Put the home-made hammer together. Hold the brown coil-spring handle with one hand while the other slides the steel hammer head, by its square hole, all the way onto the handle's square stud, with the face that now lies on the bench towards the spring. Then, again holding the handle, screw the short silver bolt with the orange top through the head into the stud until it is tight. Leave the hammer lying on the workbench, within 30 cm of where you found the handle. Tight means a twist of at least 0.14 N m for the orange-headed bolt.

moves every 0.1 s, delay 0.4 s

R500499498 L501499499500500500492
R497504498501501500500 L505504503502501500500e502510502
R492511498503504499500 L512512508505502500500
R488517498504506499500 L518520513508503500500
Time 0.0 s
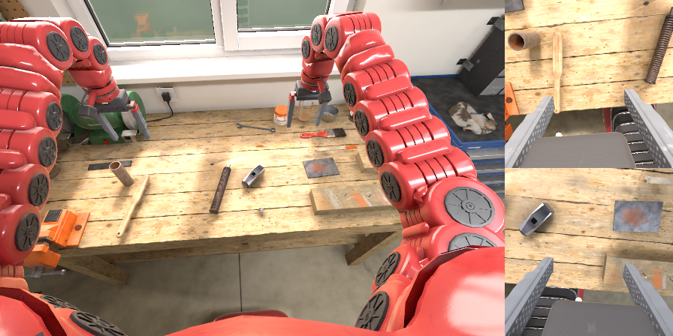C554 R541628385500600500600500507080e555561337 L414622366500600500600500507080e414557316

R487520498505507499500 L521524516509504499500
R486521498506508499500 L522526517510505499500
R486520497506507499500 L522523517510505500500
R488516498505506499500 L520517515509505500500
R491512498504505499500 L515513510507503500500
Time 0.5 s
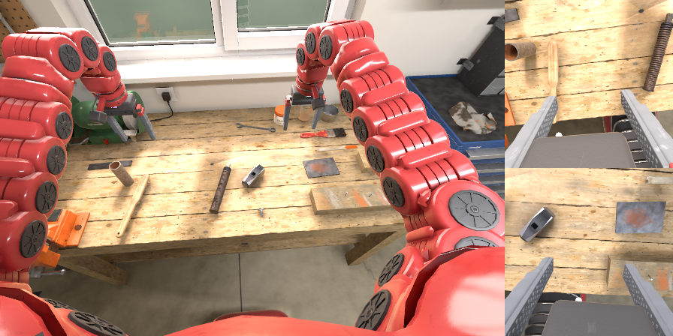C554 R538632385501600503600499503080e553563335 L418627369500600506600499505072e416561316

R493510499503504499500e493521497 L511512507505502499500e535565508
R492509499503503499500e492525497 L509513505505500499500e539563508
R491509500503502500500e488535497 L509515504504500499500e540551507
R493510499503503499500e482537495 L509518501503500499500e533537504
R491509500504504500500e474541494 L510513504504501501500e524522503
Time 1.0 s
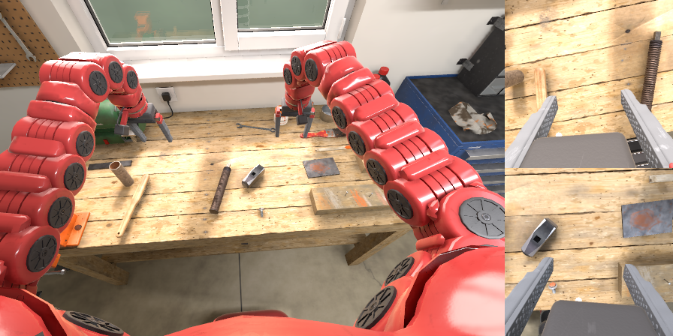C554 R533640384504599510600497493080e550568332 L427635376502599517600499498072e420570315

R491512497503505499500e466542492 L512514506505502501500e525520502
R488519497505508499500e454545488 L519519511508503500500e533528501
R485527496506510498500e447546484 L526526515510505500500e541535500
R480534496508512497500e445544480 L534534518512506500500e549543497
R476538496509513496500e444543478 L539539519515506500500e552548494
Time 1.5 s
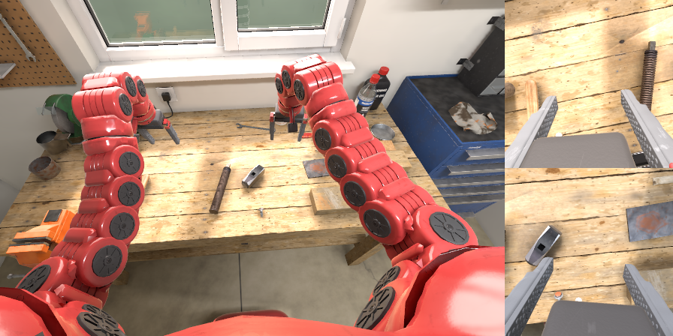C554 R529644385505599515599497488080e544582329 L430641379503597524600497496072e434590316

R473540496510514496500e444544476 L544544515515506500500e552554490
R471541496511515496500e447546477 L546546509515506500500e550552482
R472541497512515495500e454545477 L547545501513505500500e546551477
R471541497512515495500 L547544494511504500500e542546471
R473538498512514496500 L546542488509503500500
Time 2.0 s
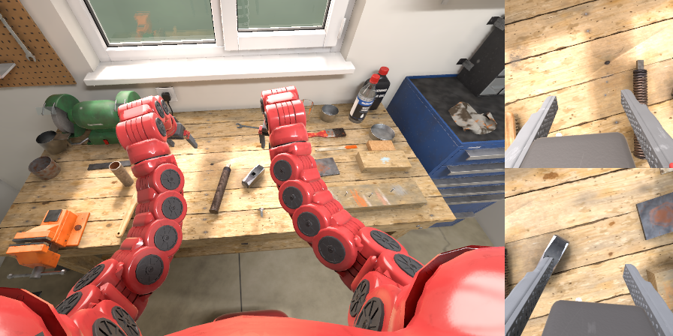C554 R521657384510597522596497472080e523601321 L443655386508592539599497488072e451605315

R474536498511513497500 L545543482507503500500
R477530499509510498500 L538536482e529530469
R482522500507508498500 L530528485504501500500e519527476
R488513501505505500500 L520518490e510521484
R494505501 L510508495
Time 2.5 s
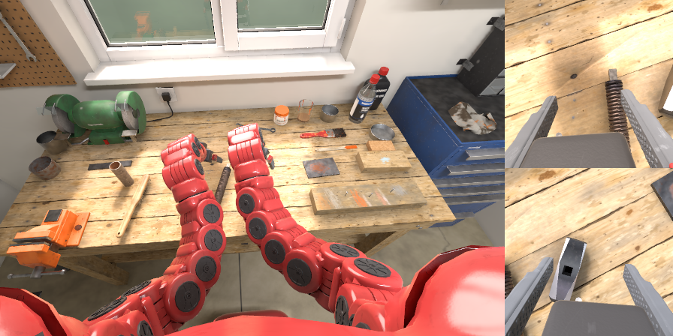C554 R510676382522592533587497450080e504619312 L463675385511584553598499481072e471626305

hold
R499499499501500500500
hold
hold
hold
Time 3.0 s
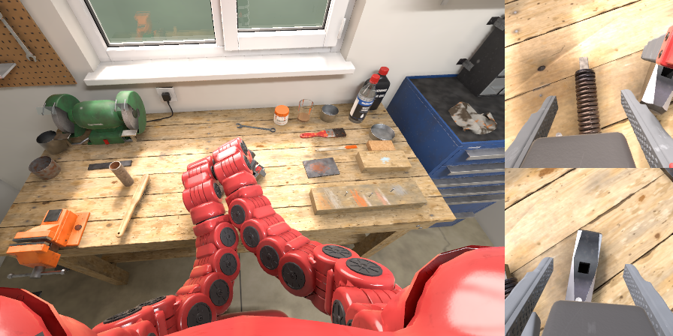C554 R503684382527589538581500442080e500625309 L473685380512582556598500480072e480636295

hold
hold
R501497498 L500498499
hold
L501498498
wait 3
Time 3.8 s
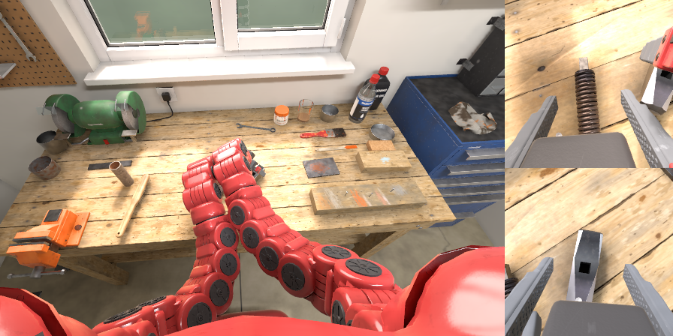C554 R503684382527588538582500442080e500625308 L473685380512582556598500480072e480636295

R500510501500499500500 L499510501
R500522503500499500484 L498522503501500501484
R500535505 L496534504
R500539505500498500500 L497538504
R502534505 L498534504500500500500
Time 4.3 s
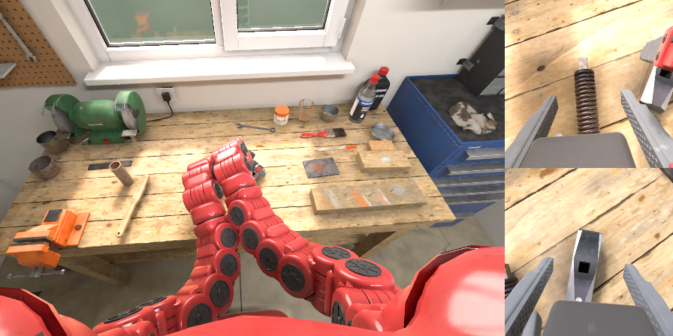C554 R503684382527588538582500442080e499625308 L474685380512582556598500480072e480636295

R502528501 L499527503
R502515501 L500515501
R500507499500500501500
hold
R501499499500500500460 L500499499500500500473
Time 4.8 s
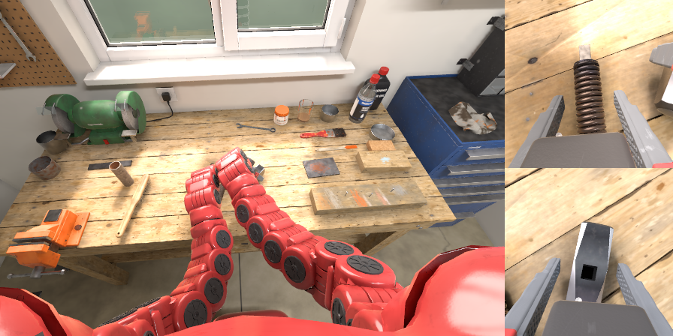C554 R504698384527588539583499444064e503630311 L472699382511582556598501480056e476642295

R501499499500500500460
R501499499500500500460
R500498499500500500460
R501498499500500500460
R500498499 L500499499
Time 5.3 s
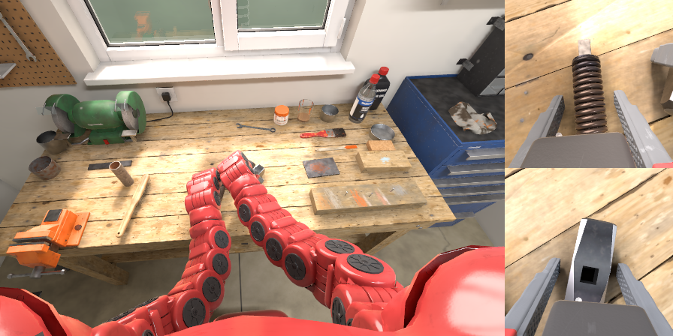C554 R504702385527588539583500444060e505632313 L472702383511582556598500480051e475644295

L500499499500500500495
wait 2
R499488499 L500491497501500500500
R498476500 L499482495
R496457501501498500500 L499468493503500500500
R495446500501496500500 L499458489504500499500
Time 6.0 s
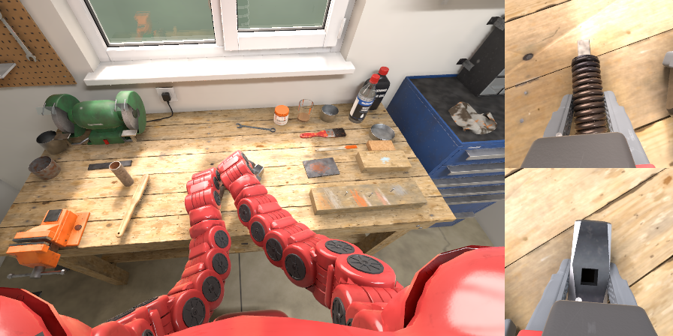C554 R504702385526588539583500444037e505632313 L472702383511582556598500480033e474644295

R492441500501490500500 L498451484506500499500
R491447500501485499500e494475493 L497451479506500499500
R490455503501481500500e498478494 L495453474507500499500
R490465503501479500500e499486495 L495458470507500499500e515488476
R491470502501480500500e498490497 L495464469507500499500
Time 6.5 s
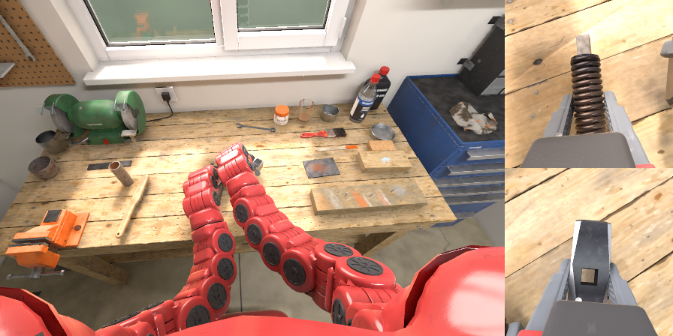C554 R503689384525589539584500446037e502628310 L472692380512580559598500480033e478642292

R491474501501482500500e499492497 L495471470506500499506
R492479499501486499500e500495500 L496476477505500499500e503497487
R495484499501490500500e501497502 L496480482504500499505e502497487
R497489498500494500500e500498501 L498487489
R499493498500497500500 L500492494
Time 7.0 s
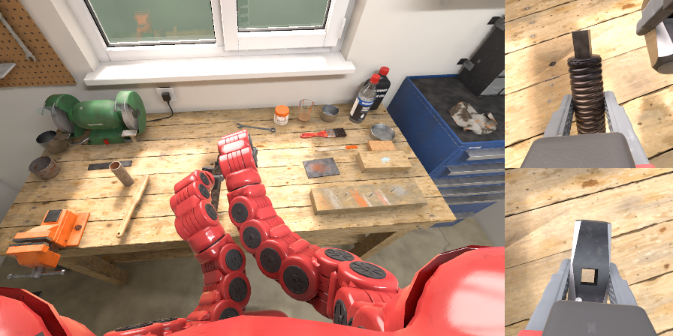C554 R499674386513589545596500472037e500621307 L470675368514574566598500479033e484637282

hold
hold
hold
hold
hold
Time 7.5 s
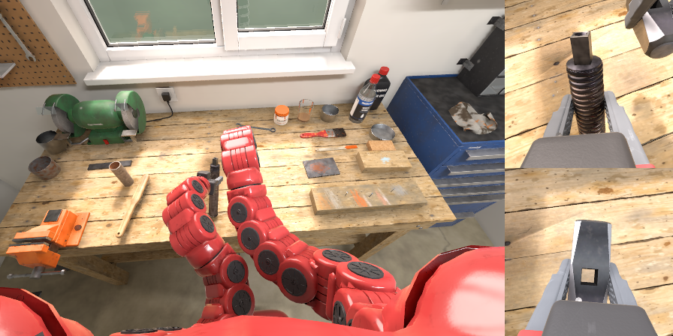C554 R497670386508589546599500484037e500619306 L469670363514571569598500479033e486636276

hold
hold
R500495497
L500496497
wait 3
L500496498
R500491498e501494502 L500492498e500495501
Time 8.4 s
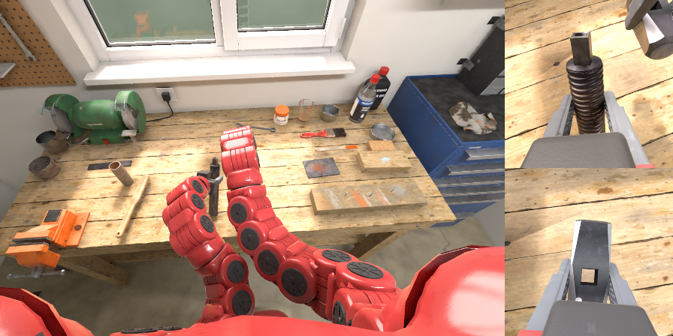C554 R497670386508588546599500484037e500619306 L468669363514571569598500480033e486636276

R500484498e501487502 L500485498e500488501
R500477498e501480502 L500479498e500482501
R501478497e501481502 L500480498e500482501
R501484497 L500486497e499489501
R501492497 Le499495501
hold
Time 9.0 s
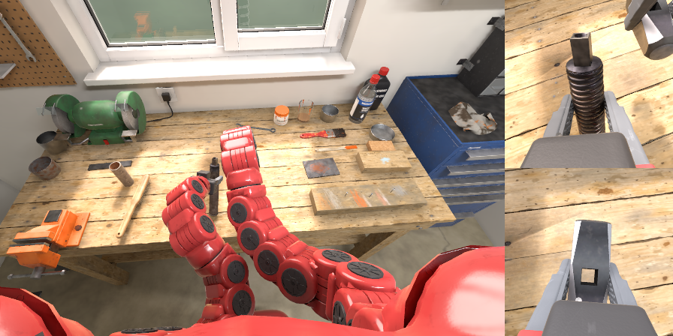C554 R497670386508588546599500484037e500619306 L469669362514571569598500480033e486636276

hold
hold
hold
R496491500501496500500 L499496498501499501500
R491487504501492499500 L498497498502497501500
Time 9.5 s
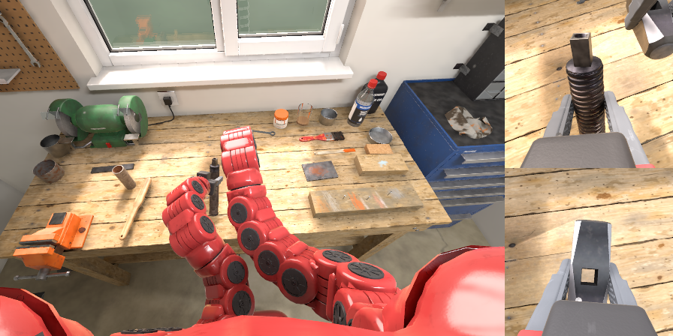C554 R497670386508588546599500484037e500619306 L468670362514571569598500480033e486636276

R485481508500486499500 L496497497503496501500
R482478511500482499500e508487518 L496497496504495500500
R479475512500479499500e509485522 L494496497506494500500
R478473513501478499500 L493495497507493500500
R478473511501478499500 L493496496507493501500
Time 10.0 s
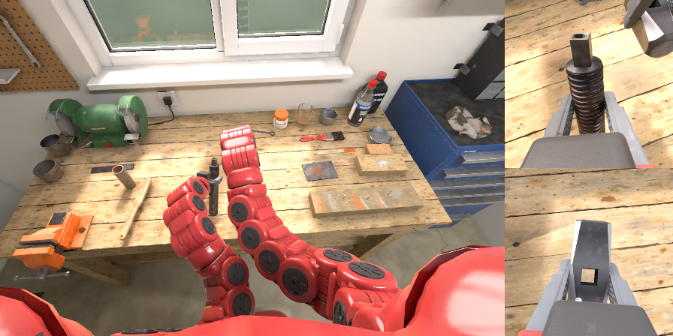C554 R495669387505588547599500489037e500619306 L468669363512570571598501481033e486636275

R479473509501478500500 L492496495507492501500
R480474505501477500500 L493497495507492501500
R482476501500477499500 L491496496507491500500
R485475499501478499500e511484515 L491496496507492500500
R486476495500478499500e510486514 L491497495507492501500e503508486
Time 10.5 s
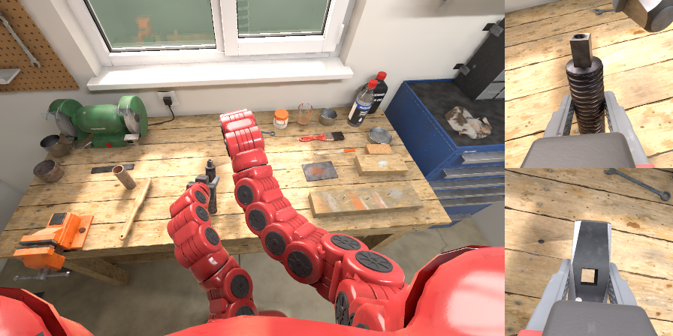C554 R486660393493589546598497521037e504612314 L465669362505563577600503491033e488638269

R486476493501478499500e510487512 L491497494507492501500e500511484
R486476490501478499500e513482512 L491497494507492501500
R487478488501478499500 L490495495508492500500
R489480487500478499500 L491496495508492501500
R490481487500478499500 L490497494508491501500
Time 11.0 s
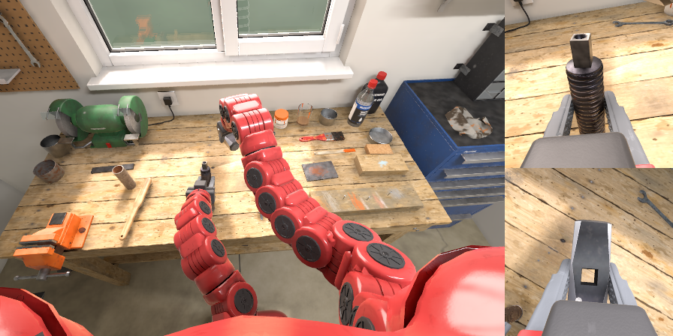C554 R478652394479589540585496552037e509605321 L461669361494554584600504504033e491640262

R490482486500478499500 L490498494507491501500e503505490
R490486484500478499500 L490499493507492500500
R491488482500478499500 L489498493507492500500
R491490481501478499500 L487497493508492501500
R492492480501478500500 L488498493507492501500
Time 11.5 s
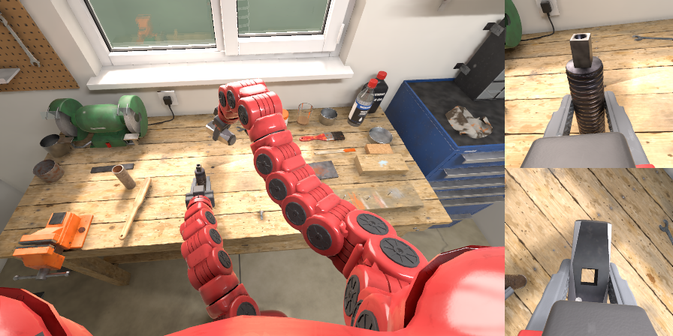C554 R472644390469590532563495577037e515597325 L457668360483544588598504517033e492643256

R492494479500478500500 L489498494507493501500
R493495479500478499500e508489509 L490498494506493500500
R493496479500479499500e507488509 L492498494505494500500
R495496480500480499500 L493497494504495500500
R496494484500484499500 L495497496504497500500
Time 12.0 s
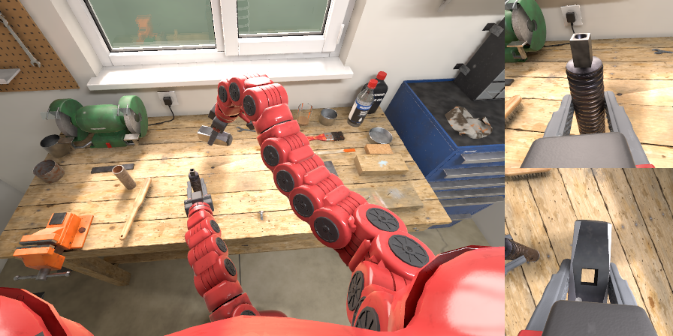C554 R468642383461590520534494594037e519593327 L451669358471534590595503530033e493645251

R497495487500488499500 L496497497503498501500
L498498498502499501500
L500497498501499500500
L501496498
R502495497
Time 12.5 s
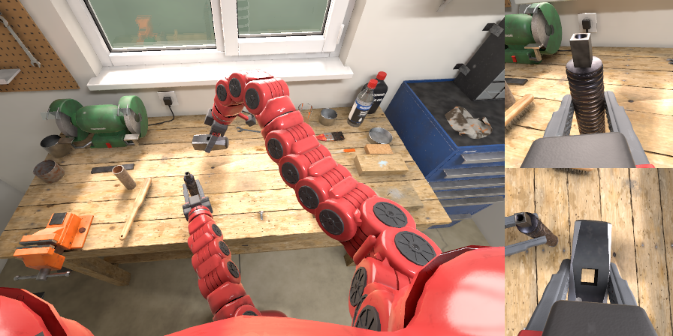C554 R465642376459591507504494600037e521589330 L448669356464527589593501537033e495646250

L500497498501500501500
L500497498
hold
hold
R498496494500498501500 L500499498499499499500
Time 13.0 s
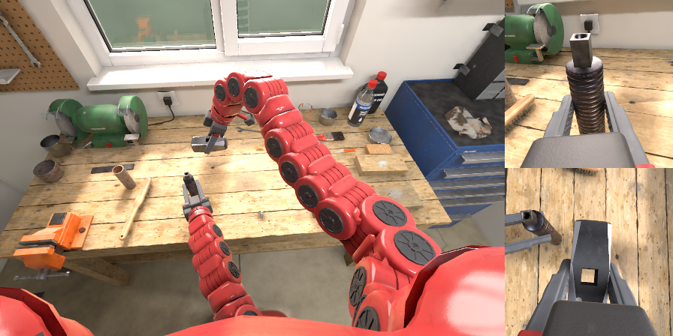C554 R464642375459591506501494600037e521589330 L447670356463527589593500538033e495646250

R494496490500497500500 L500501498497497497500
R490496485500496500500 L500503498496497497500
R487496482500495500500 L501504498e504495507
R484496478500493500500 Le499504503
R481496475500492500500 L500501498500500500511
R479496473501492500500
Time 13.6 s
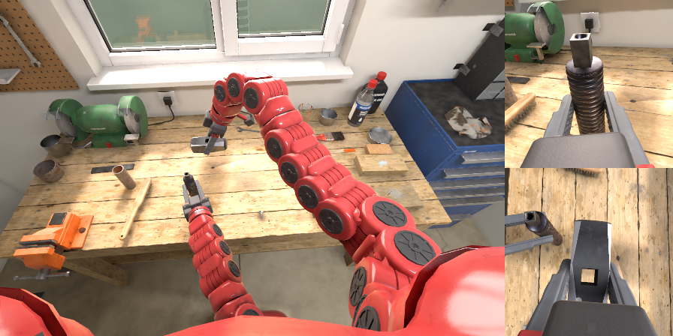C554 R464643374459591505499494600037e520589330 L447670356463529588592500539033e496644251

R478497473500492500500 L500499498
R479497474500492500500 L500494499502503501500
R481497477500492500500 L500489499505506502500
R484496479500493500500 L500482500508510503500
R486496482500494500500 L501478500510512504500
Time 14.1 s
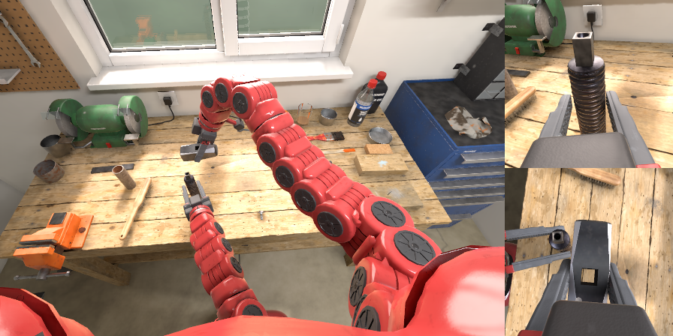C554 R456643366459591501490494599037e516588327 L447672357462531587591500541044e497643253

R490495486500496500500 L502478500509512503500
R493496490 L501483499507509503500
R496495493 L501489499504506502500
R499495496501499500500
L502498499501501500500
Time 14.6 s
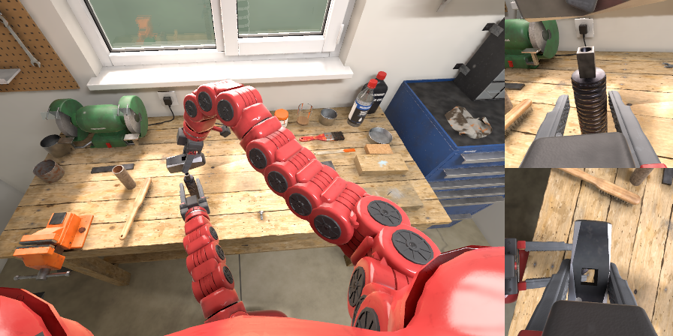C554 R448643356460591496479494598037e511588324 L447667357469524592595500532044e488653248

L501499499500500500460
R502496499500500501500 L501499499500500500460
L500499498500500500460
L501499498
L501499498500500500467
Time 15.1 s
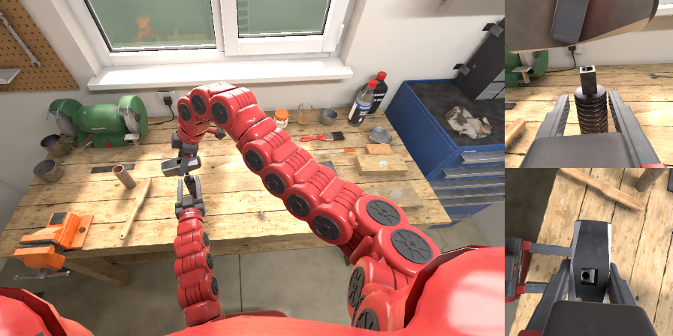C554 R445643354460592496476494597037e509588323 L447663357477517596597501523044e478659244

hold
hold
hold
R501496498
R501498498
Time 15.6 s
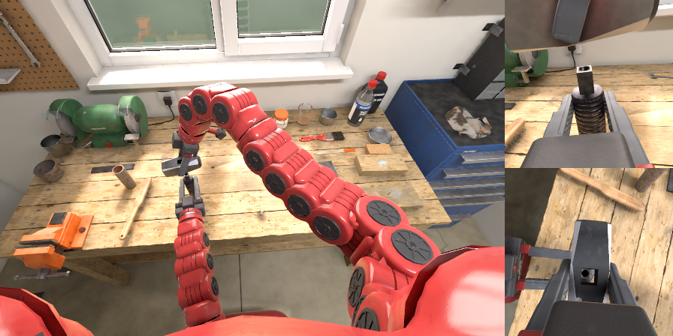C554 R446643354459591496476494597037e509588323 L447663357477517596597500523033e478659244

R501501498
R501502498
R501503498
R501502497
R501503497
R502503497500500501500
R502503497
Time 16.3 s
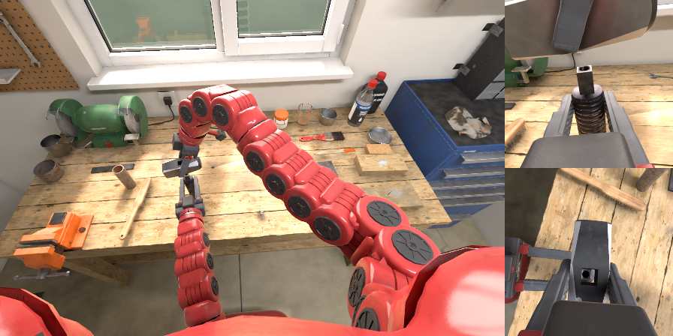C554 R445645354459591496476494597037e509589323 L447663357477517596597500523033e478659244

R502503497
R501502497
R501501498
R501499498
R501498499e497506499
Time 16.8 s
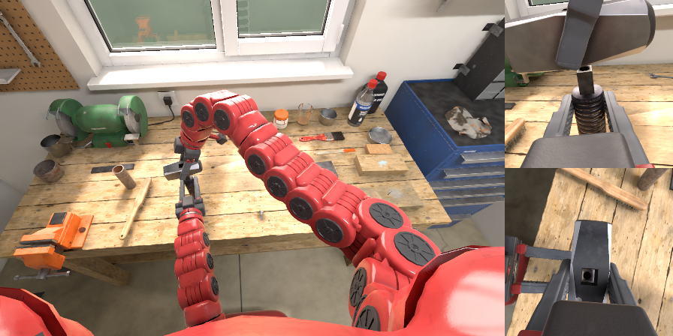C554 R445648354459591496476494597037e510590323 L447663357478517596597500523033e478659244

R501497499e496508497
R501497499e494509498
R502497499
R502497500
R502497501
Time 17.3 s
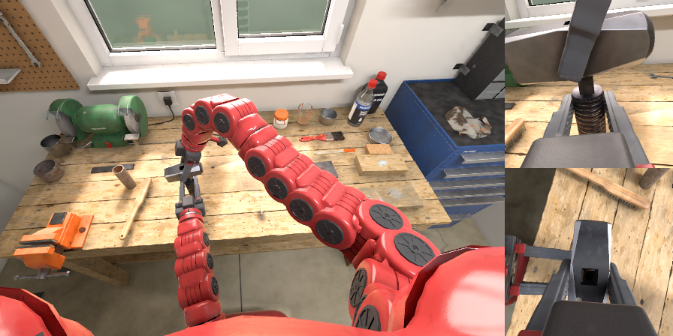C554 R445650353459591496476494597037e510592322 L447663357478517596597500523033e478659244

R502497502
R502497502
R502498501500501500500
R502497500
R502498500499501501500
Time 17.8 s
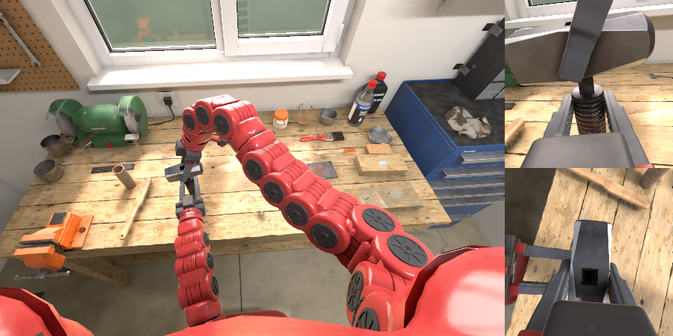C554 R446651354459591495476494597037e509594322 L447663357478517596597501523033e478659244

R501500499497500502500
R501501499496500503500
R500502498496500503500
R501501498497500503500
R501502497497500502500
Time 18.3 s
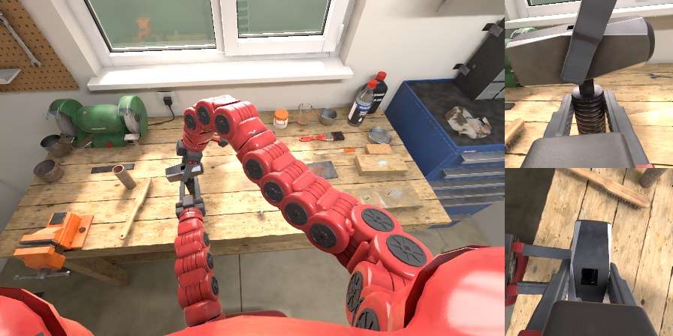C554 R446651354458591494476495597037e509595322 L448663358478517596597501522033e478659244

R501502498
R501503498
R501503499
R501502498
R501501499
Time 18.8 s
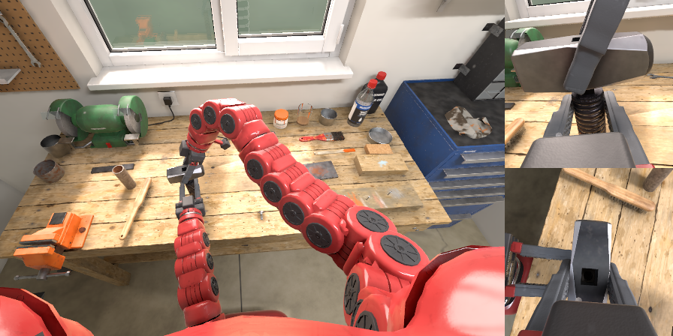C554 R446654354454588489476500597037e510598324 L447663357478517596597500523033e478659244

R501501499
hold
hold
R501496499500500500500
hold
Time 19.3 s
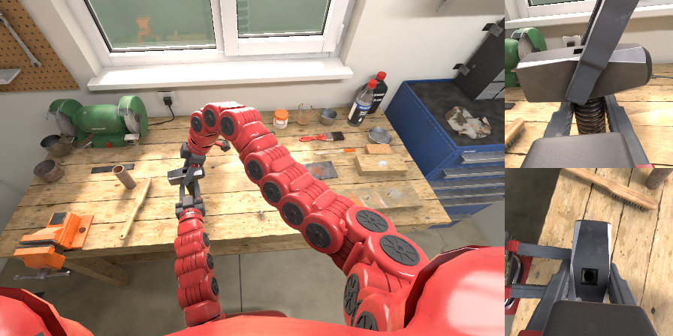C554 R446656354455589489476500597037e510599324 L447663357478517596597500523033e477659244

hold
hold
hold
hold
hold
hold
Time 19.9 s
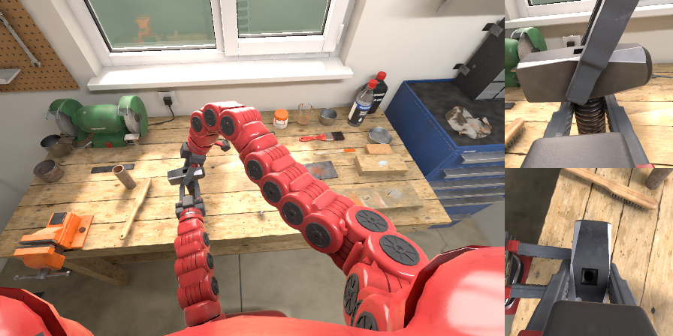C554 R446656354455589489476500597037e510599324 L448663357478517596597500523033e478659244

R501496498500500500515
R500498498
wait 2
R501500499500500500524
R507499501500502500500
R518496505499504499500
R533490510498507498500
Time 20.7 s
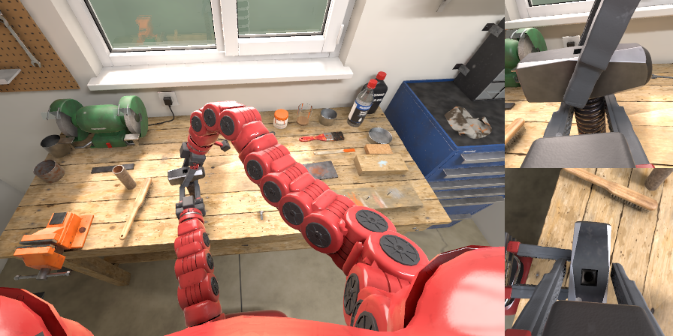C554 R446656354455589489476500597052e509599324 L447663357478517596597500523033e478659244

R546483514497508497500
R551485515496512495500
R551491518496515494500
R544504516494518493500
R536513516494520492500
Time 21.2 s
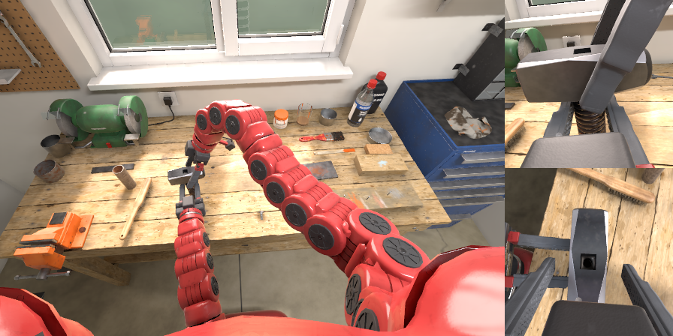C554 R451655356455589491480501598076e513599324 L447663358478517596597500523033e478659245

R530519515494521492500
R527522515494521491500
R526522513495521492500e508505508
R525522511495521492474e512501507
R525521509495521492500
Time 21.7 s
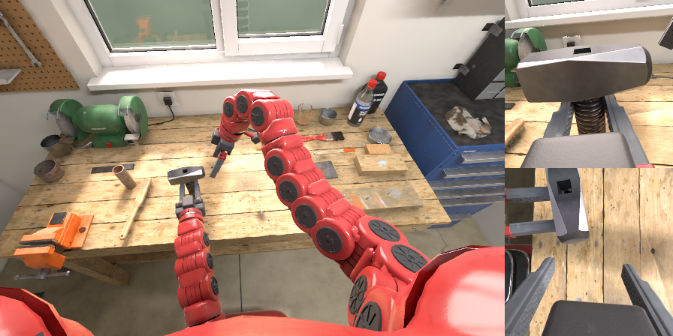C554 R471653364460592494504508600076e521600325 L447663358478517596597500523033e477659245

R525521506495521492500
R524521503495521492500
R522521499495521492500
R522521496495521492500
R522521494494521492500
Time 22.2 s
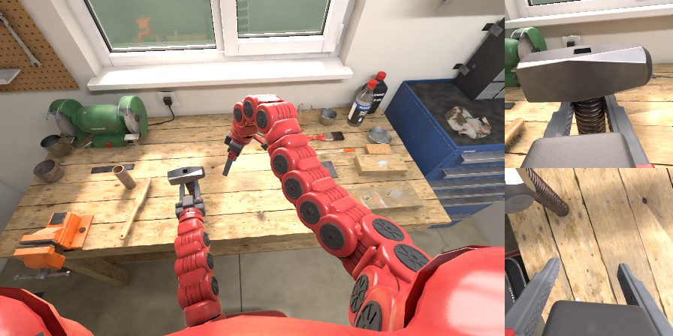C554 R482663370470595497536514592059e524601328 L447663357478517596597500523033e478659244

R522521491494521492500
R521522489494521492500
R520521487495521492500
R519521484495521492500
R518521480495521492500
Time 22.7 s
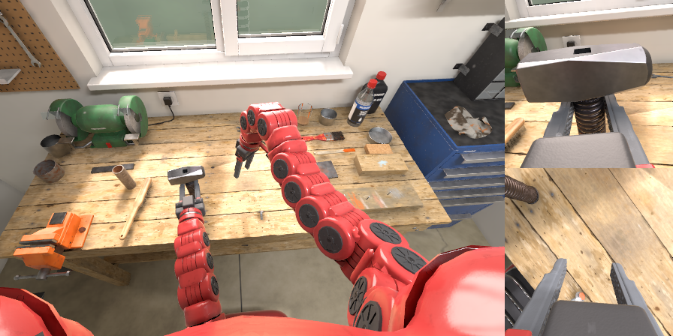C554 R492673370481598497565515575050e524607327 L447663357478517596597500523033e478659245

R517521476495521492500
R515521473494521492500
R513521468494521492500
R512520468494520492500
R511519468495520492500
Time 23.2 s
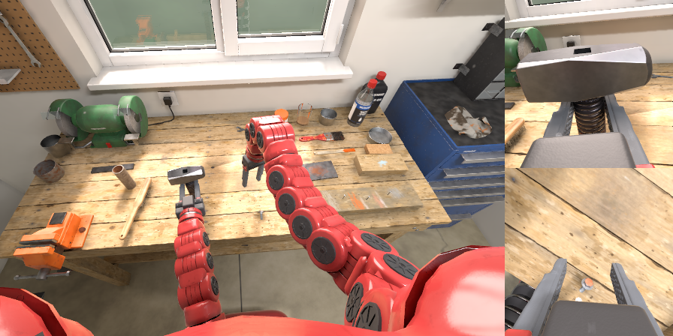C554 R501683365490599493586512549050e521614322 L447663357478517596597500523033e478659245

R510517472495517493500
R508513478496513494500
R506508486497508496500
hold
hold
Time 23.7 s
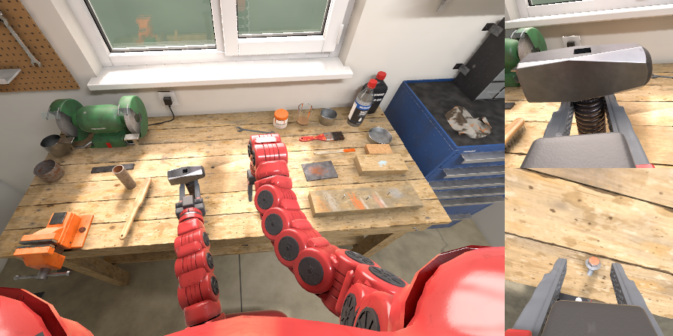C554 R507692352498599486598505519050e514623313 L447663358478517596597500523033e478659245

hold
hold
hold
hold
hold
R500499500
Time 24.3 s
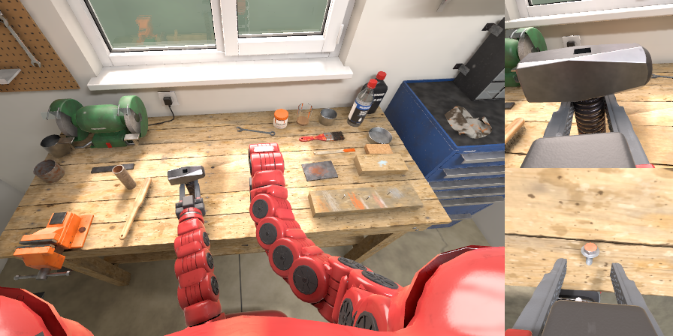C554 R509696347501598482600500506050e512626310 L447663358478517596597500523033e478659245

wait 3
R500509499501499500492
R500518499
R501525499
R500525499
R500522499501499501500
R500517498
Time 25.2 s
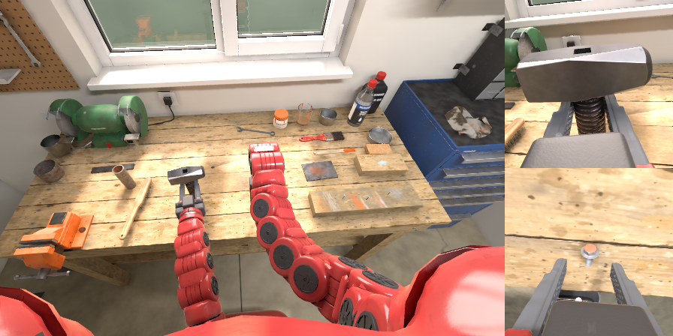C554 R509697347501598482600500506050e512626310 L447663358478517596597500523033e478659245

R500510498
R500504499
hold
R500499499500500500460
R500499499500500500460
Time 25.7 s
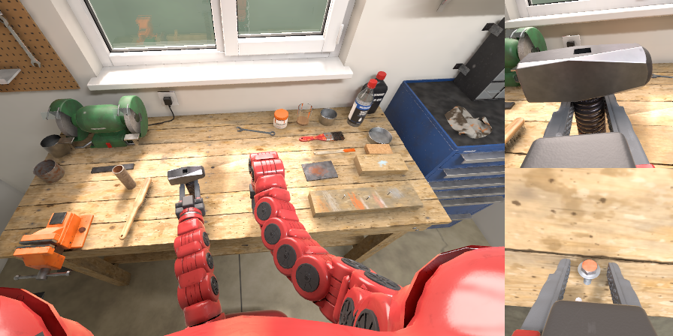C554 R509707347501598483600500508042e515632310 L447663357478517596597500523033e478659245

R500499499500500500461
hold
hold
hold
R499487501501499500500
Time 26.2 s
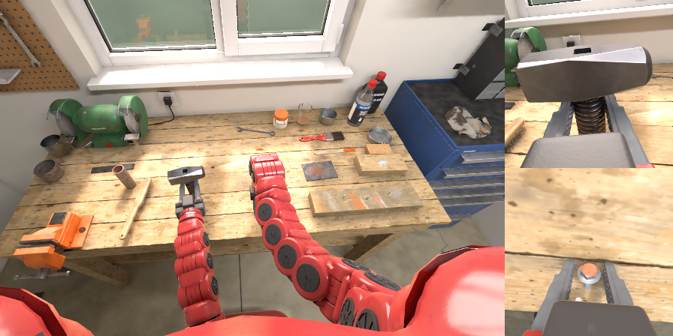C554 R509709347501599483600500508025e516632310 L447663358478517596597500523033e478659245

R499475504501498501500
R496466515504493505500
R494466525505489509500
R493468533507485512500
R492470536508484513500
R492470537509484513500e531477525
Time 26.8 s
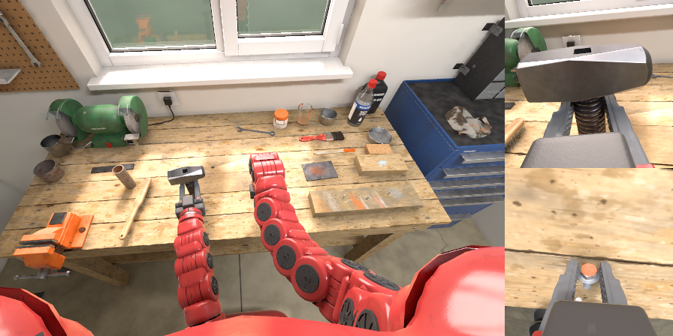C554 R509705347500599484600501509023e514631310 L447663358478517596597500523033e477659245

R491470535509483513500e533477524
R492468532509483514500
R493466530509483514500
R496464525509484514500
R498461520508484514500
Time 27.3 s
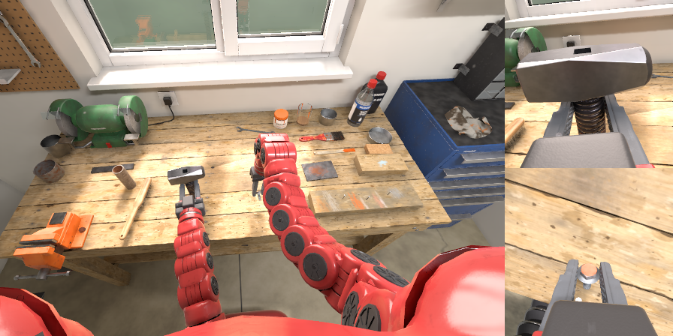C554 R506692361488599492595514529023e521622317 L447663357478517596597500523033e477659244

R499459516508484514500
R501458514508483514500e536478513
R500458511509483514500e538475513
R500458509509483514500e540472512
R494460507508484514500e533474513
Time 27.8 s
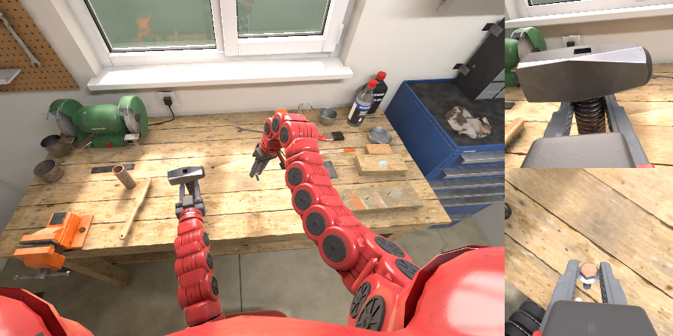C554 R503678374469595499580526554023e535613325 L447663357478517596597500523033e477659244

R488462504508484514500e525479512
R477466499508483513500e513482510
R468467495509483513500e504486508
R457471490508483513500
R450473486508484514500
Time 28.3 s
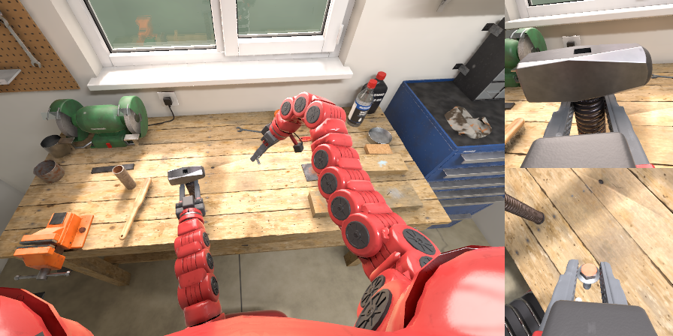C554 R503660379451587501557531576023e549603330 L447663357478517596597500523033e477659244

R446474484508484514500
R447476483509484514500
R448478482509484514500
R450480481509483513500
R452485478508483513500
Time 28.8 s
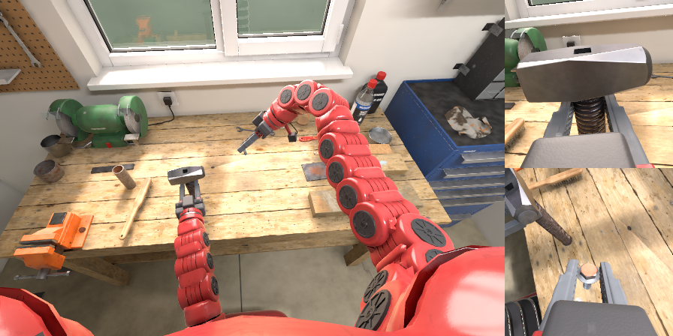C554 R489647378435576496530530591023e550598333 L447663357478517596597500523033e477659244

R456490475508483513500
R460496472508484514500
R463499469508484514500
R466502469508484513500
R468504469508485512500
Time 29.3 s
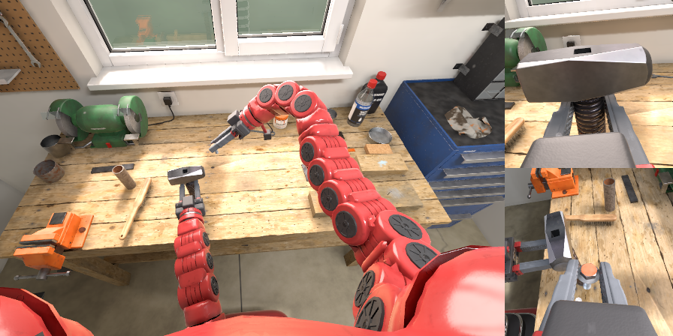C554 R467638370423563487500520598023e540601334 L447663357478517596597500523033e477659244

R474504474506488510500
R482503481505491507500
R491500489
hold
hold
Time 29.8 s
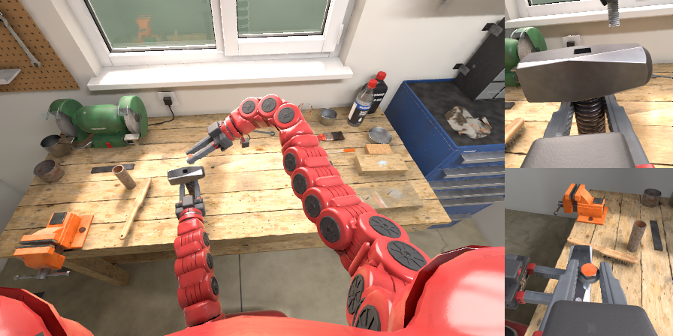C554 R450638358417549474474506596023e531609333 L447663357478517596597500523033e477659244

hold
R500507499500500502500
R500515499499500503500
R500518499499500503500
R500513499
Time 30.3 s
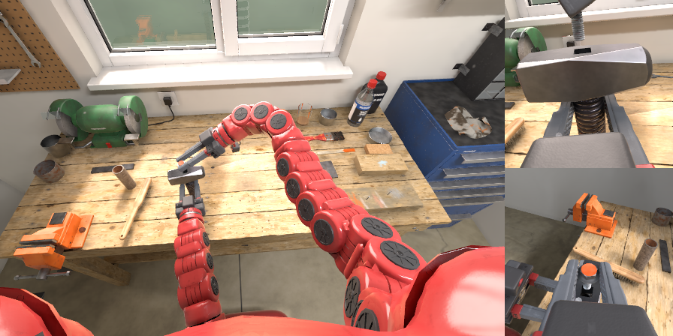C554 R446639354416545469466500594023e528611332 L447663357478517596597500523033e478659244

R500508499500500501500
R500505498
hold
R500501499500500500514
hold
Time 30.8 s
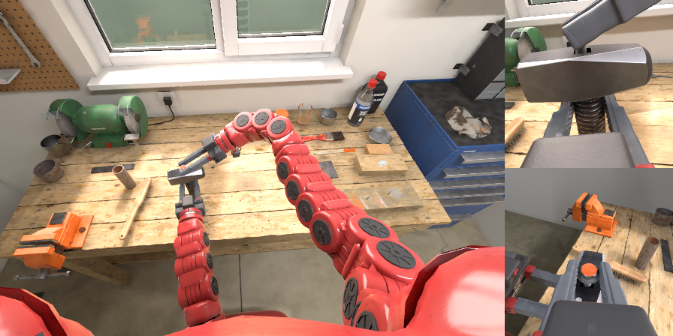C554 R446645354415542469466500594023e529615332 L447663357478517596597500523033e478659244

hold
hold
R500499498
hold
R500498498501500499500
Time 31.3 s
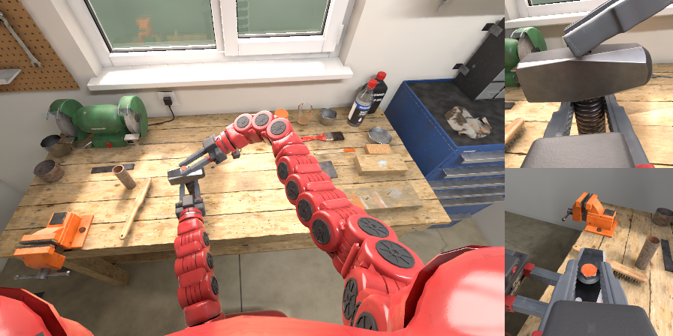C554 R446646354414541469466500594032e529616332 L447663358478517596597500523033e477659245

R500498498503500493500e496488500
R500498498505500486500
R501496499509500477500
R501495500511500470500e477445502
R502495501513500465500e472429503
R503497500514500463500e466422502
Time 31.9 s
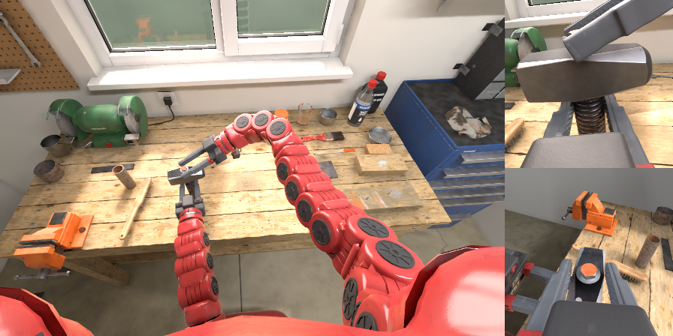C554 R446646354415543469466500594038e529615332 L447663357478517596597500523033e477659244

R505500499514500463500
R504499500515500463500e444440491
R503498501514500464500e435455487 Le501499502
R502497499513500466500e431468483
R501497499511500472500e439479484 Le503503502
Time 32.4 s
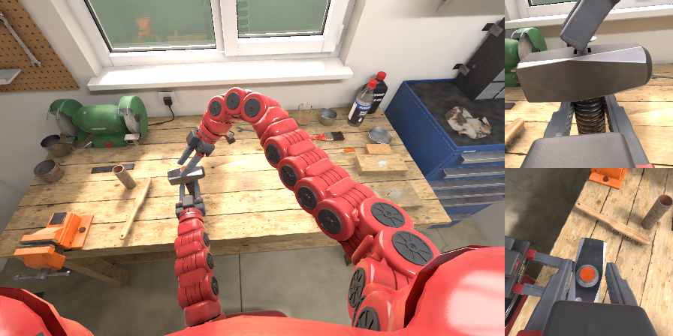C554 R446645354442579479466500594038e519592332 L447663357478517596597500523033e477659244

R501495499508500479500
R501497499505500488500
hold
hold
hold
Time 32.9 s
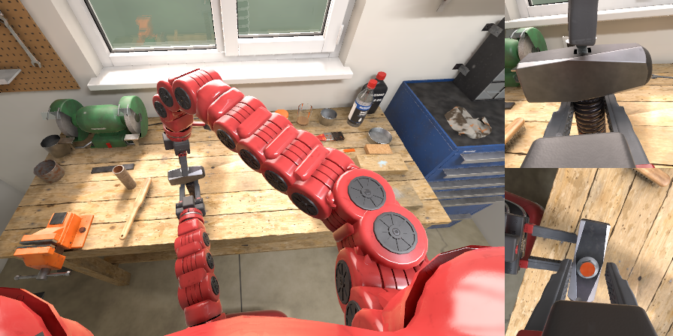C554 R448645355489599496466500594038e494572326 L448663357478517596597500523033e478659245

hold
hold
R500501498500500500488
R501503497500500500475
hold
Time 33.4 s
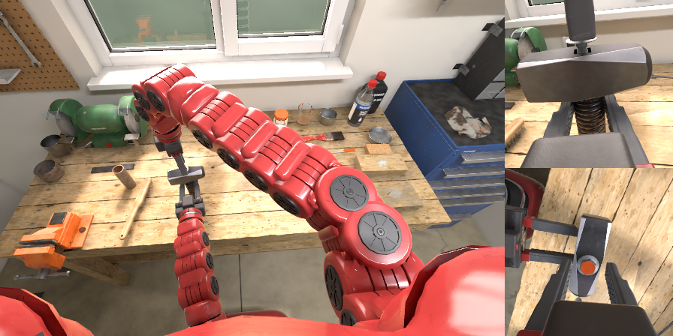C554 R448644355500600501466499594038e487569324 L447663357478517596597500523033e478659245

R501501498
hold
R500499499500504500500
R500499499500522500500
R500499499500543500493
R501499498500555500504e500503501
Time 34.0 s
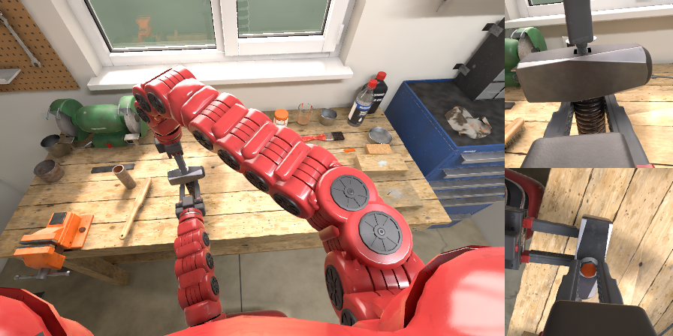C554 R448645355500600501466499594017e487570324 L448663357478517596597500523033e478659245

R501499498500556500500
R501499498500555500500e501506501
R501499498500559501500
R501499498500561500500
R500499498500559500500e500503501
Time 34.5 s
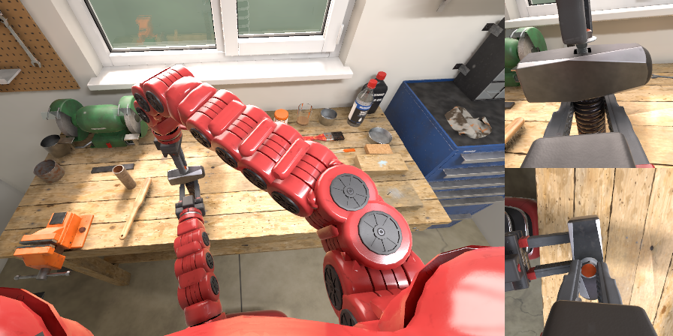C554 R448645355500600501504499600016e486568324 L447663357478517596597500523033e478659245

R500499498499555500500
R500499498500557501500e502506501
R501500498500561501500
R501500498500561501500
R500500498500558501500e501502501
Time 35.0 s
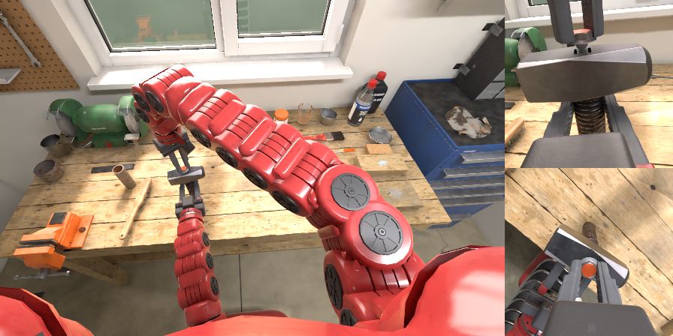C554 R448645355500600501579499561016e486568324 L447663357478517596597500523033e478659245

R500499498500557500500e500504501
R500499498500560500500
R500500498500562501500e499500501
R500499498500560501500e500506502
R500499498500557501500
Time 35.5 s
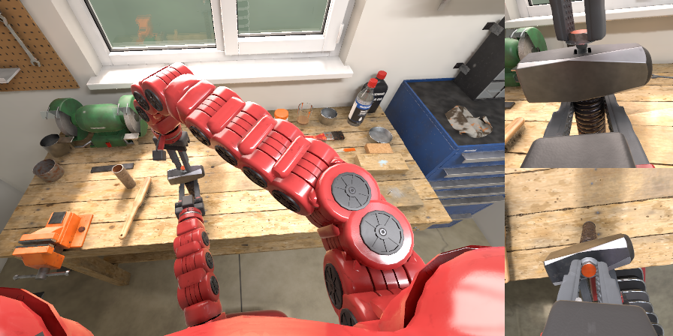C554 R448644355500600501598500478016e486566324 L447662357478517596597500523033e478658245

R500499499500555501500
R499499498500554501500
R499499498500547501500e500504501 Le501501502
R499499498500530500500
hold
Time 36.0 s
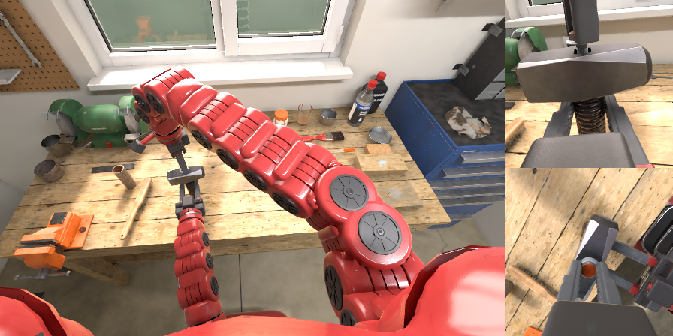C554 R448646355501600501545500411016e487570324 L447664357478517596597500523033e478659245

hold
R500499498500500501500
R500499498500500501500
hold
hold
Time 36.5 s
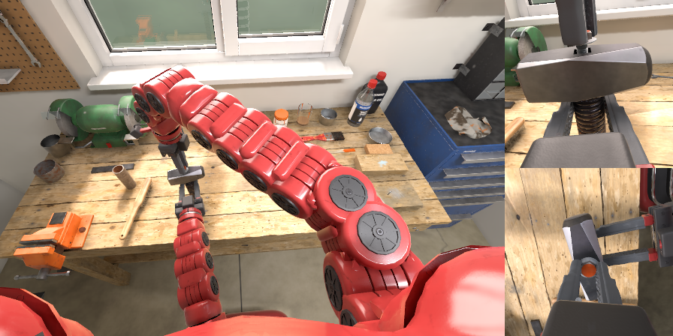C554 R448645354501600500487500401016e486569324 L447663357478518596597500523033e478658245

R499499499500475500510
R499499499500451500500
R500499499500432500500
R501499499500428500500
R501499499500427500500
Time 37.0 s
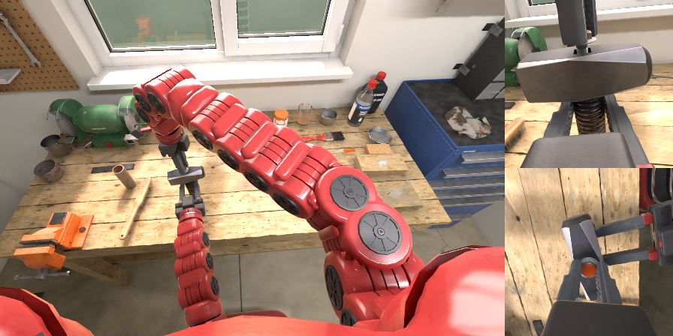C554 R448645354500600500487500401016e487569324 L447663357478517596597500523033e478658245

R501499499500427500500
R501499499500427500500
R501499499500427500500
R501499499500427500500
R500499499500428500500
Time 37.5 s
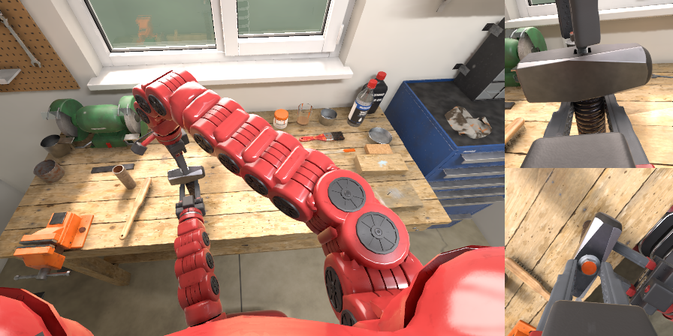C554 R448645354500600501568500427026e487572324 L448663357478517596597500523033e478658245

R500499499500428500500
R500499498500427500500
R500499498500427500500
R500499498500427500500
R500499499501428500500
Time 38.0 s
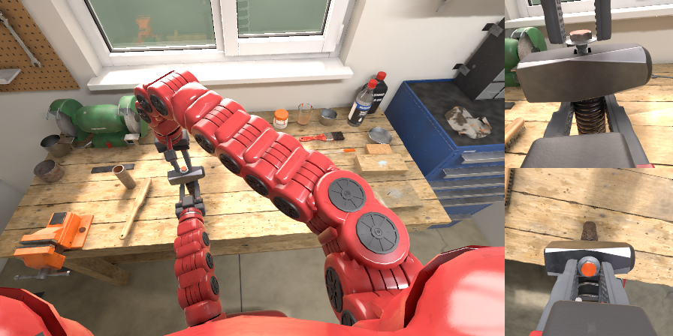C554 R448645355500600500596500527026e487572324 L447663357478517596597500523033e478658245

R501498499501427500500
R501498499500427500500
R501498499500427499500
R500499498500428500500
R500499498500428500500
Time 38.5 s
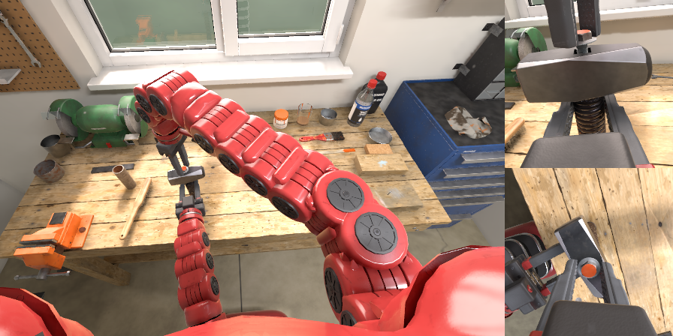C554 R448646355500600500521500598026e487572324 L447663357478517596597500523033e478658245

R501499499500427500500
R501499500501427500500
R501499500501427500500
R501499499500432500486
R501499498500452500500
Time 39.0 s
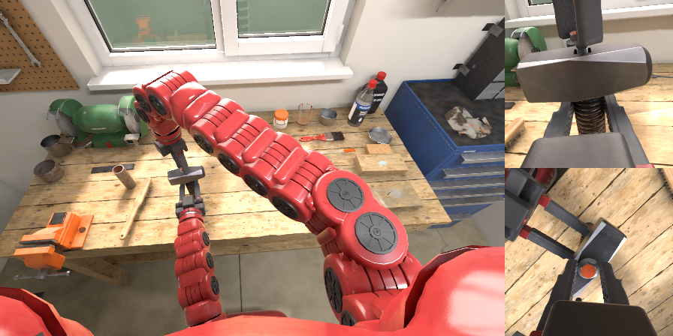C554 R448645354500600500423500564026e487572324 L448663358478517596597500523033e479658245

R500499498500480500500
R500499499500517500500
R500499499500546500500
R500499499500564501500
R500499499500571501494
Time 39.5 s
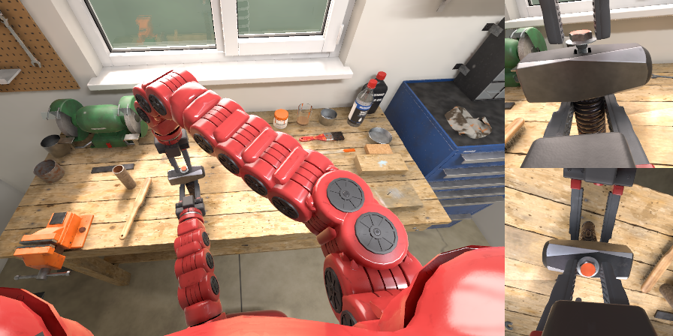C554 R448645355500600500405500468025e487572324 L447663358478517596597500523033e478658245

R500499499500572501500e500499501 Le501500502
R500499499500573500500
R500499498500573500500
R500499498500573500500
R501499498500573500500
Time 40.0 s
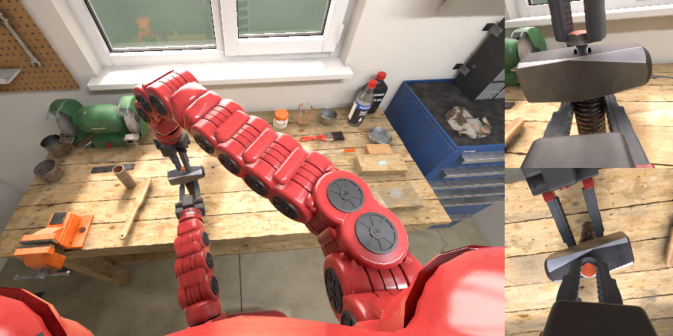C554 R448645355500600500403500526017e487573324 L447663357478517596597500523033e478658245

R501499498500573500500
R501499498500573500500
R501499498500573500500e500502501
R500499498500573501500
R500499498500572501500
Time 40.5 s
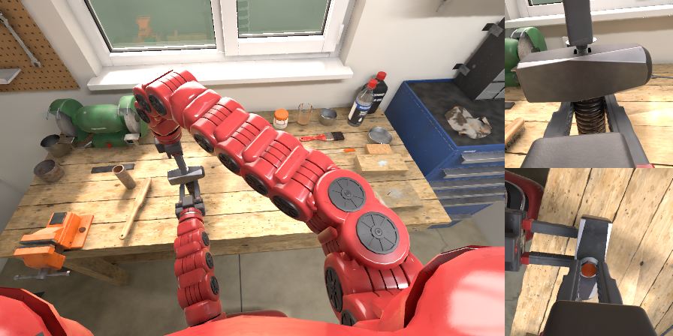C554 R448645355500600501478499598017e487572324 L447663357478517596597500523033e478658245

R500499498500572501500e499496502 Le501500501
R501499498499573501500
R500499498499573501500
R500499498500572501500e495485500
R500499499500567500500e495488500
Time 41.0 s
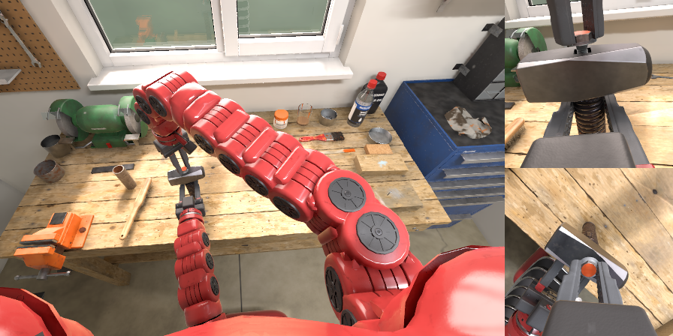C554 R448646355500600501577499564017e487572324 L447663357478517596597500523033e478659244

R500499498500562500500e498495500
R500499498500558501500
R500499499500555501500e500504502
R500499498500554501500e501503501
R499499498500553501500
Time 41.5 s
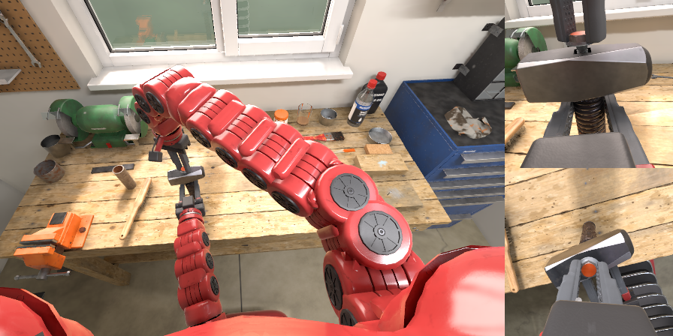C554 R448646355500600501593500463017e486567324 L447663357478517596597500523033e478659245

R500499498500553501500e501507502
R499499498500550501500
R500499499500537501500
hold
hold
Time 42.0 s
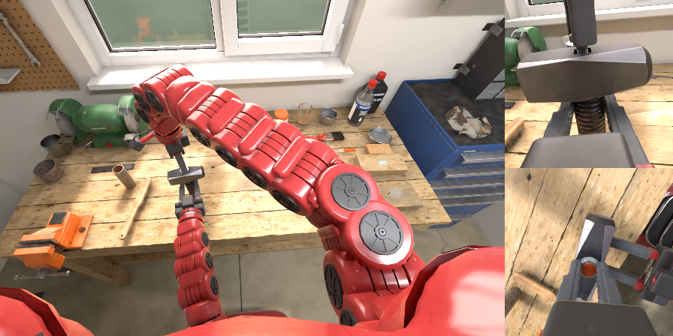C554 R448645355500600501535500406017e486567324 L447663357478517596597500523033e478658245

R499499499500501500500
hold
hold
hold
R501499499500500500500
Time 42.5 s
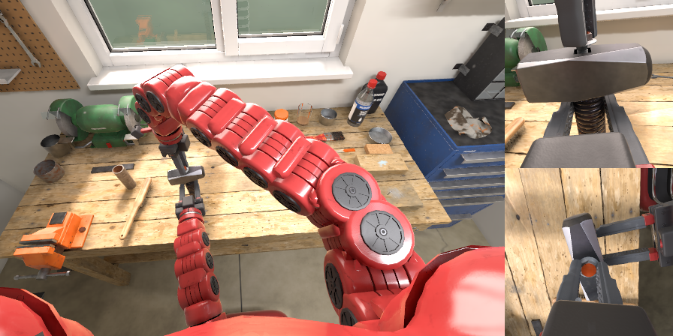C554 R448646355500600501488501401017e486567324 L447663357478517596597500523033e478658245

hold
hold
hold
R500499498500476500510
R500499498500451500500
R500499498500432500500
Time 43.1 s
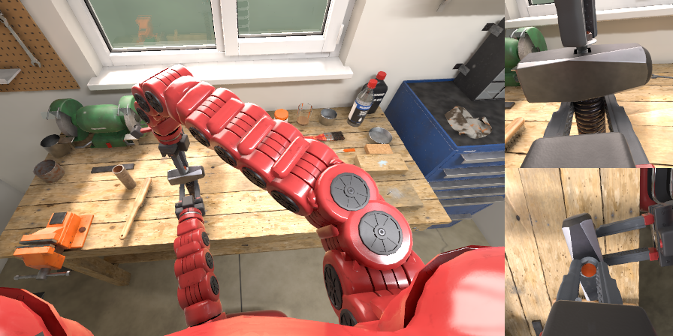C554 R448645355500600500487500401017e486567324 L447663357478517596597500523033e478658245

R501500498500428500500
R500499499500428500500
R501499499500427500500
R501499499500427499500
R501499499500427499500
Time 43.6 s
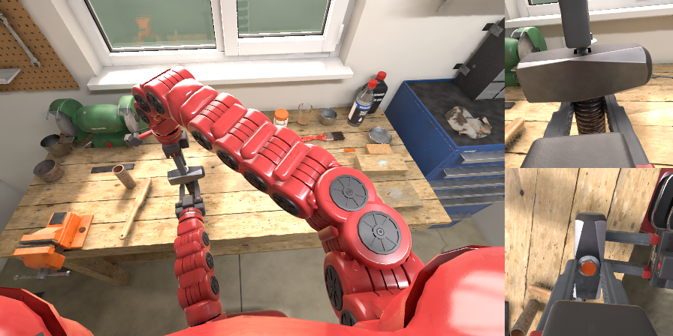C554 R448645354500600501532500405026e487570324 L448663357478517596597500523033e479658245

R501499499500427499500
R501499499500427500500
R501499498500427500500
R501499498500428500500
R500499499500428499500
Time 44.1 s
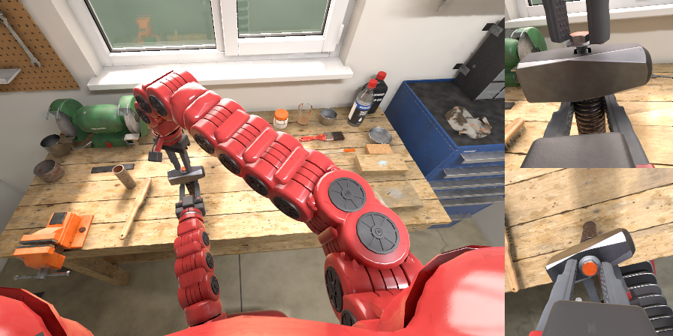C554 R448645355500600501599500484026e487572324 L448663357478517596597500523033e479658245

R500499499500428499500
R500499499500427500500
R501499499500427500500
R501499499500427500500
R501499499500427500500
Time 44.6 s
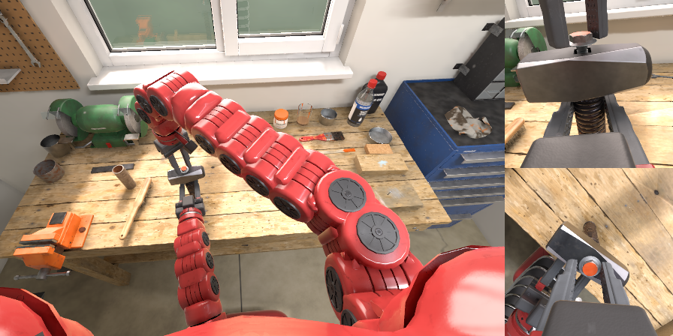C554 R448645354500600500560500580026e487572324 L447663358478517596597500523033e478658245

R500499498500427500500
R500499498500427500500
R500499499500427500500
R501499499500428500500
R501499499500428500500
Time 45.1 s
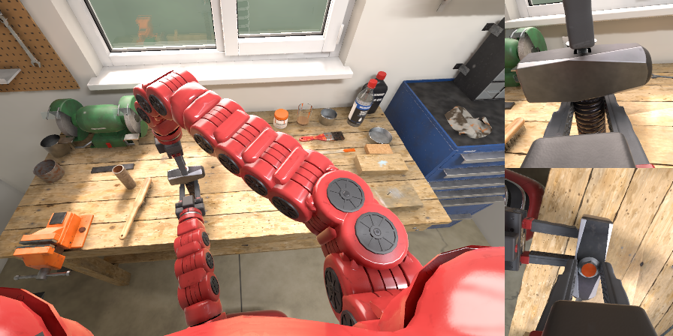C554 R448646355500600500457500590026e487572324 L447663357478517596597500523033e478658245

R500499499500432500486
R500499499500452500500
R500498499500479500500
R500499498500517501500
R500499498501546501500
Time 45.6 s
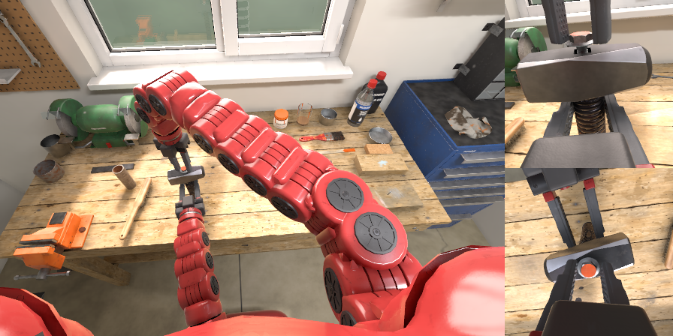C554 R448646354500600500400500503026e487572324 L447663357478517596597500523033e479658245

R501500498501565501500
R500500498500572500500
R500500498500573500493e499499501 Le500500501
R499500498500574500500
R500500498500574501500
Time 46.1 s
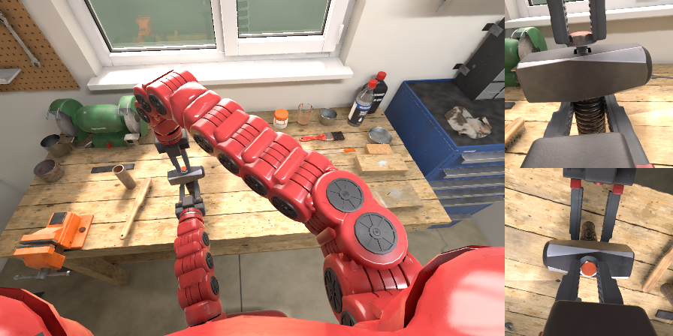C554 R448645355500600500401500484018e487573324 L447663357478517596597500523033e479658245

R500500498500574501500
R500500498500573501504
R500500498500573500500e498498501 Le501500501
R500500498500573500500
R500500498500573501500
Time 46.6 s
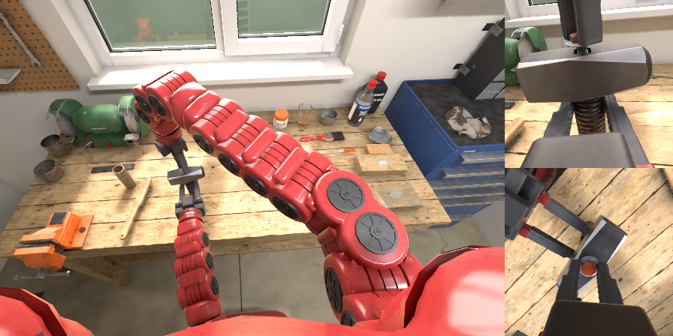C554 R448645355500600501439500579018e487572324 L447663357478517596597500523033e478658245

R500500498500573501500
R500500499500573501500
R500500499499573501500
R500500498500574501500e498493501 Le500500501
R500500498500574501500
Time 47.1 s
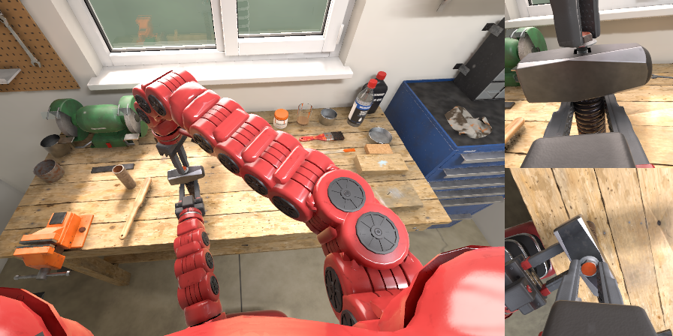C554 R448645355500600501542499591018e487572324 L447663358478517596597500523033e478658245

R500500498500572500500
R500500499500566501500e498496501
R500500499500560500500e499498500
R500500499500556501500
R500500499500554500500e499502501
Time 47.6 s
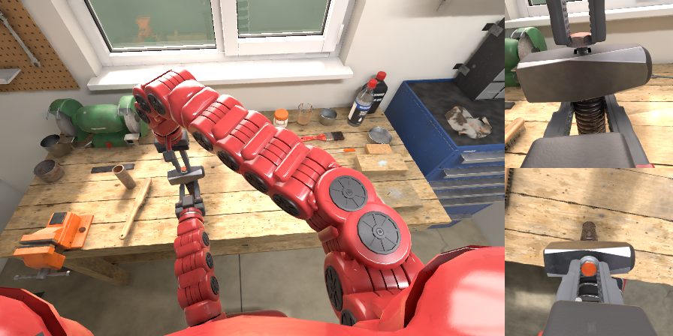C554 R448646355500600501600500504018e487570324 L447663357478517596597500523033e478659245

R500499498500553500500e502504501
R500500499500553500500
R500500499500553501500e499497501
R500500499500552501500e502502501
R500500499500539501500e502508502
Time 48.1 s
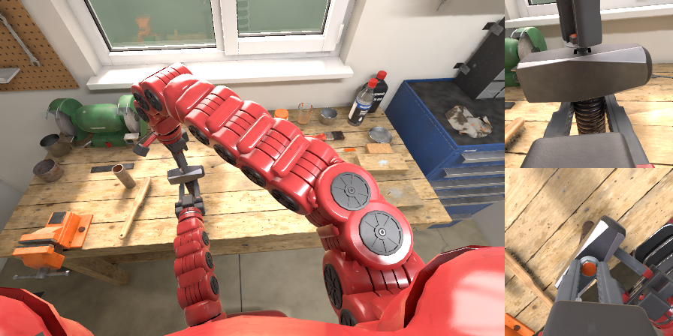C554 R448645355500600500564500423018e486566324 L447662357478517596597500523033e478658245

R500499499500522500500
hold
hold
hold
R501499498500475500510
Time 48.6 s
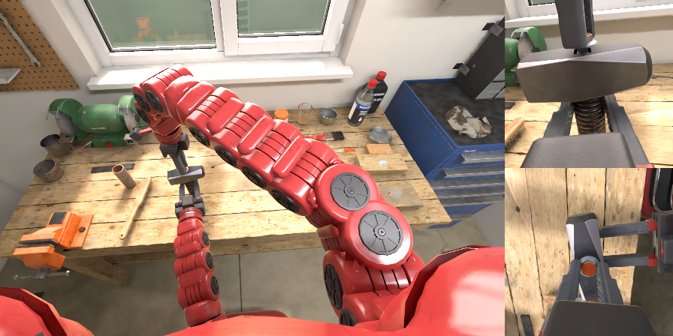C554 R448645355500600500493500400018e486567324 L447663358478517596597500523033e478658245

R501499499500451500508
R501500498500432500500
R501500499500428500500
R500499499500427500500
R500499499499427500500
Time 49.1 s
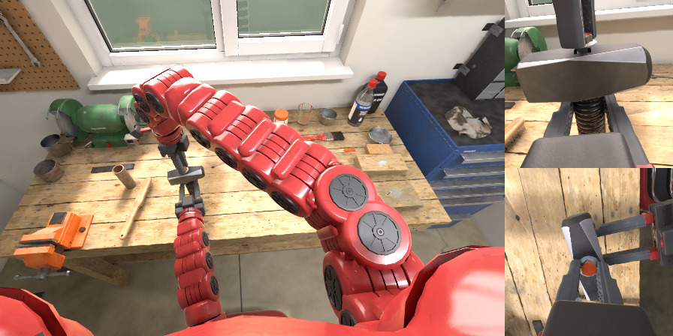C554 R448646355500600501491501400018e486569324 L447663357478517596597500523033e478658245

R501499499499428500500
R501499499500428500500
R501499499500427500500
R500499499500427500500
R500499498500427500500
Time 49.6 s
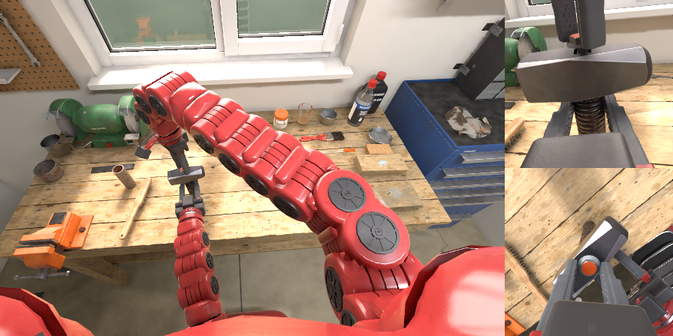C554 R448646355500600501582500443026e487572324 L447663358478517596597500523033e478658245

R500499498500428500500
R500499498500427500500
R500499498500427500500
R500499498500427500500
R501499498500428500500
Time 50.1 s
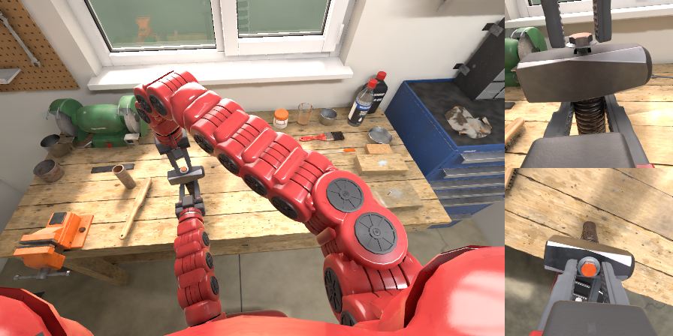C554 R448646355500600500589500546026e487573324 L447663357478517596597500523033e478658245

R501498499500428500500
R501498499500427500500
R501499499500427500500
R501499499500427500500
R501499499500428500500
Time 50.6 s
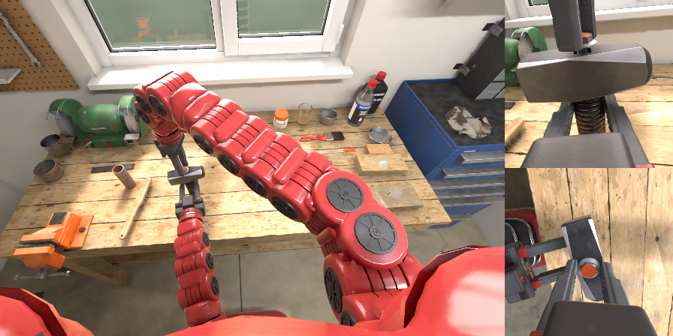C554 R448646354500600500500500600026e487573324 L448663357478517596597500523033e479658245

R501499499500427500500
R500499499500427500500
R500499499500431500486
R500498499500452500500
R500498498500480501500
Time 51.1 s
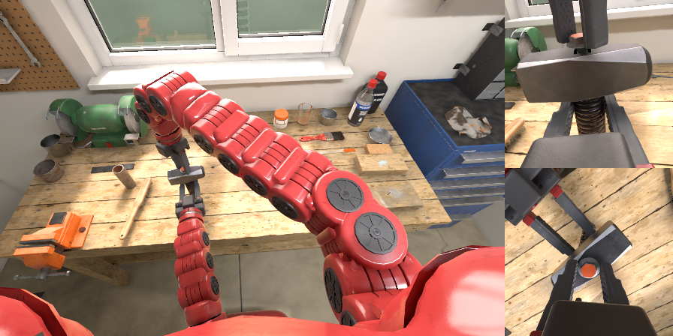C554 R448646355500600500411500546026e487573324 L447663357478517596597500523033e478658245

R500499498500517501500
R500500498500546501500
R500500498500565500500
R500500498500572500492e499499500 Le499500502
R500500498500573500500
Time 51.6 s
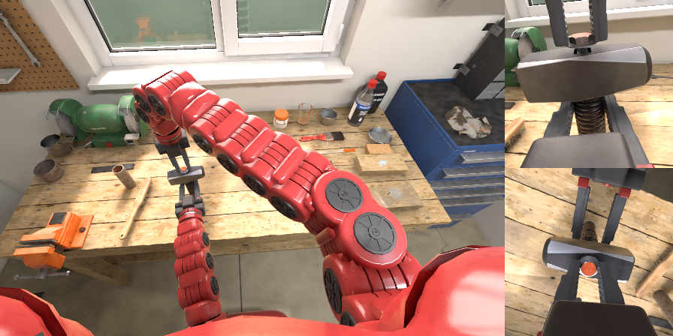C554 R448646355500600500407501464018e487572324 L447663357478517596597500523033e478658245

R500500498500573501500
R500500498500573500500
R500500498500573500500
R500500498500573500500
R500500498500573501500
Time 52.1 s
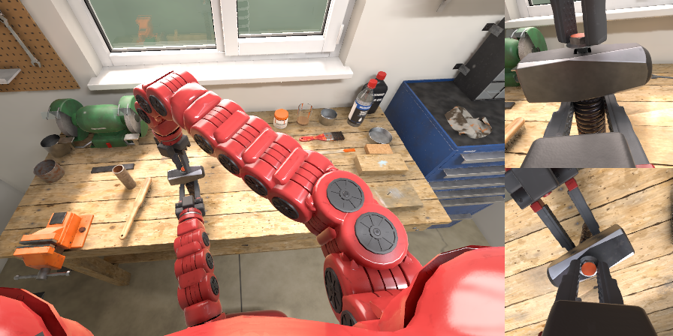C554 R448646355500600500412500547018e487573324 L447663357478517596597500523033e478659245

R500500498500574501500e500499501 Le501500500
R500500498500574501500
R500500498500574501500
R500500498500573500500
R500500498500573501500
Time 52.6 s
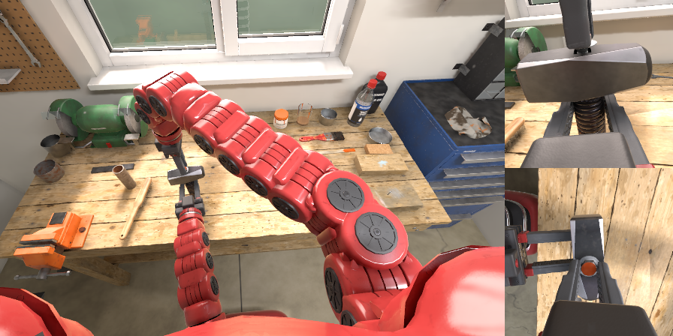C554 R448646355500600501500499600018e487573324 L447663357478517596597500523033e478659245

R500500499500573501500e498494501
R500500499500573501500
R500500499500573501500
R499500499500568501500
R500500498500562501500e499496500
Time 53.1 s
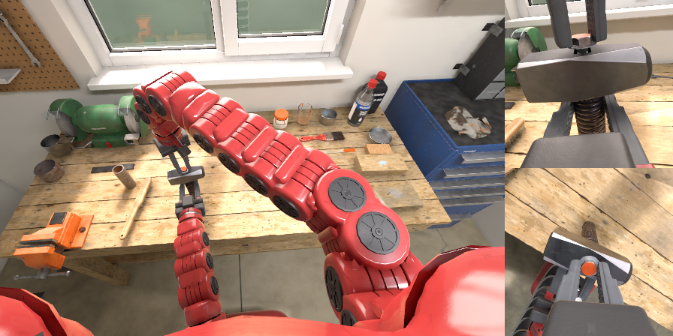C554 R448646355500600501589499546018e487572324 L447663358478517596597500523033e478659245

R500500498500557500500
R500500499500556500500e501505501
R500500499500556501500e499504502
R500500499500556501500e502504502
R501500499500555501500e503506502
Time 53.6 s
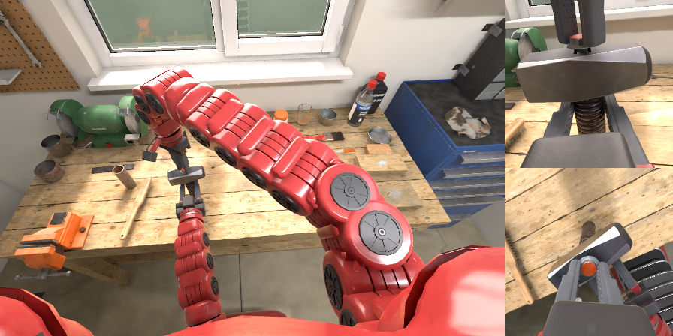C554 R448646355500600501584500447018e486567324 L447663358478517596597500523033e478659245

R500500499500550500500
R500500499500534500500e500503501
hold
hold
hold
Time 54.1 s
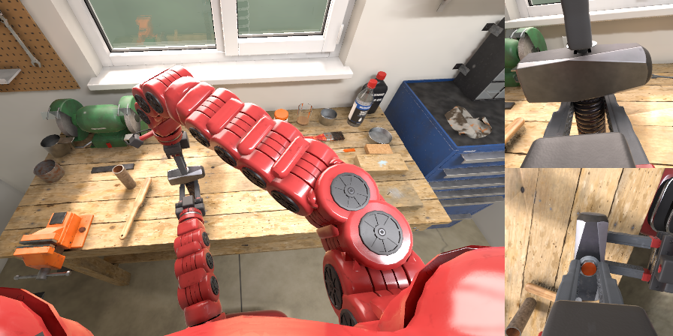C554 R448646355500600501517501401018e486567324 L447663358478517596597500523033e478659245

R501499499500500500500
hold
hold
hold
hold
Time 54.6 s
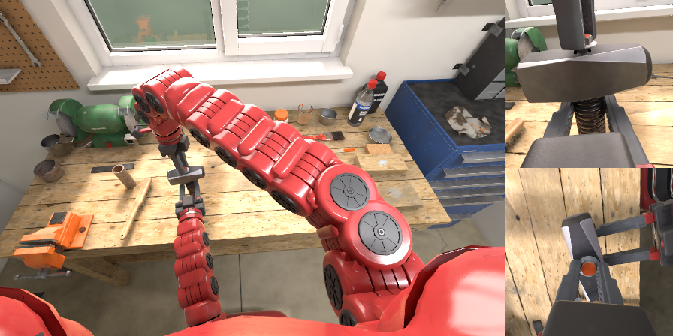C554 R448646355500600501487501401018e486568324 L447663358478517596597500523033e478659245

R501499499500500500500
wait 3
R500499498500475500510
R500500498500450500508
R500500498500431500500
R501500498500427500500
R501498499500427500500
R501498499500427500500
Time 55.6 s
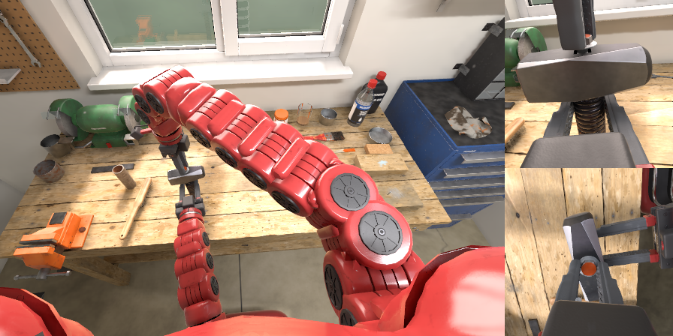C554 R448646355500600501499501400018e486568324 L447663357478517596597500523033e478659245

R501499499500427499500
R501499499500427499500
R500499499500427499500
R500499499500428500500
R500499498500428500500
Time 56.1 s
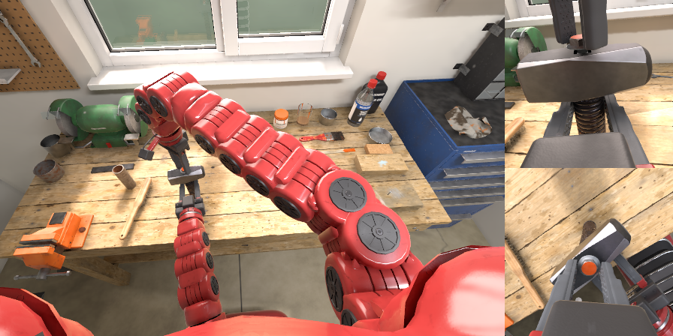C554 R448646354500600501588501452026e487572324 L447663357478517596597500523033e478658245

R501499498500427500500
R501499498500427500500
R500499498500427500500
R500499499500427500500
R500499498500427500500
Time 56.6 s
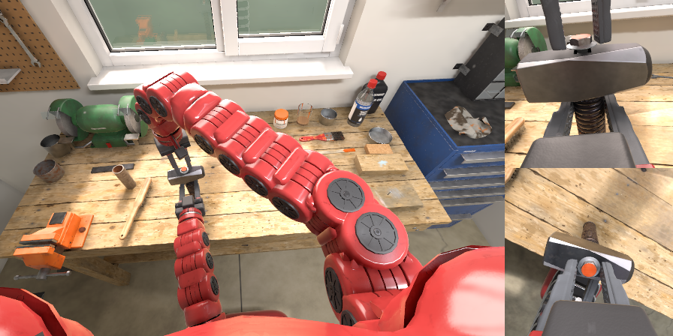C554 R448646355500600501583500556026e487573324 L447663357478517596597500523033e478659245

R501499498500427500500
R501499499500428500500
R501499499500428500500
R501498499500428500500
R501498499501427500500
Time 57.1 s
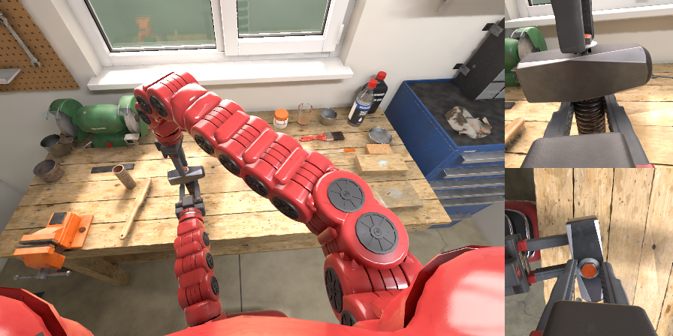C554 R448646354500600500488500599026e487573324 L448663357478517596597500523033e478658245

R501498499501427500500
R500499499501427500500
R500499499500431500486
R500499499500452500500
R500499498500480500500
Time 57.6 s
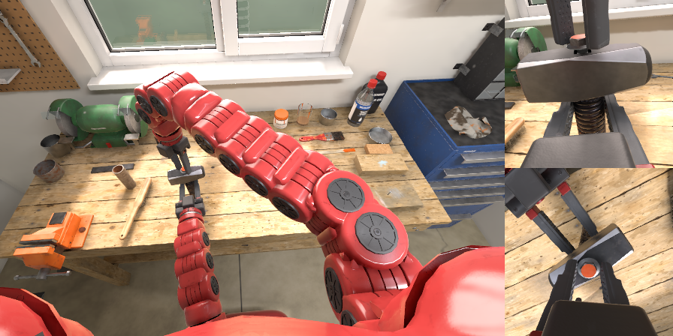C554 R448646354500600500407500536026e487573324 L447663357478517596597500523033e478658245

R500499498500517500500
R500500498500546500500
R500500498500565500500
R500500498500572500494
R500500498500574501500
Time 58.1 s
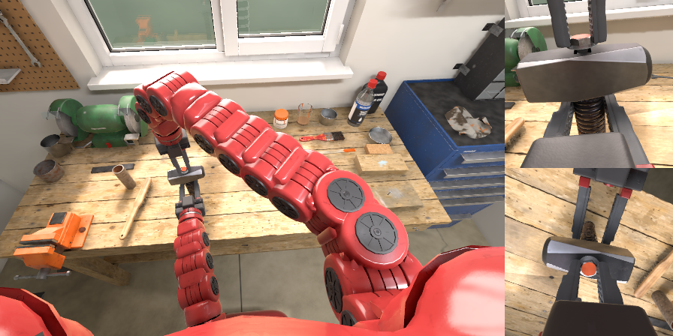C554 R448646355500600500406500465018e487573324 L447663357478517596597500523033e478659245

R500500498500574501500e500500501 Le501500502
R500500498500574501500
R500500498500574500500
R500500498500574500500
R500500498500574500500
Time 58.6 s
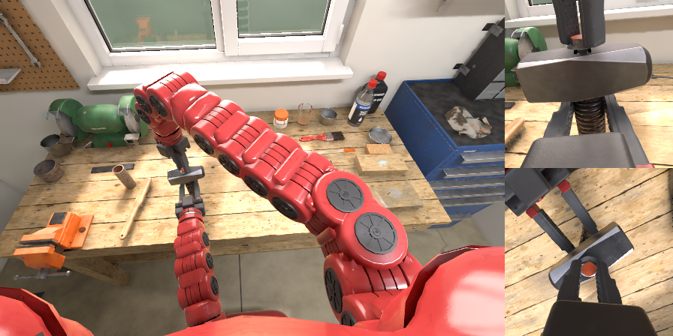C554 R448646355500600500417500555016e487573324 L447663357478517596597500523033e478659245

R500500498500574501500
R500500498500574501500
R500500498500574501500
R500500498500574500500e498496501 Le500500500
R500500498500574501500
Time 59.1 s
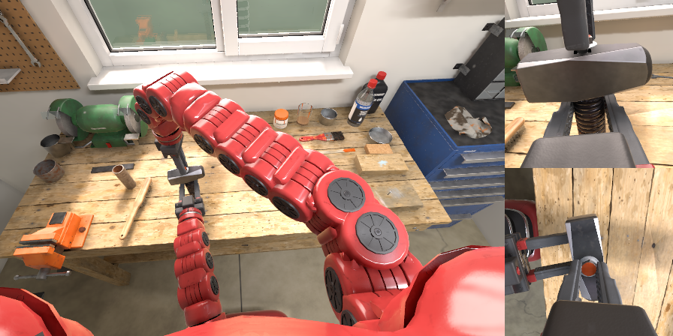C554 R448646355500600501510499599016e487572324 L447663357478517596597500523033e478658245

R500500498500574501500
R500500499500574501500e497491501
R500500499499573501500
R499500499500568501500e496495501
R500499498500562500500e498501501
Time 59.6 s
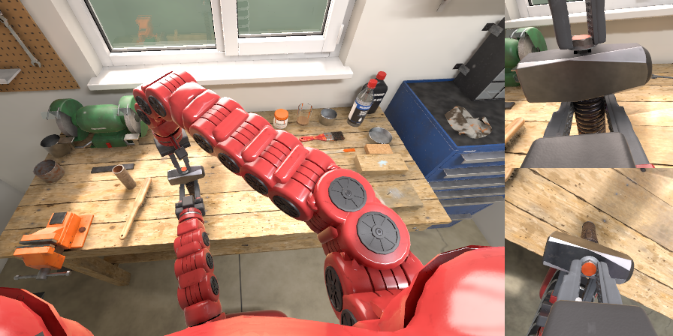C554 R448646355500600501593499537016e487572324 L447663358478517596597500523033e478659245

R500499498500557500500
R500499499500555501500
R500499498500555501500e499499501
R500499498500555501500
R500500499500555500500e501506501
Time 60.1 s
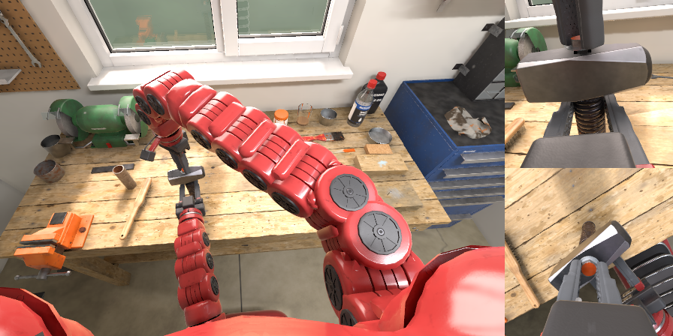C554 R448647355500600500580500440016e486569324 L447664358478517596597500523033e478659245

R500500499500551500500e500505501
R500499498500536500500
R500499498500519500500
hold
hold
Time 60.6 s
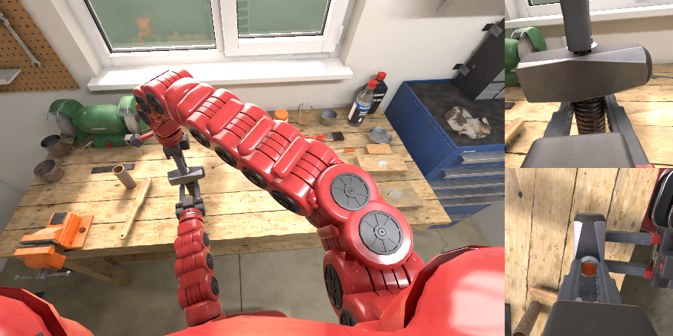C554 R448647355500600500510500401016e486567324 L447663357478517596597500523033e478659244

hold
R500499499500475500510
R500499499500451500500
R500499499500432500500
R501500498499427500500
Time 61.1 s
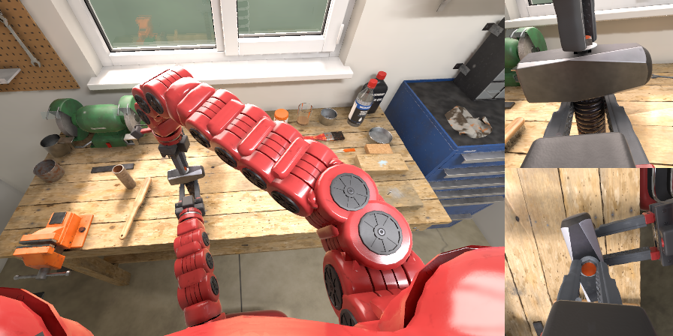C554 R448646355500600501486501401016e486568324 L447663357478517596597500523033e478658245

R501499499500427500500
R501499499500427500500
R501499499500427500500
R501499499500427500500
R500499498500427500500
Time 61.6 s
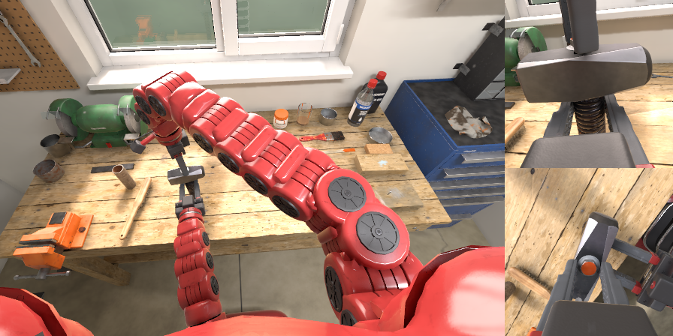C554 R448646354500600500559500419026e487572324 L447663357478517596597500523033e478658245

R500499499500427500500
R500499498500427499500
R500499498500427500500
R500499498500428500500
R501499498500428500500
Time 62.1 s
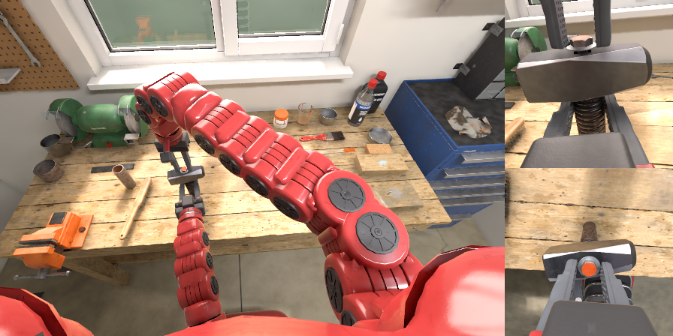C554 R448646355500600500599500515026e487573324 L447663357478517596597500523033e478658245

R501499499500428500500
R501499498500427500500
R500499498500427500500
R501499498500427500500
R501499499500427500500
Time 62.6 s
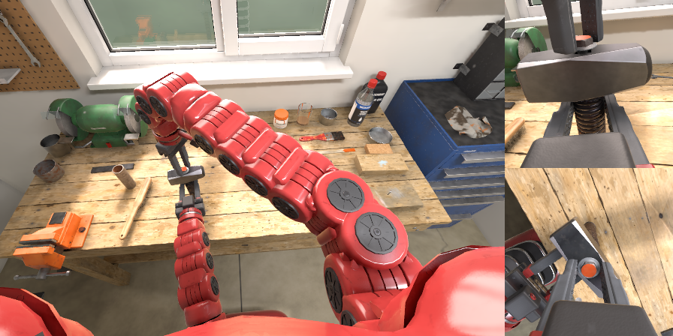C554 R448646355500600500532500595026e487573324 L447663357478517596597500523033e478658244

R501499499500427500500
R501498499500427500500
R500498499500428500500
R500498499501428500500
R500499499501432500486
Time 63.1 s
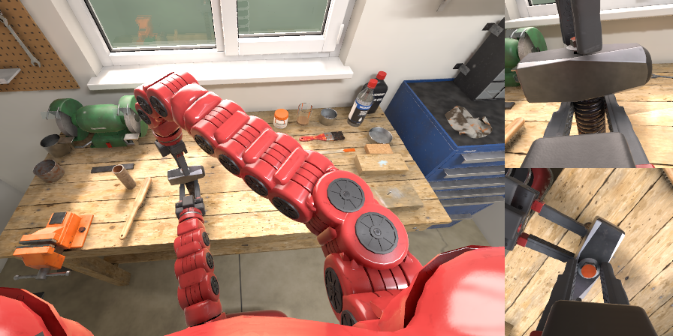C554 R448646354500600500431500572026e487573324 L448663357478517596597500523033e478658245

R500499499500452500500
R500499498500479500500
R500499498500517500500
R500500498500546501500
R500500498500565501500
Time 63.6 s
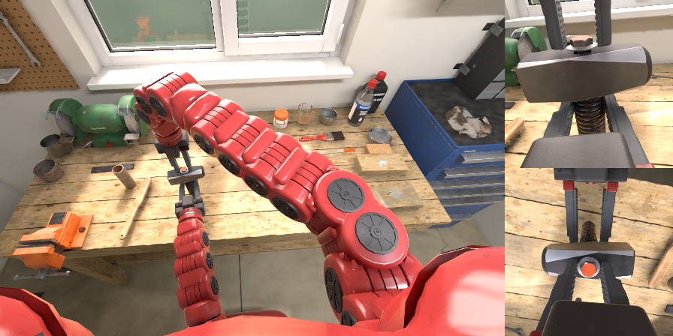C554 R448646355500600501403500475025e487573324 L447663357478517596597500523033e478658245

R500500498500572501493
R500500498500573500504e499499501 Le499500502
R500500498500574500500
R500500498500574500500
R500500498500574501500
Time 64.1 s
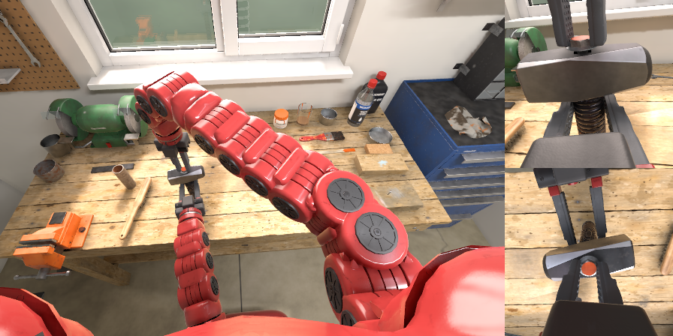C554 R448646355500600501401500515017e487573324 L447663357478517596597500523033e478658245

R500500498500574501500
R500500498500574501500
R499500498500574501500e498498501 Le501500501
R499500498500574501500
R499500498500574501500
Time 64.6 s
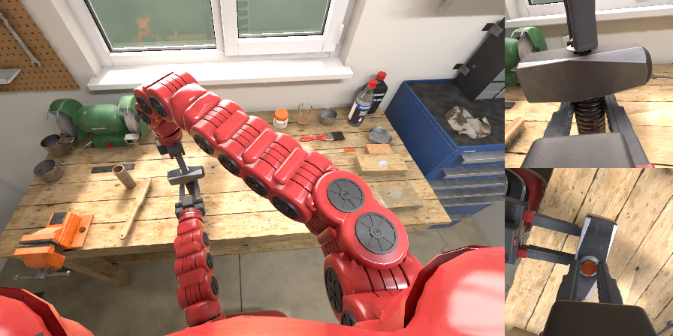C554 R448646355500600501467499595017e487573324 L447663357478517596597500523033e478659245

R500500498500574501500
R500500499500574501500
R500500499500574501500
R500500499500574501500e495491501
R499500499500573500500 Le502499501
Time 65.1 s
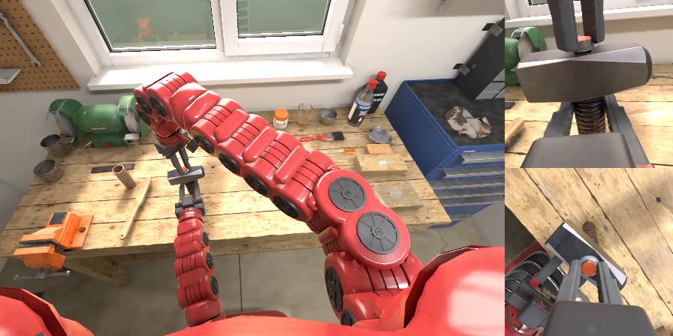C554 R448646355500600501569499573017e487572324 L447663358478517596597500523033e478659245

R499500499500569500500
R500500498500563501500e499495500
R500500498500559501500
R500500499500556501500e501505502
R500500499500555500500
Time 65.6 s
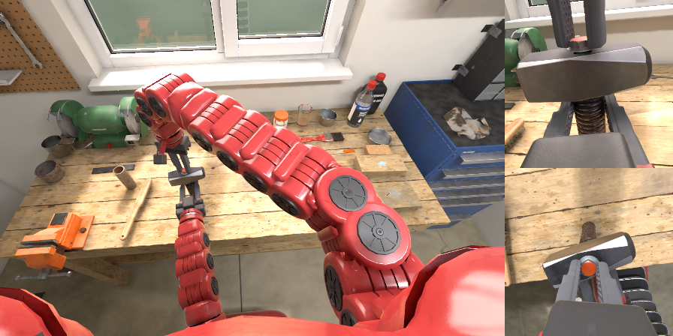C554 R448647355500600501596500473017e486570324 L447664358478517596597500523033e478659245

R500500499500554500500e501502501
R501500499500553501500e503506502
R501500499500551501500e504507502
R501500499500537500500
R501499499500520500500
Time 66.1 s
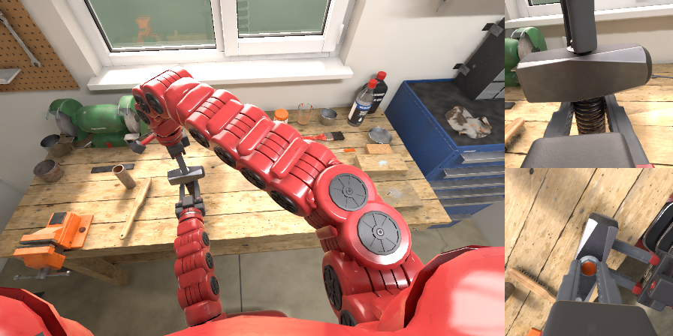C554 R448647354500600500542500409017e486568324 L447663357478517596597500523033e478658245

R500499498
hold
hold
R500499498500476500510
R500499498500452500500
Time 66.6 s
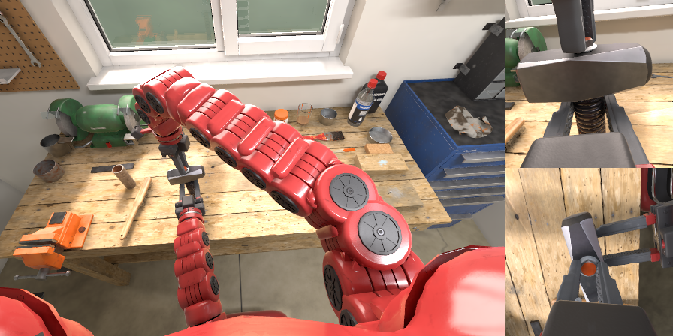C554 R448646355500600500488500401017e486568324 L447663357478517596597500523033e478658245

R500499498500432500500
R502500499500428500500
R501499500500427500500
R501499499500427500500
R501499498500427499500
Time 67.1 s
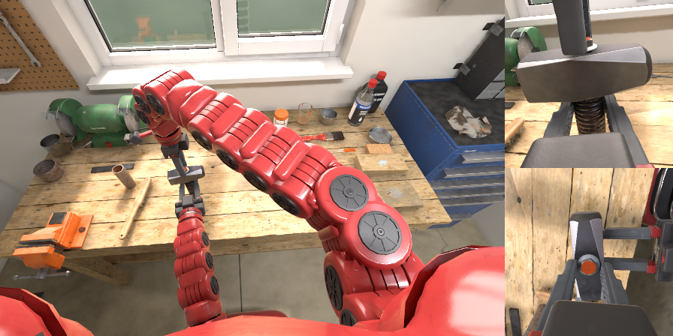C554 R448646354500600501520501402027e486569324 L447663357478518596597500523033e479658245

R501499498500428499500
R501499499500428499500
R501499499500428500500
R501499499500427500500
R501499498500427500500
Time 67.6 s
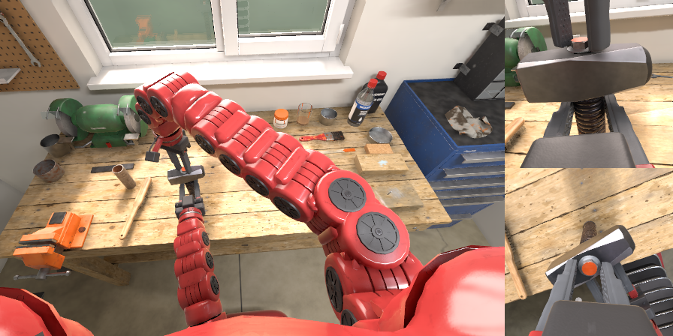C554 R448646354500600501596500473027e487573324 L448663357478517596597500523033e479658245

R500499498500427500500
R500499498500427500500
R500499499500427500500
R501499499500427500500
R501499499500427500500
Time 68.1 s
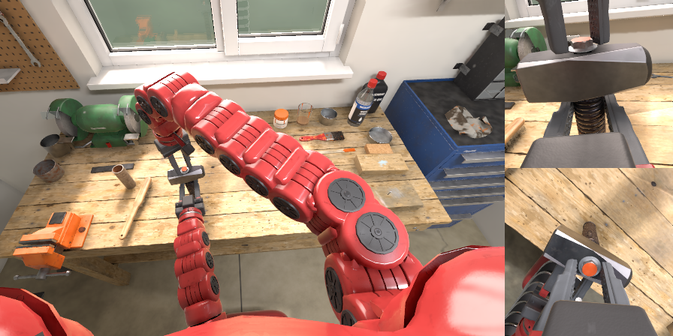C554 R448646354500600500569500573026e487573324 L447663357478517596597500523033e479658245

R500499499501428500500
R500499499501428500500
R500499499501428500500
R501499499500427500500
R501499499500427500500
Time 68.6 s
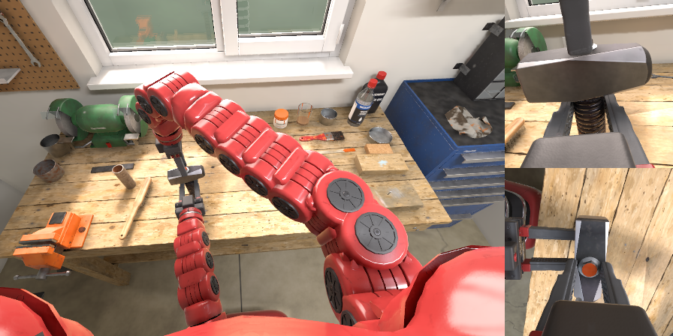C554 R448646354500600500467500594026e487573324 L447663357478517596597500523033e479658245

R501499498500427500500
R500499498500431500486
R500499499500452500500
R500499499500480500500
R500499498500517500500
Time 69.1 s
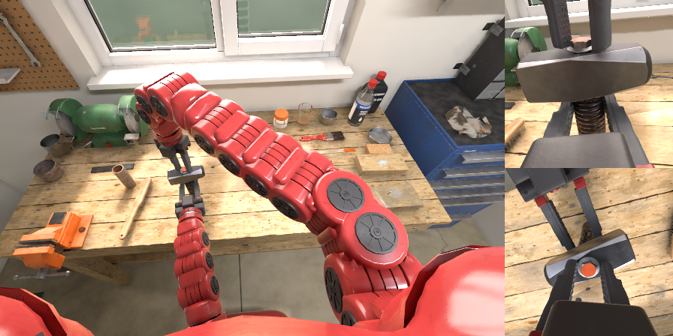C554 R448646355500600500401500515027e487573324 L447663357478517596597500523033e479658245

R500499498500546500500
R500499498500565500500
R500499499501571500500
R500499499501573500500
R500499499501573501500
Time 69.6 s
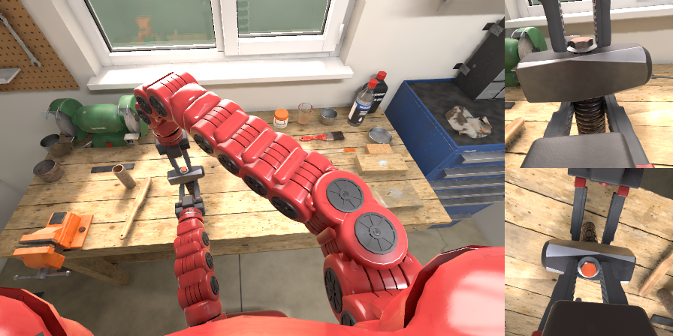C554 R448647355500600500403500476024e487573324 L447663357478517596597500523033e479658245

R501499499500573501500e501499501 Le499500501
R501499499500573501500
R501498499500573500500
R501499498500570500500
R501500498500557500500
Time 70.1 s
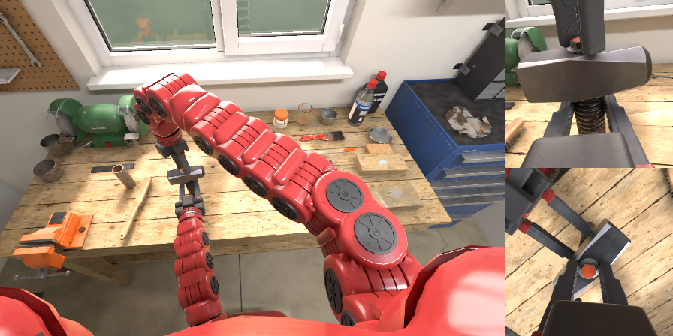C554 R448647354500600501431500573024e487573324 L447663358478517596597500523033e479658245

R501500498500541500500
R501500498499530500492
R501500498499525500500
R501500498499524500500
R501500498500526500500
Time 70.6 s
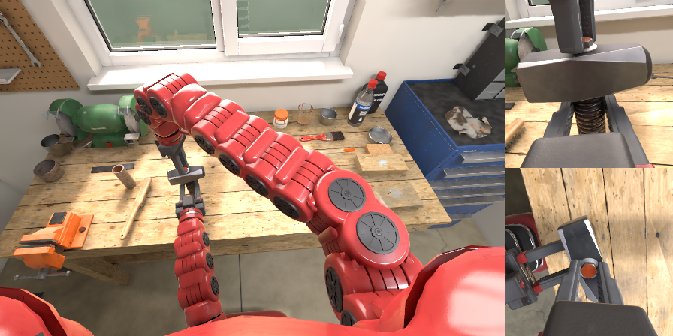C554 R448647355500600501524499597018e487573324 L448663357478517596597500523033e478658245

R501500497500540500500
R501500497500556500500
R501500498499568500500e499496501 Le501499502
R501500498499569501500
R500500498499556501500
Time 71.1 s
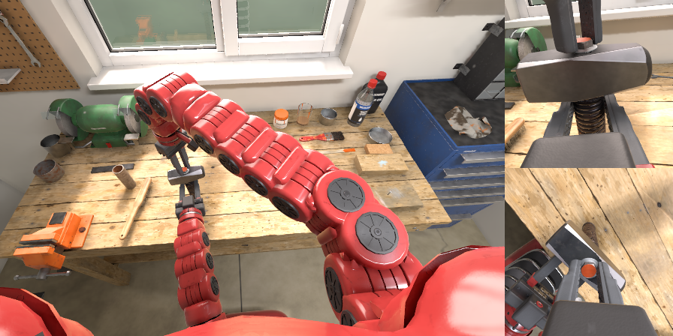C554 R448647355500600501560499580018e487573324 L448663357478517596597500523033e478658245

R500500498500541500500
R500500498500529500500
R500500497500525500500
R500500497500524501500
R500500497500526501500
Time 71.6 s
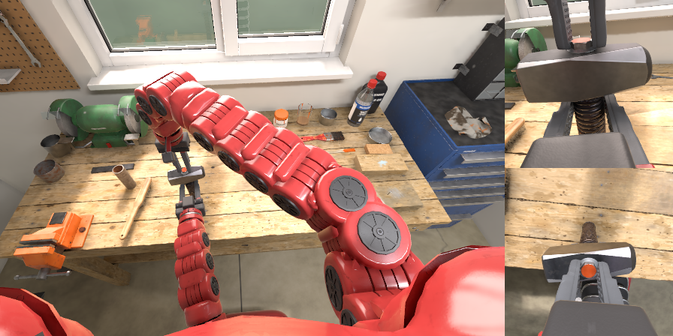C554 R448647355500600501600500502018e487571324 L447663357478517596597500523033e478659245

R499500498500534500500e499501500
R499500498499543500500e499505502
R499500498499550500500
R499500498500553501500e499496500
R500500497500554501500e501500500
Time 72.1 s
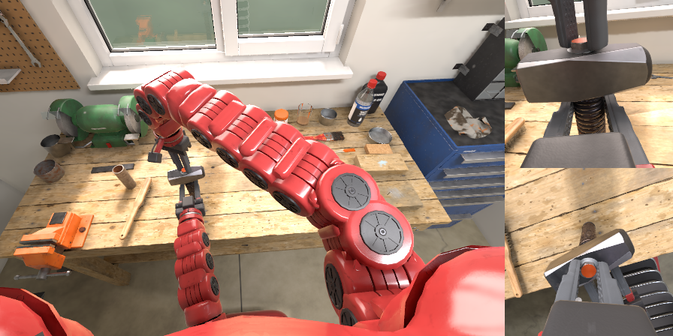C554 R448647355500600501593500463018e486568324 L447663357478517596597500523033e478659245

R499500498500554501500
R499500499500555501500e498500501
R498500499500552500500e499504501
R499500498500537500500
R499500498500519501500
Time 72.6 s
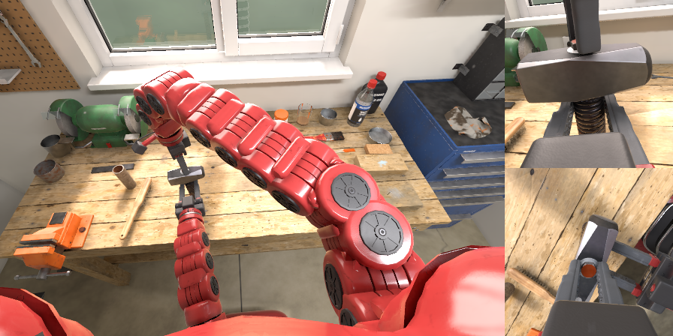C554 R448646355500600501542500409018e486567324 L447663357478517596597500523033e478658245

R499500499500506501500
R499500499
hold
R500499499500500500500
hold
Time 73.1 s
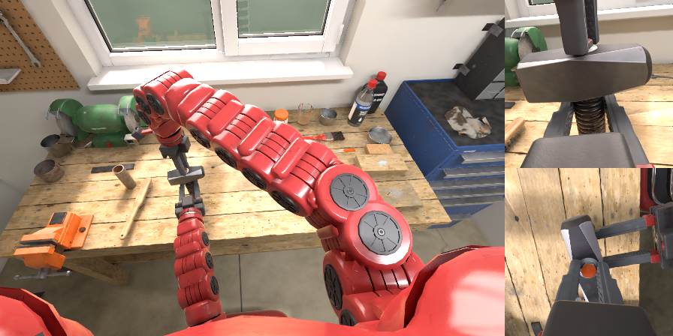C554 R448647355500600500486500401018e486568324 L447663358478517596597500523033e478658245

hold
hold
R501499499500500500500
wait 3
R500499499500495500510
R499499499500474501508
R498500498500451501500
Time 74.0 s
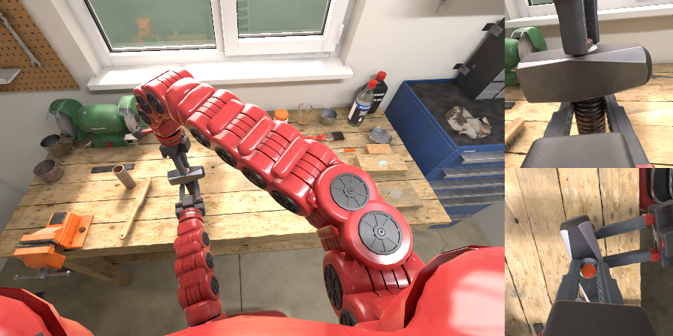C554 R449647355501600500485500401018e486568324 L448663357478517596597500523033e479658245

R498500500500434501500
R500500498500428500500
R499500499500427500500
R500500499500427500500
R500500499500427500500
R501499499500427500500
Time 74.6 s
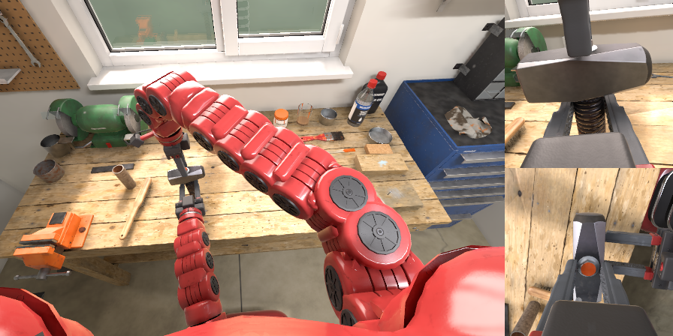C554 R448647354500600500530500404026e487571324 L447663357478517596597500523033e478658245

R501498498500427500500
R500498498500427500500
R500499498500427500500
R500499499500427500500
R500499498500428500500
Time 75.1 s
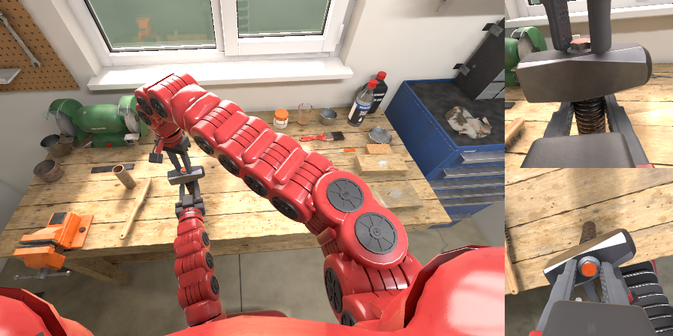C554 R448647355500600500598500482026e487573324 L447663357478518596597500523033e479658245

R501499498500428500500
R501499498500427500500
R501499498500427500500
R501499499500427500500
R500499499500428500500
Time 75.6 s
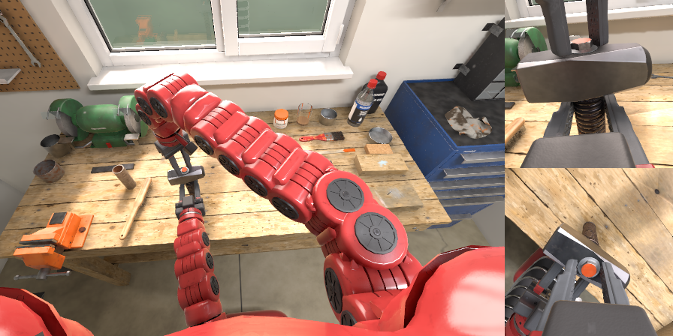C554 R448647355500600500561500579026e487573324 L447663357478517596597500523033e479658245

R500499499500427500500
R501499498500427500500
R501499499500427500500
R501498499500428500500
R500498499501428500500
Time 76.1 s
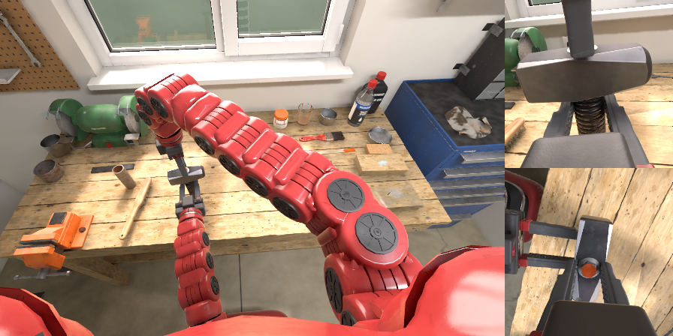C554 R448647355500600500458500591026e487573324 L447663357478517596597500523033e479658245

R500498499501431500486
R500499499500452500500
R500499498500479500500
R500500498500517500500
R500500498500546501500
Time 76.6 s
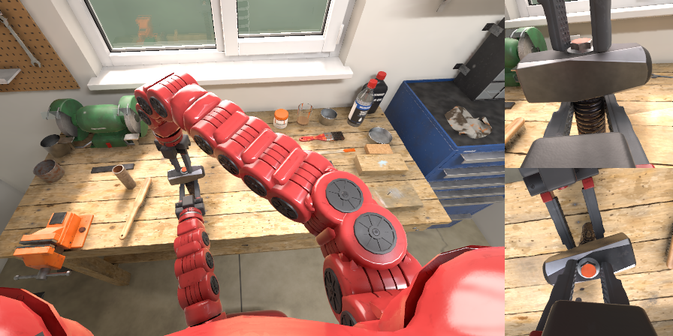C554 R448647354500600500400500505026e487573324 L447663357478517596597500523033e478658245

R500500498500565501495
R500500498500569501500
R500500498500557500500
R500500498500542500500
R500500498500531500500e499498501 Le500500500
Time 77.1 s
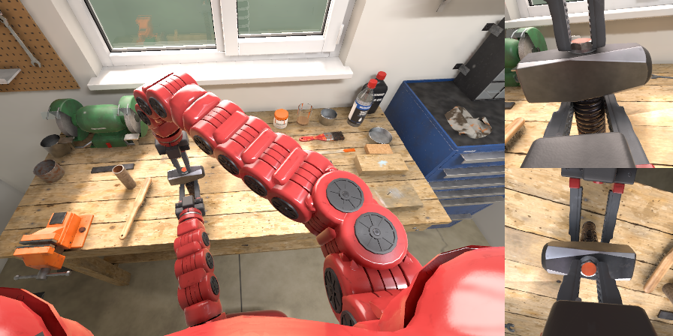C554 R448647355500600501401500485016e487573324 L447663357478517596597500523033e478658245

R500500498500527500500
R500500498500526500500
R500500498500525500500
R500500498500525501500
R500500498500525501500
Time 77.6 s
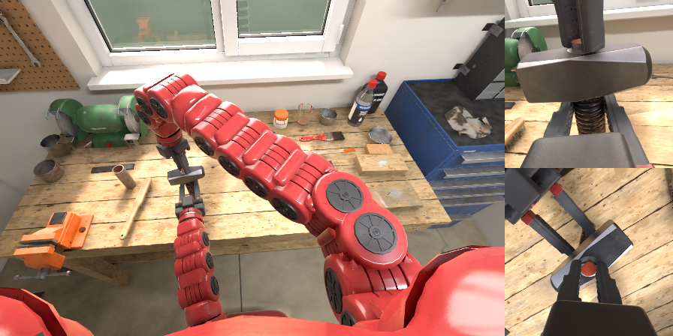C554 R448647355500600501419500558016e487574324 L447663357478517596597500523033e478658245

R500500498500525501500
R500500498500524500500
R500500498500524500500
R500500498500527500500
R500500498500541501500
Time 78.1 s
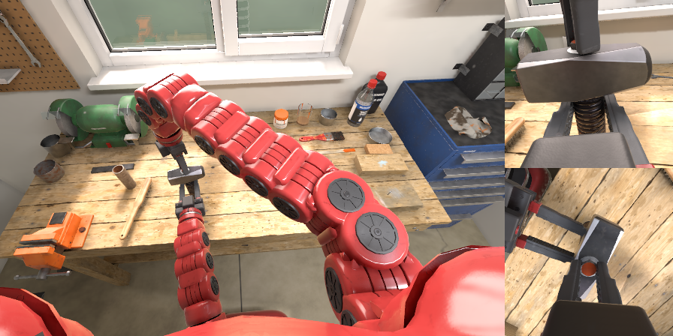C554 R448647355500600501446499584016e487573324 L447663357478517596597500523033e478658245

R500500498500557501500e499499501 Le501500501
R500500498500569501500
R500500498500573501500
R500500498500573501500
R500500498500571501500
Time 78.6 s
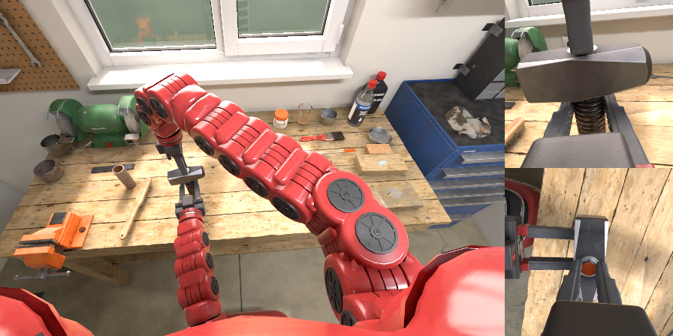C554 R448647355500600501483499599016e487574324 L447663357478517596597500523033e478658245

R500500499499557500500
R500500499499542500500
R500500499500530500500
R500500498500526501500
R500500498500525501500
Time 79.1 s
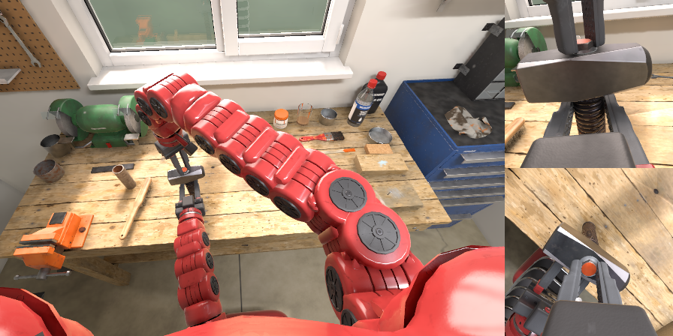C554 R448647355500600501576499565016e487573324 L447663357478517596597500523033e478658245

R500500499500528501500e499496501
R499500499500541500500
R499500499500556500500
R499500499500563500500e495490500
R500500498500561501500e501496500
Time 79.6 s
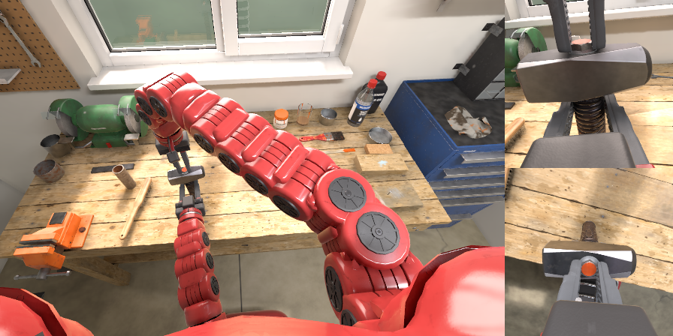C554 R448647355500600500598500519016e487572324 L447663357478517596597500523033e478658245

R500500499501558501500
R500500499500557501500e500505502
R500500499500556500500e501503501
R500500499500547500500
R501500498500534500500
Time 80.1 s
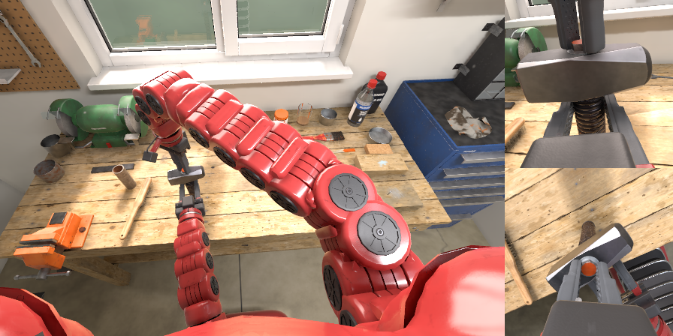C554 R448647355500600500585500447016e486568324 L447663358478517596597500523033e478658245

R500500499500524500500e499501501
R500500499500519500500e501509502
R501499499500495500500e500502501 L500499499500500500500
hold
R501499499
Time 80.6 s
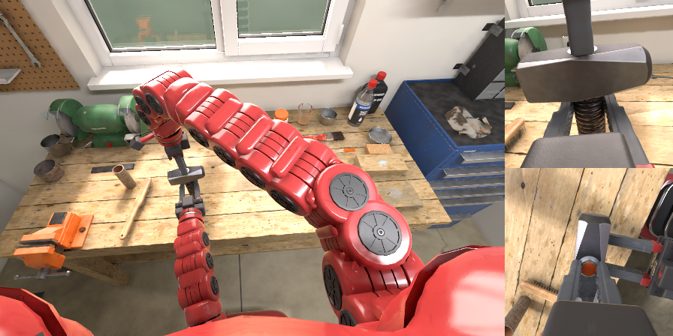C554 R448647355500600500527500404016e485567324 L447663358478517596597500523033e478659245

hold
hold
R501499499500500500490
hold
hold
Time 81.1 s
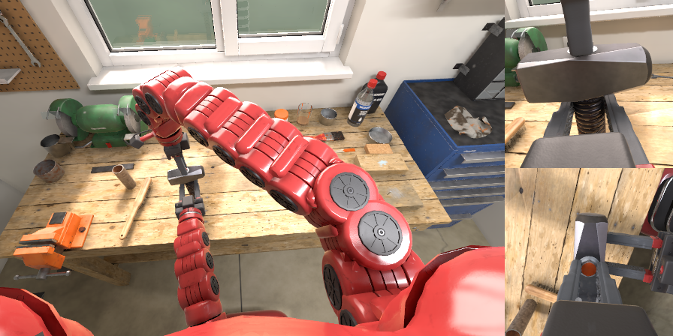C554 R448647355500600500524500403016e485567324 L447663357477517596597500523033e478658245

hold
R501499498500501500500
R501499498500505500500e501503501
R500499498500509500500e503506501
R500499499500511500500e503510502
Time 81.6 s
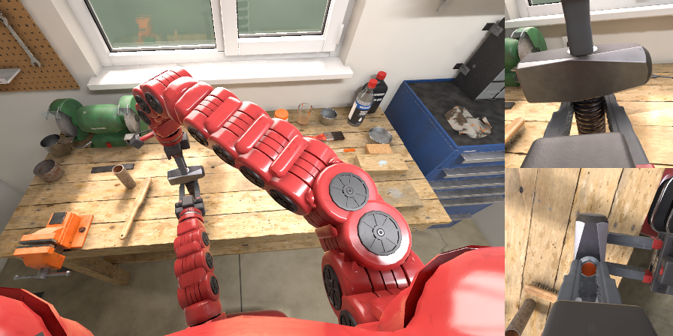C554 R448647355500600500525500403016e485567324 L447663357478517596597500523033e478658245

R501499499500511500500
Re500509502
hold
hold
hold
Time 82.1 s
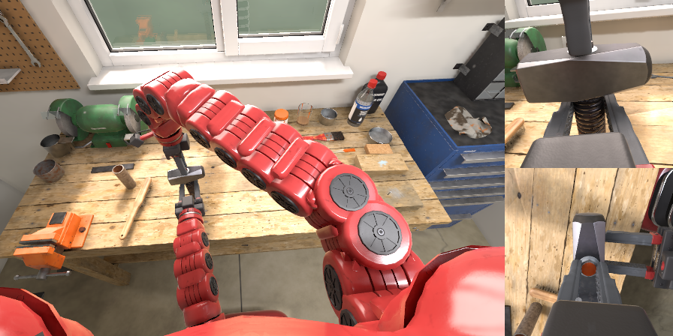C554 R448647355500600500516500401016e486568324 L447663357478517596598500522033e478659244

hold
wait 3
R502499498
hold
hold
hold
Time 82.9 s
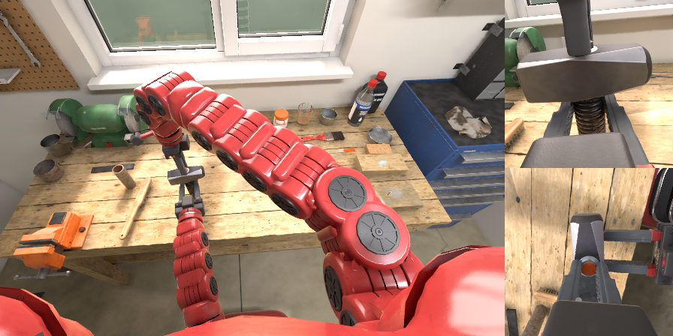C554 R448647355500600500512500401016e486570324 L447663357478517596598500522033e478659244

R501499498500505500500e500506501
R501499498500510500500e501509501
R501499498500514500500e500513500 Le501498501
R501499499500497500500e499497501 L500499499500500500500e502499502
R501499499500493500500 Le504501503
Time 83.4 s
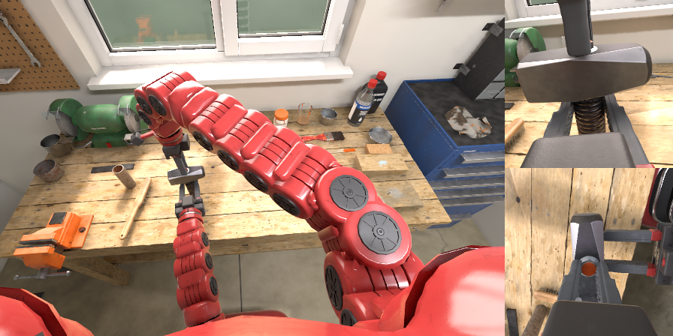C554 R448647355500600500511500401016e487570324 L448663357478517596598500522033e478659244

hold
hold
hold
R500499499500502500500
R500499499500505500500
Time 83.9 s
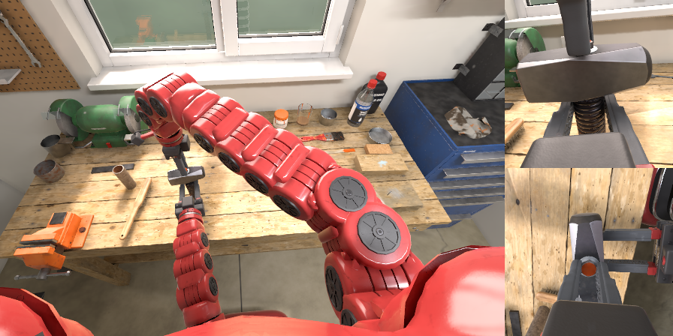C554 R448647355500600500509500400016e487571324 L448663357479517596598500522033e478659244

R501499499500508500500e499503501 Le498501501
R501499499500509500500e500507501 Le500500500
R501499499500507500500
hold
hold
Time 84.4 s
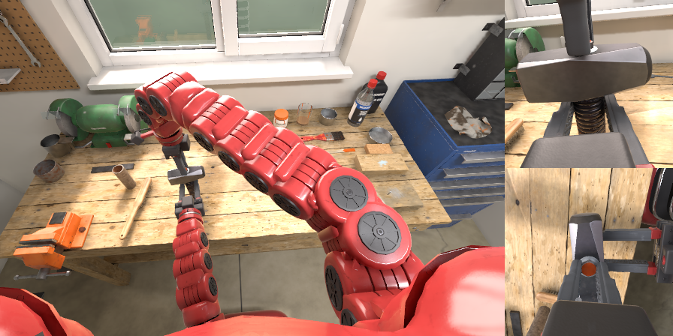C554 R448647355500600500507500400016e487571324 L448663357479517596598500521033e477659244

hold
R501499498500502500524
hold
hold
hold
R500493499
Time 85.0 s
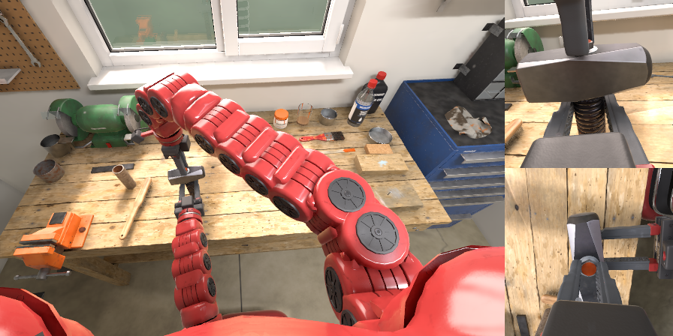C554 R448647355500600500501500400016e487573324 L448663357480517596598500520033e476659244

R501482499
R510475503
R526476511
R542483519 L500499505498501500500
R552490524 L499499516496503499500
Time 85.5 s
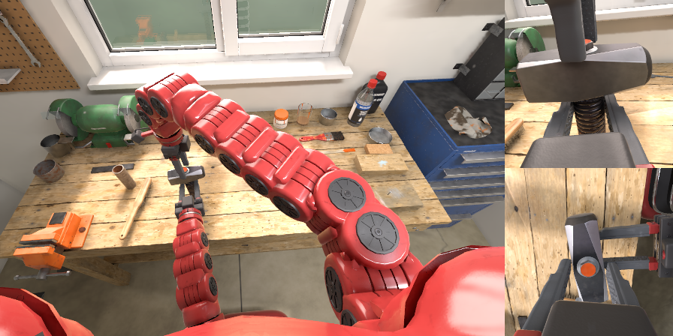C554 R448647354500600500500500400040e487573324 L448663357479517596598500521033e477659244

R556496525e544499516 L498501531493506499500e489501518
R556499527e543496515 L497504543491509498500e465504548
R556499527e542492515 L498509550489511498500e459501556
R557499527e541494514 L501514552487511498500e457497558
R556498525 L504519548487511498500e465493556
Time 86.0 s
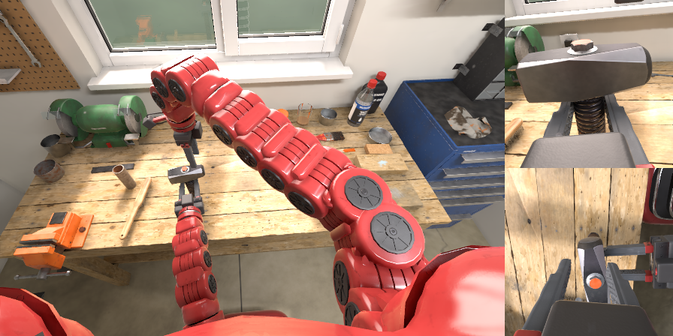C554 R460639360500600501500501400040e497570328 L447663359480520596598500520033e476659247

R554498523 L508522543487511499500
R547497519 L512524538487511499500
R537497514 L517524534488511500500
R524497508 L524525524489510500500
R512498502 L532527511490510501500
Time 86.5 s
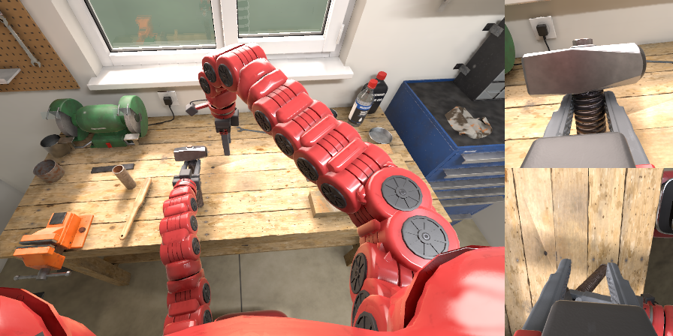C554 R484639371500600500500500400040e516568333 L447668381495537593600501505033e462658271

L537530498491509501500
L537533489491506501500
L533533485492503501500
L527530485493501501500
L520525488494500500500
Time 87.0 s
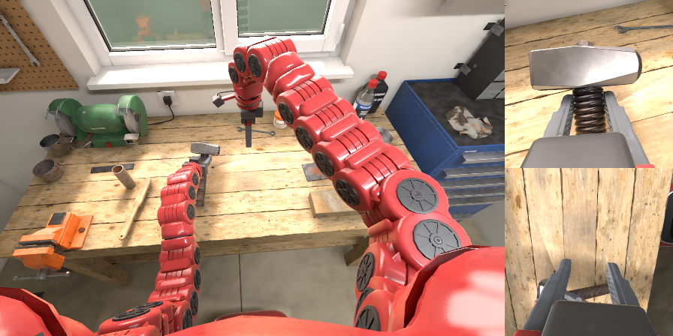C554 R499638378500600500500500400040e526568335 L456683394509558581599501488033e455653289

L512516492496500500500
L506506497
L502501499501500500500
L501502498501499500500
L501503499500499500500
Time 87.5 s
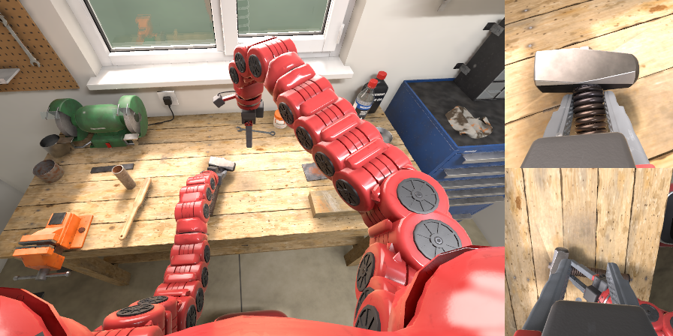C554 R499638378500600500500500400040e526568335 L468702389512571569598501482033e461655291

L501504498
hold
hold
L501502498
hold
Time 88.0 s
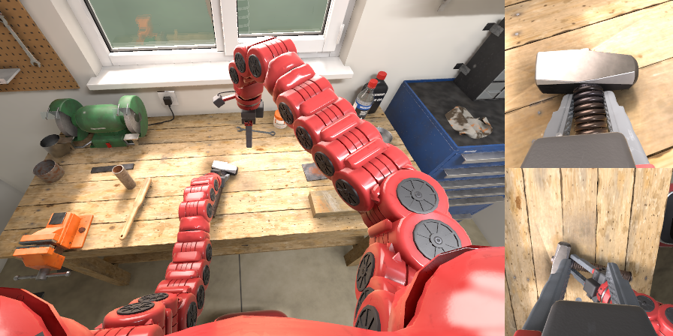C554 R499638378500600500499500400040e526568336 L470706389513573567598500482033e462655293

hold
L501498499500500500500
hold
hold
hold
L501498499500500500500
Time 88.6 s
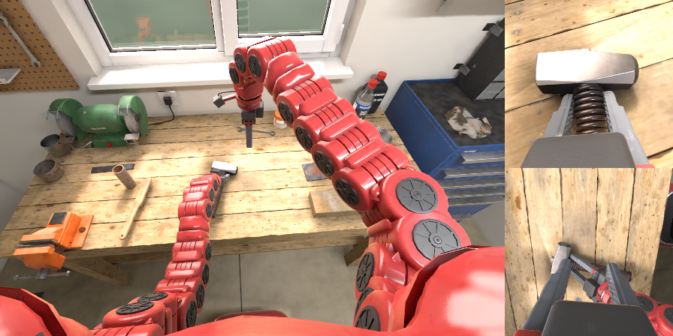C554 R499638378500600500499500400040e526568336 L470706390514572568598498482033e462655293

hold
hold
hold
hold
L500497498501500502517
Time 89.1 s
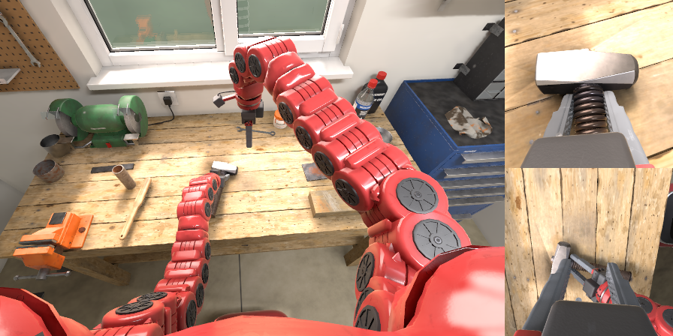C554 R499638378500600500500500400040e526568336 L470706390515573567598496482033e461655293

hold
hold
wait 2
L500501499
L499495497500500502515
L499484492500500503500
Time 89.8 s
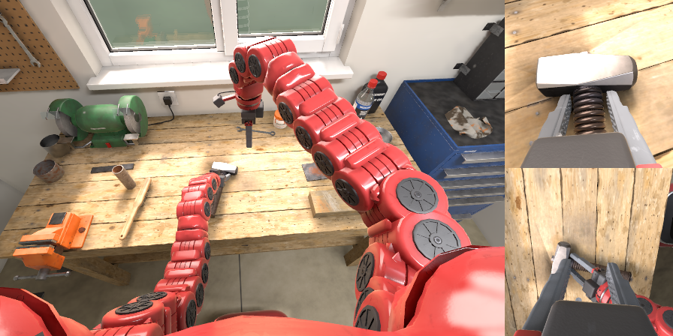C554 R499638378500600500500500400040e525568336 L470706390515573567598496482047e461655293

L498469485500500503500
L498455478
L496444476
L495441473
L495448475
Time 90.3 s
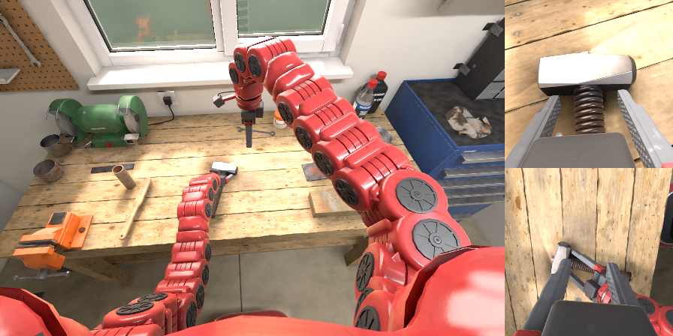C554 R499638378500600500500500400040e525568336 L470704389513573567598499482065e462655292

L497458480
L498472487
L499486493
hold
L500499498
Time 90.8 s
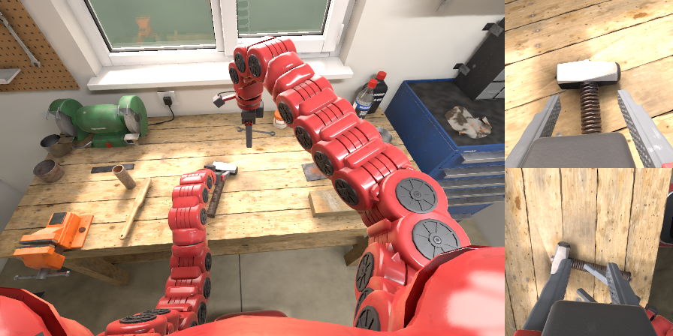C554 R499638378500600500499500400040e525568336 L468683378512573567598500482065e463651286

hold
hold
hold
hold
hold
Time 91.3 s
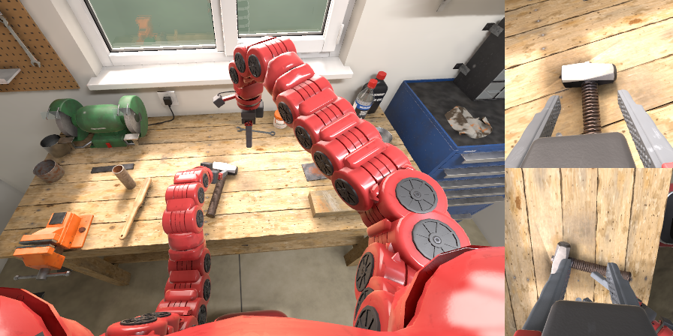C554 R499638378500600500500500400040e525568336 L467676375512573567598500482065e463649285

hold
hold
hold
hold
hold
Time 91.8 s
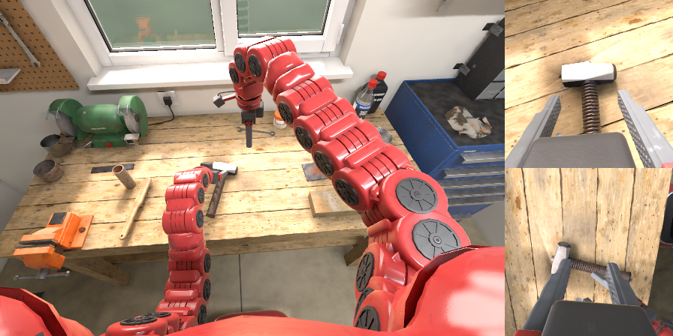C554 R499638378500600500499500400040e525568336 L467676375512573567598500482065e463649285

done
